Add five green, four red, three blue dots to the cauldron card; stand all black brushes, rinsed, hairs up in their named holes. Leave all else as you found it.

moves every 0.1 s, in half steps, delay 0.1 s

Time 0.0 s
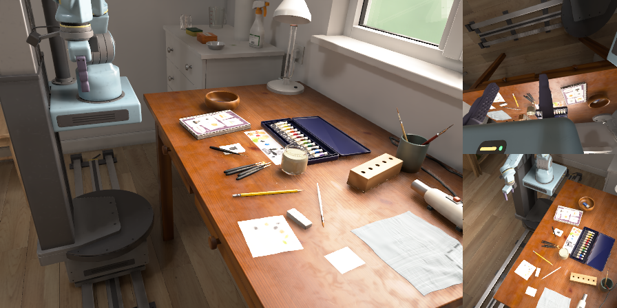C529 R417569458500600500461500592072e406475527

hold
E510507
E535524
E568547
E600568
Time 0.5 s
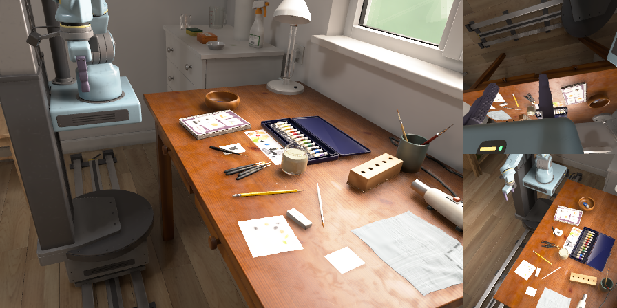C529 R417569458500600500461500592072e406475527

E619582
E622583
E607573
E575552
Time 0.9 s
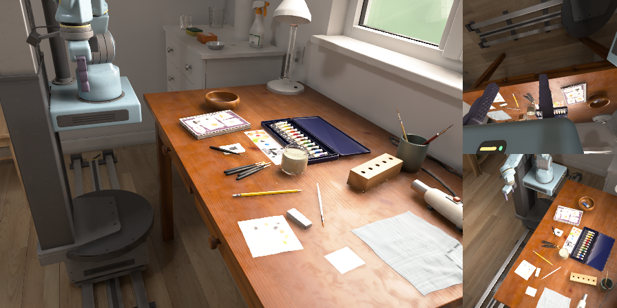C529 R417569458500600500461500592072e406475527

hold
hold
hold
hold
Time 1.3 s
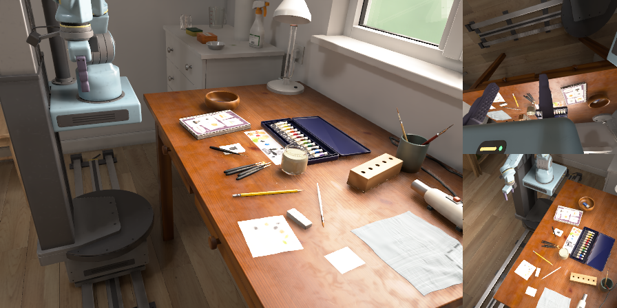C529 R417569458500600500461500592072e406475527

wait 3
B500498500
B500491500
B500480500
B500469500
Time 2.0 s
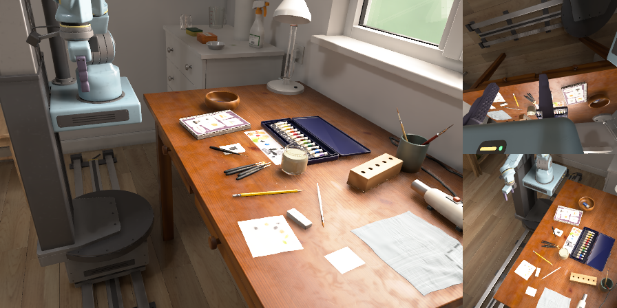C529 R418569456500600500461500592072e407475523

B500460500
B500452499
B500445499
B500441499
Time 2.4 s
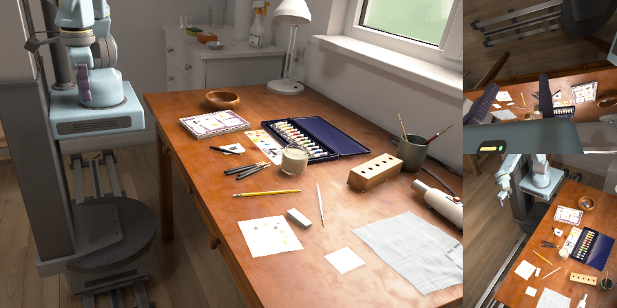C529 R425569439500600500461500592072e415475504

B500437500
B500436500
B501435500
B501437499
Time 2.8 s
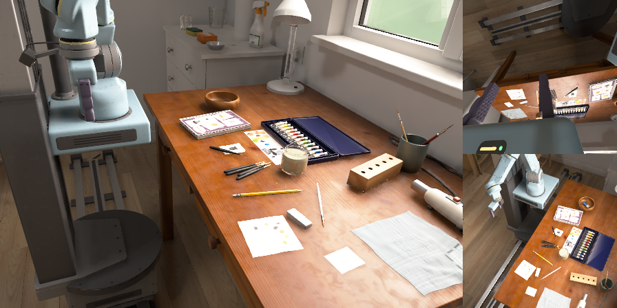C529 R436569413500600500461500592072e426475479

B500440499
B500445499
B500453500
B500461500
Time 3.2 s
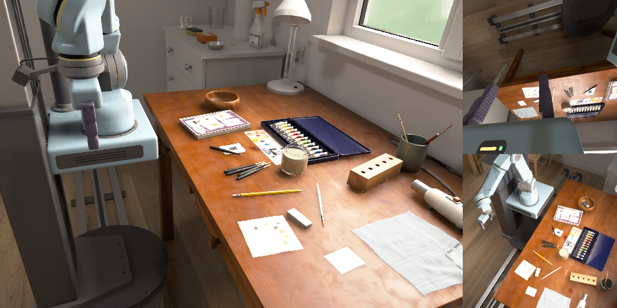C529 R446569390500600500461500592072e435475456

B500469500
B500479500
B500490500
hold
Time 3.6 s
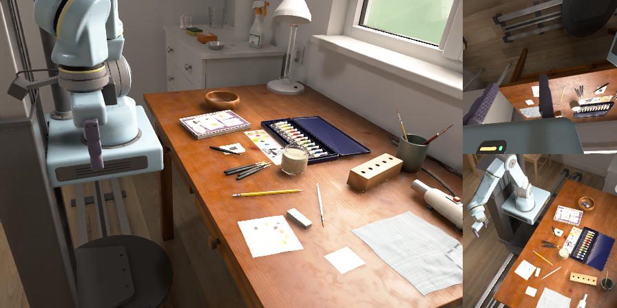C529 R450569378500600500461500592072e439475447

hold
hold
hold
R502500502500502500460
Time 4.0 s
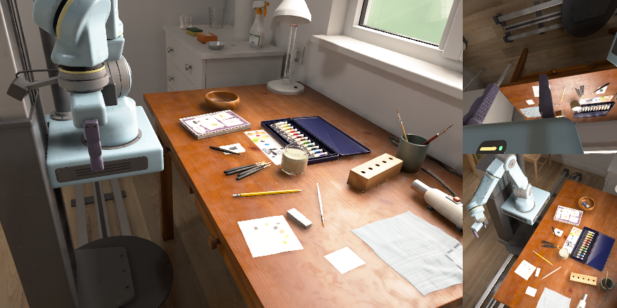C529 R450569379500600500461500592072e439475447

R513506511500516500460
R523512523500530500460
R527514529500536500460
R527514529500538500465
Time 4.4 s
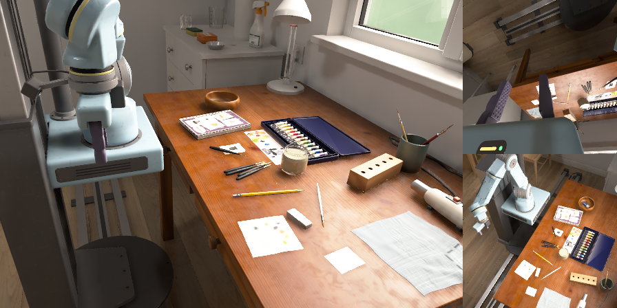C529 R454571383500600500479500598035e440475449

R527514527500538500500
R529514527500538500500
R529514529500538500500
R527514529500538500500
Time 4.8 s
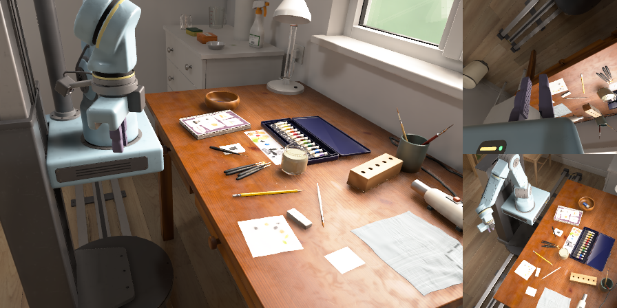C529 R460574389500600500508500600014e442475452

R527514529500538500500
R527514527500538500500
R527514529500538500500
R525514529500536500500
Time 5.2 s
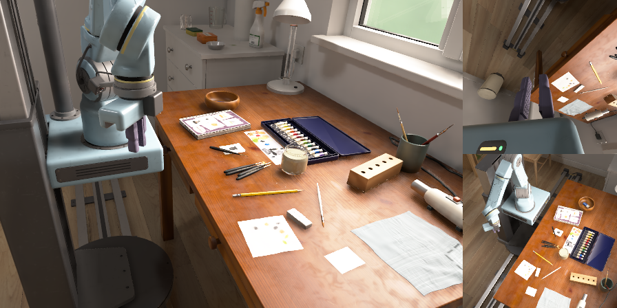C529 R466577395500600500536500593014e445474455

R525514529500536500500
R525514527500536500500
R525514529500538500500
R525514529500538500500
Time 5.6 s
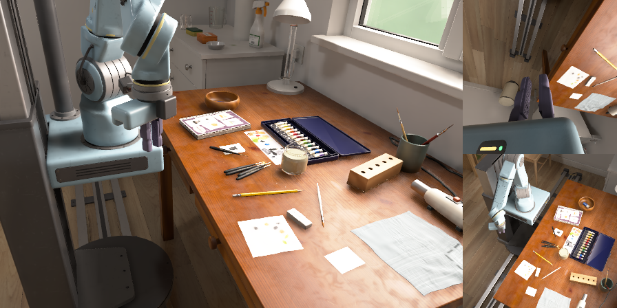C529 R471580400500600500558500582014e446475456

R525514531500538500500
R523514529500536500500
R523512529502536500500
R523512529500538500500
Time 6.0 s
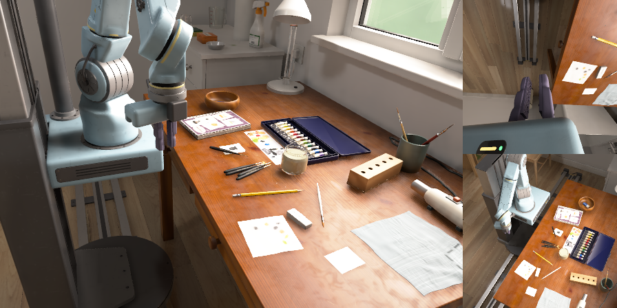C529 R477583408500600500581500559014e450475459

R523514531500538500500
R523514531500536498500
R523514529500536500500
R521514531500538500500
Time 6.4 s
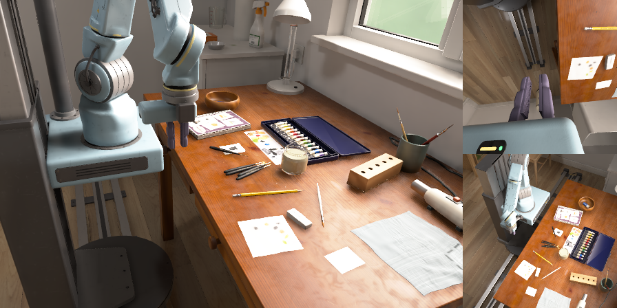C529 R482586415500600500594500534014e453475462

R521514531500538500500
R521514531500538500500
R521514531500536500500
R522514533500538500500
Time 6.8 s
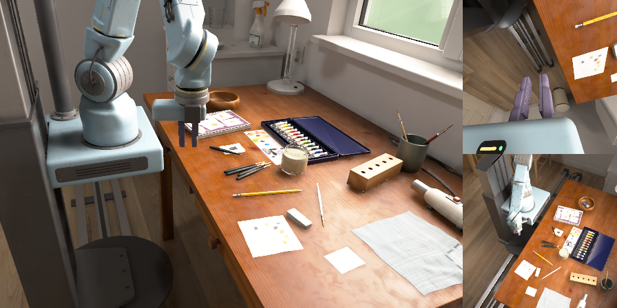C529 R487589421500600500600500506014e457476466

R520512533502538500500
R522514533502536498500
R521514531500538498500
R519514531500536500500
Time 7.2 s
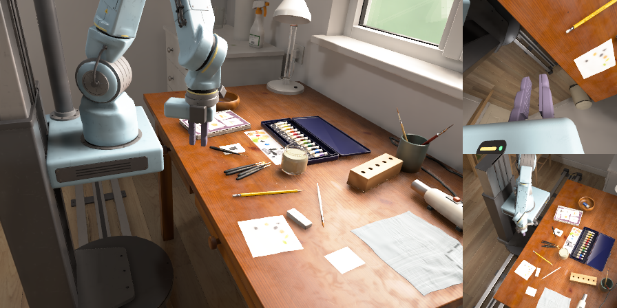C529 R491592428500600500597500477014e461477470

R520514533500538500500
R520514533500536500500
R520512533500536500500
R520514533500538500500
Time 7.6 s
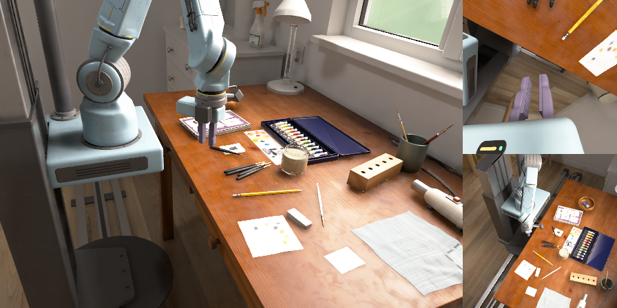C529 R496595436500600500587500451014e466479475

R518514533500538500500
R518514533500536500500
R518514533500538500500
R518514535502538500500
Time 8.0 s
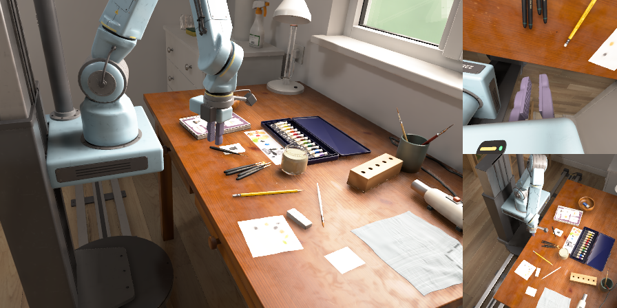C529 R499598443499600500569500428014e471482482

R516512535502536498500
R516512533500536498500
R518514535500536500500
R516514535500536500500
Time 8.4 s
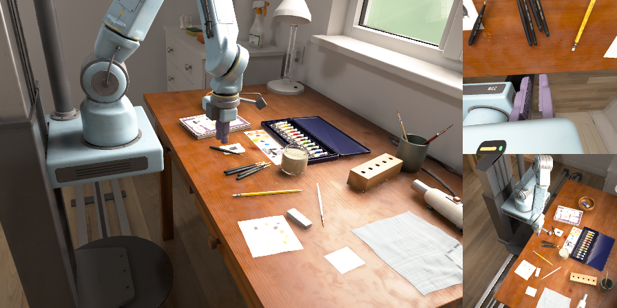C529 R503601451500600500547500412014e474484489

R516514535500538500500
R516514535500538500500
R516514535500538500500
R514514535500536500500
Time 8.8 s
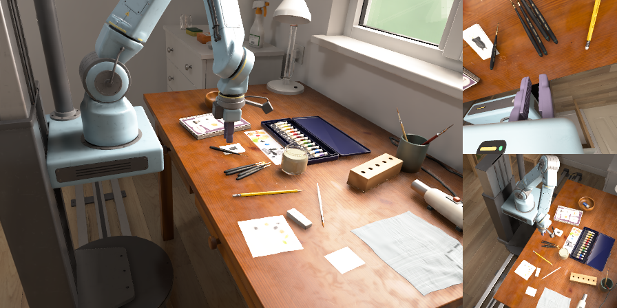C529 R506604457500600500523500403014e477487495

R516514535500536500500
R516514535500538498500
R514514537500538498500
R514514537500538500500
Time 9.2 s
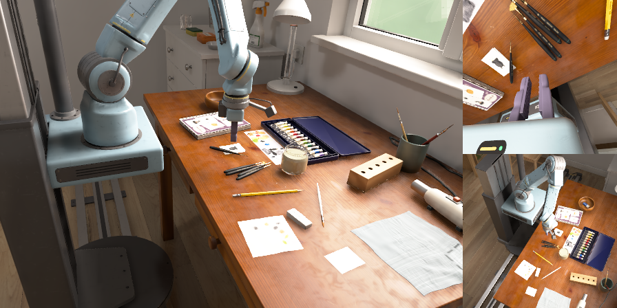C529 R509607465500600500495500400014e479491505

R514514537500538500500
R514514535502536500500
R511512532502534500500
R511510528500528500500
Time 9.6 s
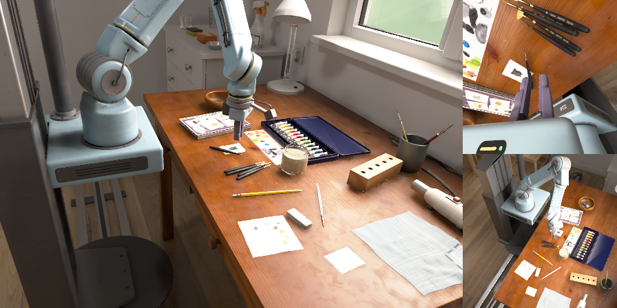C529 R512610474500600500464500407014e481497517

R507506520500518498500
hold
R500500498500500500500
R500500500
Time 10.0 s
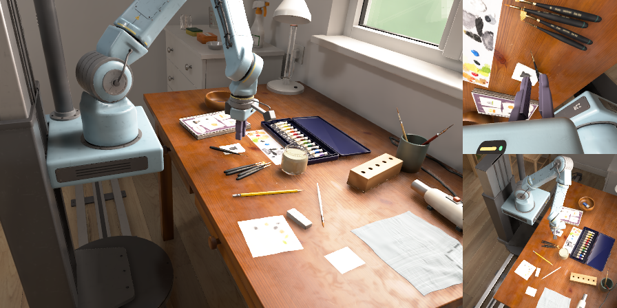C529 R513611476500600500457500410014e481499520

R498504502500500500496
R492528508498500498500e512510499
R489554517498500496500
R487562519498500496500
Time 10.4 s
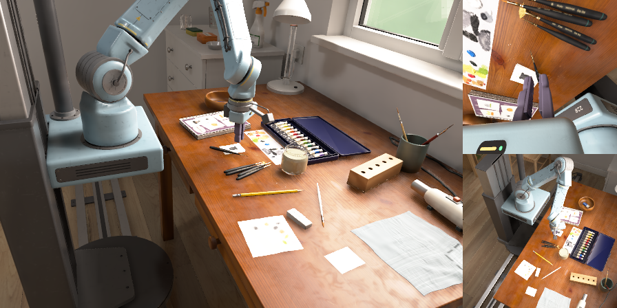C529 R512617478502600499457500410010e484501520

R487556515498502496500
R492544508
R496530502
R500516500
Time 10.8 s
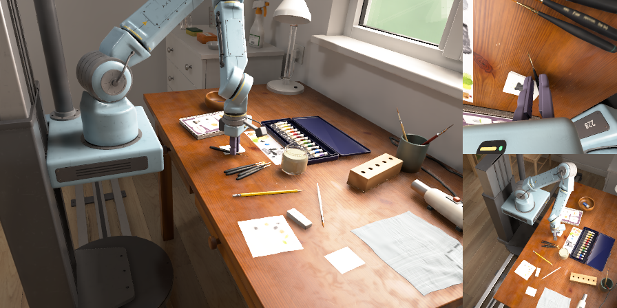C529 R510627480503600498456500410010e489508521

hold
hold
hold
R500500500
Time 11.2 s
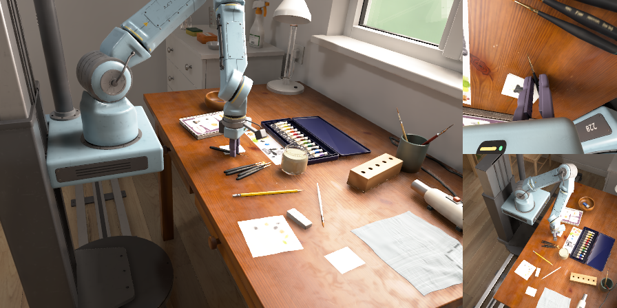C529 R510627480503600499456500410010e490508521

R500498502500500500497
hold
hold
R502500498500500500497
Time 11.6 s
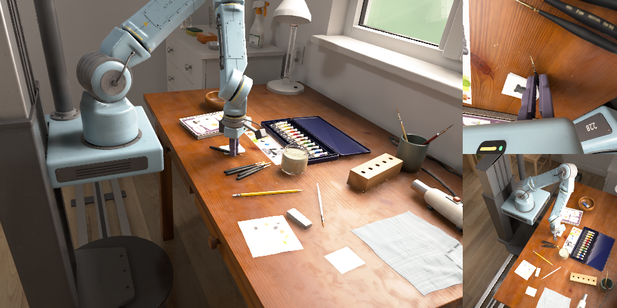C529 R510627480503600499456500410006e489508521

R502496500500498500500
R502476504500494504500
R502458508498488508500
R505460514499480512500
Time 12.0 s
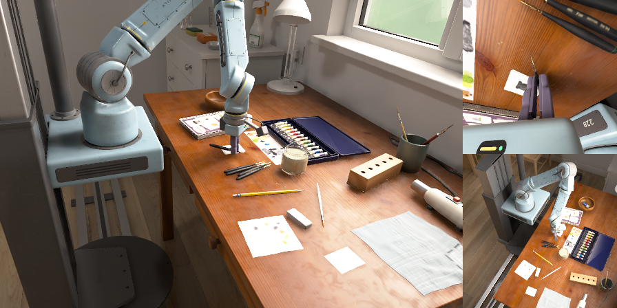C529 R510622481501600498460499408004e486504521

R509476518497474516500
R511488520497470518500
R509494520497468518500
R511496520497468520500
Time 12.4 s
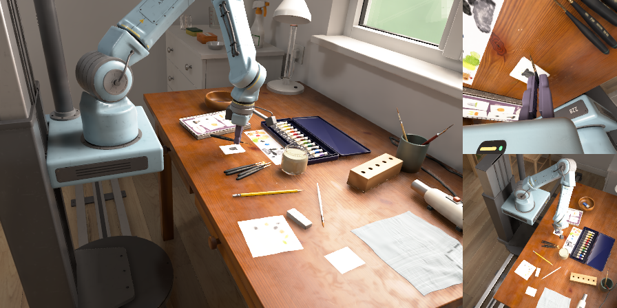C529 R512619485489599495482493402004e483505526

R511498520497468520500
R511498520497468518500
R509496520499468518500
R509496522499468518500
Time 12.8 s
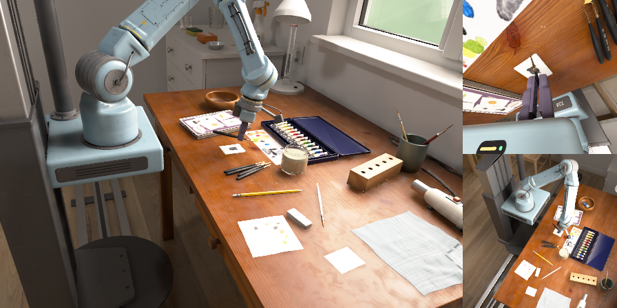C529 R515618490476597489507490401004e484509530

R511496520497468518500
R511496520497468520500
R511498518497470520500
R513496517497468518500
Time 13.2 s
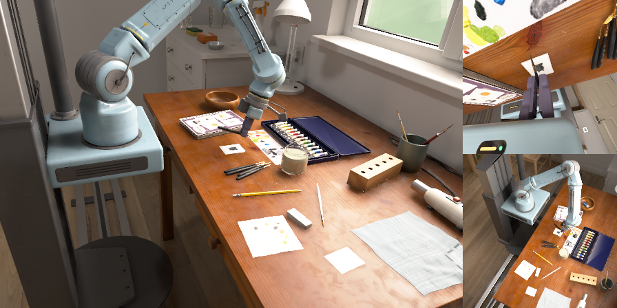C529 R517617494466592480532491406004e484513533

R511496520497468518500
R511496520497468518500
R513498519497468518500
R513502517497470518500
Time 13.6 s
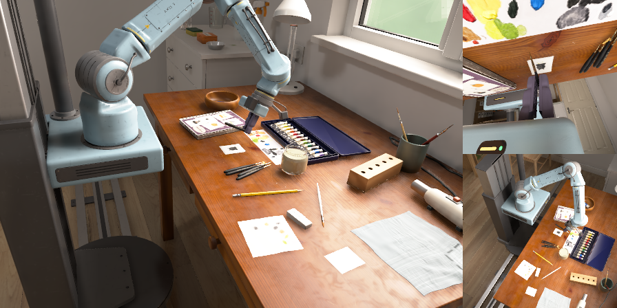C529 R519616498461586469555495417004e485516536

R511510516497470518500
R507520512499480512500
R504524506500490506500
R502516502
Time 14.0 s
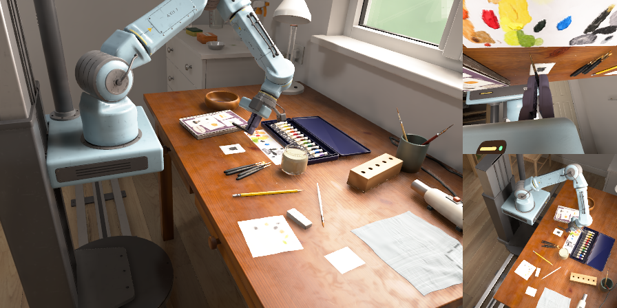C529 R521620500458582461568500426004e487521539

hold
R500500500500500500500
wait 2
R498502498
R498504498
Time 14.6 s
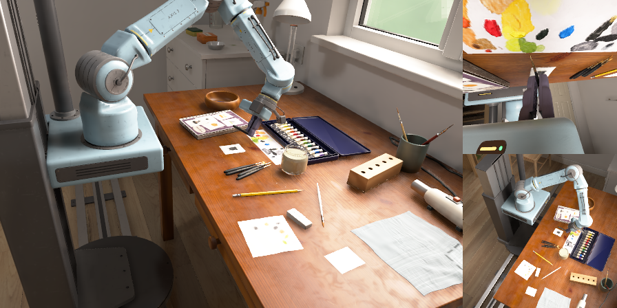C529 R521620500458582461568500427004e487522539

R500508500
R500512500
hold
R500502500
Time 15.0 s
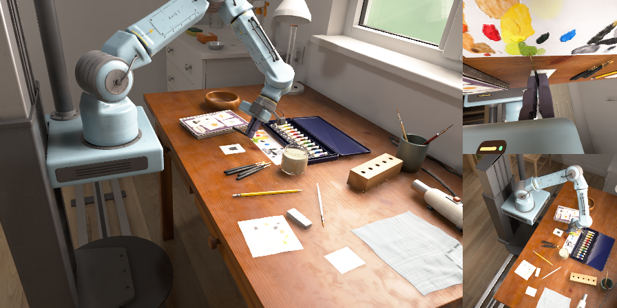C529 R521622500458582461568500427004e488523539

hold
hold
R488484493
R473472483
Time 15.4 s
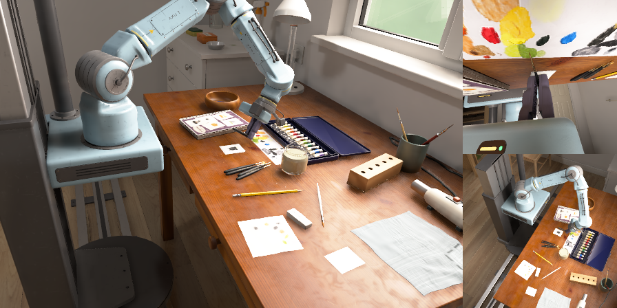C529 R521622500458582461568500427005e487522539

R455478468
R442494459
R444504462
R455508470
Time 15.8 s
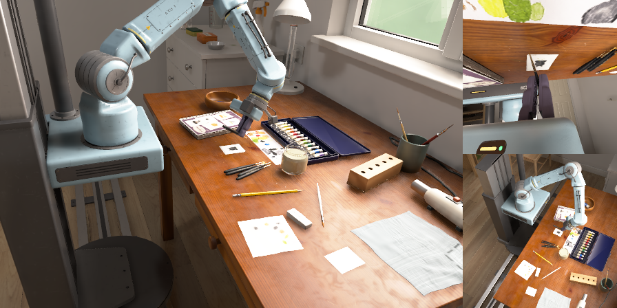C529 R510619493458582461568500427005e483516537

R475512483
R490516492
R498512498
hold
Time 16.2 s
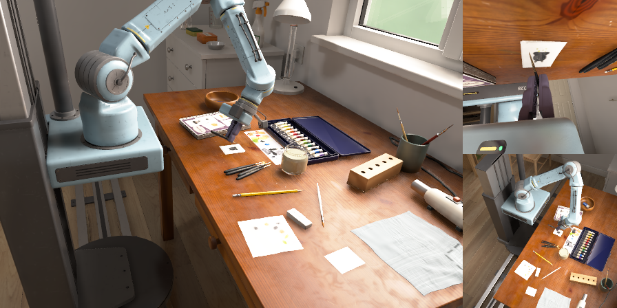C529 R506622490458582461568500427005e484517538

hold
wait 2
R500502500
hold
hold
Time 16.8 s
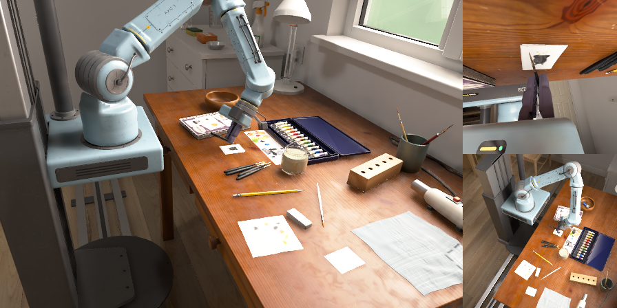C529 R506622489458582461568500427005e484517538

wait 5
R500502500
hold
hold
hold
R500496500
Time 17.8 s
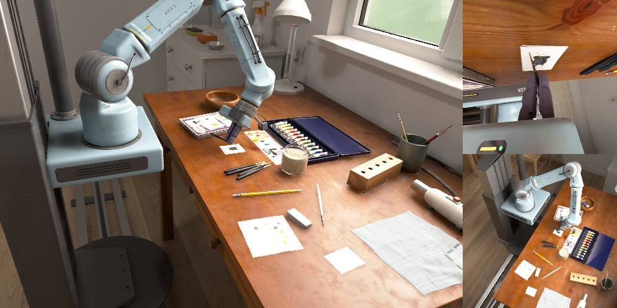C529 R506622489458582461568500427005e484517538

R500492500
R492494498
R486498497e496492494
R490504496e500496496
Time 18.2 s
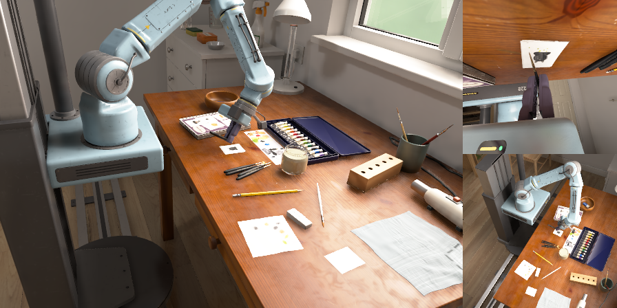C529 R504621489458582461568500427005e483515537

R496508498e504504500
Re504504502
hold
hold
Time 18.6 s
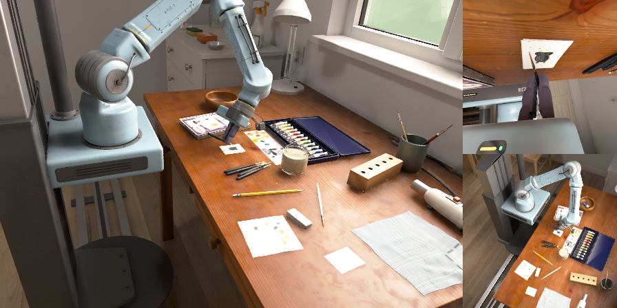C529 R504622489458582461568500427005e484516537

hold
R500496500
R500492498
R492494496
R484498495
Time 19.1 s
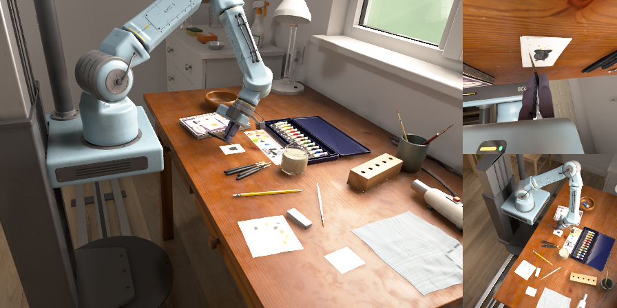C529 R503621489458582461568500427005e483515537

R488504495
R496508498
R500506500
hold
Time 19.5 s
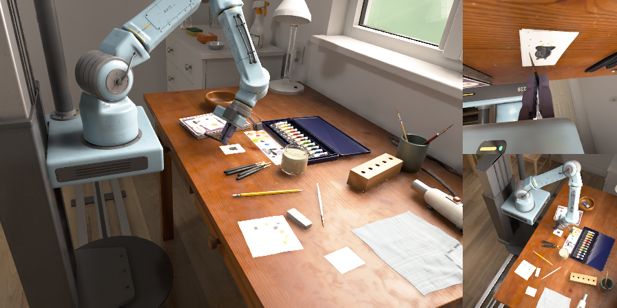C529 R501622488458582461568500427005e483515537

hold
R500496500
R498492500
R492494496
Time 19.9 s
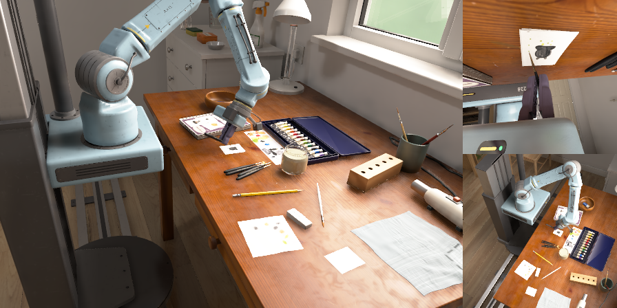C529 R501621488458582461568500427005e483515537

R486498493
R488504495
R494508498
hold
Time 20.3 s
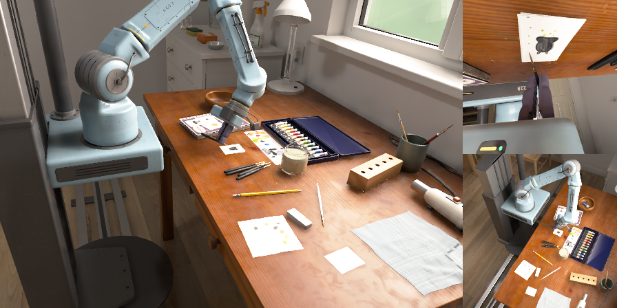C529 R499622487458582461568500427005e483514537

hold
hold
R502496500
R500492500
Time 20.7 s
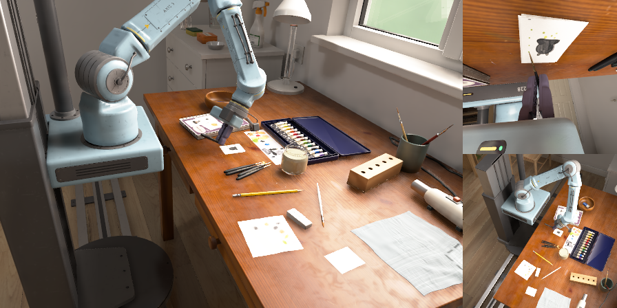C529 R499622487458582461568500427005e483514537

R492494498
R488498497
R492504498
R496508498
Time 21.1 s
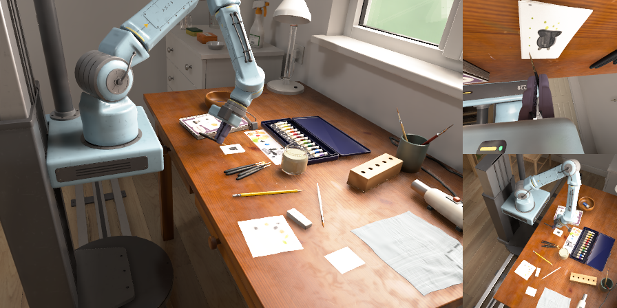C529 R497621486458582461568500427005e482513537

hold
R500502500
hold
hold
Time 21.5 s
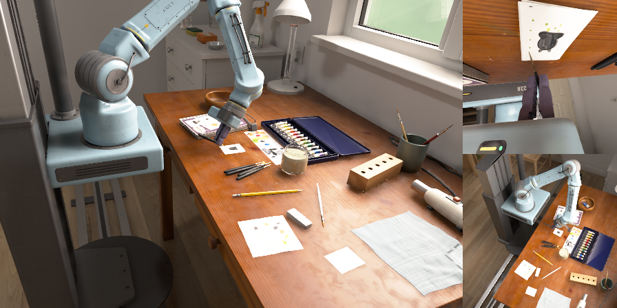C529 R497622486458582461568500427005e482514537

R508470496498500502500
R522440489496500504500
R545434476492500508500
R568442463489500513500
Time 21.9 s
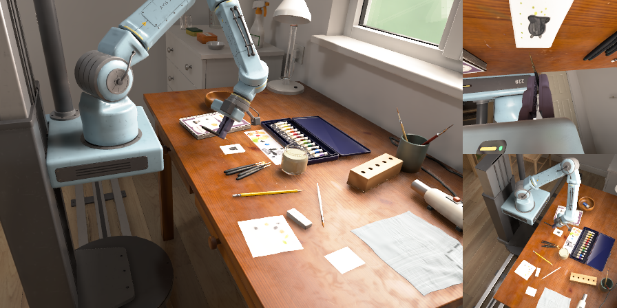C529 R502612484455580459568500427005e481510535

R580448456485500515500
R584452454485500517500
R588460452485500517500
R590470452487500515500
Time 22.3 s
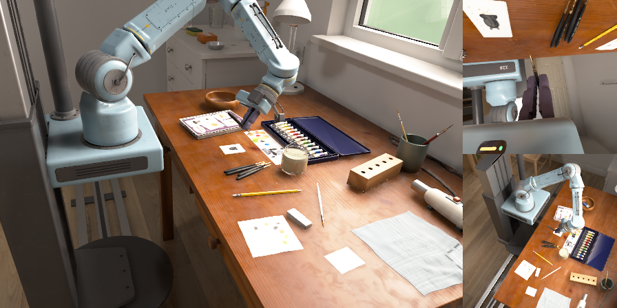C529 R520602474447569451568500427005e491517530

R592478452489500513500
R590490452488500511500
R584498454490500508500
R570502463492500506500
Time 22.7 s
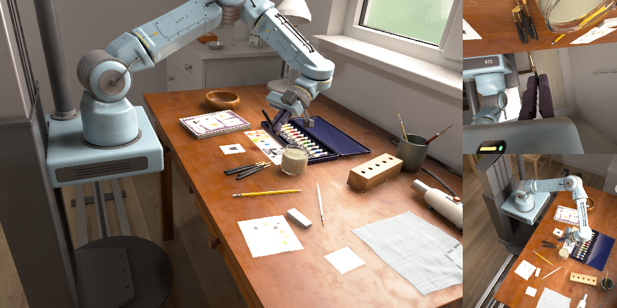C529 R540599465441561446568500426005e504529522

R553502472494498506500
R535504482
R518502491
R506500496
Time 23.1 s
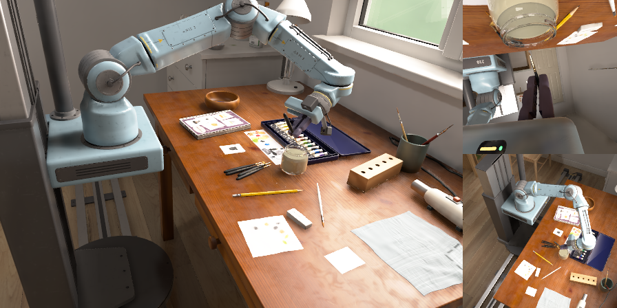C529 R548599460440558444568500427005e510535517

hold
hold
R500536500
R498564502
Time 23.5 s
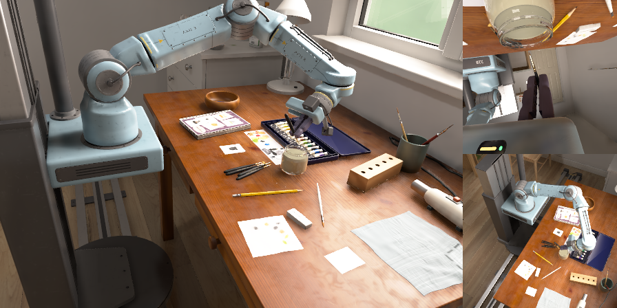C529 R548602460440558445568500427005e511537516

R489552513
R481518521
R506504494500500500500
R534502464
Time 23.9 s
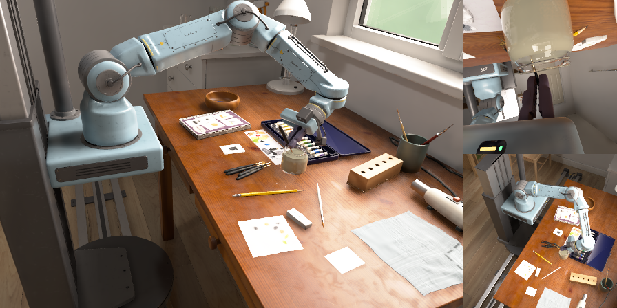C529 R547608462440557444568500427005e511541518

R508500490
R471498529
R492498510
R527502471
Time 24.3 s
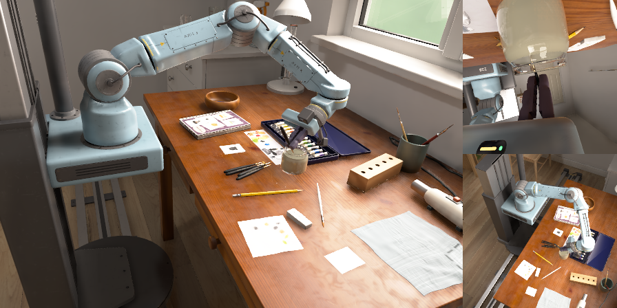C529 R547608462440557444568500427005e511541518

R508502490
R473498531
R493498512
R527500469
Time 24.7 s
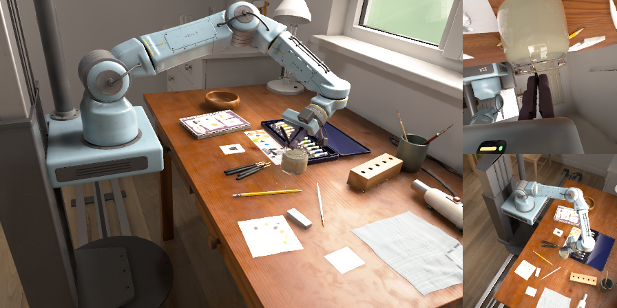C529 R546608463440558444568500427005e511541518

R507502488e505500486
R473500529
R492498510
R527500471
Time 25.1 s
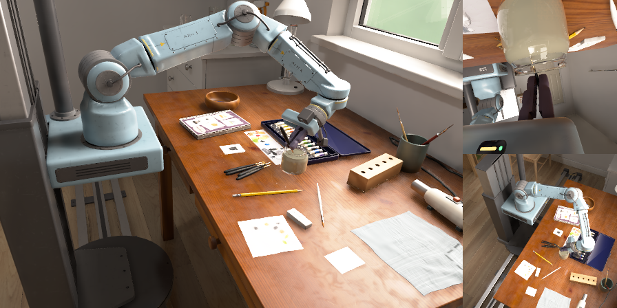C529 R547609462440557444568500427005e512541517

R508500490
R473500529
R492498510
R527500471
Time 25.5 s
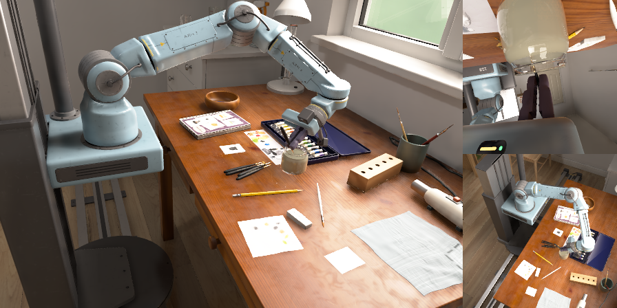C529 R547608462440557444568500427005e511541517

R508502490
R473500529
R493498512
R527500469
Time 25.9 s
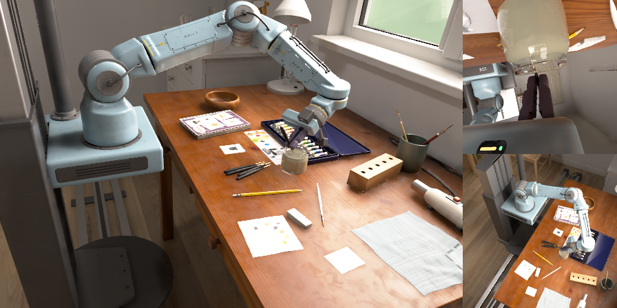C529 R547608462440557444568500427005e512541517

R507502488
R471500529
R493498512
R529500471
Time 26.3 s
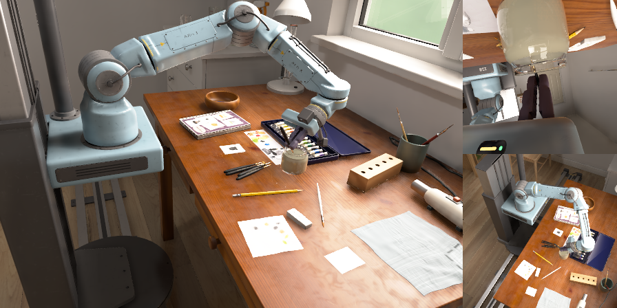C529 R547608462440557444568500427005e511541517

R508502490
R471500529
R492498510
R529500469
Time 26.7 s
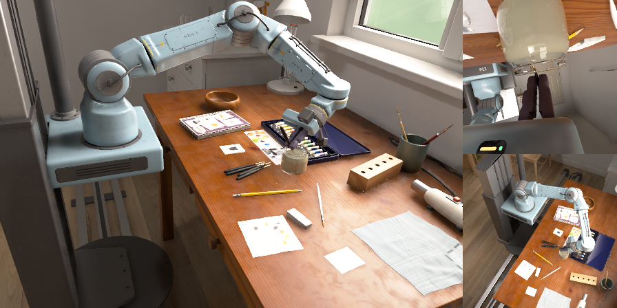C529 R547608462440557444568500427005e511541518

R521500475
R489490515
R480462535
R480440537
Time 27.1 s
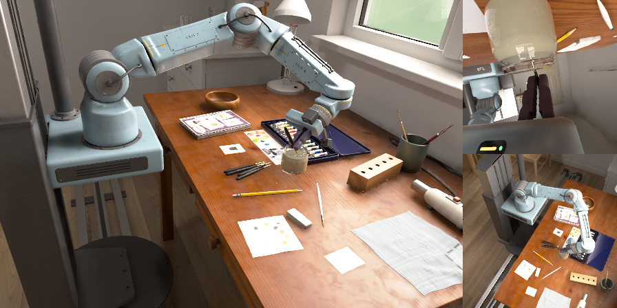C529 R548605461440557444568500427005e511539517

R473460559502500498500
R464496586504500496500
R458520596508500492500
R454530592511500487500e454466546
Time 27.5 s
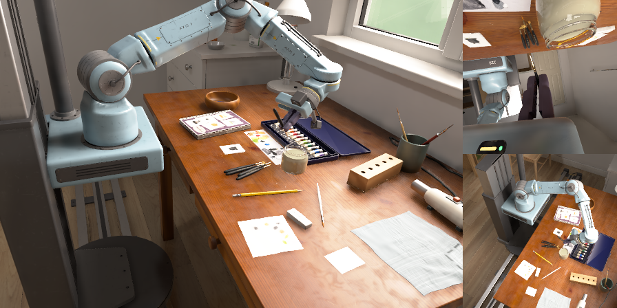C529 R540602478442561446568500427005e502531528

R454536590515502483500e454466540
R456540590517502481500
R456542588517500481500
R456542586517500483500
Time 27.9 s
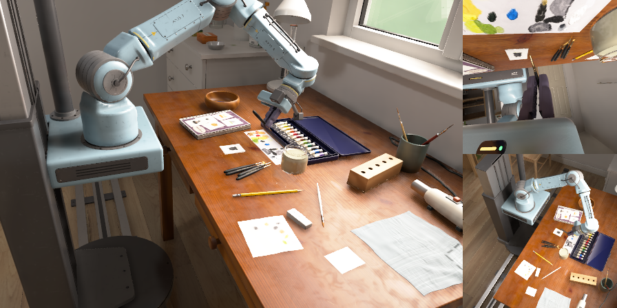C529 R530611497451574454568500427005e491525537

R465540572515500485500
R472540555512500489500
R483536533506500494500
R495530512
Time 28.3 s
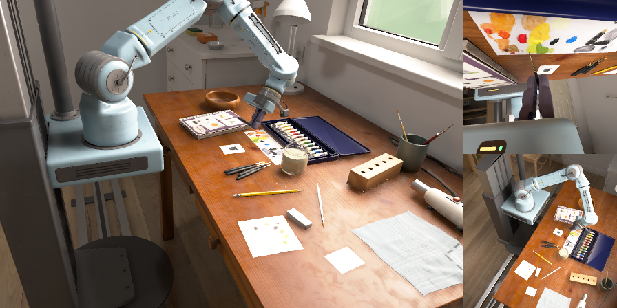C529 R524619510458581460568500427005e485525543

R500518502502500500500
R500506500
hold
hold
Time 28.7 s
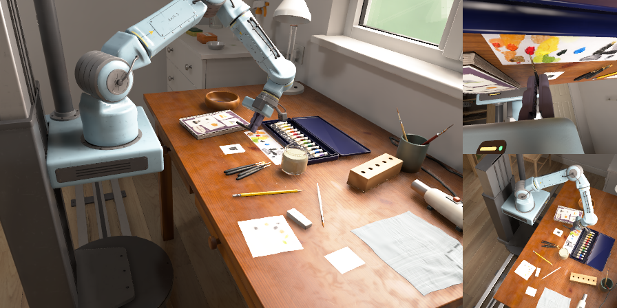C529 R524621510458582461568500427005e486526543

R502500498
R502502496
R502506498
R500506500
R500504500
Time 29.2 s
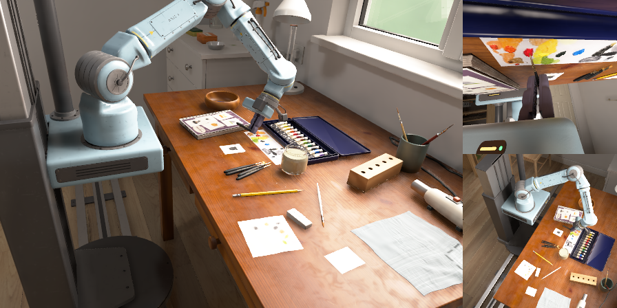C529 R524622509458582461568500427005e486527543

hold
hold
hold
R500502498
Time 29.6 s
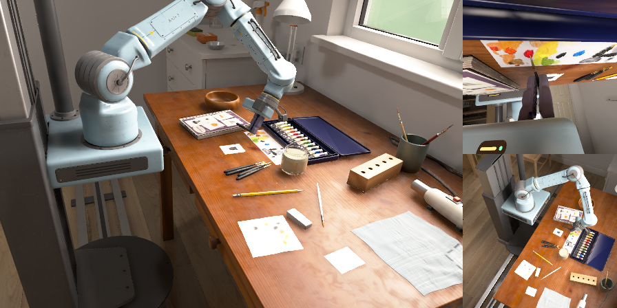C529 R524622509458582461568500427005e486527543

hold
hold
hold
R491486486
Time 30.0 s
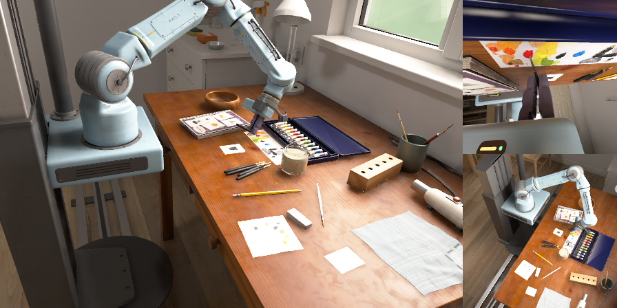C529 R524623509458582461568500427005e486527543

R480472467
R467478443
R459494426
R454498416
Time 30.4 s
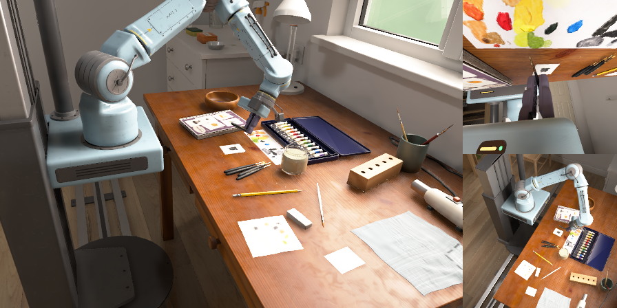C529 R518619498458582461568500427005e485520540

R454500418
R461502430
R472506447
R483512469
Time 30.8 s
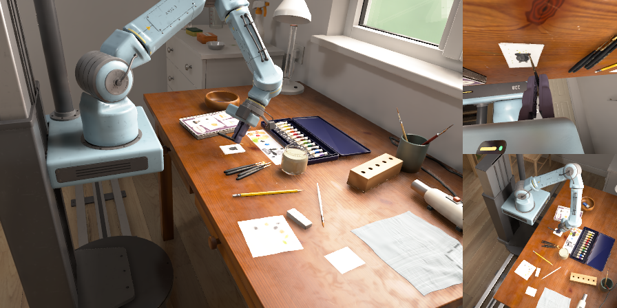C529 R509620483458582461568501427005e487517535

R493516486
R498512496
hold
hold
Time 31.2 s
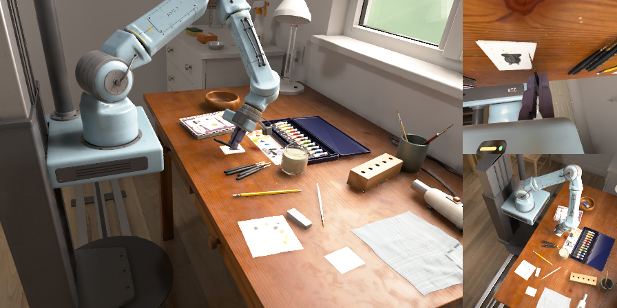C529 R508622481458582461568500427005e488519535

hold
hold
hold
R500500502
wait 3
R500502500
hold
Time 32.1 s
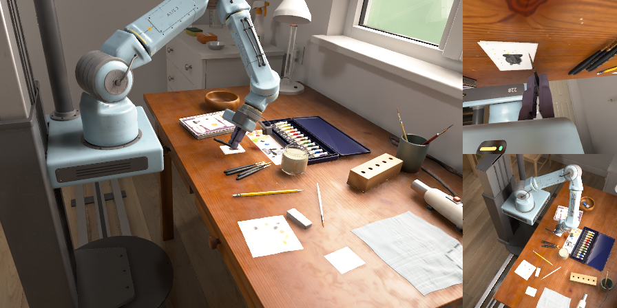C529 R508622481458582461568500427005e488519535

R500502500
hold
hold
hold
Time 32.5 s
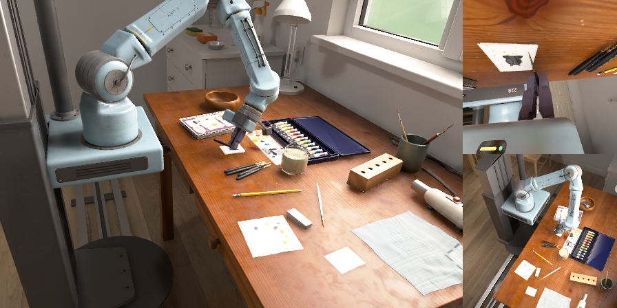C529 R508622481458582461568500427005e489519535

R500496500
R498492500
R492494496
R486498493
R488504495
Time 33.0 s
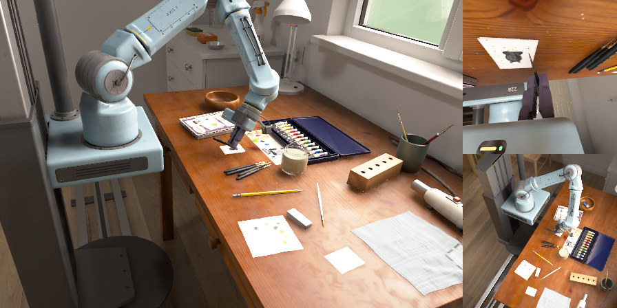C529 R507621481458582461568500427005e488518535

R494508498
hold
hold
hold
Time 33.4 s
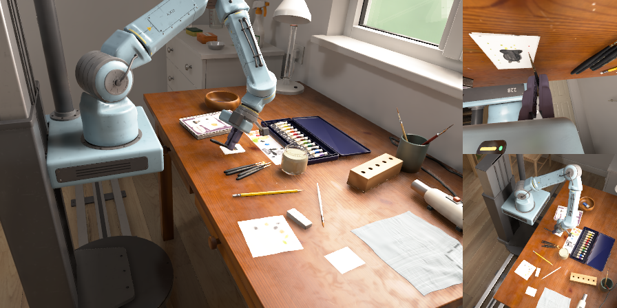C529 R506622480458582461568500427005e488518535

R502496500
R500492500
R492494496
R484498495
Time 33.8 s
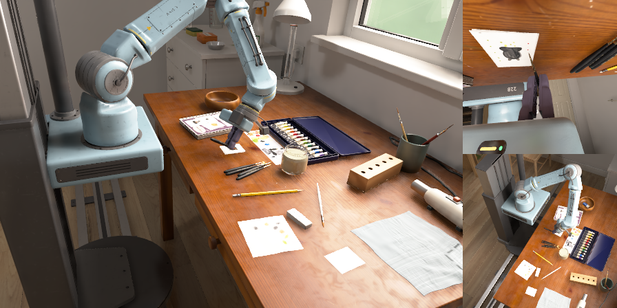C529 R505621480458582461568500427005e487517535

R490504496
R496508498
hold
hold
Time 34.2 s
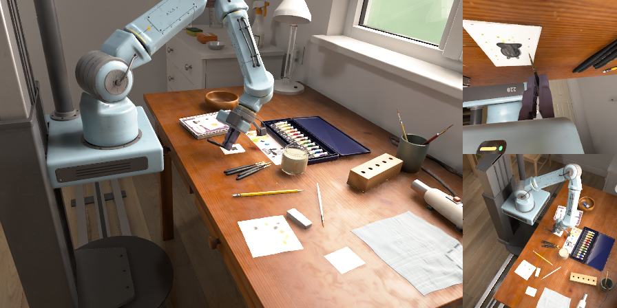C529 R504622479458582461568500427005e488518535

hold
R500496500
R498492500
R492494496
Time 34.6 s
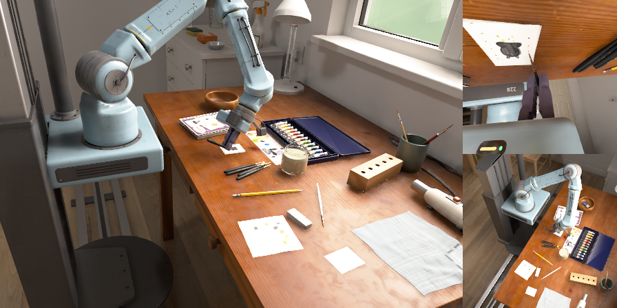C529 R504621479458582461568500427005e487517535

R488498495
R492504496e502496494
R496508500
R500506500
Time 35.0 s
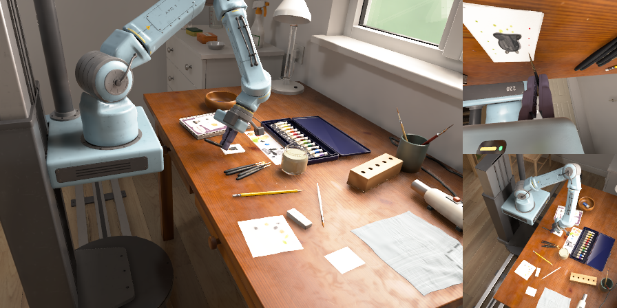C529 R502622478458582461568500427005e487516534

hold
hold
hold
R506472498498500500500
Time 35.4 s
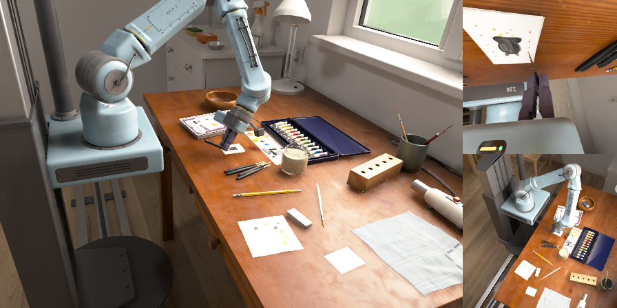C529 R502622478458582461568500427005e487517534

R516446493496500502500
R537438484492500508500
R561440473489500513500
R573446469487500515500
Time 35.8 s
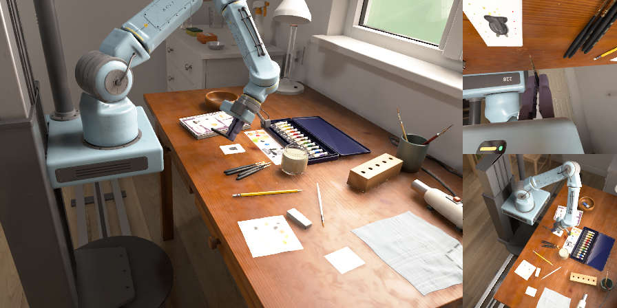C529 R510610475454577457568500427005e486514532

R577452467485500517500
R583460466485500517500
R584468464487500515500
R584480464489500513500
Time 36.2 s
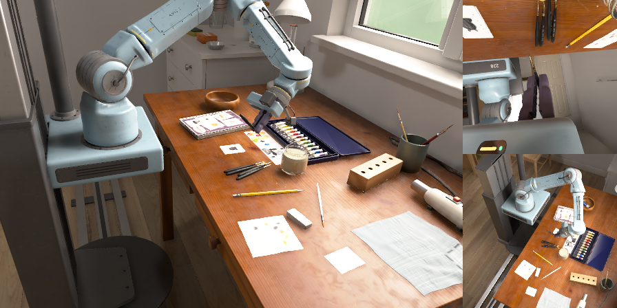C529 R527600468445567450568500427005e496522528

R585490466489500513500
R575498471490500510500
R563502473492500506500
R547502480496500504500
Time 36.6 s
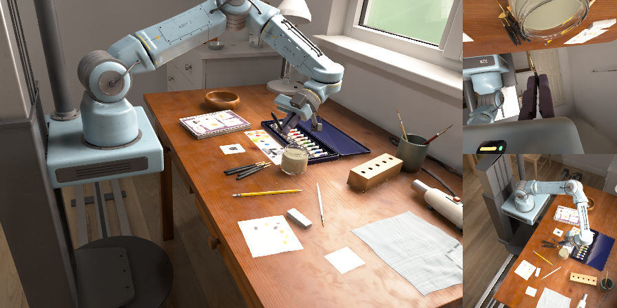C529 R544599462440559445568500426005e507534520

R530502489498500504500
R514502493498498502500
hold
hold
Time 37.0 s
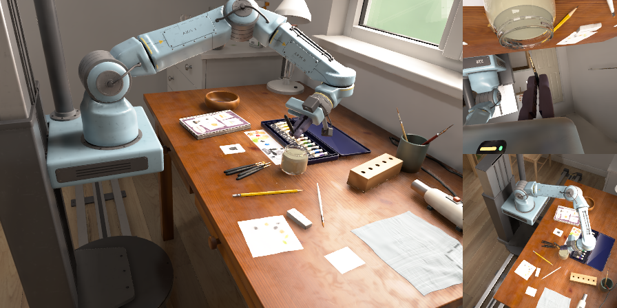C529 R548599460440557444568500427005e510537517

hold
hold
R500532500
R500562502
R489550515
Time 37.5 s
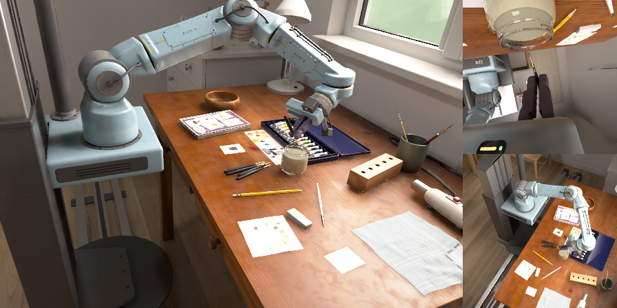C529 R548604460440557444568500427005e511541518

R481520521
R508502492
R534502462
R509500488
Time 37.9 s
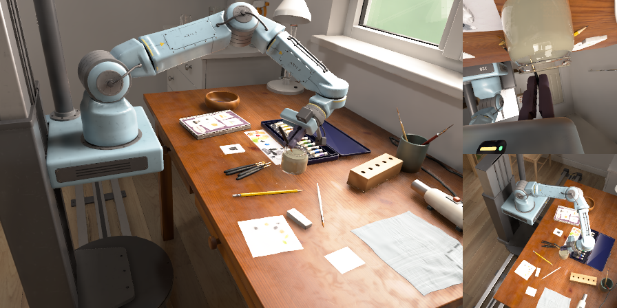C529 R548608460440557444568500427005e513544516

R473498531
R493498512
R527500469
R508502490
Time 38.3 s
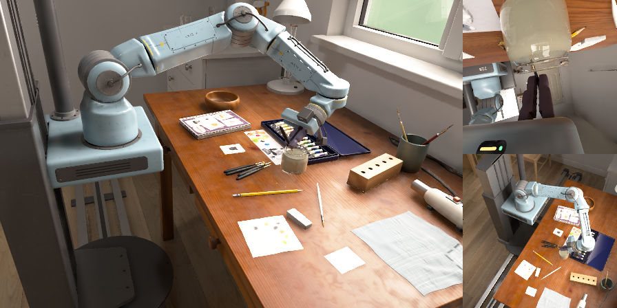C529 R548608460440557444568500427005e513544516

R473500529
R491498512
R527500471
R507502488500502500500
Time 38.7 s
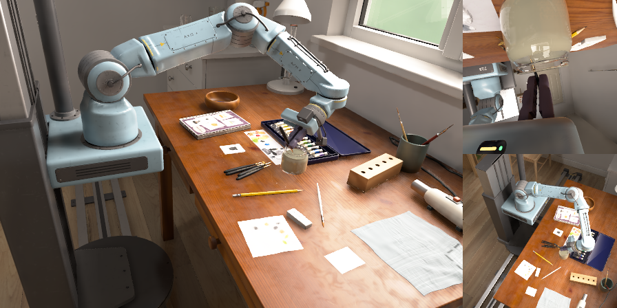C529 R548608460440557444568500427005e513544516

R473500529
R493498512
R527500471
R508502490
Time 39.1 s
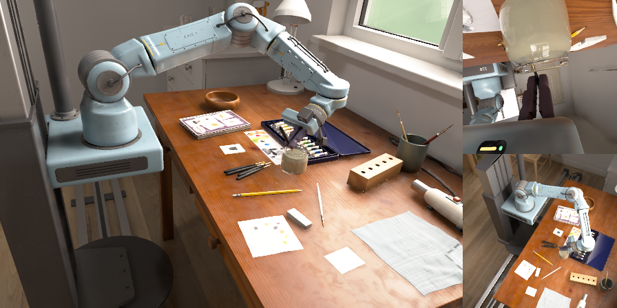C529 R548608460440557444568500427005e513544516

R473500529
R493498512
R527500471
R507502488
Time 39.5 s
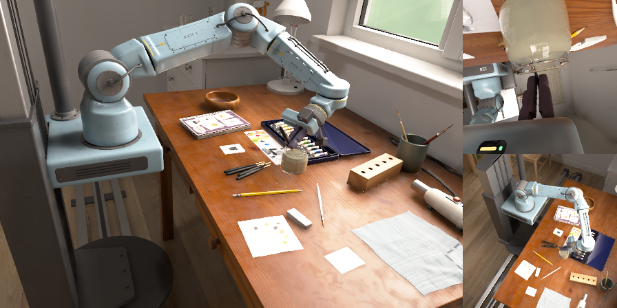C529 R548608460440557444568500427005e513544516

R471500529
R493498512
R527500471
R507502488
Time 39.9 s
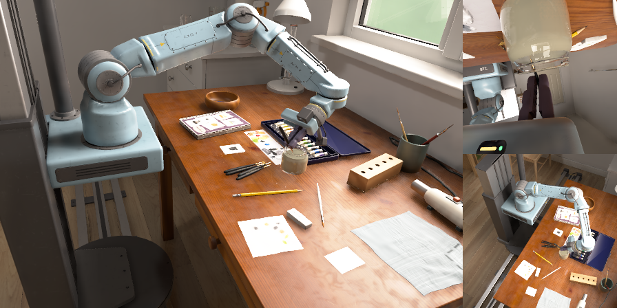C529 R548608460440557444568500427005e513544516

R473500529
R493498512
R527500469
R507502488
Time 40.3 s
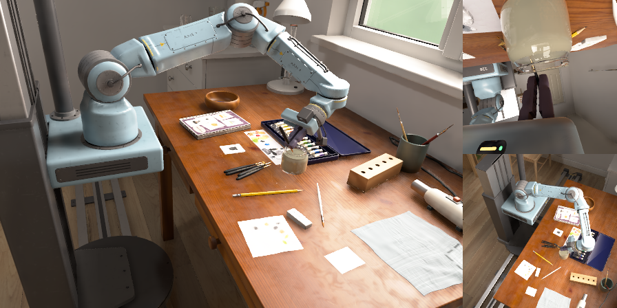C529 R548608460440557444568500427005e513544516

R473500529e483478523
R493498512
R529498467
R519500475
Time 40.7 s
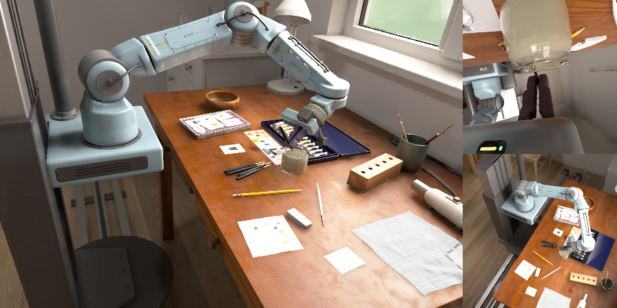C529 R548608460440557444568500427005e513543515

R489492513
R479464533
R482442535
R474462555502500496500
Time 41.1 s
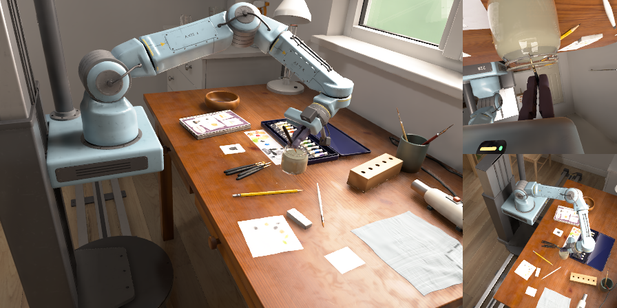C529 R547603462440558445568500427005e509537519

R466500580506500494500
R458528588511500487500
R458542582517500481500
R457552576521500479500
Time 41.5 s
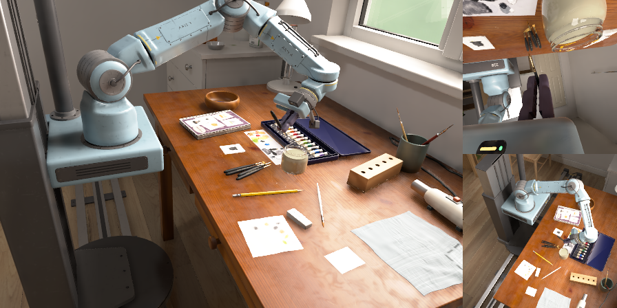C529 R539604478445565448568500427005e500530530

R461556570523500477500
R467556558519500479500
R476550543515500483500
R487542523
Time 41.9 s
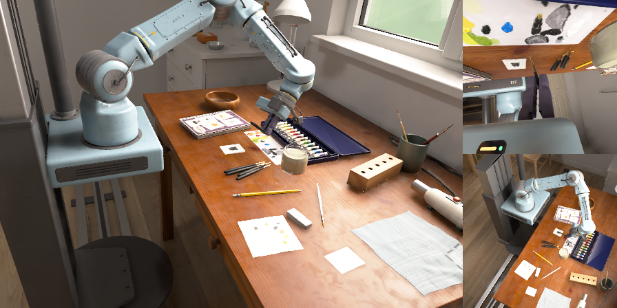C529 R531616492456580459568500427005e493526536

R496530508504500498500
R500518502
hold
hold
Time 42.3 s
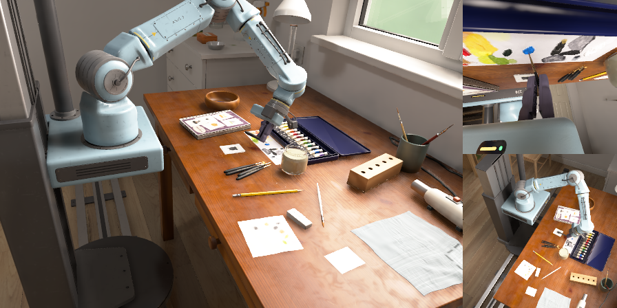C529 R530622494458582461568500427005e493528537

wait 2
R502502498
R502506498
R500508498
hold
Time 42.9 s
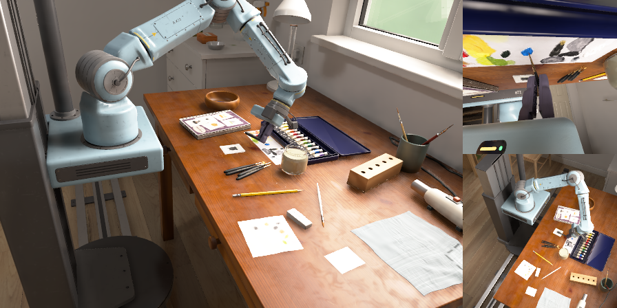C529 R530622494458582461568500427005e494529537

hold
hold
R482484495
R459472488
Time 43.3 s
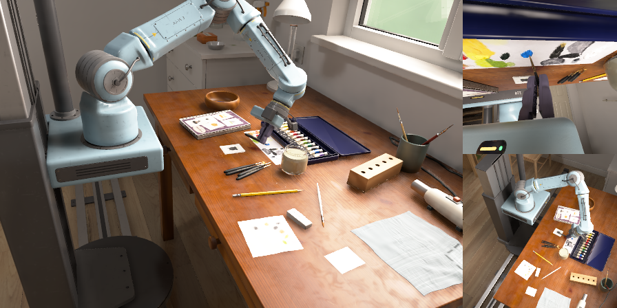C529 R530622493458582461568500427005e493527537

R431478479
R411494474
R403498470
R405500472
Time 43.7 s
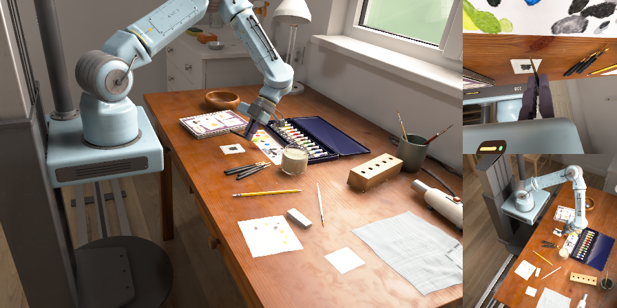C529 R514619489458582461568500427005e485519539

R417502476
R433504481
R459512488
R482518495
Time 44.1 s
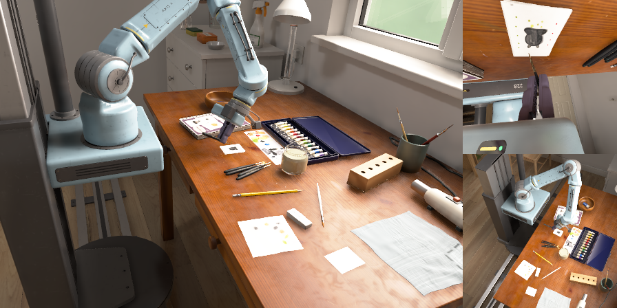C529 R497620484458582461568500427005e481515539

R496512498
hold
R500500500
hold
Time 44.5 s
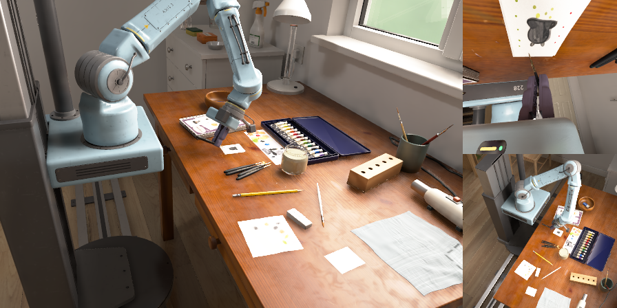C529 R496622483458582461568500427005e482516540

hold
R500502500
R500504500
hold
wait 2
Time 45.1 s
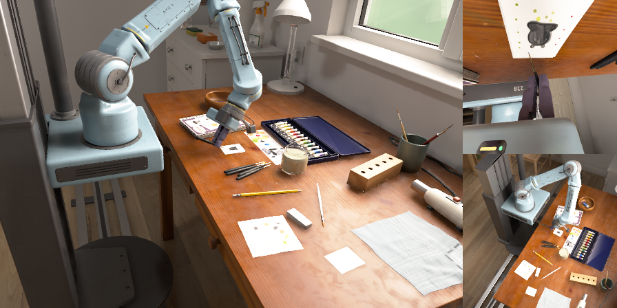C529 R496622483458582461568500427005e482517540

R500496500
R500492498
R504494492
R507498486
R505504488
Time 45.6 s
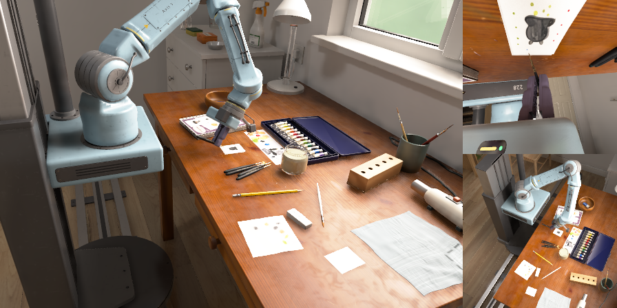C529 R497621482458582461568500427005e483516539

R502508496
hold
hold
hold
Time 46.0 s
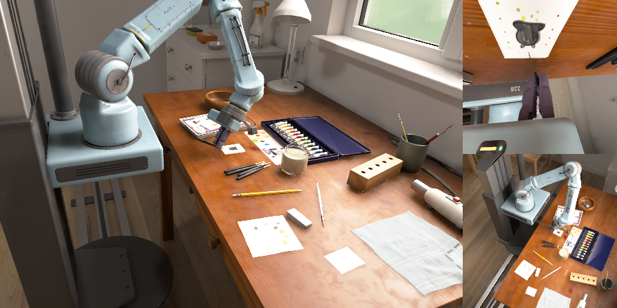C529 R497622481458582461568500427005e484517539

R500496500
R500492498
R504494492e503492488
R505498486
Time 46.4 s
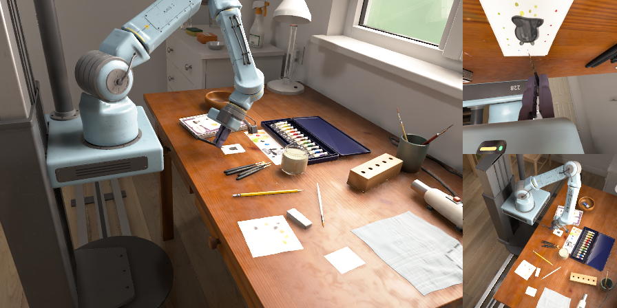C529 R497621481458582461568500427005e483516538

R503504488
R502508496
hold
hold
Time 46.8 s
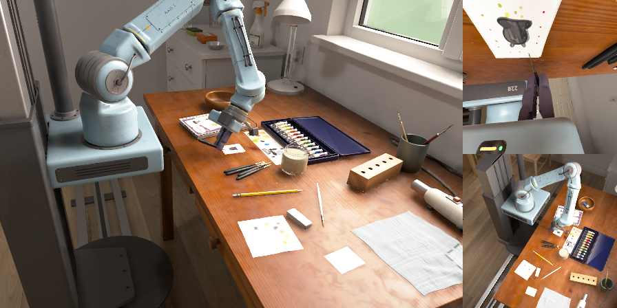C529 R498622479458582461568500427005e485517536

hold
R508472498498500500500
R518444493496500502500
R541436484492500508500
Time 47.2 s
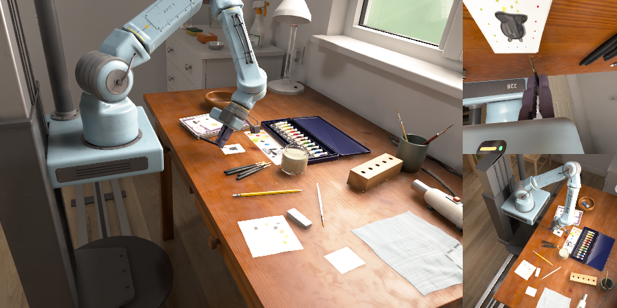C529 R500616478457581460568500427005e483514536

R565442475489500515500
R579448468487502515500
R583452466485502515500
R588460464485500517500
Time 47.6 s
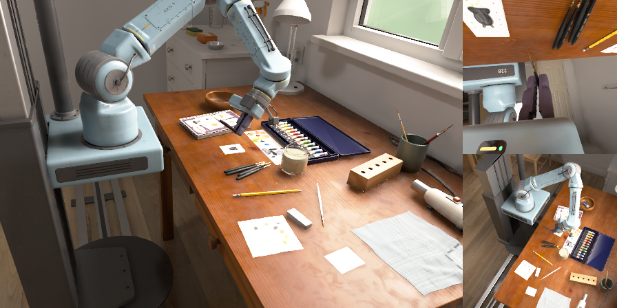C529 R516604472449572453568500426005e489517533

R590468464487498515500
R590478464489500513500
R589488466489500513500
R583498468490500510500
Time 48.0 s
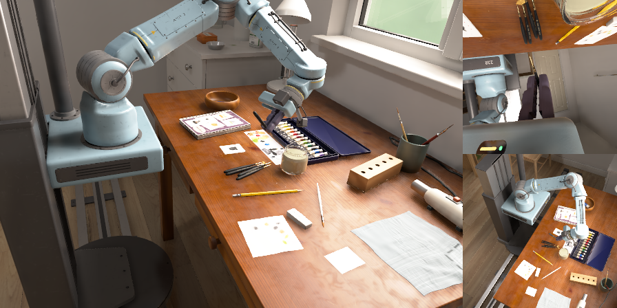C529 R535599465442562447568500426005e502528525

R569504473492500506500
R549504480496500504500
R533504486496498504500
R518502493
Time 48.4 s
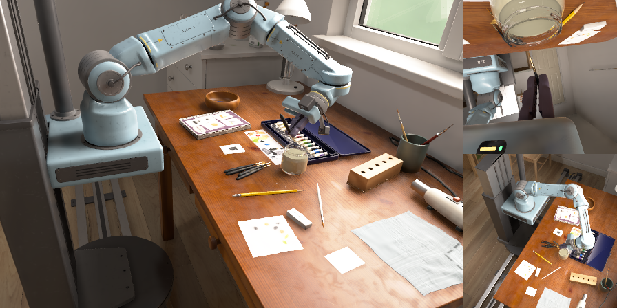C529 R547599460440557445568500426005e510537519

hold
hold
hold
R500532500
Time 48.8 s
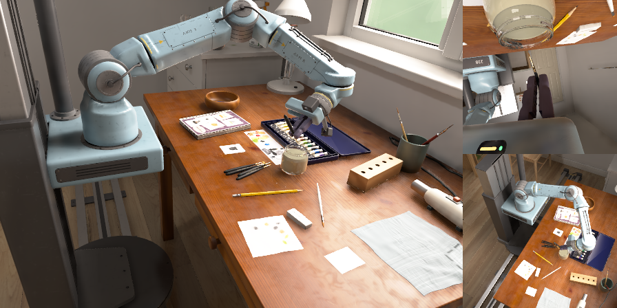C529 R548599460440557444568500427005e510538518

R498560502
R489552513
R481520519
R508502494
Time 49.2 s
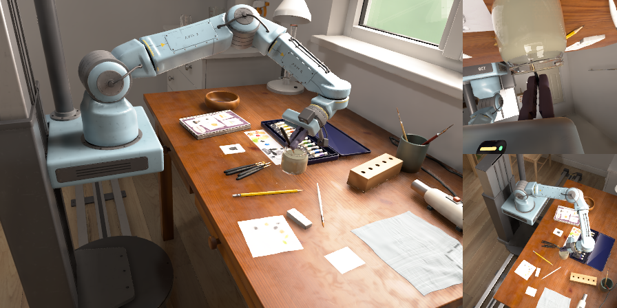C529 R546608462440557444568500427005e510543521

R534500464
R509500488
R471500529
R491498512
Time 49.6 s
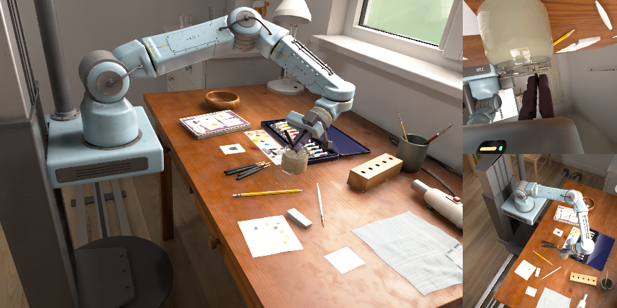C529 R546608461440557444568500427005e511543520

R527500471
R508502490
R473500531
R493498512
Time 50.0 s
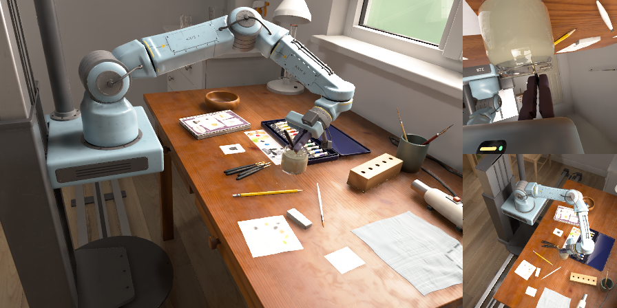C529 R546608462440557444568500427005e511543520

R527500469
R507502488
R473500531
R493498512
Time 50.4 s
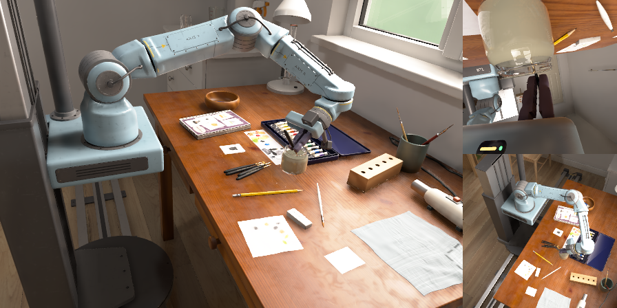C529 R547608461440557444568500427005e511543520

R527500469
R507502488
R473500529
R491498512
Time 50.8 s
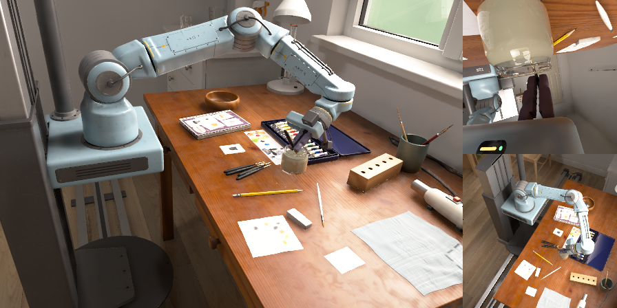C529 R546608461440557444568500427005e511543520

R527500471
R508502490
R473500531
R492498510
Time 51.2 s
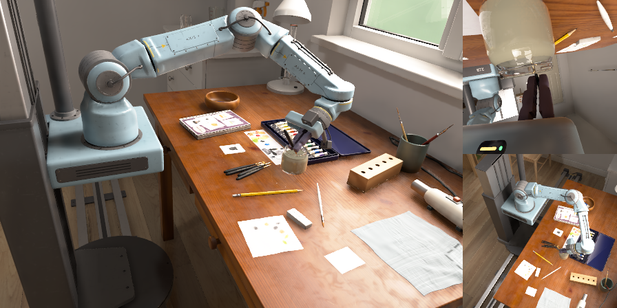C529 R546608462440557444568500427005e511543520

R527500469
R507502488
R473500531
R493498512
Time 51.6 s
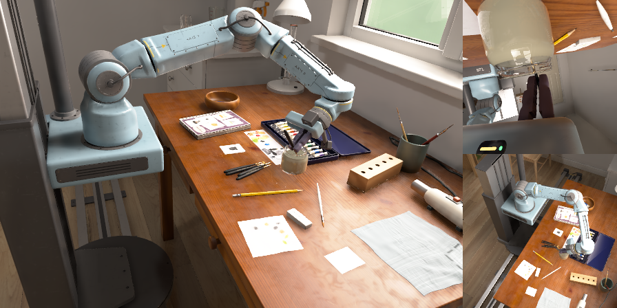C529 R546608462440557444568500427005e511543520

R527500469
R507502488
R473500529
R493498512
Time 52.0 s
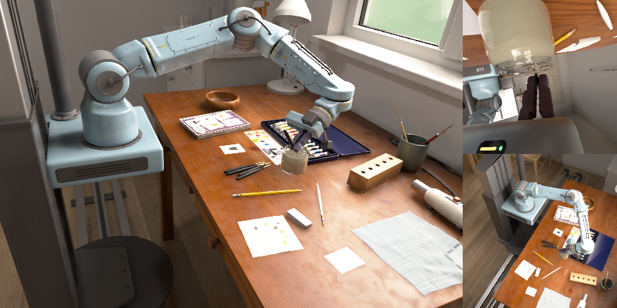C529 R546608461440557444568500427005e511543520

R531500469
R521500475
R490492510
R485468521502500498500
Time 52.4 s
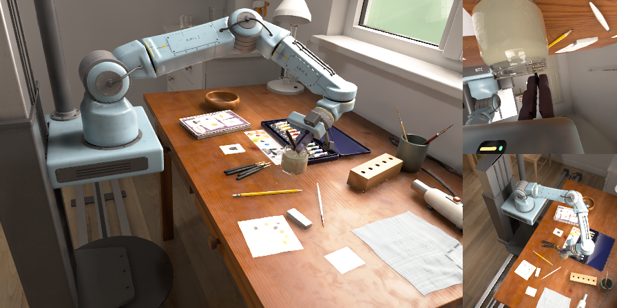C529 R549608458440557444568500427005e513545516

R498450506504500496500
R514458495511500487500
R524478495519500477500
R530494493525502473500
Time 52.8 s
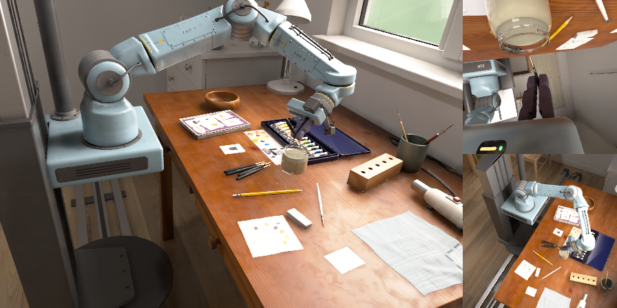C529 R551600459446567449568500427005e510535516

R530498493525502473500
R532500495525500473500
R532500495525500471500
R532500495525500471500
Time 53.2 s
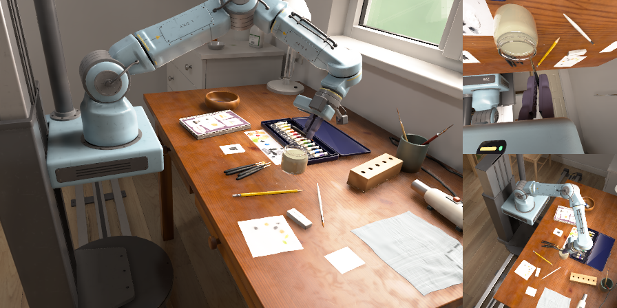C529 R558600458461585464567499426005e509526509

R532500495525500471500e492460458
R532498497525500473500
R532498495525500473500
R532498495525500473500
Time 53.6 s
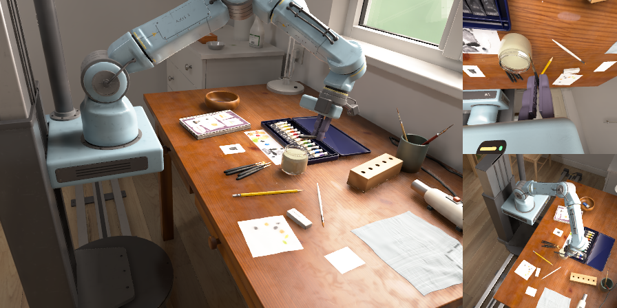C529 R565600457480596481567499426005e507519500

R532496497525500471500
R530496497525500471500
R532496495525500473500
R534496494525500473500
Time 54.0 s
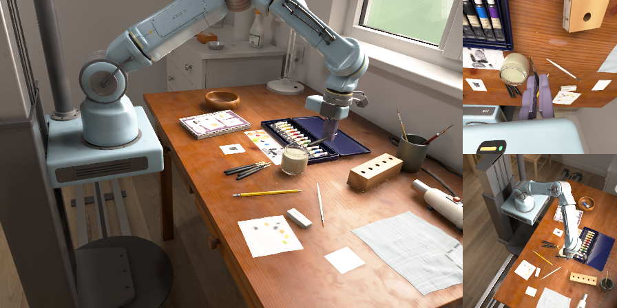C529 R571599456499600497567499425005e506514493

R532496495525500471500
R530494495525500471500
R532494495525500473500
R532494497525500473500
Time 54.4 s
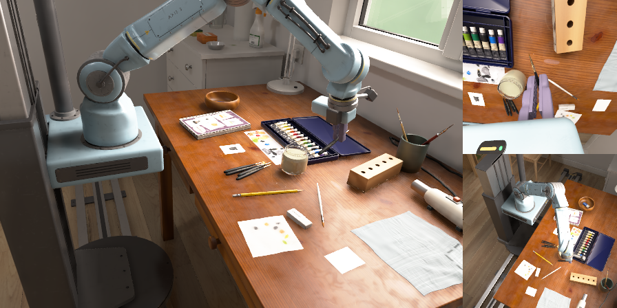C529 R579598455522596518566499425005e504510479

R532494497527500471500
R530494495525500473500
R532494493525500473500
R530492495525500473500
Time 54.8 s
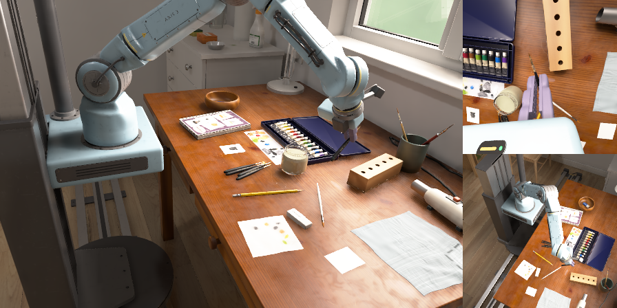C529 R586596454541584535566500425005e503510467

R530492495525500471500
R532492495525500471500
R532492495525500471500
R530490495525500473500
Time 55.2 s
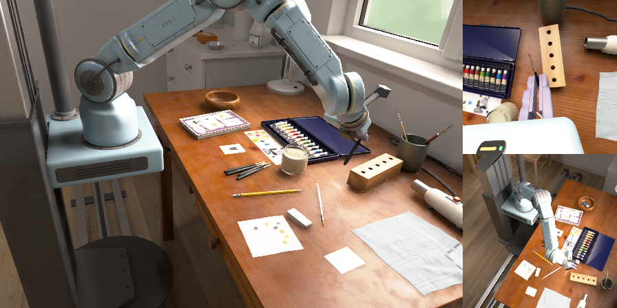C529 R593594453557565549566499425005e503513455

R528490495525500473500
R530492497525500471500
R532494499525500471500
R532494503525500473500
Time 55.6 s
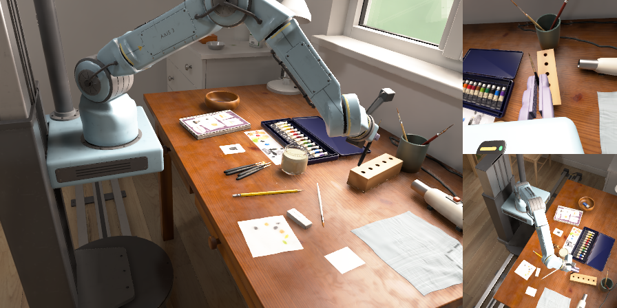C529 R599592452569542559565500424005e505520445

R530498507525500473500
R533500513525500471500
R533502515525500471500
R529504519521500477500
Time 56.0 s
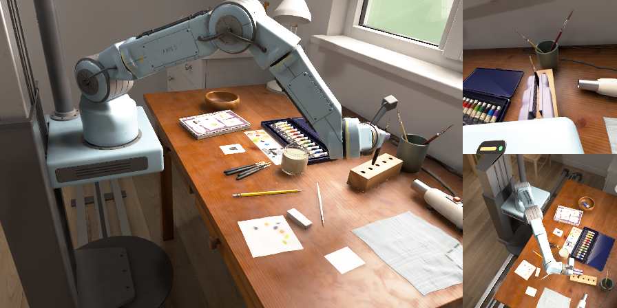C529 R606592455575515565565500424005e508532438

R523504517515500481500
R515502513510500490500
R508504506
R502502504
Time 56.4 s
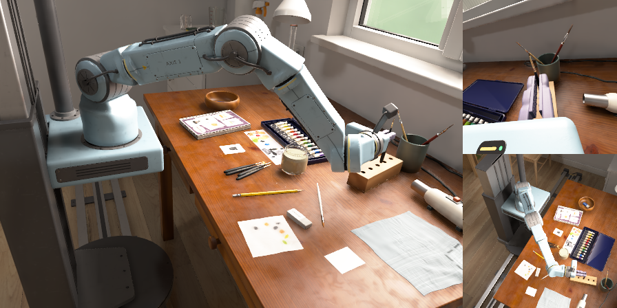C529 R610593457576504565565501424005e510538436

R500504502
hold
hold
hold
R496508504
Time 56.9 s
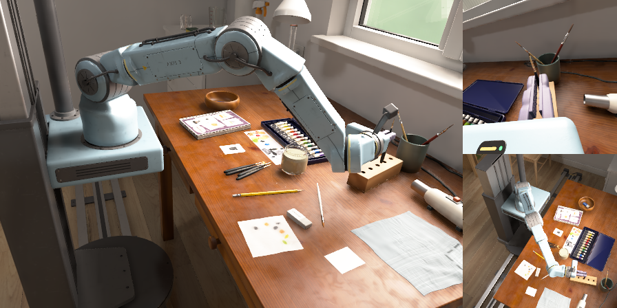C529 R610593458576504565565501424005e510538437

R492516506
R494520504
R498524500
R500534500
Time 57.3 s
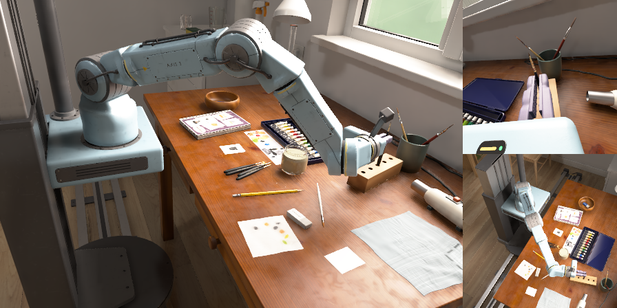C529 R609597458576504565565501424005e511541436

R500542500
R500538500
R500528500
R498516500
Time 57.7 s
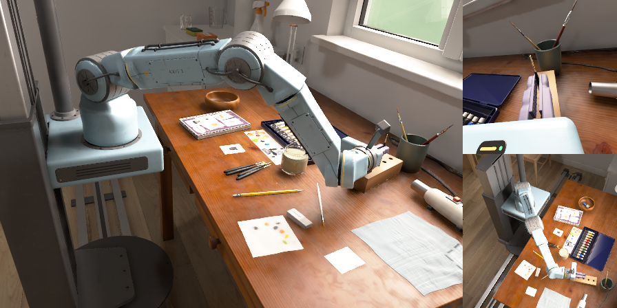C529 R609605458576504565565501424005e512547435

hold
hold
hold
R500502500500500500505
hold
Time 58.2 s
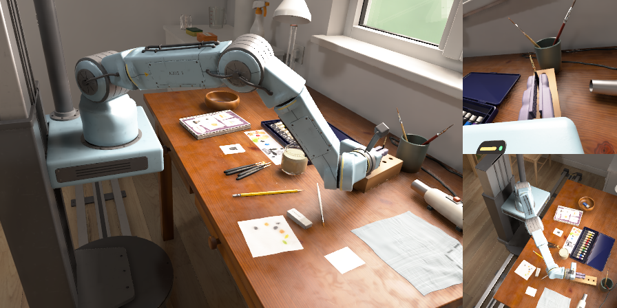C529 R609606458576504565565501424006e512547435

hold
hold
R490492490498500500500
R471480473498500502500
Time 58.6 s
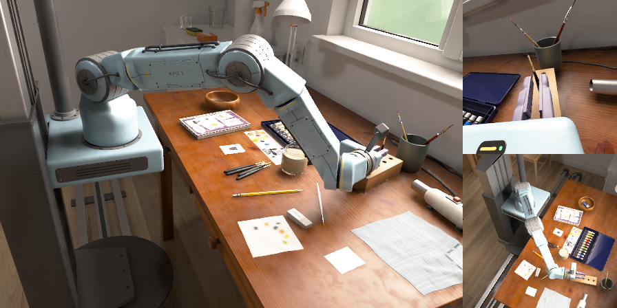C529 R608605458576504565565500424011e512546435

R453476468494500508500
R445484480487502521500
R446492496479502529500
R450500506477504531500
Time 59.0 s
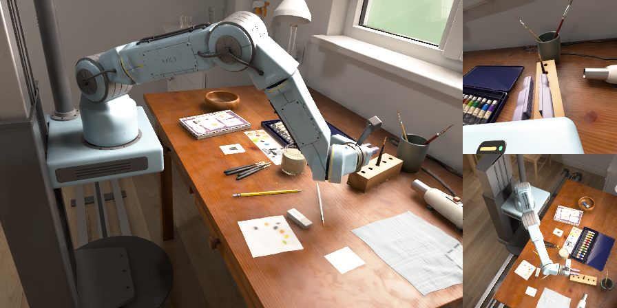C529 R597602453575520563564502423011e506531435

R454506508477504531500
R452506508477504531500
R452504508477502531500
R452504508477502531500
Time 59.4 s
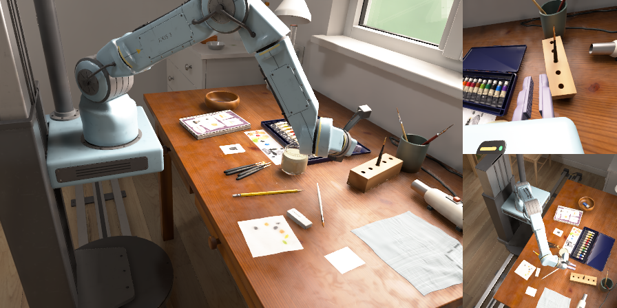C529 R587603455569547556562503421011e502517444

R450504508477504533500
R450504508477504533500
R452504508477504533500
R452504508477504531500
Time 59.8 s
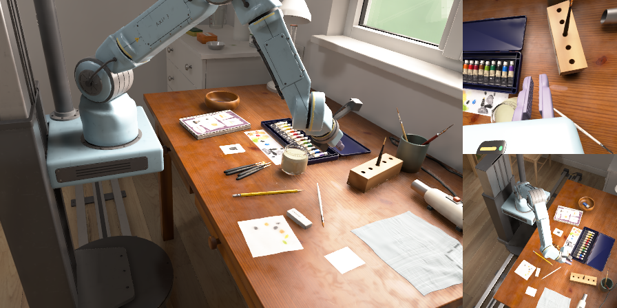C529 R577604456558568545559504419011e499508453

R450504508477504531500
R450502506477502531500
R450502506477502533500
R450502508477504533500
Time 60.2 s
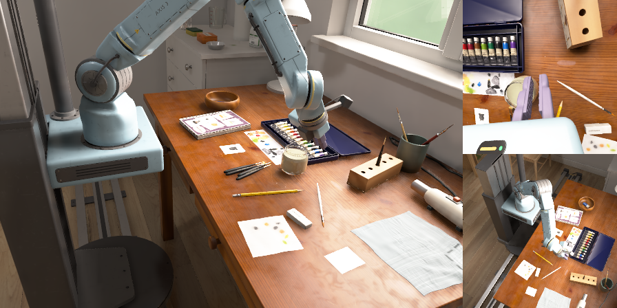C529 R564604458538588529556503417011e495500470

R448504508477504531500
R446506506475504529500
R444508506473504529500
R444512509471502529500
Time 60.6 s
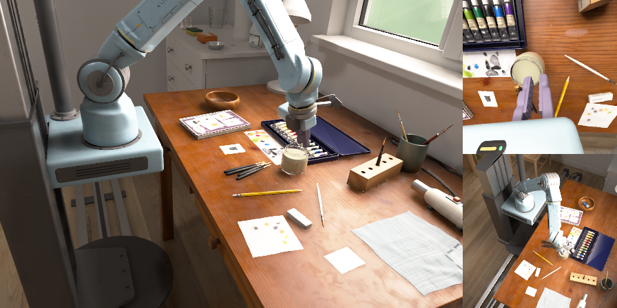C529 R553605459518598510553499415011e494499485

R444516507471502525500
R442522507469502521500
R440528507465500520500
R440534509463500516500
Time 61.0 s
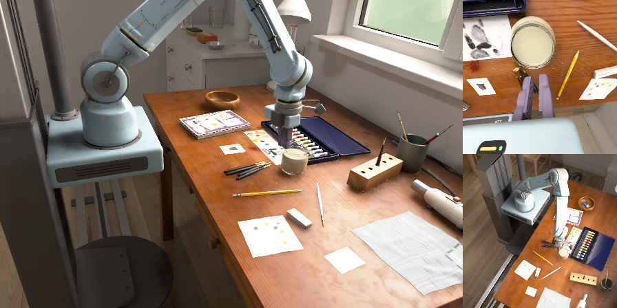C529 R540609460502599487553488416011e493502503

R444538509462498510500
R446540506462496508500
R458540504470498505500
R474536503482498503500
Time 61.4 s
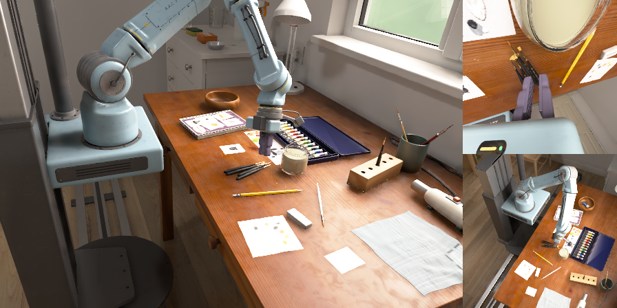C529 R529618462497592462555470422011e492513523

R488526501492500500500
hold
hold
hold
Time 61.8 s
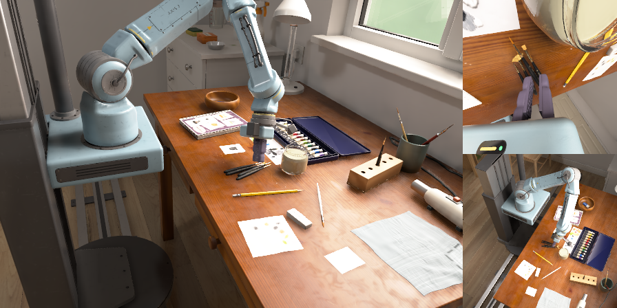C529 R527621462497591458555467424011e493516526

R500508502
R500516502
R500518502
R500514504
R496508506
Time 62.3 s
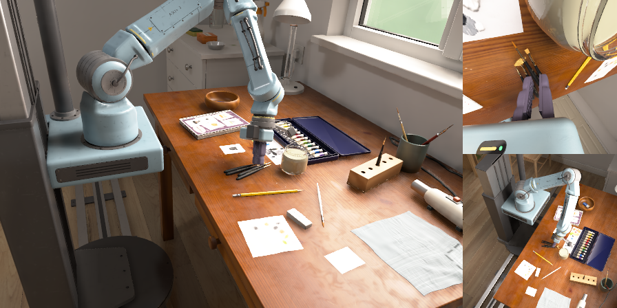C529 R527624462496591458555467423011e495518526

R494504508
R493502512
R491500516
R489500519
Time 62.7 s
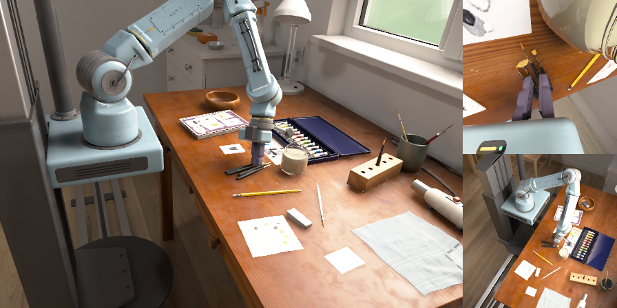C529 R526625464497591458555467424011e493518528

R491498516
R494486508506496500500
R494476502514492501500
R492482500524488501500
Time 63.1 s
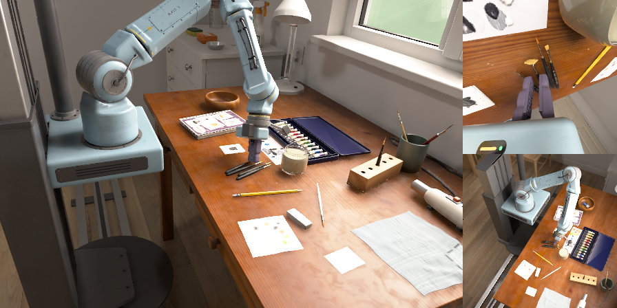C529 R524623467497592461557469424011e491513525

R490496504532486501500
R490502504534484500500
R490502506534484500500
R490500506534486500500
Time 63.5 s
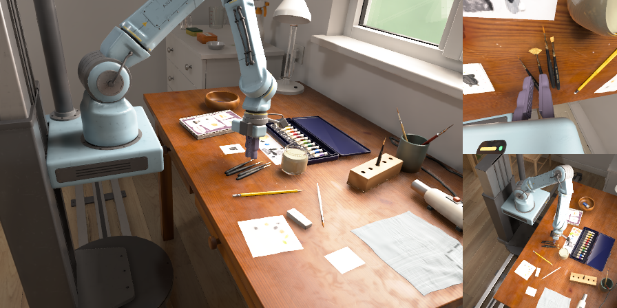C529 R522622468500599483566487426011e492500501

R492498504528488501500
R494500504518492501500
R498500502
R500500500
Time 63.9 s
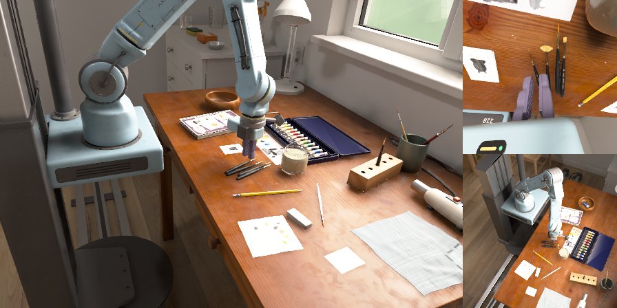C529 R521622469500600500571500429011e492497488

hold
hold
hold
R504500498488498499500
R508500496476496497500
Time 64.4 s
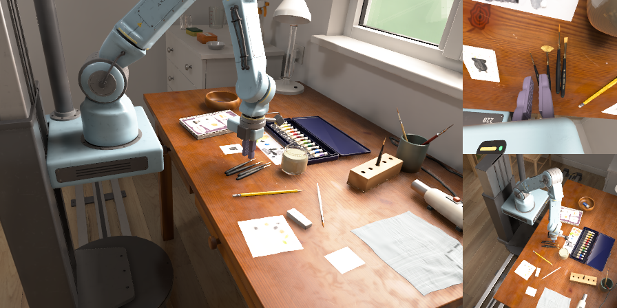C529 R521622469500600499571499429011e492497491

R512500495470498495500
R512498493470498495500
R512498495470498495500
R510498496470498495500
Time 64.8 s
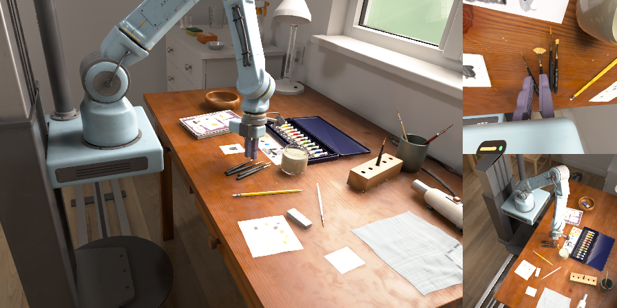C529 R523622468503597478572482433011e491503510

R510498494472496495500
R510498496476496497500
R506498498484498499500
R502498500494500498500
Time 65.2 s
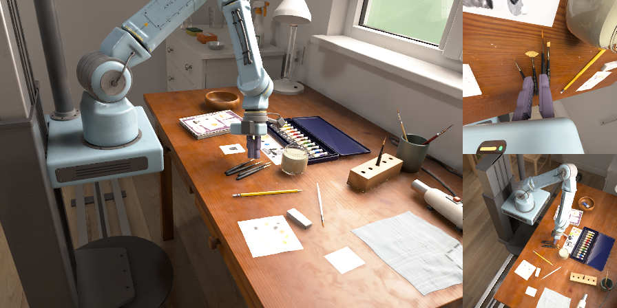C529 R525621466507591460573468440011e489510525

hold
hold
R500510500
R500518500
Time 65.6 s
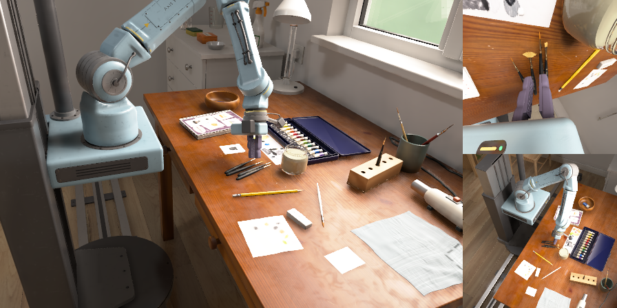C529 R525621466507591459573467440011e489511525

R502520500
R500518502
R496510504
R494502506
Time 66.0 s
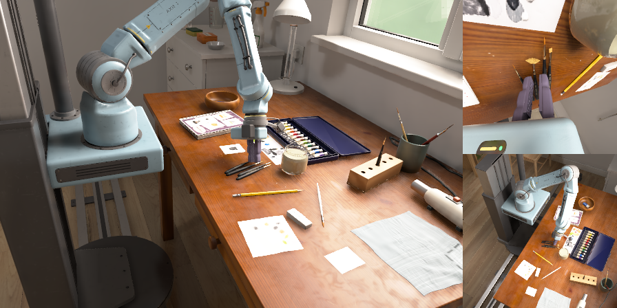C529 R525625467507591459573467440011e491513525

R492500508
R492498506
R494486502506500502500
R496476500512500503500
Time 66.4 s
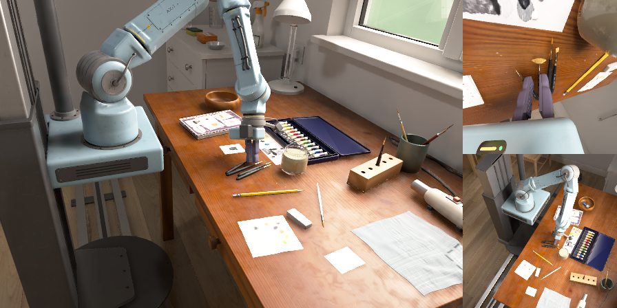C529 R524625468507591459573467440011e490511524

R492482500522498505500
R488496505530496507500
R486500503534498506500
R486502505536498506500
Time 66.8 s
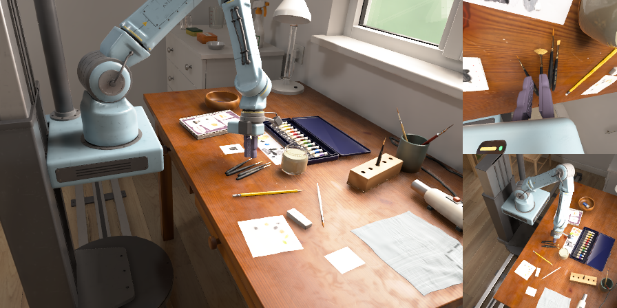C529 R522622469504597476575482436011e490501505

R486500507534496504500e503470386
R488498505528498505500e500480404
R492500502518498503500e499490442
Re501498478
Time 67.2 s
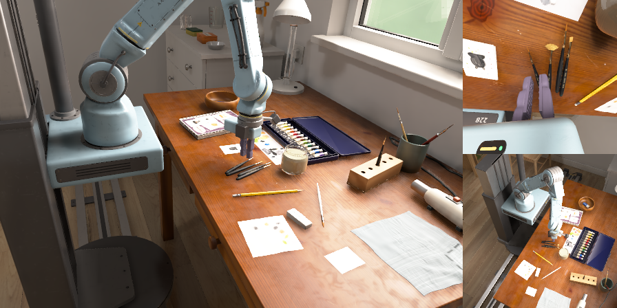C529 R519622470500600499576499435011e491496486

R500500502
hold
R500504500
R500516498
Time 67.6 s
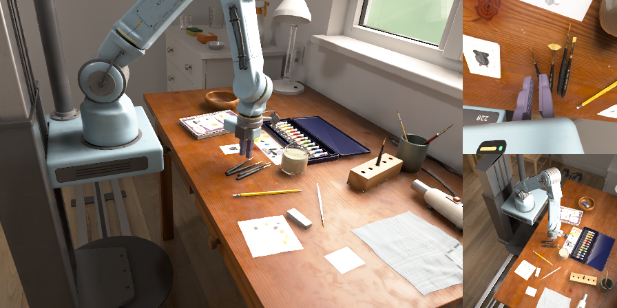C529 R519622470500600500577500436011e491496486

R500530498500502500500
R500532500
R500524500
R500512500
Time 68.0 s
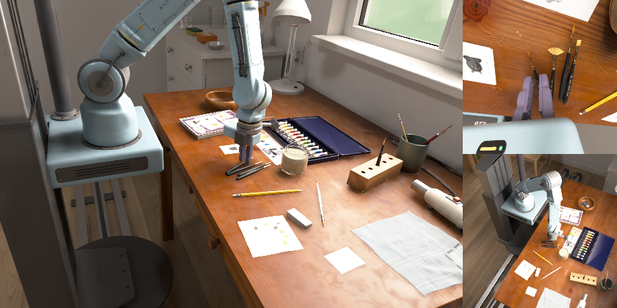C529 R519627470500600500576500435011e495500483

hold
hold
R500506500500500500494
R500506500500500500494
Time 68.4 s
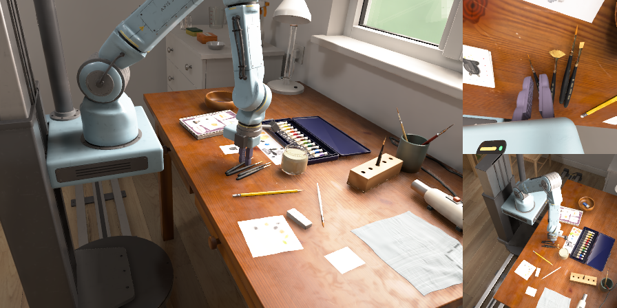C529 R519628470500600501576500435011e495500483

R500506500498500500494
hold
R502490498
R504460498498500502500
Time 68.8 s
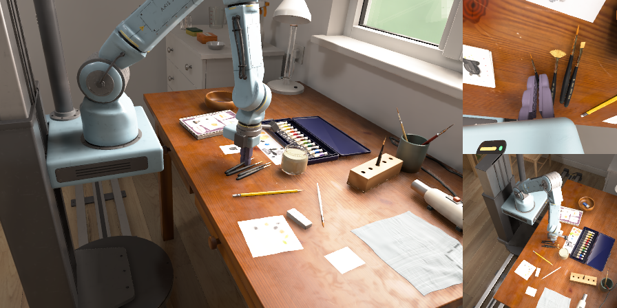C529 R519627470500600500576500435005e495500484

R510440498490502508500e467476560
R520438493483502517500
R528446489477504523500
R530452489473504527500
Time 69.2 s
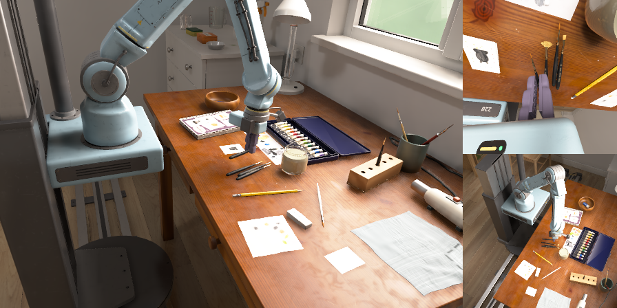C529 R523614468489599489575501434005e489497500

R530462489471504527500
R531466487471504525500
R534466488471504525500
R536470488473504525500
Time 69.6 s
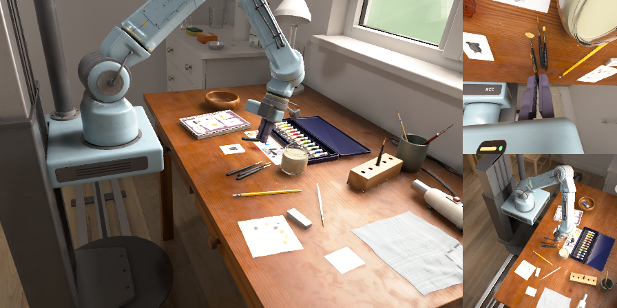C529 R530606466470590470573502431005e493506513

R540474488471504527500
R539478486471504527500
R543482486473506525500
R547486486473506525500
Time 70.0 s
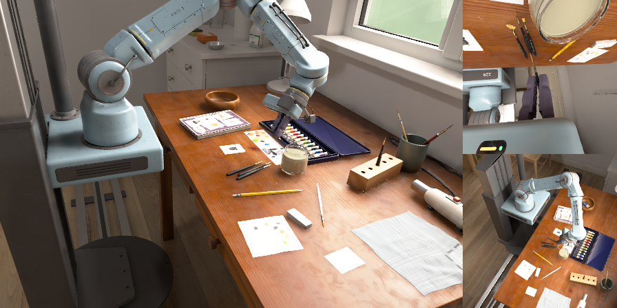C529 R538601463452575455570501428005e501520518

R549490486473504525500
R546496488477502523500
R534498488485502517500
hold
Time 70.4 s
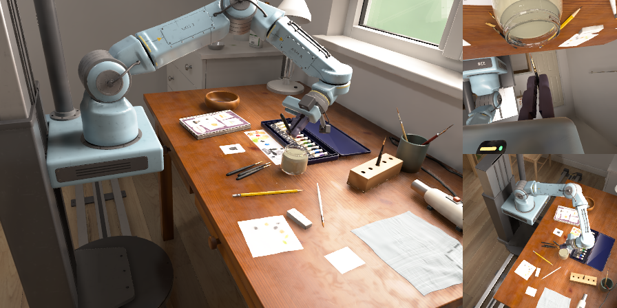C529 R548599460440558445568501427005e510535516

R502500498
hold
hold
R500536502
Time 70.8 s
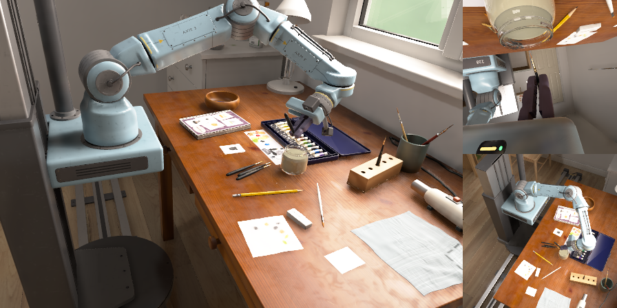C529 R548599460440558445568500427005e510536516

R496564504
R487552515498500500500
R481518519
R508504492
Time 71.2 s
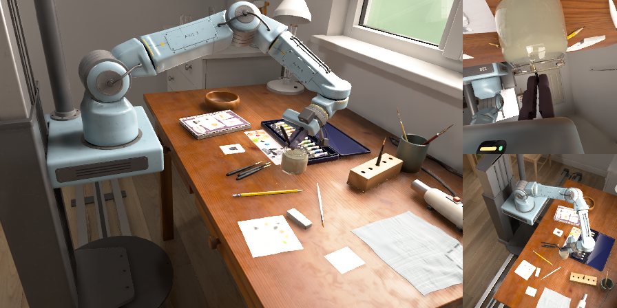C529 R546609463440557444568500427005e511540519

R534502464
R510500490
R473498529
R492498510
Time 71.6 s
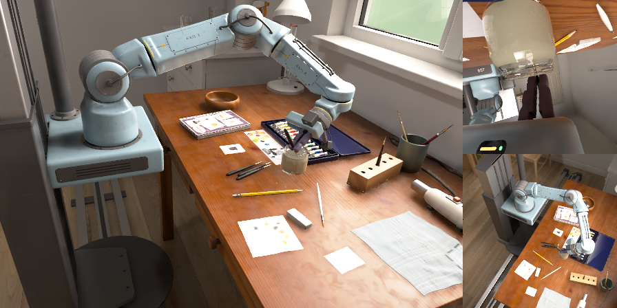C529 R547609462440557444568500427005e511541518

R527500471
R508502490
R471500529
R491498512
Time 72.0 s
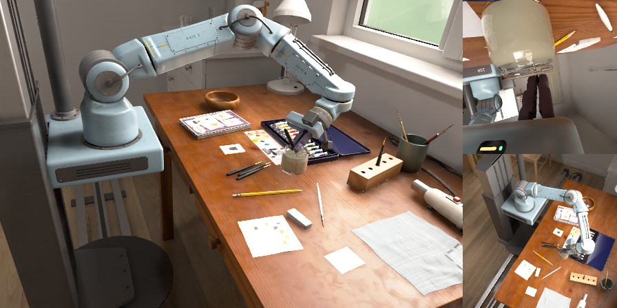C529 R547609462440557444568500427005e511541518

R527500469
R508502490
R473500529
R492498510
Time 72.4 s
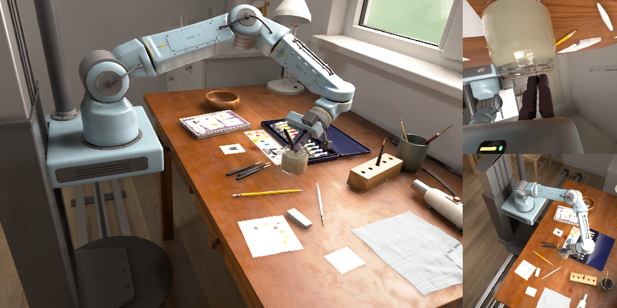C529 R547609462440557444568500427005e511541518

R527500471
R508502490
R473500531e483480523
R493498512
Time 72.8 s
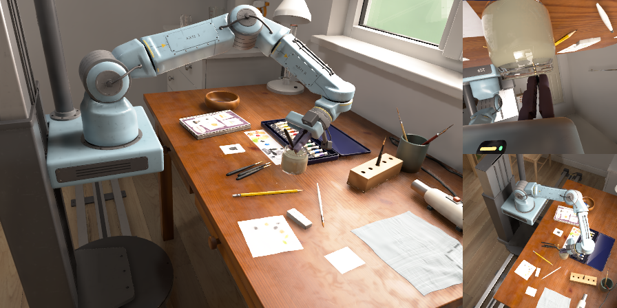C529 R547609462440557444568500427005e511541518

R527500471
R507502488
R471500529
R492498510
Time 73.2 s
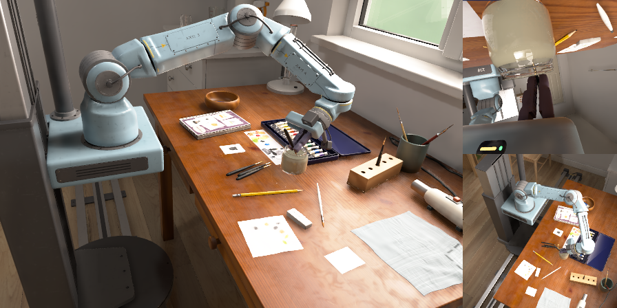C529 R547609462440557444568500427005e511541517

R527500471
R508502490
R471500531
R493498512
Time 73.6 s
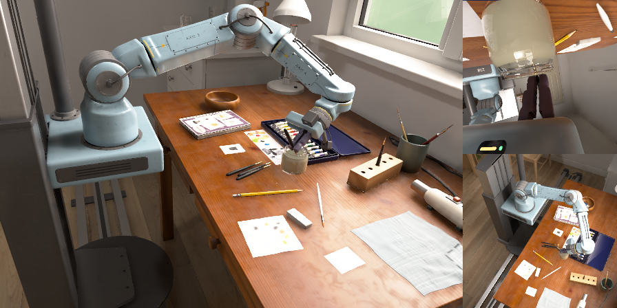C529 R546609462440557444568500427005e511541518

R529500469
R507502488
R471500529
R492498510
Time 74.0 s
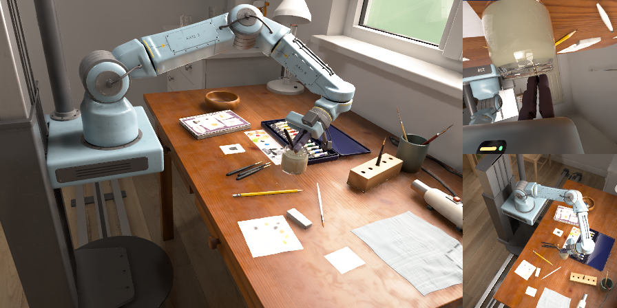C529 R547609462440557444568500427005e511541518

R531500469
R521498475
R490492510
R487464521502498498500
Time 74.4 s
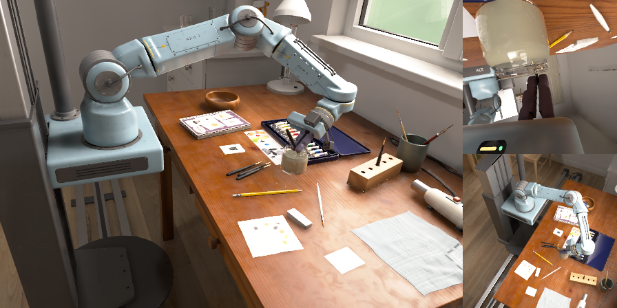C529 R549608460440557444568500427005e513542515

R500442508504498494500
R516448505509494484500
R530468509513490473500
R536482508515488469500
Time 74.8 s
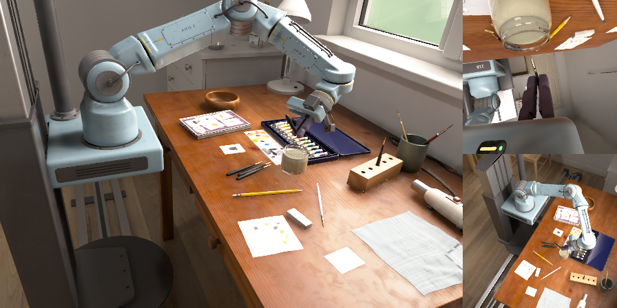C529 R552598461450567446571496430005e508531516

R538486508517488467500
R538488510517490467500
R538488510515490467500
R538492510514490465500
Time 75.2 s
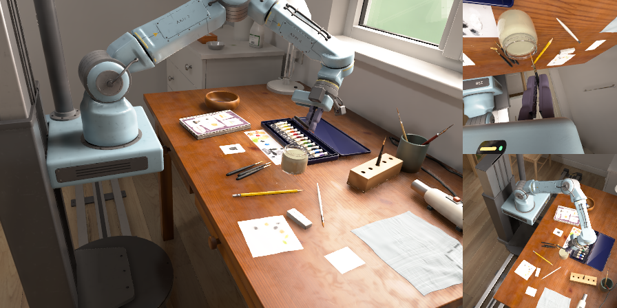C529 R560596463472583451574487434005e504522514

R539492512514492463500
R539492512514494465500
R538494510514496465500
R536496508514496465500
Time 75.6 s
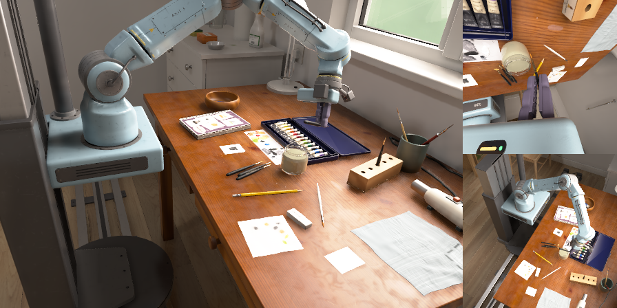C529 R569594466498592460572474436005e500514512

R537498510512498465500
R537498510512500465500
R537498510512502463500
R534498508512504463500
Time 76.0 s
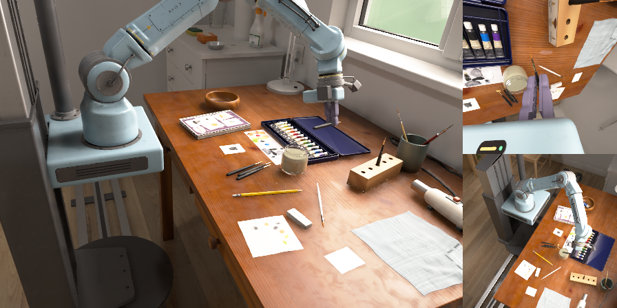C529 R577594468523592469563462432005e497510510

R535500510512504465500
R534498508510506465500
R534498508510508464500
R534496508510508463500
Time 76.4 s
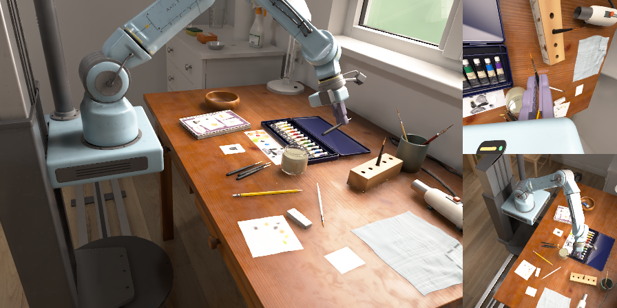C529 R585593471545586475548453426005e496507507

R530496507510510465500
R530496509512510465500
R530498509510510465500
R530496505510512465500
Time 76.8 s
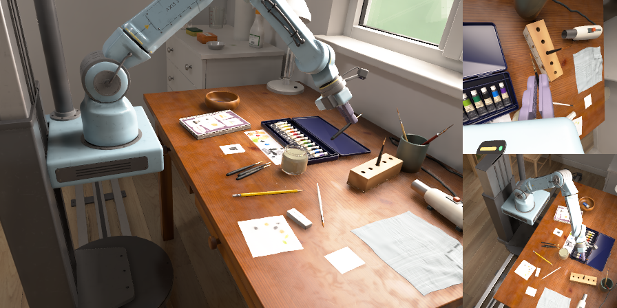C529 R591593472564573477529449419005e497505502

R530496507511514467500
R530494505509516468500e514510489
R528496507509516468500e514516499
R528498509509516468500e516522503
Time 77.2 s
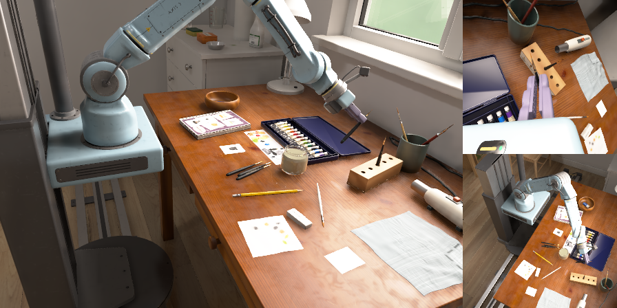C529 R598592474578557473506451413005e499507499

R528498505509518468500
R528498507507520468500
R526496505507520468500
R524496505507520470500
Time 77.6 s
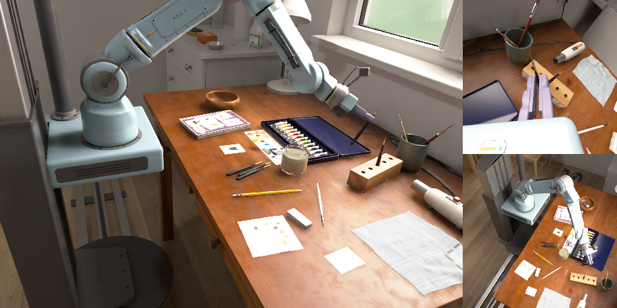C529 R604591475585539464482458411005e503514502

R524496503509522470500
R524500505509522470500
R524500503507522472500
R524498499507524472500
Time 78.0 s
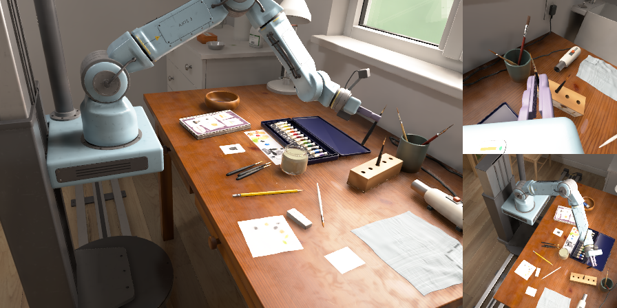C529 R609591475585523452459470414005e507523508

R526500501507524472500
R526502495507524472500
R525502487505526472500
R529506479505526474500
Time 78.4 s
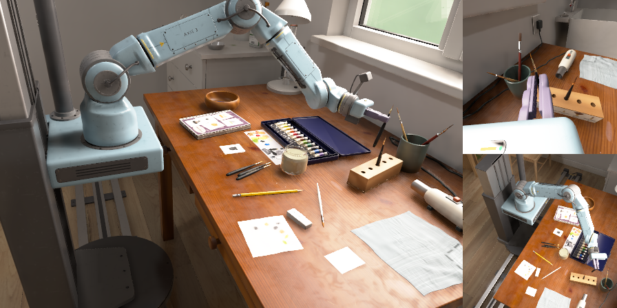C529 R615591474577508437438485423005e512536512

R529508473505526476500
R523508469505522482500
R517508475503516488500
R509504486502508494500
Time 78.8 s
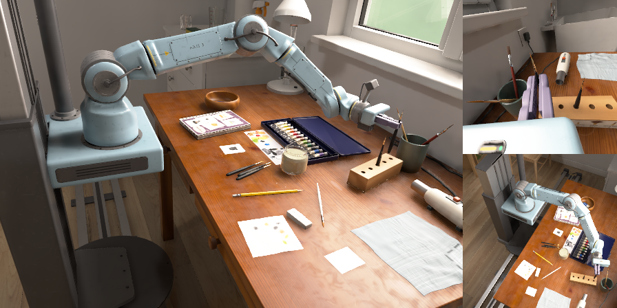C529 R620592468566501425425498434005e517549509

R504502496500502498500
hold
R500500502500500500500
hold
hold
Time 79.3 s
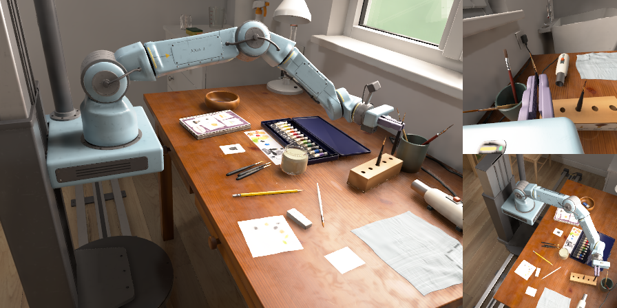C529 R621593467565500424424499435005e518550508

R502502498
R504504496
hold
hold
hold
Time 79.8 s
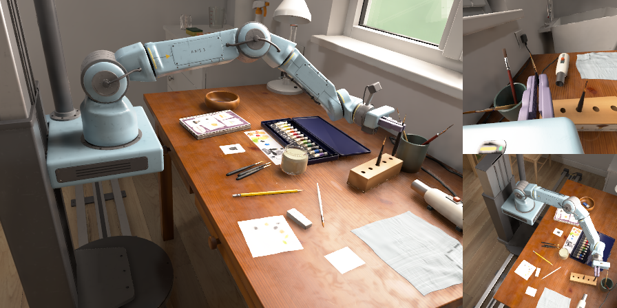C529 R621593467565500424424498435005e518551508

R496510500
R494522498
R496536498
R498544500
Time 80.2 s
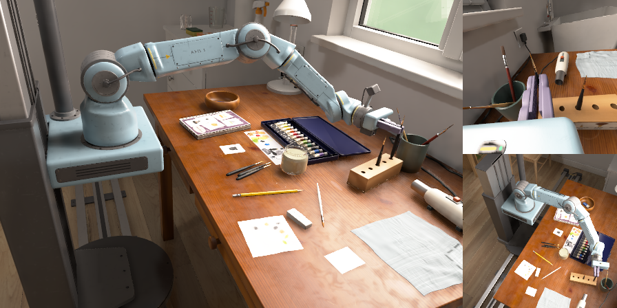C529 R621596467565500424424499435005e518554508

R500546500
R500536500
R500522498
hold
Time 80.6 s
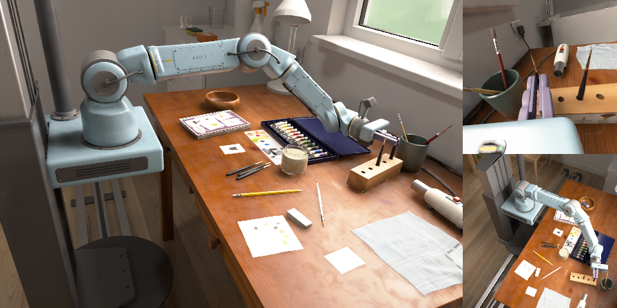C529 R620605467565500424424498435005e519560508

R500500500
hold
R500500500500500500505
hold
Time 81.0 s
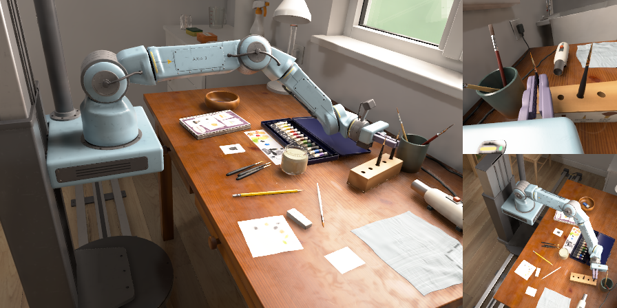C529 R620605466565500424424499435005e519560508

hold
hold
R496498504
R479488519
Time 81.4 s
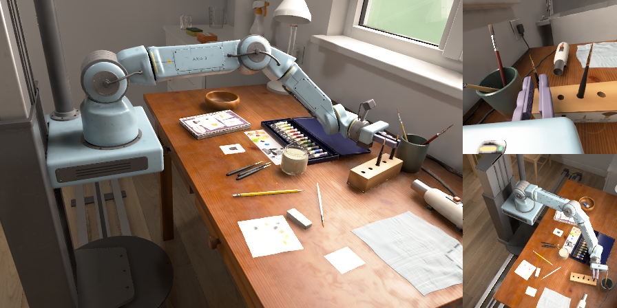C529 R620605466565500424424499435011e519560508

R461480534504498502500
R451478534511492512500
R447482522517488519500
R446486512521488523500
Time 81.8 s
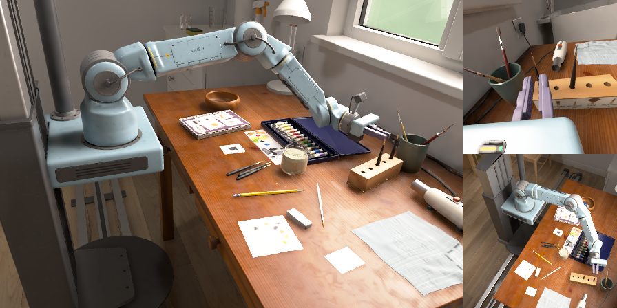C529 R612602473568508427427498431011e513543515

R450492508523486525500
R452494506523484527500
R450494506521484527500
R452496506519482525500
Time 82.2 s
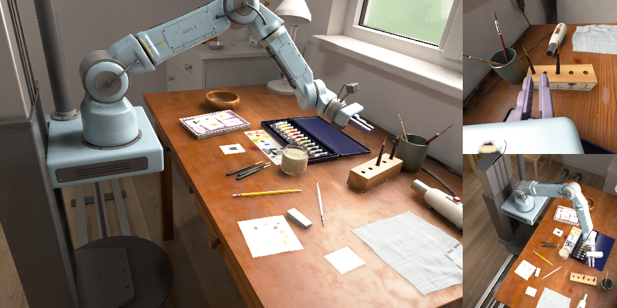C529 R601600475572532439436497423011e506523511

R452494504519480525500
R450494502517480527500
R452498502513478525500
R454500502511476526500
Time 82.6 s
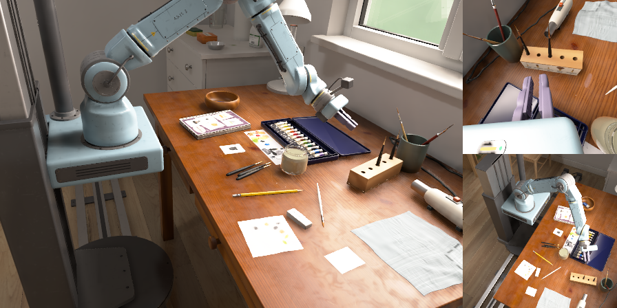C529 R590598476572553455450496414011e499508502

R452498500511474526500
R452500500509474524500
R454502498507472524500
R456502498507470524500
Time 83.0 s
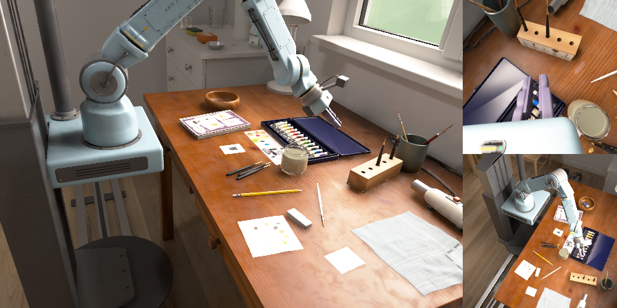C529 R579598476568568473468495405011e493499491

R456502496505470522500
R454504496503470522500
R454506498503470522500
R454504494501472522500
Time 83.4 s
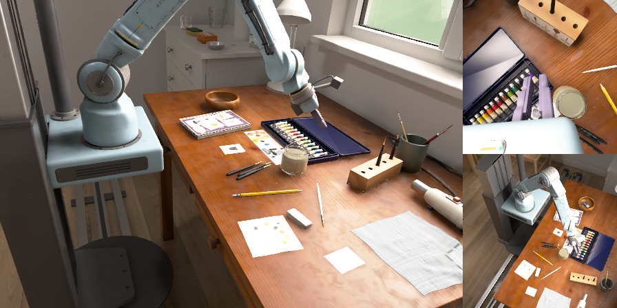C529 R569599476560580490492494401011e488493480

R454506492499472524500
R452508492497472524500
R449510488493474524500
R449510488489476525500
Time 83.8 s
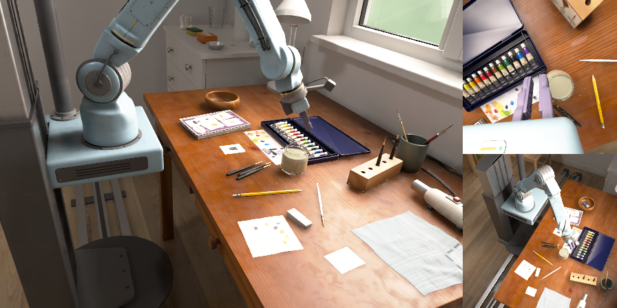C529 R558600474546589500514493401011e484490478

R451512488487476525500
R451514484483478523500
R451516480479480523500
R453518482477482523500
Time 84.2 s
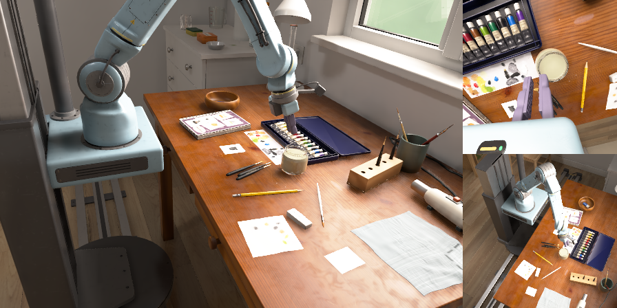C529 R547603471529595496533486407011e483490486

R455520480475484521500
R457520480473484519500
R459524480473484519500
R461528482473484519500
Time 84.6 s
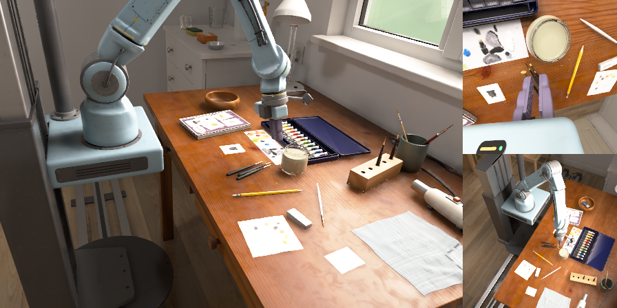C529 R537607467516597481548476416011e485493498

R463532482473482521500
R467538485473484519500
R473544485475486517500
R484540491485490513500
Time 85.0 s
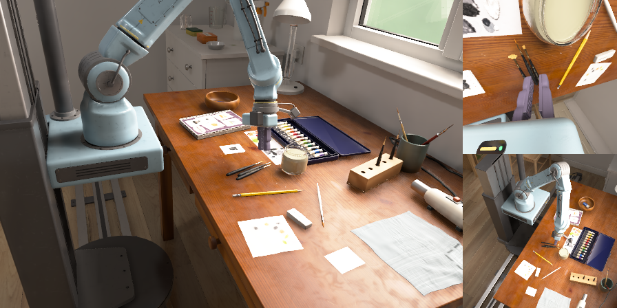C529 R529615463505593463562468429011e490503512

R494532494492496506500
R498518498
hold
hold
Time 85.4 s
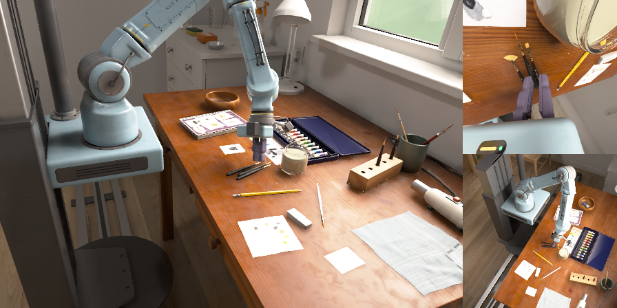C529 R528621462502591458566467433011e493508515

hold
R500508502
R500516500
R502520500
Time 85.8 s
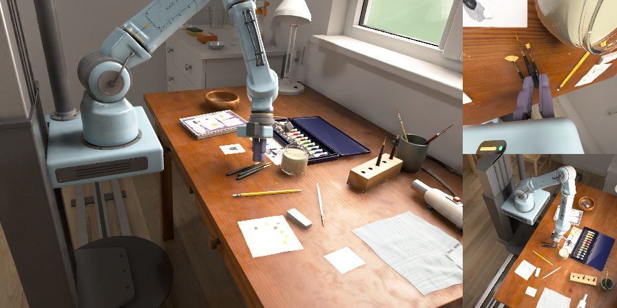C529 R528622462502591458566467432011e494509515

R500518500
R498510504
R494504508
R491500512
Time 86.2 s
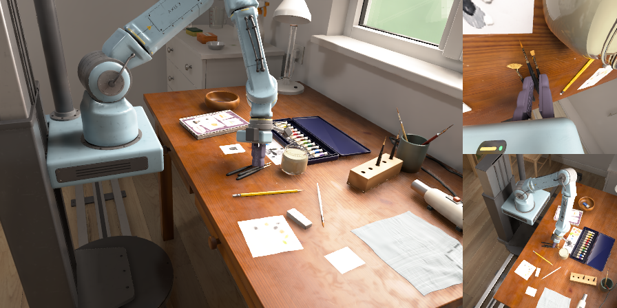C529 R528625462502591458566467432011e495510516

R491498512
R492486508506498500500e489472476
R494476504514496501500e488454447
R492482500524496503500
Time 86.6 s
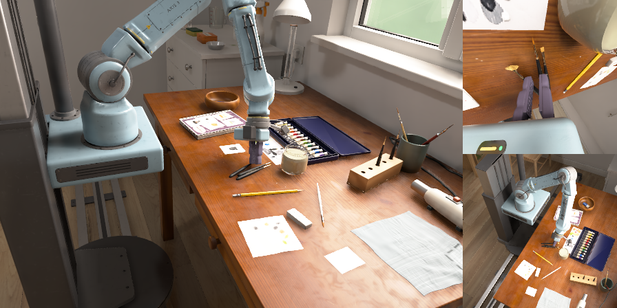C529 R526623464503592461567469432011e492505512

R490496506530494505500
R488502505534494504500
R488502507536494504500
R488500507534494502500
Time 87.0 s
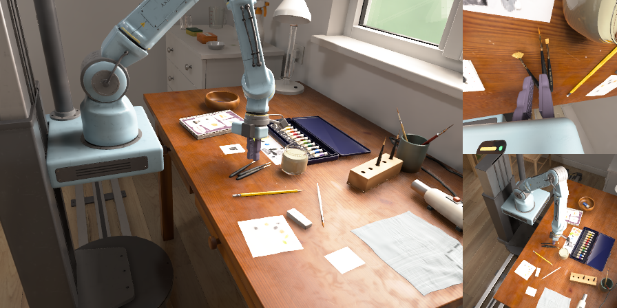C529 R524622466501598482570487430011e492497488

R490498506530494503500
R494498504518496501500
hold
hold
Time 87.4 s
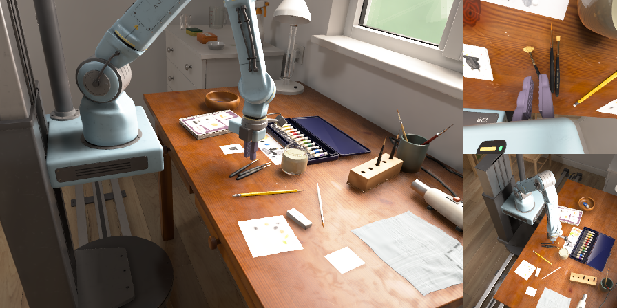C529 R522621467500600500573500431011e491495474

hold
hold
hold
R500516500500492500500
R500530498500484500500
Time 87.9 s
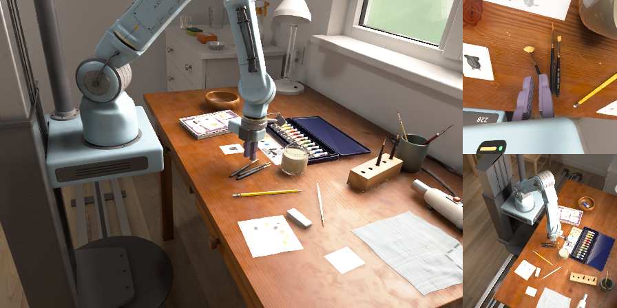C529 R522622467500600500573500432011e492496474

R500532498500488502500
R500524500
R500514500
hold
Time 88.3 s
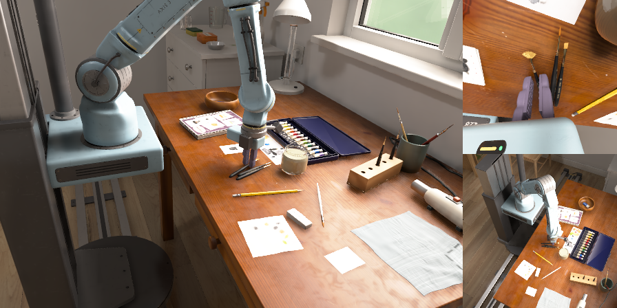C529 R522628467500600500578500437011e495500472

hold
R500502500500500500494
R500502500500500500494
hold
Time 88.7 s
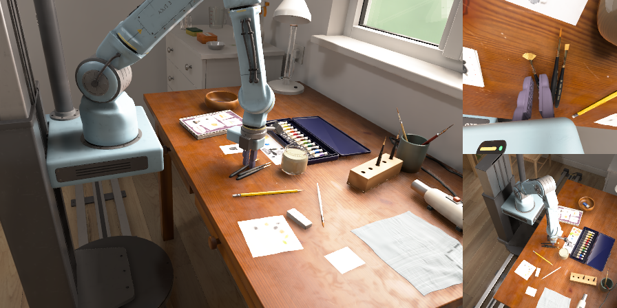C529 R522628467500600500578500437006e495500472

hold
R502486500
R502456500498500500500
R508434498492502506500
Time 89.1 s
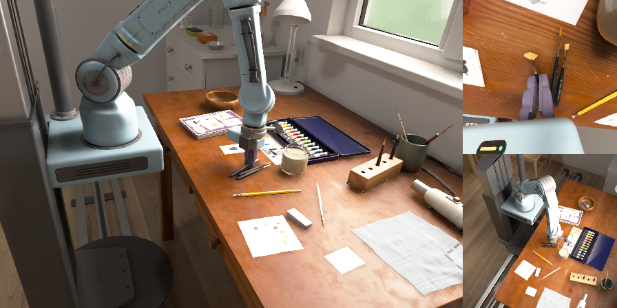C529 R522626466500600500578500437005e492497474

R516434495483504517500e473476561
R524444493477504523500e489496571
R526454491473504525500e505512570
R528464493471506525500
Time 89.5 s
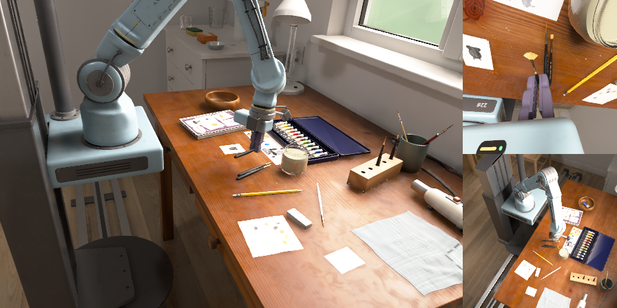C529 R526612465487598487576501435005e489495487

R530470493471506525500
R530472493471506525500
R532474493471506527500
R534476492473504527500
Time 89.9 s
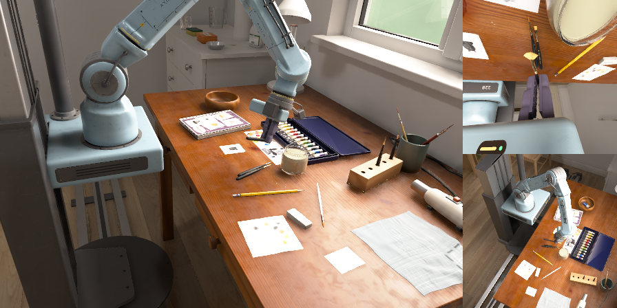C529 R532605463468589468573501432005e495503498

R538478490473504525500
R538484490473506525500
R542486492471506525500
R544492492473504525500
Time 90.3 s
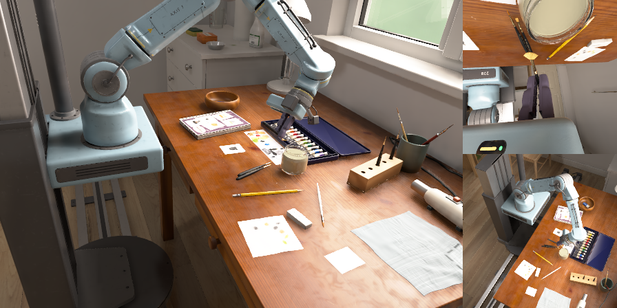C529 R541600462451573453570501428005e504516504

R542496492477504523500
R532500493483504517500
hold
R502500498
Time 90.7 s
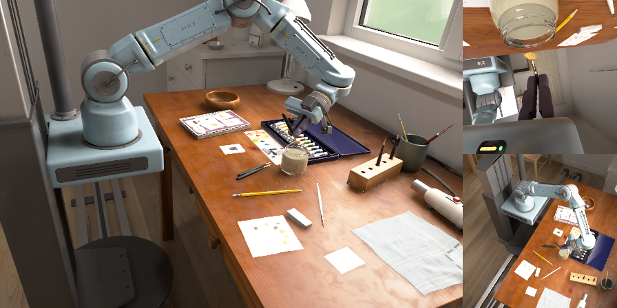C529 R548599460440558445568500426005e511529506

hold
hold
hold
R500534500
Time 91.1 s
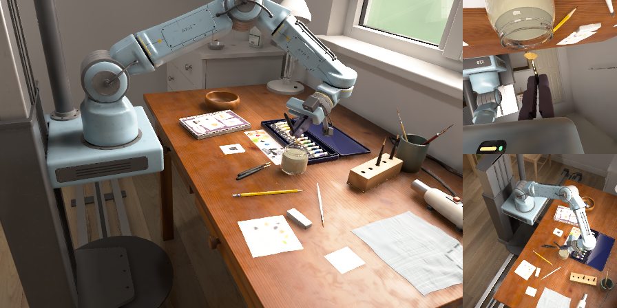C529 R548599460440558445568500426005e511529506

R498564502
R490550510
R485518515
R506504494
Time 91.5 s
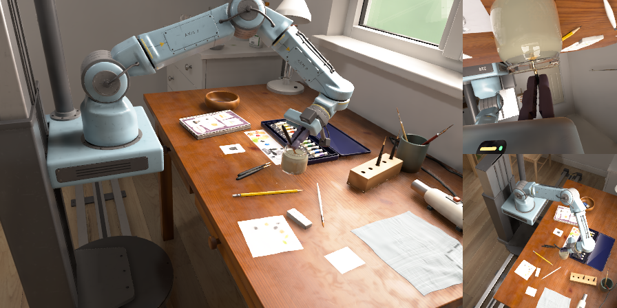C529 R547608462440557445568500426005e512533508

R529502471
R508500492
R475500525e489480513
R494498508
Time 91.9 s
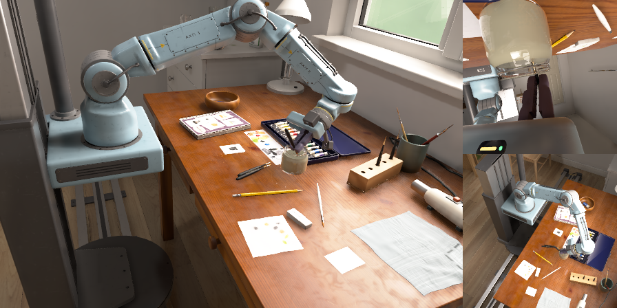C529 R548609460440558445568500426005e513533507

R523500473
R506500490
R475500525
R494498510
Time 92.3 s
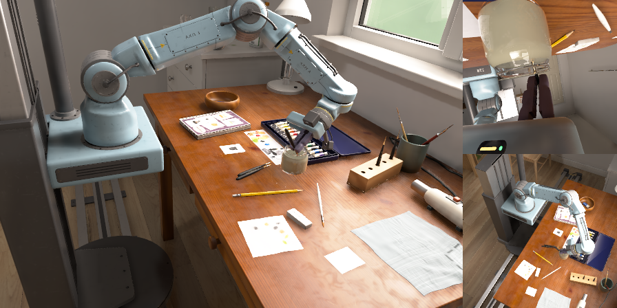C529 R548609460440558445568500426005e513533506

R523500477
R506502492
R477500525
R494498508
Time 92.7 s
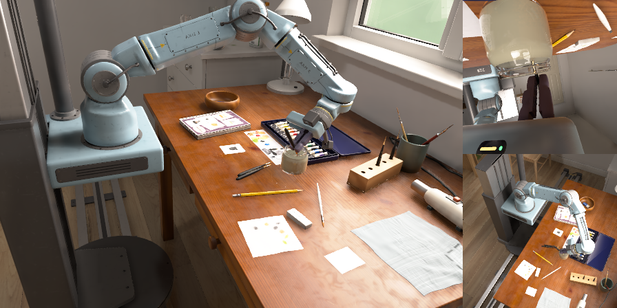C529 R548609460440558445568500426005e513533507

R523500475
R506502490
R477500525
R494498508
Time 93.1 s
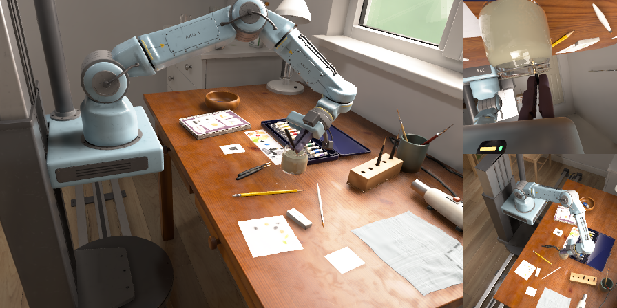C529 R548609460440558445568500426005e513533507

R523502475
R508502490
R477500525
R492498510
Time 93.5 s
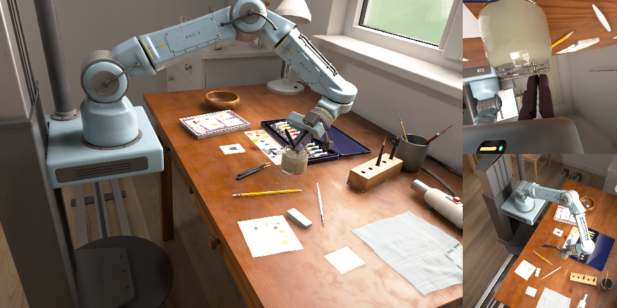C529 R548609460440558445568500426005e513534507

R523500475
R508500490e505502488
R477500525e489480513
R492498510
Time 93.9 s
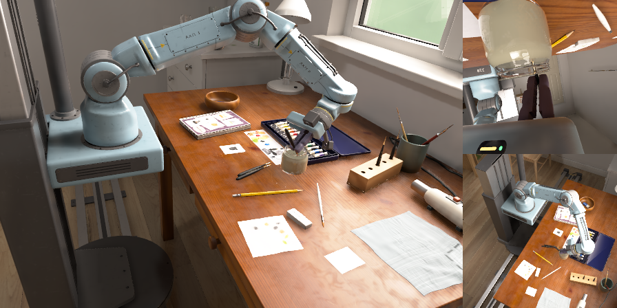C529 R548609460440558445568500426005e513533506

R523500475
R508502490
R477500525
R494498510
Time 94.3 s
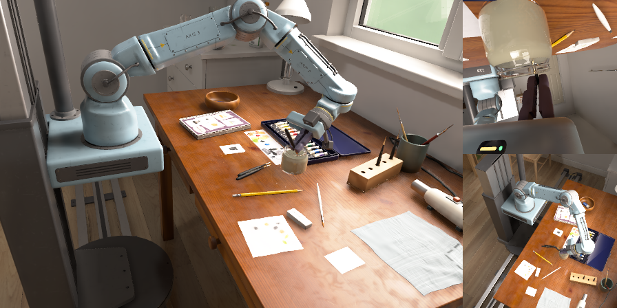C529 R548609460440558445568500426005e513533507

R525500473
R517500477
R490492508
R487466517
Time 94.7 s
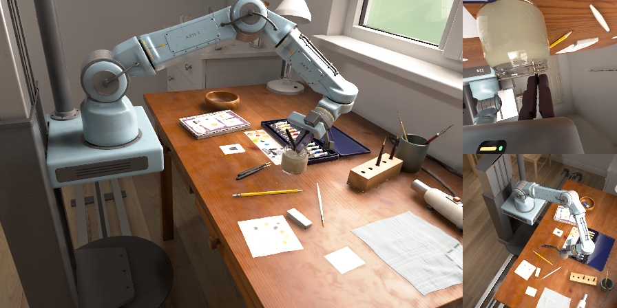C529 R549609459440558445568500426005e514534505

R498448504504500498500
R512456495513498487500
R522480493521498479500
R528494491525500475500
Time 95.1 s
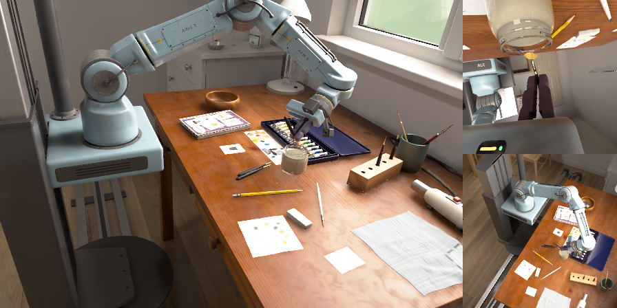C529 R550600460444565448568501427005e510525503

R528500491527500475500
R528500491529498475500
R528498491527498473500
R528498491527500473500
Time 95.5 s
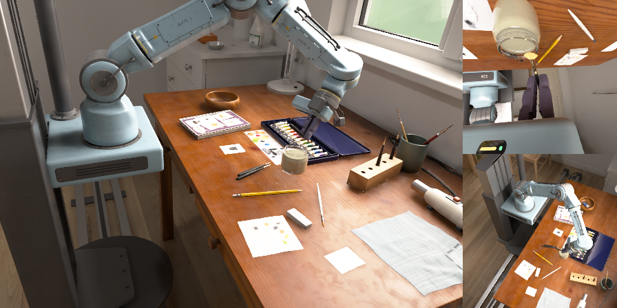C529 R556600458459583463569502428005e508517494

R526500493527500473500e486468449
R528500493527498475500
R528496493527498475500
R528496493527498473500
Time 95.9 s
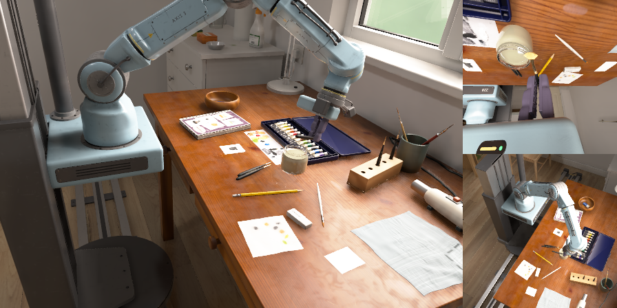C529 R562599456476595481570503429005e505511483

R528496491529498473500
R528498493529500475500
R530496493529500473500
R528494493527498473500
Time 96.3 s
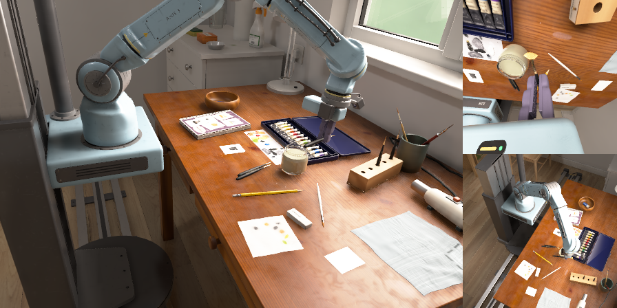C529 R568599455496600502571504430005e502507472

R528494491527498473500
R528496493527498475500
R528494491527498475500
R528494493529500473500
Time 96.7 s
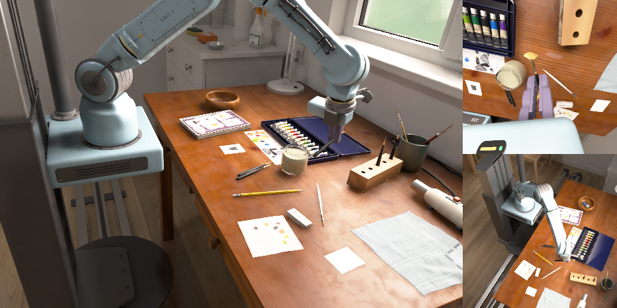C529 R575598453516596522573504432005e499506459

R528494491529500473500
R528494491527498473500
R528494493527498475500
R528492493529498475500
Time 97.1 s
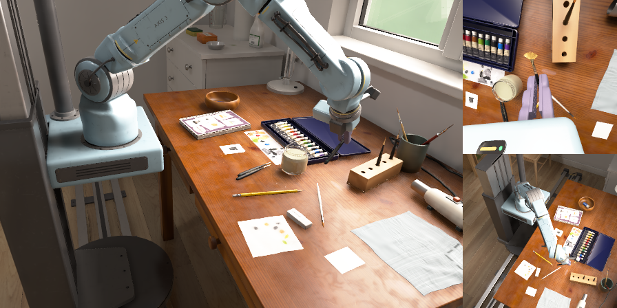C529 R581596451534585541574503433005e497509445

R528492491529498473500e487530423
R526492491527498473500e487536425
R526490491527500473500e489542430
R526490493527500473500e491546434
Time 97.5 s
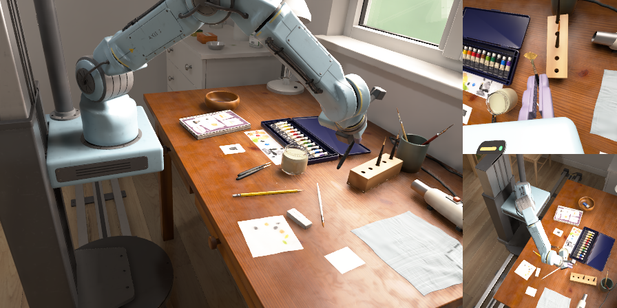C529 R587594450548566557575502434005e494517430

R526490493527498475500e493552438
R526492493529498475500
R526494497529500475500
R526494501527500473500
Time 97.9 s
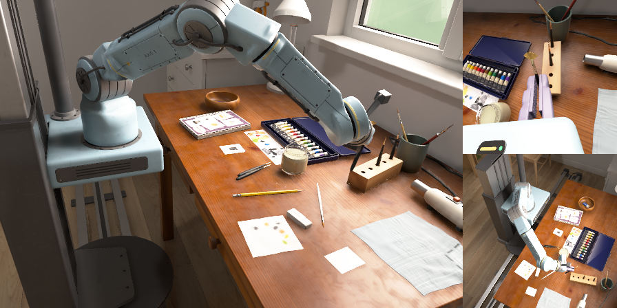C529 R592592448558542569576502435005e493529417

R528496505527500473500
R529500513529500475500
R529502519529498477500
R525504521523498479500
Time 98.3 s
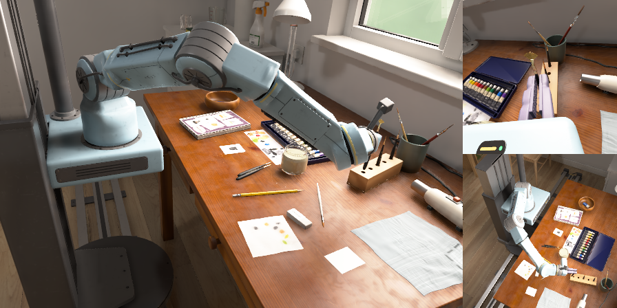C529 R599591450564515575576500435005e495546411

R519504519517500483500
R513504515512500491500
R506504510
R502502504500500498500
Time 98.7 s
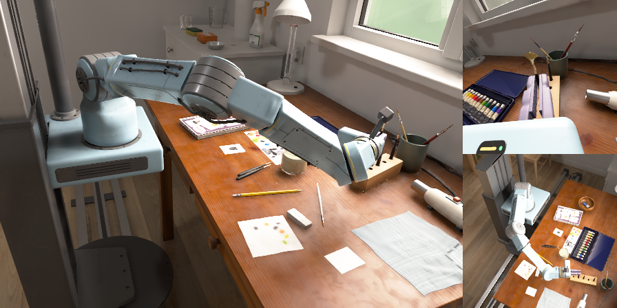C529 R602592453564500577577501436005e498554410

R500502500
hold
hold
R498512498
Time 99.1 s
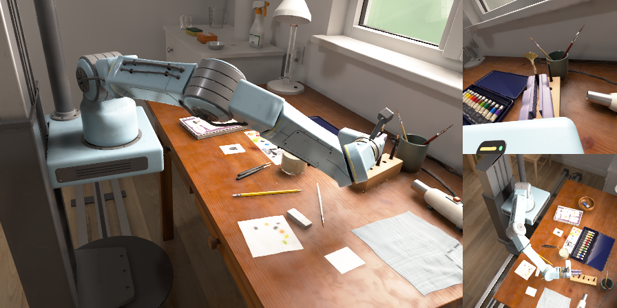C529 R603592454564500576576500436005e498554410

R496522498
R496536498
R498544500
R500544500
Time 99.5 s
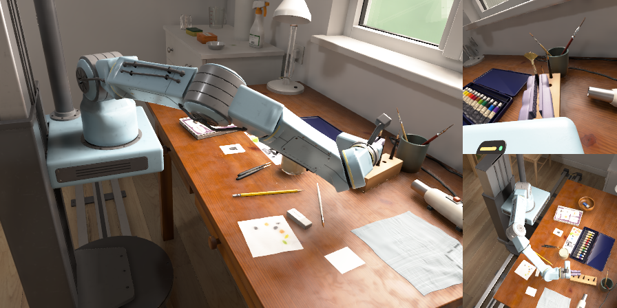C529 R602598453564500576576500436005e498559410

R500534500
R500518500
R500506500
hold
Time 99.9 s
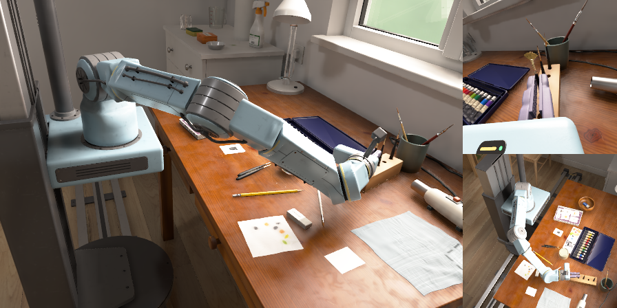C529 R602604453564500577577500436005e499563410

hold
R500502500500500502505
hold
hold
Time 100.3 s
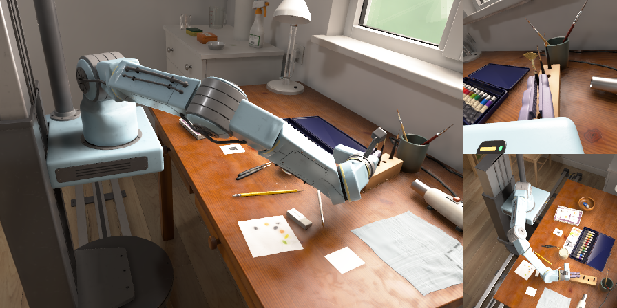C529 R602604453564500576576500436005e499562410

hold
hold
R500498500
R491492488
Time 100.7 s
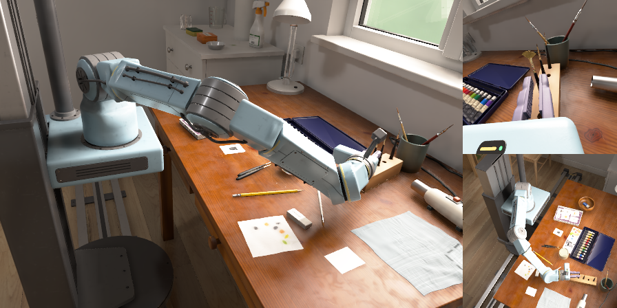C529 R602604453564500577577500436011e499562410

R477480471
R465476468492502506500
R457486480483502517500
R456494494477502523500
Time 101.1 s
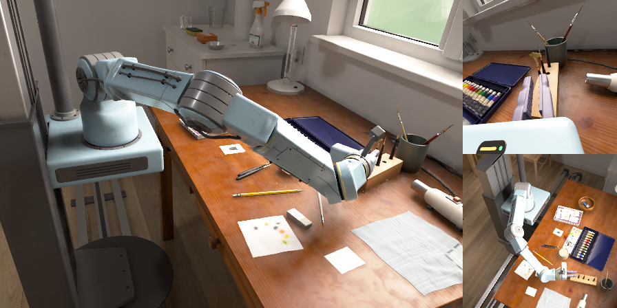C529 R596601448565505576576500435011e493552406

R458502504475502525500
R462504510475502525500
R464506512475502525500e489422529
R462506512473504527500e492420536
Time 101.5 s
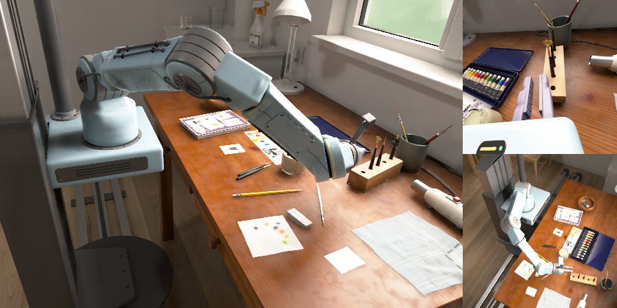C529 R587601449563531571575502433011e490534410

R462506510473504527500
R460504512473502527500
R460504510473502527500
R462504510473502527500
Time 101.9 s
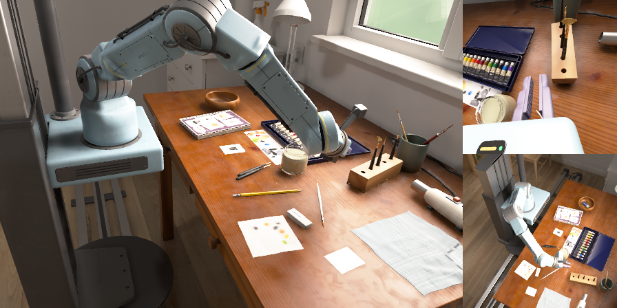C529 R579602452556556561572503431011e489518422

R462504510475502525500
R460504510475504525500
R460504510473504527500
R462502510473502527500
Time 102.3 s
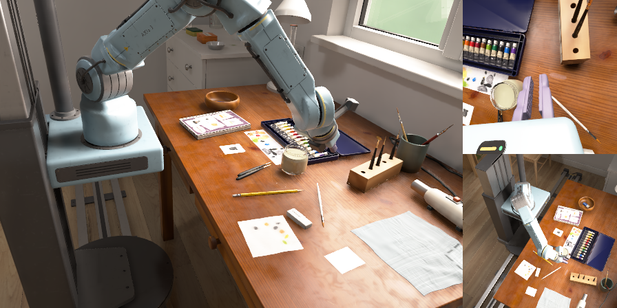C529 R570603453544577547570503429011e490506438

R460502510473502527500
R458504508473504525500
R458506510473504525500
R458506510473502525500
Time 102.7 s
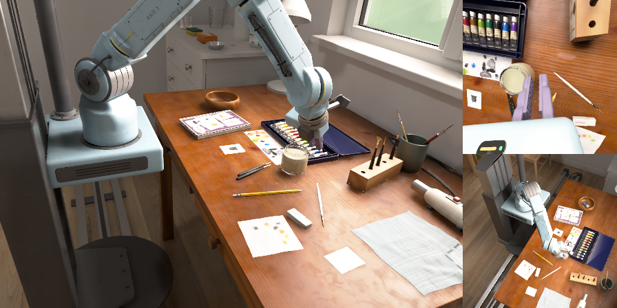C529 R561604455529591529568502427011e491499457

R458508510471502523500
R456512510469502521500
R454514510469502519500
R454516510467502518500
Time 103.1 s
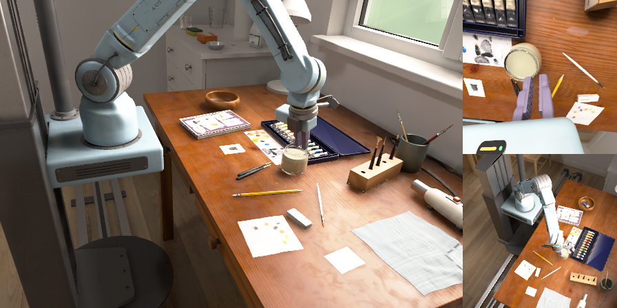C529 R552606457513599508567497425011e492496475

R454522510465502516500
R454528510465502514500
R454532510464500510500
R454536510464498504500
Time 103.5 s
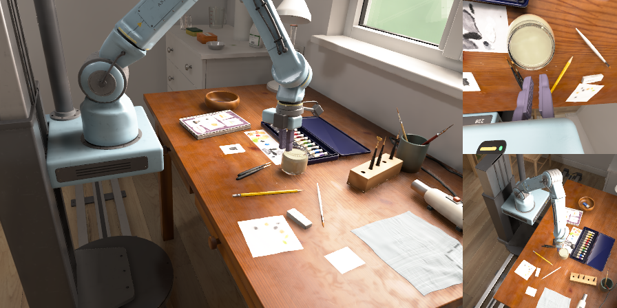C529 R542611459503598482566484427011e493500495

R456540510464496500500
R466538508470496499500
R480534505482498499500
R490526500492500500500
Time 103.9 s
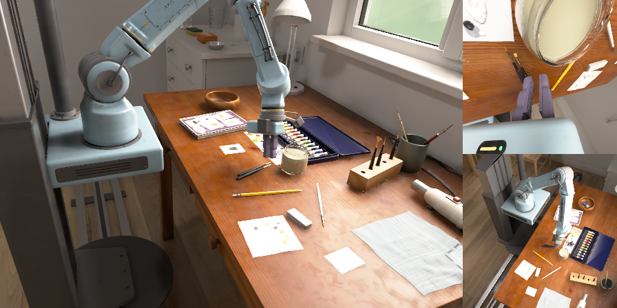C529 R534618460504592460568468434011e494508514

hold
hold
hold
hold
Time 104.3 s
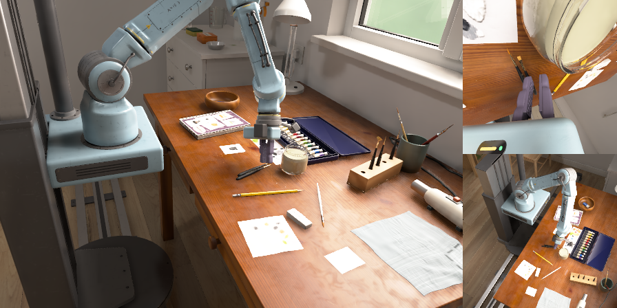C529 R533621460504591458568467434011e495509515

R500508502
R500516502
R502518502
R500516502
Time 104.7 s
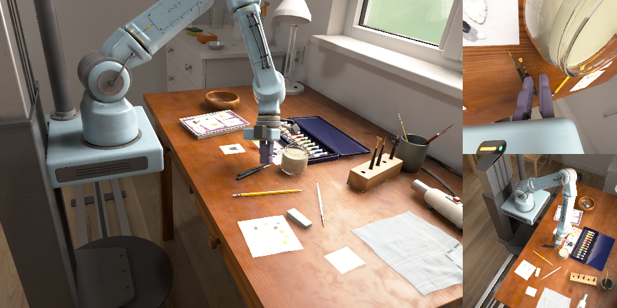C529 R533622461504591458568467434011e496511515

R496510504
R494504508
R493500512
R489500513
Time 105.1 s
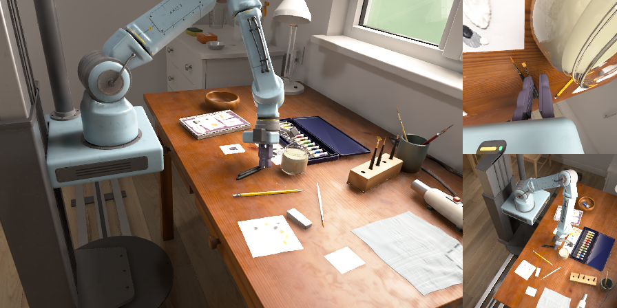C529 R532625462504591458568467434011e496512516

R487500513
R489498513
R494486510506496502500
R498478504514492503500
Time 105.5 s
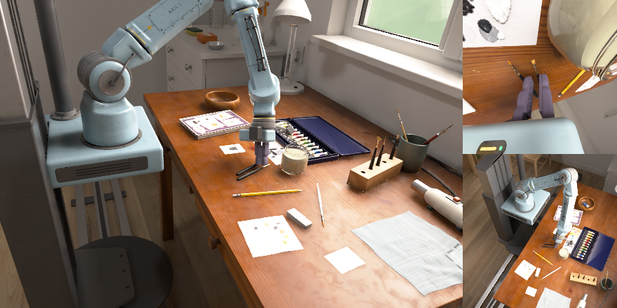C529 R530624465504591459568468435011e494510517

R496484504524488505500e494448410
R494496510530484507500
R494500510532484507500
R494502510534484506500
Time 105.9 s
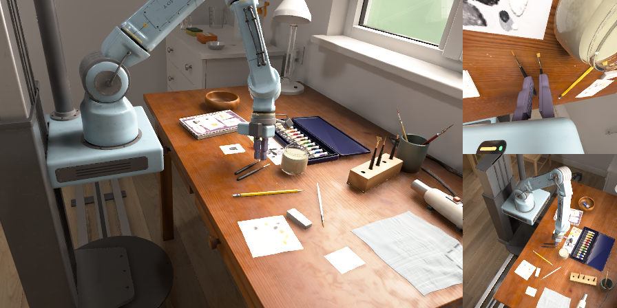C529 R529622466503597477576482437011e493500496

R494502510532484507500
R494500510528484505500
R496500508518490503500
hold
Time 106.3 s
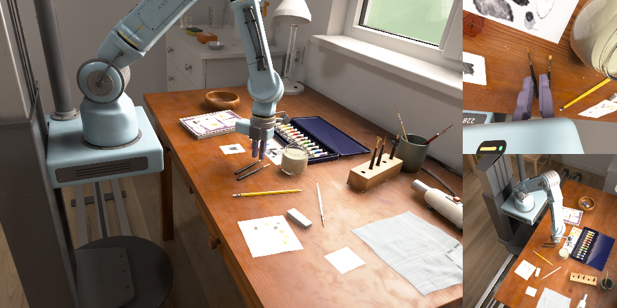C529 R528622469501600498583499444011e493497477

hold
R500500500
hold
R500500500500504500500
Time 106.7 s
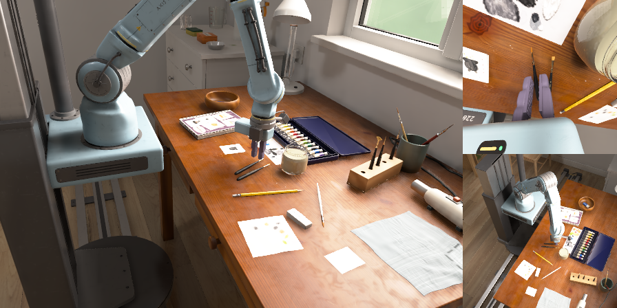C529 R528622469500600500583500445011e493497477

R496502500500510500500
R494506500500516500500
R492506500500520500500
R494508500500518500500
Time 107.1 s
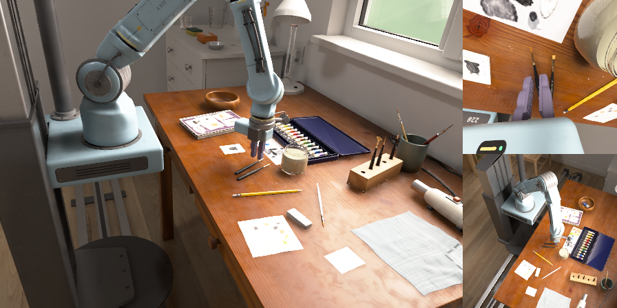C529 R527622469500600500578500437011e493498478

R496516500500510500500
R498524500
R500524500
R500518500
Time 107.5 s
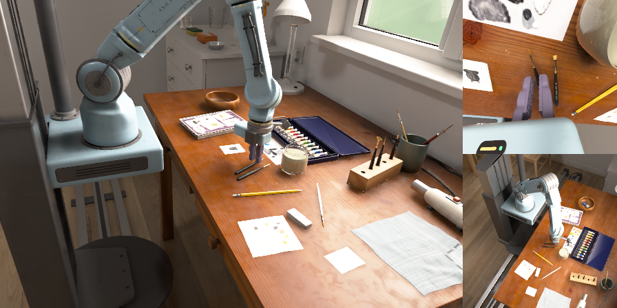C529 R526626469500600500574500432011e496500478

hold
R500502500
hold
hold
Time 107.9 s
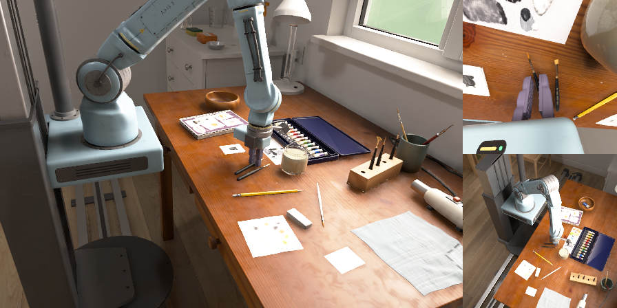C529 R526628469500600500574500433011e497501477

R500502500500500500496
hold
hold
hold
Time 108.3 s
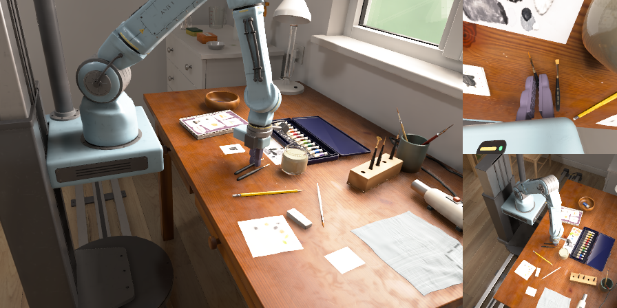C529 R526628469500600500574500433006e497501477

R502492500
R502464500
R504438498496500502500
R508430496488502511500e464468548
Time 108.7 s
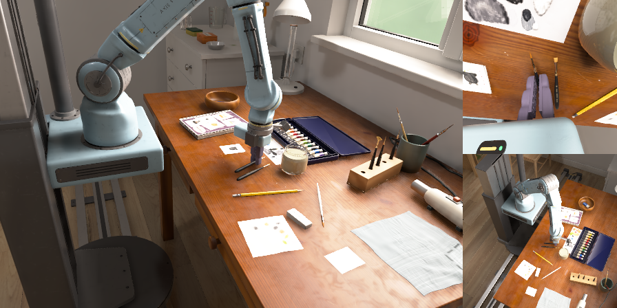C529 R526623469500600500574500433006e492497480

R516436493481502521500e479486561
R520450491475502525500
R524460489473504527500
R526470489471504527500
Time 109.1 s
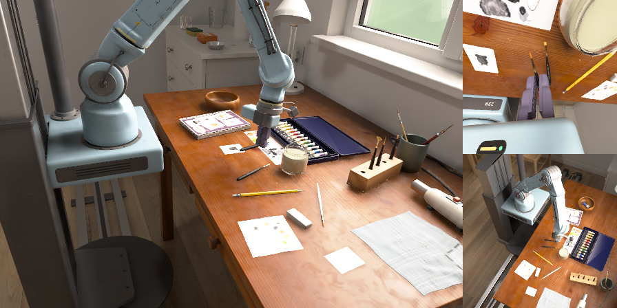C529 R530610467485598485573501431006e490497493

R526474489471504527500
R528476489471502527500
R527476487473502527500
R530480489473504527500
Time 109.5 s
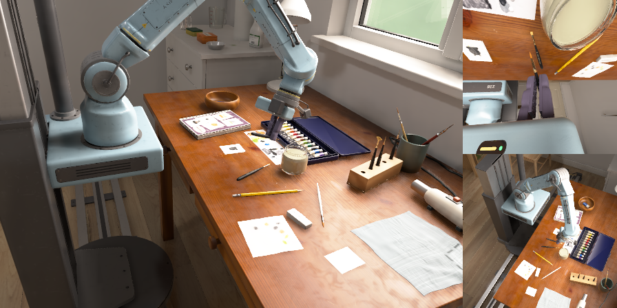C529 R535604465466588467571501430006e497506502

R534482488471504527500
R536486488471502527500
R537490486473502527500
R537494486475502525500
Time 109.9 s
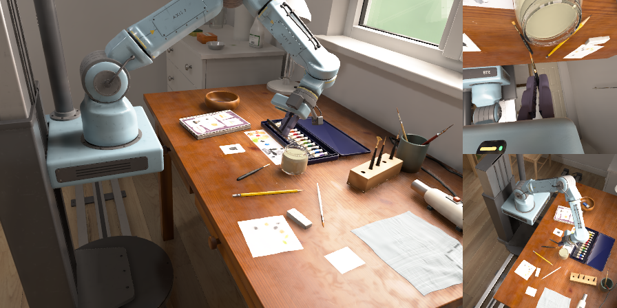C529 R543600462448570451569500428006e506520507

R532498489481502521500
R516500493489502513500
R504502496496500504500
R500500500
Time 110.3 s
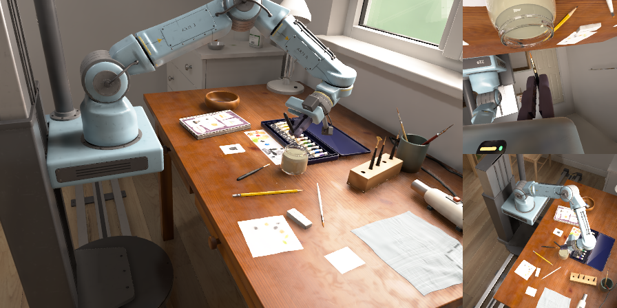C529 R548599460440557444568500426006e511530508

hold
R500512500
R500542500
R498562502
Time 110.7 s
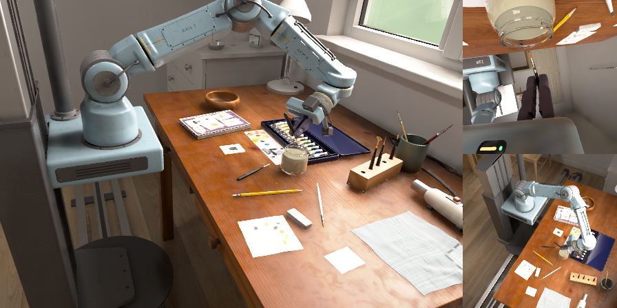C529 R548601460440557444568500427006e512532508

R487544517
R485514515
R513502485
R532502465
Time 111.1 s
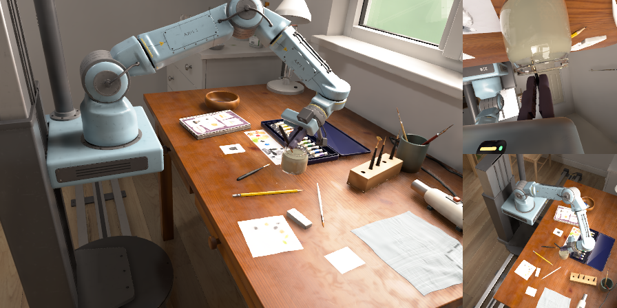C529 R547608462440557444568500427006e513535509

R500500500
R471498531
R500498502
R527500469e517514469
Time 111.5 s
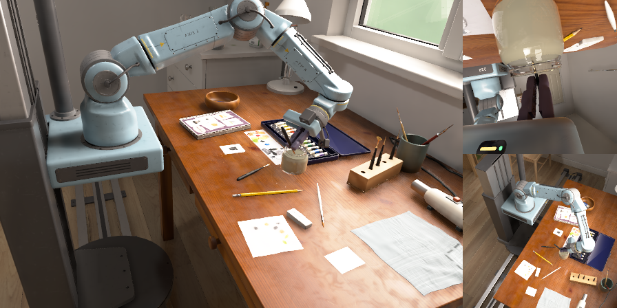C529 R547609462440557444568500427006e513535509

R498502498
R473500531
R500500504
R527500469
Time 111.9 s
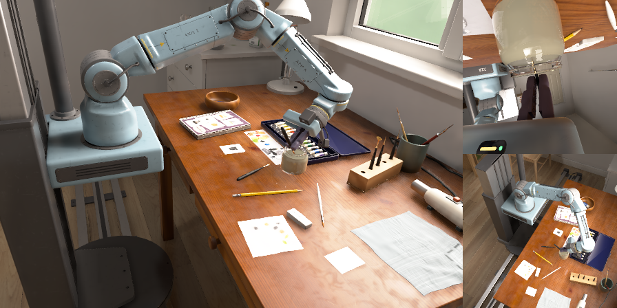C529 R547609462440557444568500427006e513535508

R498500498
R473498531
R500500502
R527502471
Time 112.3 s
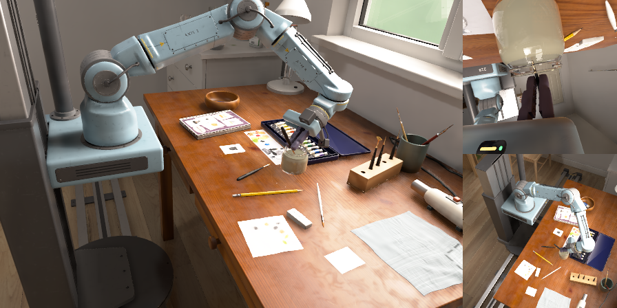C529 R547608462440557444568500427006e513535508

R498502498
R473498529
R500498502
R527500471
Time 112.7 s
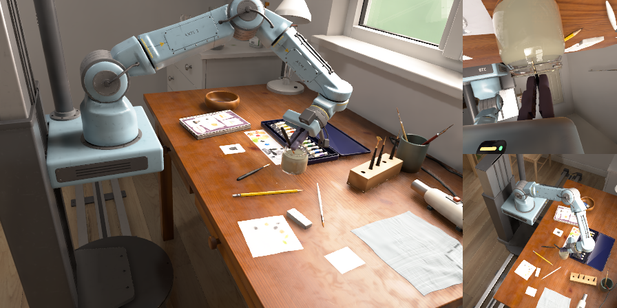C529 R547609462440557444568500427006e513535509

R498502500
R473500529
R502498500
R527500469
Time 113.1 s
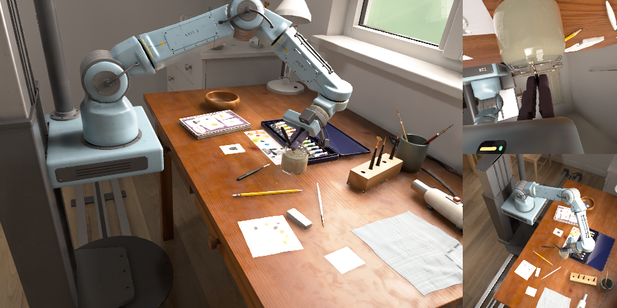C529 R547609462440557444568500427006e513535509

R498502498
R473500531
R502498502
R527500469
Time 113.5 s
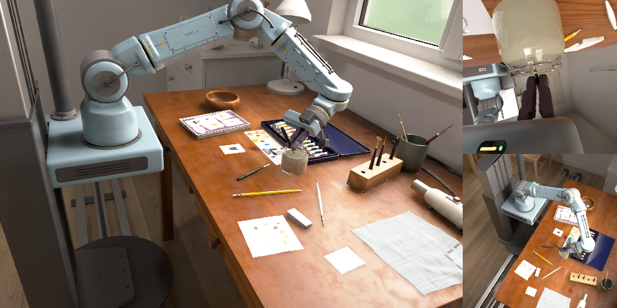C529 R547609462440557444568500427006e513535509

R498502498e500494494
R473500531
R500498502
R531500467
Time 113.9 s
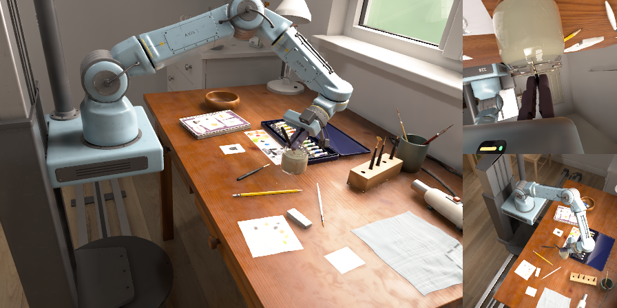C529 R547608462440557444568500427006e513535508

R513500483
R487488513
R487462517500500498500
R500448502504500496500
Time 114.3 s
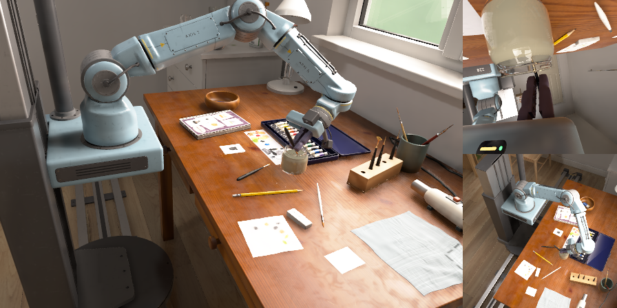C529 R548607460440557444568500427006e512533508

R512460493513500485500
R518480491521500477500
R519494487525502473500
R524500489525502471500
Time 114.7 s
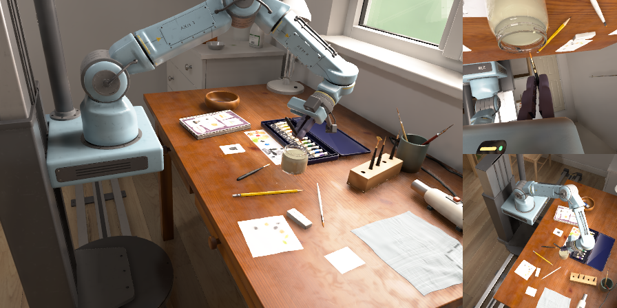C529 R551600459446568450568500427006e510525504

R524500489525500471500
R524500489525500473500
R524500489527500471500
R524500489527500471500
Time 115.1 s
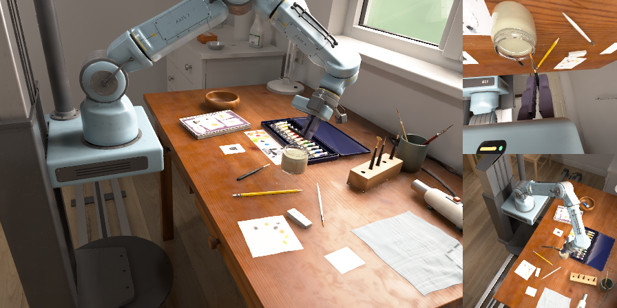C529 R556600456464587467567499426006e506515494

R524496491525500471500
R524498491525500473500
R524498489525500473500
R524496489525500471500
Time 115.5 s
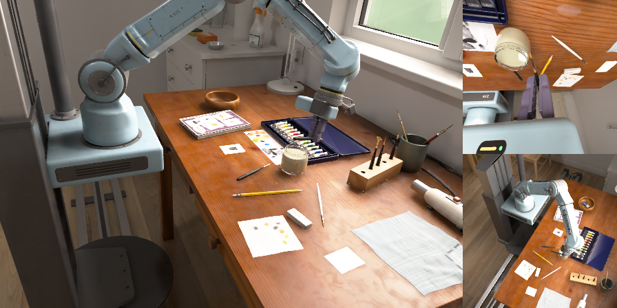C529 R561599454484598485567499426006e502508484

R524496491525500471500
R524496491527500473500e481480437
R526496489527500471500
R524494489525500471500
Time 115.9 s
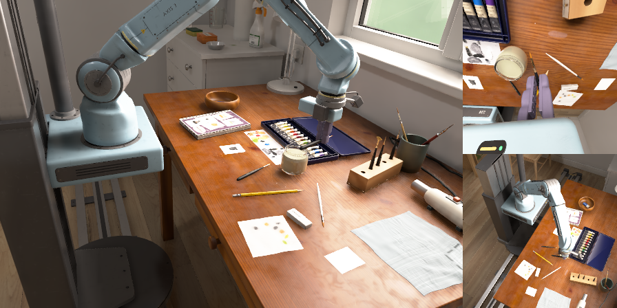C529 R566599453503600501567499425006e500504475

R524494491525500471500
R524494489527500471500
R523494487527500473500
R522494489525500473500
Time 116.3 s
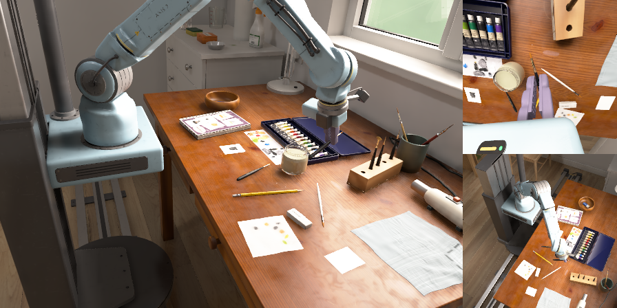C529 R572597450527594523566499425006e495502457

R522494491525500473500
R524494489527500471500
R523494487527500471500
R522492489525500471500
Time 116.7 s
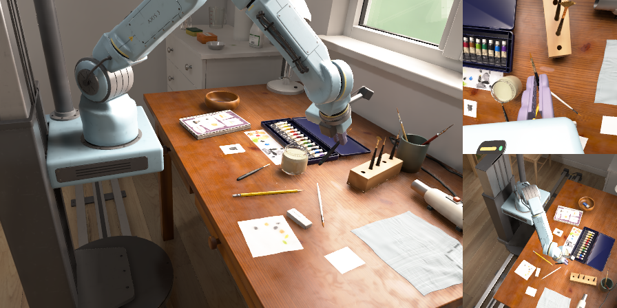C529 R577596448545580539566500425006e491505441

R522490491525500471500
R522492489527500471500e480544411
R521492487527500473500e480552413
R522492489525500473500
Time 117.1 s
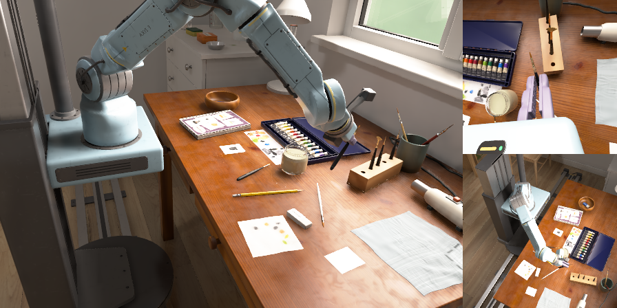C529 R582594445561560552565500424006e487514423

R524492493525500471500
R524492493525500471500
R526494497525500471500
R526498505527500471500
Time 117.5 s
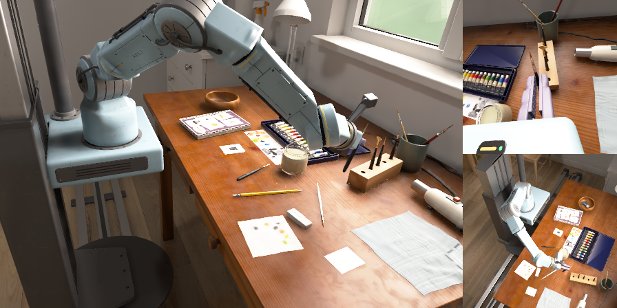C529 R587591444571535561565500424006e485528409

R531502511527500471500
R529502515523500473500
R527504517519500477500
R521504515515500481500
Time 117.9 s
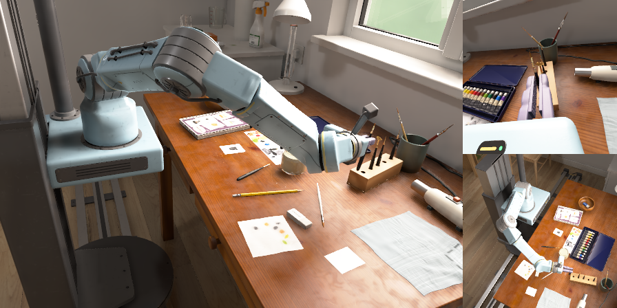C529 R594592446575508565565500424006e487546402

R513504511
R506504506
hold
R500504502
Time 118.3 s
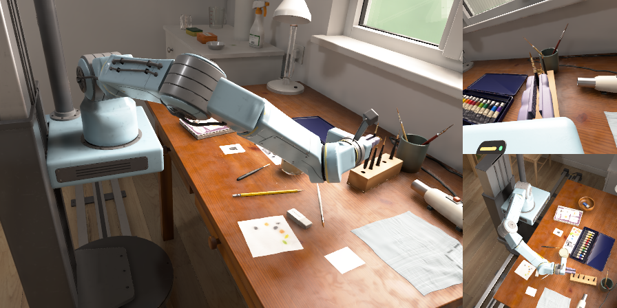C529 R596592448576500565565500424006e488550402

hold
hold
hold
R498510500
R496522500
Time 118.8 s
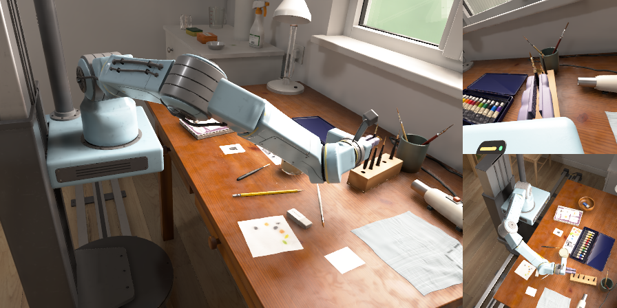C529 R596593448576500565565500424006e488551402

R496536500
R498542500
R500542500
R500534500
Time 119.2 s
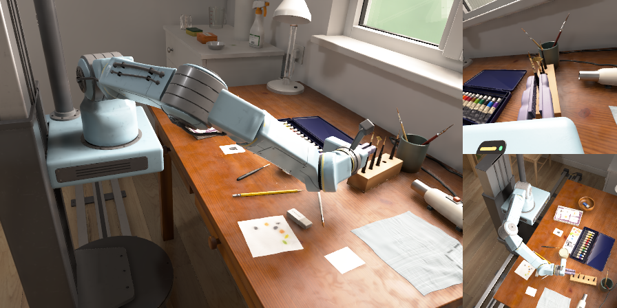C529 R595601448576500565565500424006e489557401

R500520500
R500506500
hold
hold
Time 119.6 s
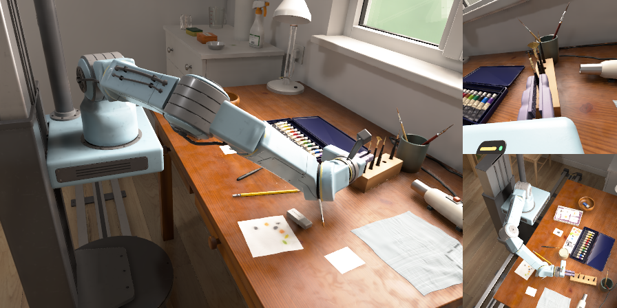C529 R595604448576500565565500424006e490559401

R500500500500500500505
hold
hold
hold
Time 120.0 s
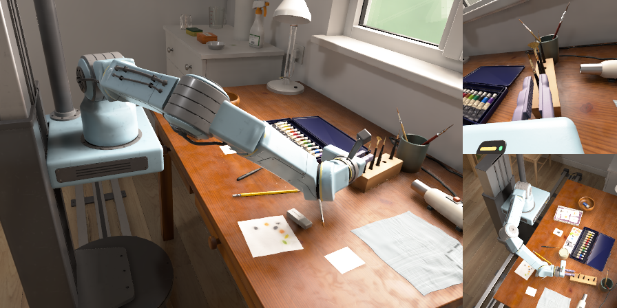C529 R595604448576500565565500424011e490559401

R498498498
R481486483
R461476470496500504500e461466474
R449480476489500513500e457438480
R448492494481498521500e470416499
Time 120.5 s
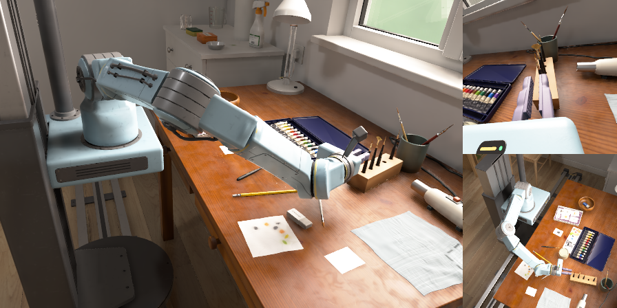C529 R588601444576506565565500424011e483552398

R450500508475498527500e481404517
R454504512473500529500e487408527
R457504514473498529500
R457504516475498529500
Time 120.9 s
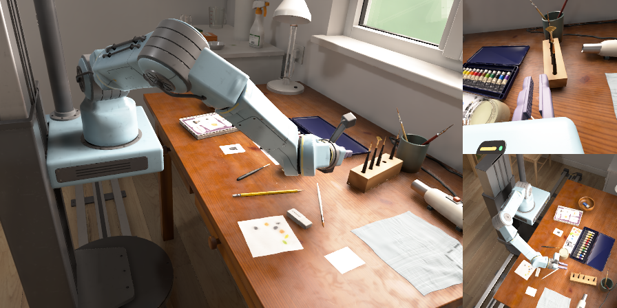C529 R578601446571534562566499425011e480532403

R457506518475498529500
R457506516473498529500
R457504514473498527500
R455504514473500529500
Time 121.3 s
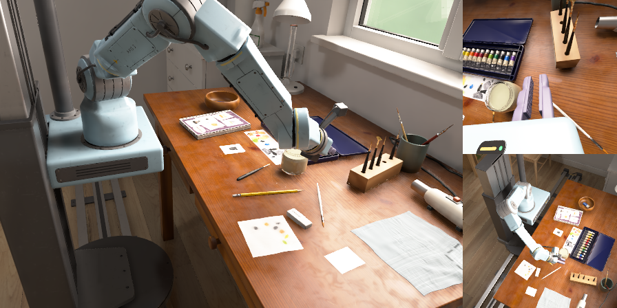C529 R568602449560559554567499426011e481514417

R455504514473500529500
R457504514473498529500
R455504514475498529500
R453506516475498529500
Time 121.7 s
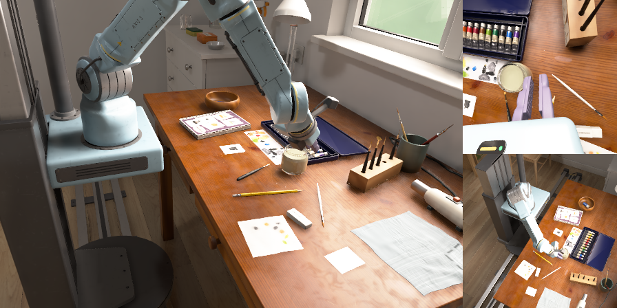C529 R558603452545579541568499427011e483500436

R451508514473498529500
R451512514473500529500
R449516516473500529500
R445522516473498529500
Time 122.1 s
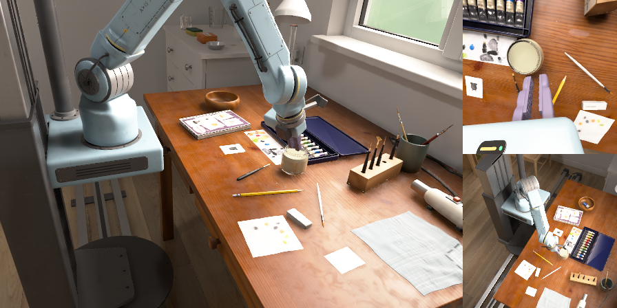C529 R549605455529592526568499427011e485495452

R441532519475498529500
R437540521475500529500
R437548521477500527500
R445552518481498521500
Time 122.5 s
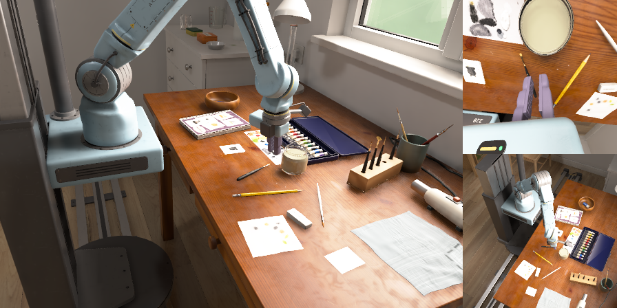C529 R534614459507600506569500428011e490495474

R464548512487498515500
R482536507
R492522502
hold
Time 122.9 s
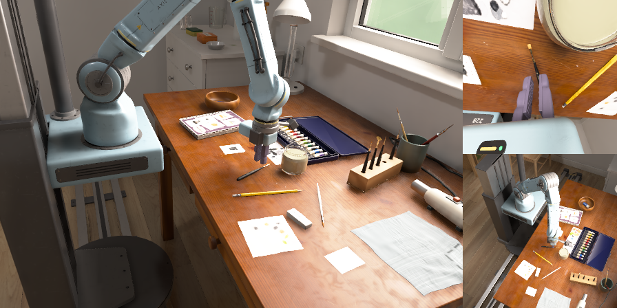C529 R529622461500600500570500428011e494499479

hold
hold
R502514500
R502528500
R500530500
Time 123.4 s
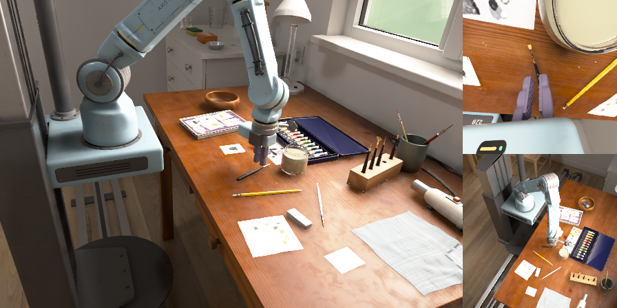C529 R529624461500600500570500428011e496501478

R500524502
R500514502
R500504500
hold
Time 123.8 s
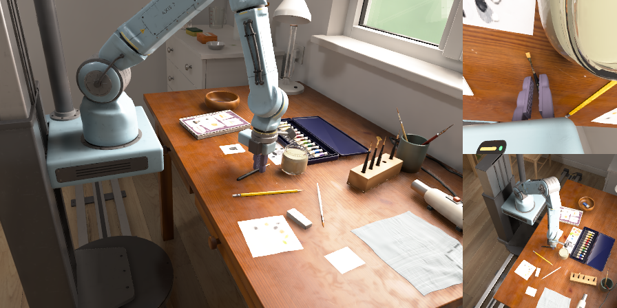C529 R529628461500600500570500428011e498503478

hold
R500500500500500500496
hold
hold
hold
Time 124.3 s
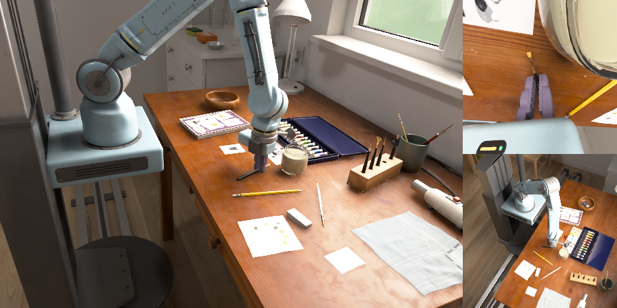C529 R529628461500600500570500428006e498503478

R500494500
R500468500
R500438500498500502500
R506428500492500508500e464468548
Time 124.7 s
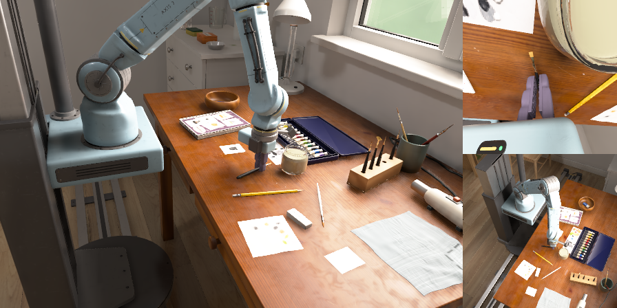C529 R529623461500600500570500428006e494499480

R512432499485500517500e477484563
R516448499479502523500
R520458499473502527500
R522470497471502529500
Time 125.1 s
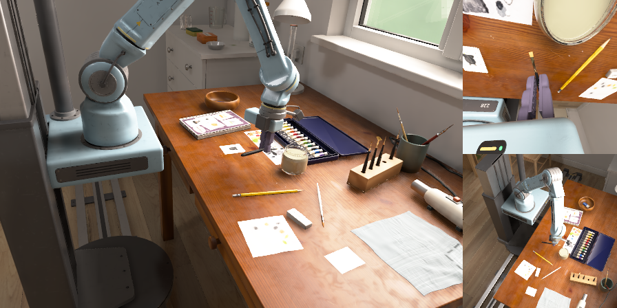C529 R531610461487598488569501428006e492499495

R522474497471500529500
R524478497473500529500
R526480499473502529500
R526482499473502527500
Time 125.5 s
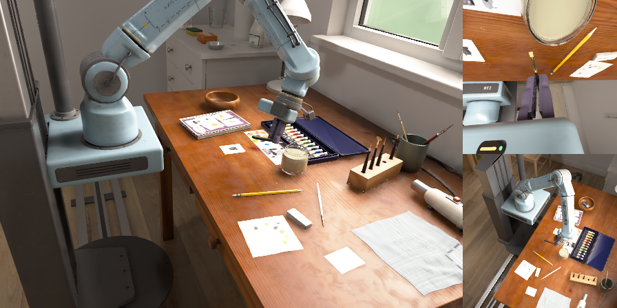C529 R536604460466589469569501427006e498509506

R528484501473500527500
R530486501473500529500
R532490501473500529500
R534494500475500527500
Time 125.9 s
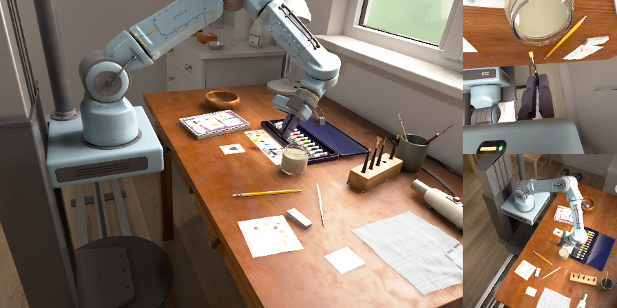C529 R543600460449572453568500427006e506523511

R532498501477500523500
R520500499487500515500
R508502500494500506500
R500500498
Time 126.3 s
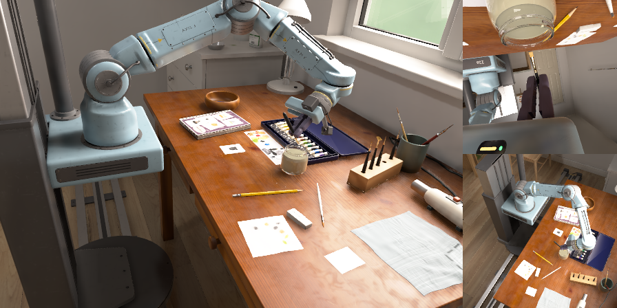C529 R548599460440557444568500427006e510533513

hold
hold
hold
R500536500
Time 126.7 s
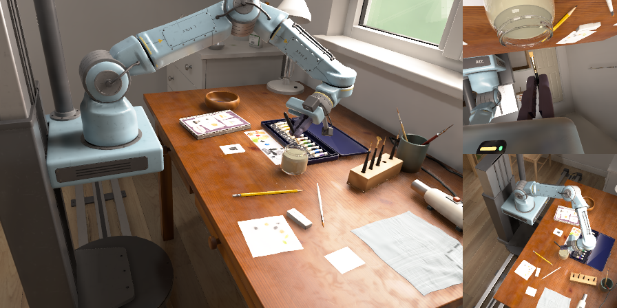C529 R548599460440557444568500427006e510533513

R496564504
R487552515
R483518519
R510502492
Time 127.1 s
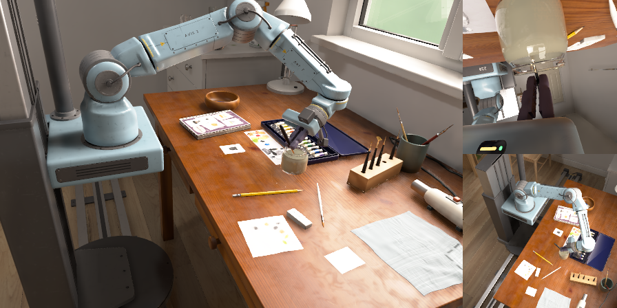C529 R546609463440557444568500427006e511537515

R532500465
R507500488
R473500529
R493498512
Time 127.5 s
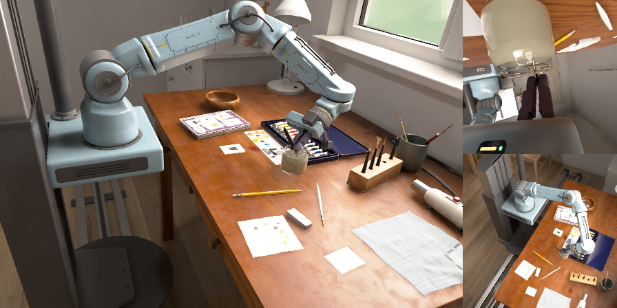C529 R547609462440557444568500427006e512538514

R527500471
R507502488
R471500531e483476521
R493498512
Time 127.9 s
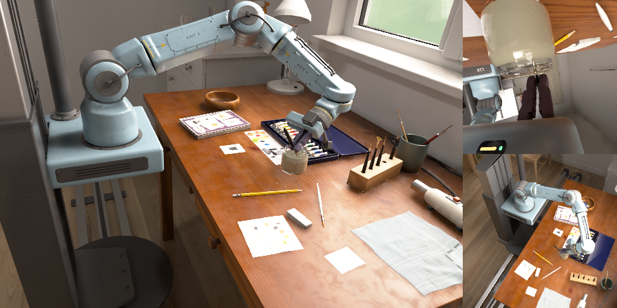C529 R547609462440557444568500427006e512538514

R527500471
R508502490
R471500529
R493498512
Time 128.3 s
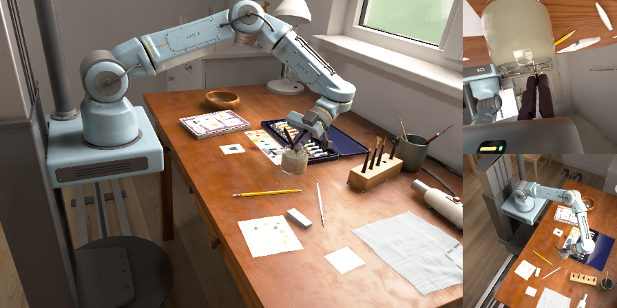C529 R547609462440557444568500427006e512537514

R527500471
R508502490
R471500529
R493498512
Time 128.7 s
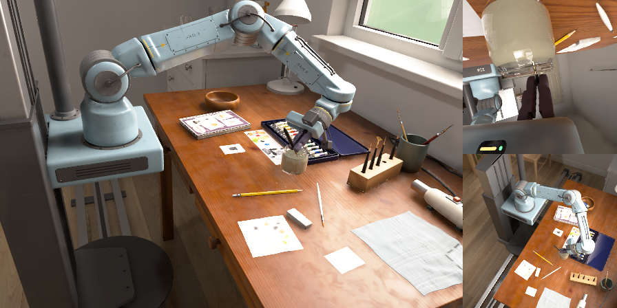C529 R547609462440557444568500427006e512538514

R527500471
R507502488
R473500527
R493498512
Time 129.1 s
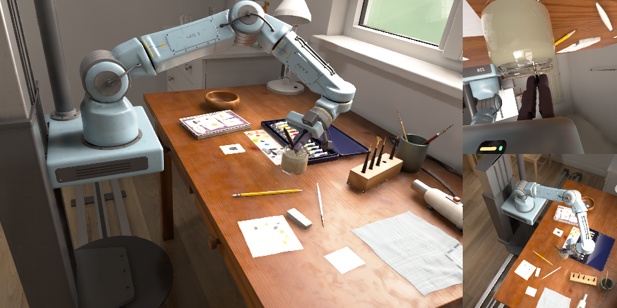C529 R547609462440557444568500427006e512538514

R527500471
R508500490
R471500529
R493498512
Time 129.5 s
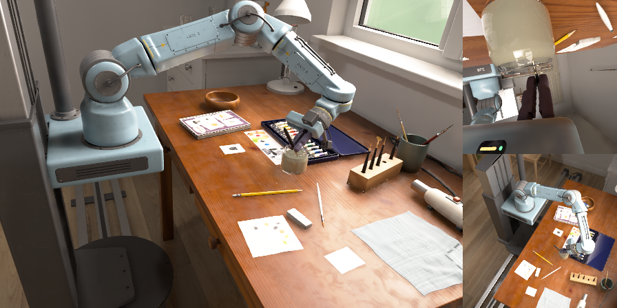C529 R547609462440557444568500427006e512538514

R529500469
R507502488
R471500529
R493498512
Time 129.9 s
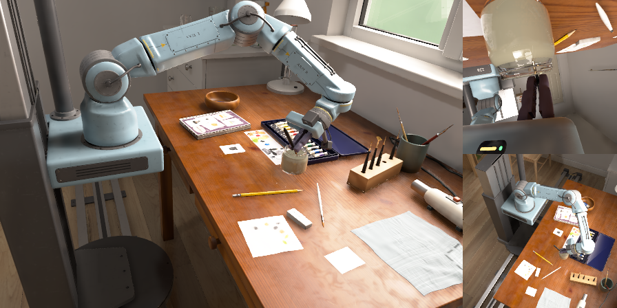C529 R547609462440557444568500427006e512538514

R529500469
R519500475
R490492510
R487464521502500498500
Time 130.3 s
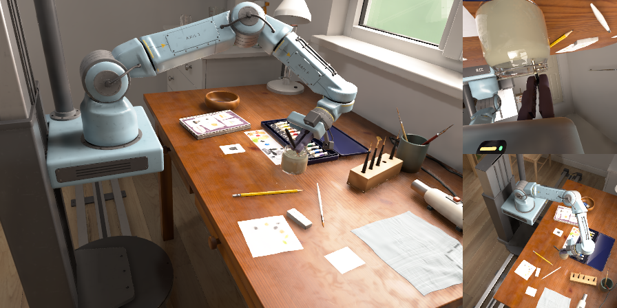C529 R549608460440557444568500427006e513539512

R500442508504498494500
R516448503509494484500
R526468507513492473500e479444487
R532482507517492469500
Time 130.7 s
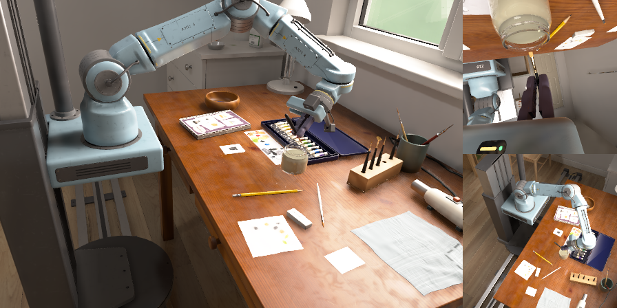C529 R551598461449567446570496429006e508528512

R534484506517492467500
R534488508517492467500
R536490508516492465500
R536490508514494465500
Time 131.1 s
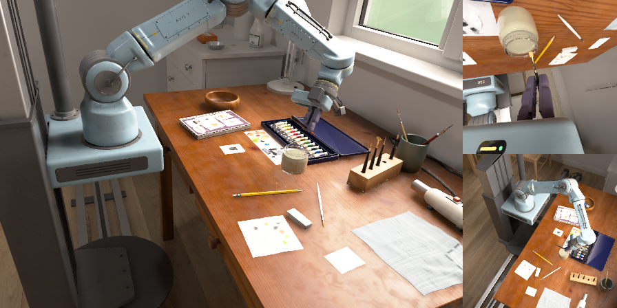C529 R559595463471583453572487432006e504518509

R534490508514496465500
R534492508514496465500
R534494506514498465500
R534496508514500463500
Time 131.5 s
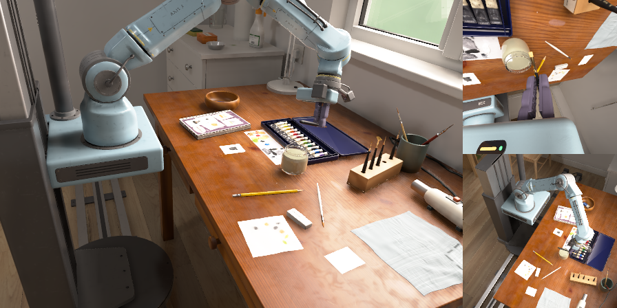C529 R567594465495592462569476432006e499510506

R534498508512500463500
R532498509512502463500
R532500509512504463500
R532498507510506463500
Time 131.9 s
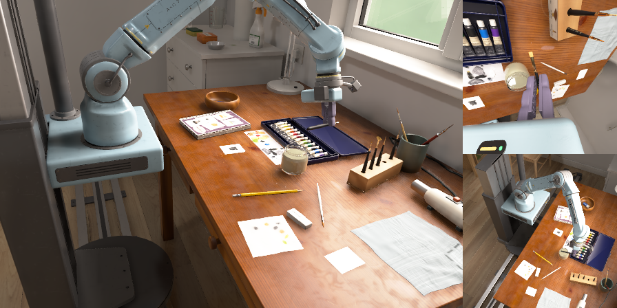C529 R574593467520593471559465428006e496506504

R532498507510508463500
R532498509510508465500
R530498507510508465500
R530498505508510466500
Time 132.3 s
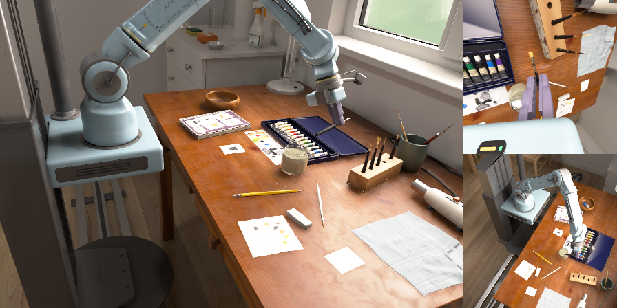C529 R581593468543587476544457421006e495503502

R528496505508512464500
R528496507508514464500
R528496505508514466500
R528496505509514468500
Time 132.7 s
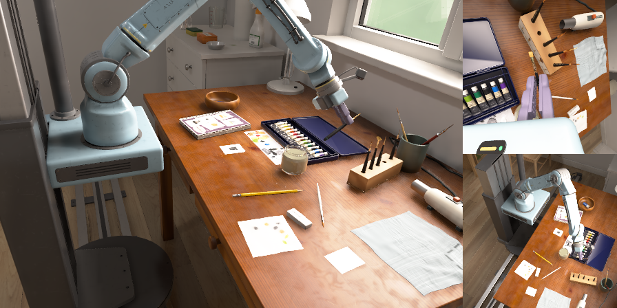C529 R587592469562575476523453415006e495503501

R526496503509514468500
R524496503506516466500
R526498503504518466500e513522521
R526498507505518468500e513526527
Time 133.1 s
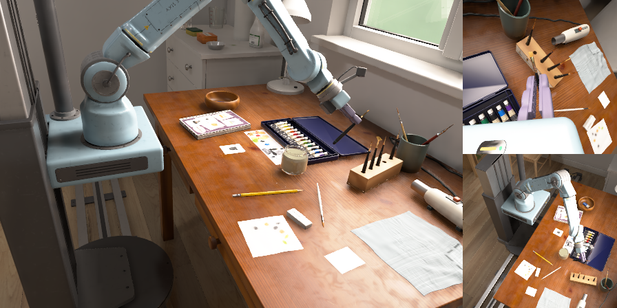C529 R593592470575559471500455411006e497506502

R526496505507520468500e515526517
R524496501505522470500e517528519
R524496503505522470500e517534529
R522498505505522470500e516540537
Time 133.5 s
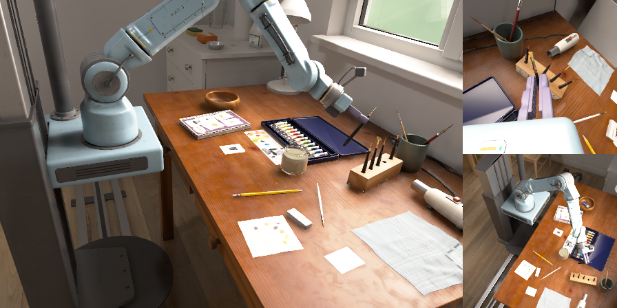C529 R599591471581542460476462411006e501512507

R520498501503522470500e516546539
R522498501503522470500e516550541
R522498501505522470500
R520498499505524470500
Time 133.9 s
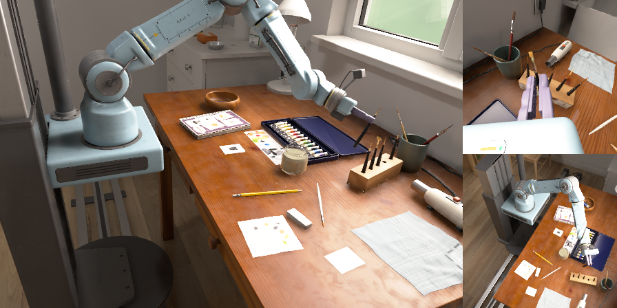C529 R603590471581525447453473416006e504523515

R520500497503524472500
R524502491503526474500
R525504485503528474500e523570519
R525504477501528474500
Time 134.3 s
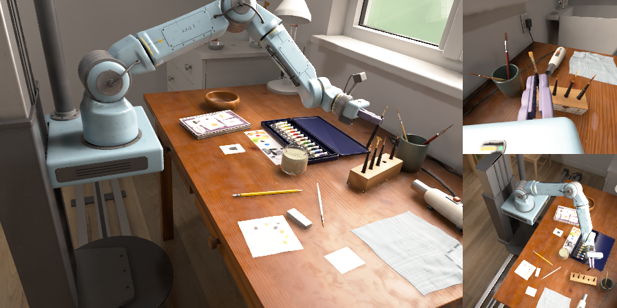C529 R609591469573511432433486427006e508536520

R525508473501526474500
R521508469501522480500
R515508473501516488500
R507504484500510494500
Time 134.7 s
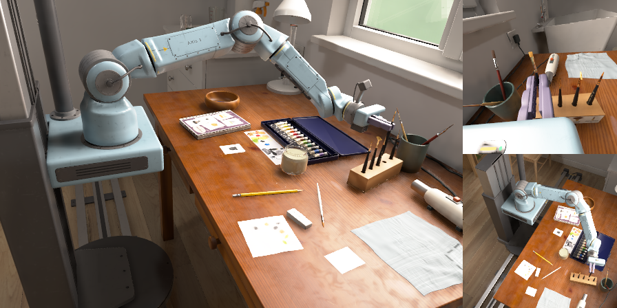C529 R613592463561501421421498439006e514548516

hold
hold
hold
R502502498
R504502498
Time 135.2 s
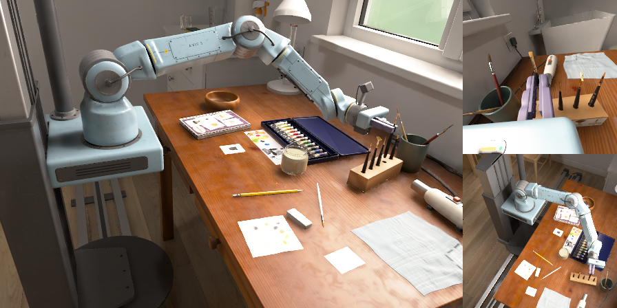C529 R613592462560500420420498440006e515549516

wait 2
R500500500
hold
R500502500
R500512498
R500524498
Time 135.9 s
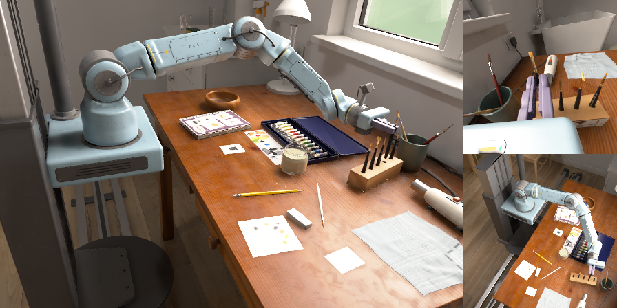C529 R614593462560500420420498440006e515550515

R500536500
R500544500
R500544500
R500536500
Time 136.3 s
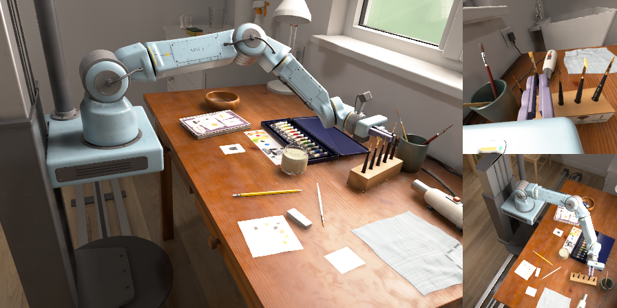C529 R614601461560500420420498440006e516557515

R500520500
hold
hold
R500500500
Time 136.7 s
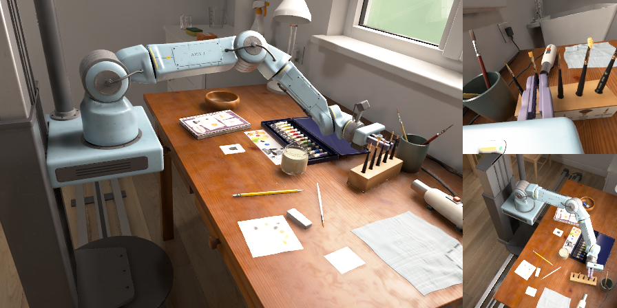C529 R614605461560500420420498440006e517559515

R500500500500500500505
hold
hold
hold
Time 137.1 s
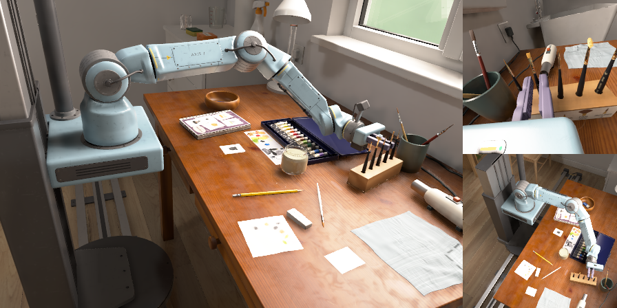C529 R614605461560500420420498440011e517559515

R496498504
R483486521
R468470539
R458452554
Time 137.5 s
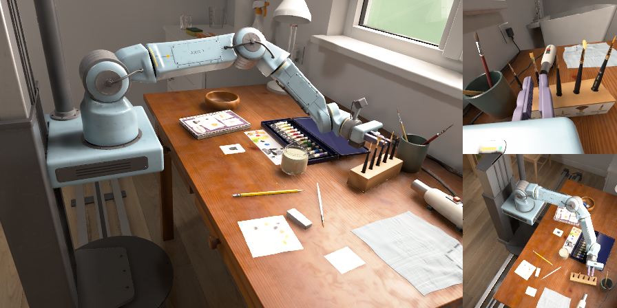C529 R610602466560500420420498440011e514555520

R456442556500500500540
R460440552500500500540
R466446544500502500540
R475460531500502500540
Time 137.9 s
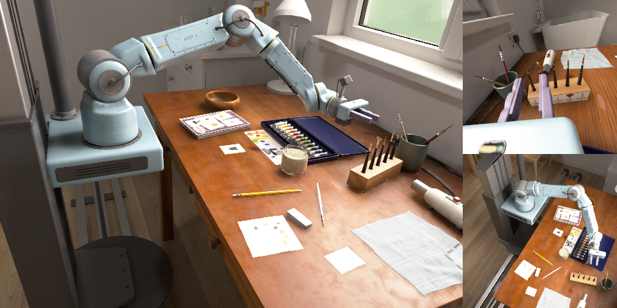C529 R601590477560500420420498440039e506541529

R483472523500500500533
R493486512
hold
hold
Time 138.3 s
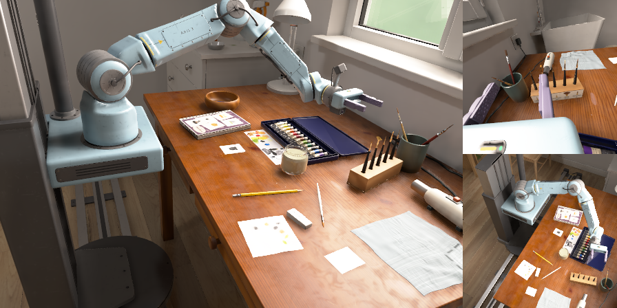C529 R599586480560500420420498440072e503538530

hold
hold
hold
hold
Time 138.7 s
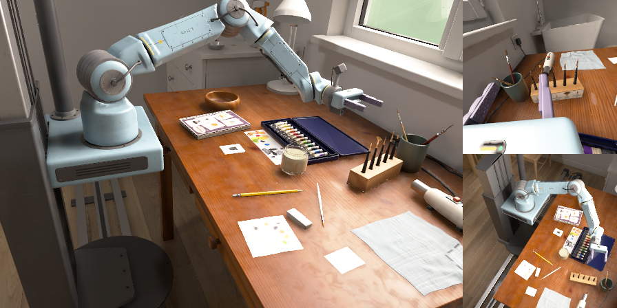C529 R599586480560500420420498440072e503538530

hold
hold
hold
hold
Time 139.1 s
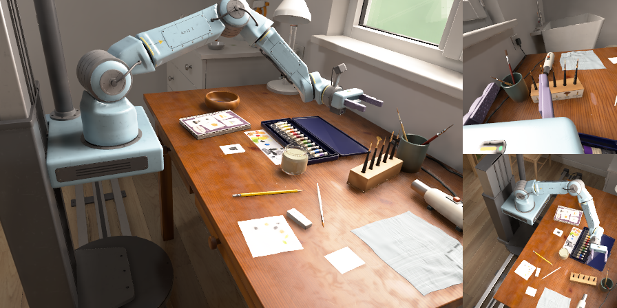C529 R599586480560500420420498440072e503538530

hold
hold
hold
hold
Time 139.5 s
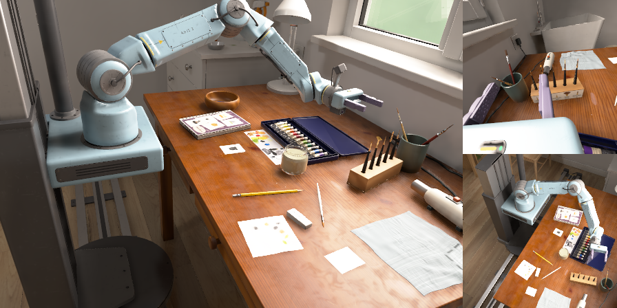C529 R599586480560500420420498440072e503538530

done
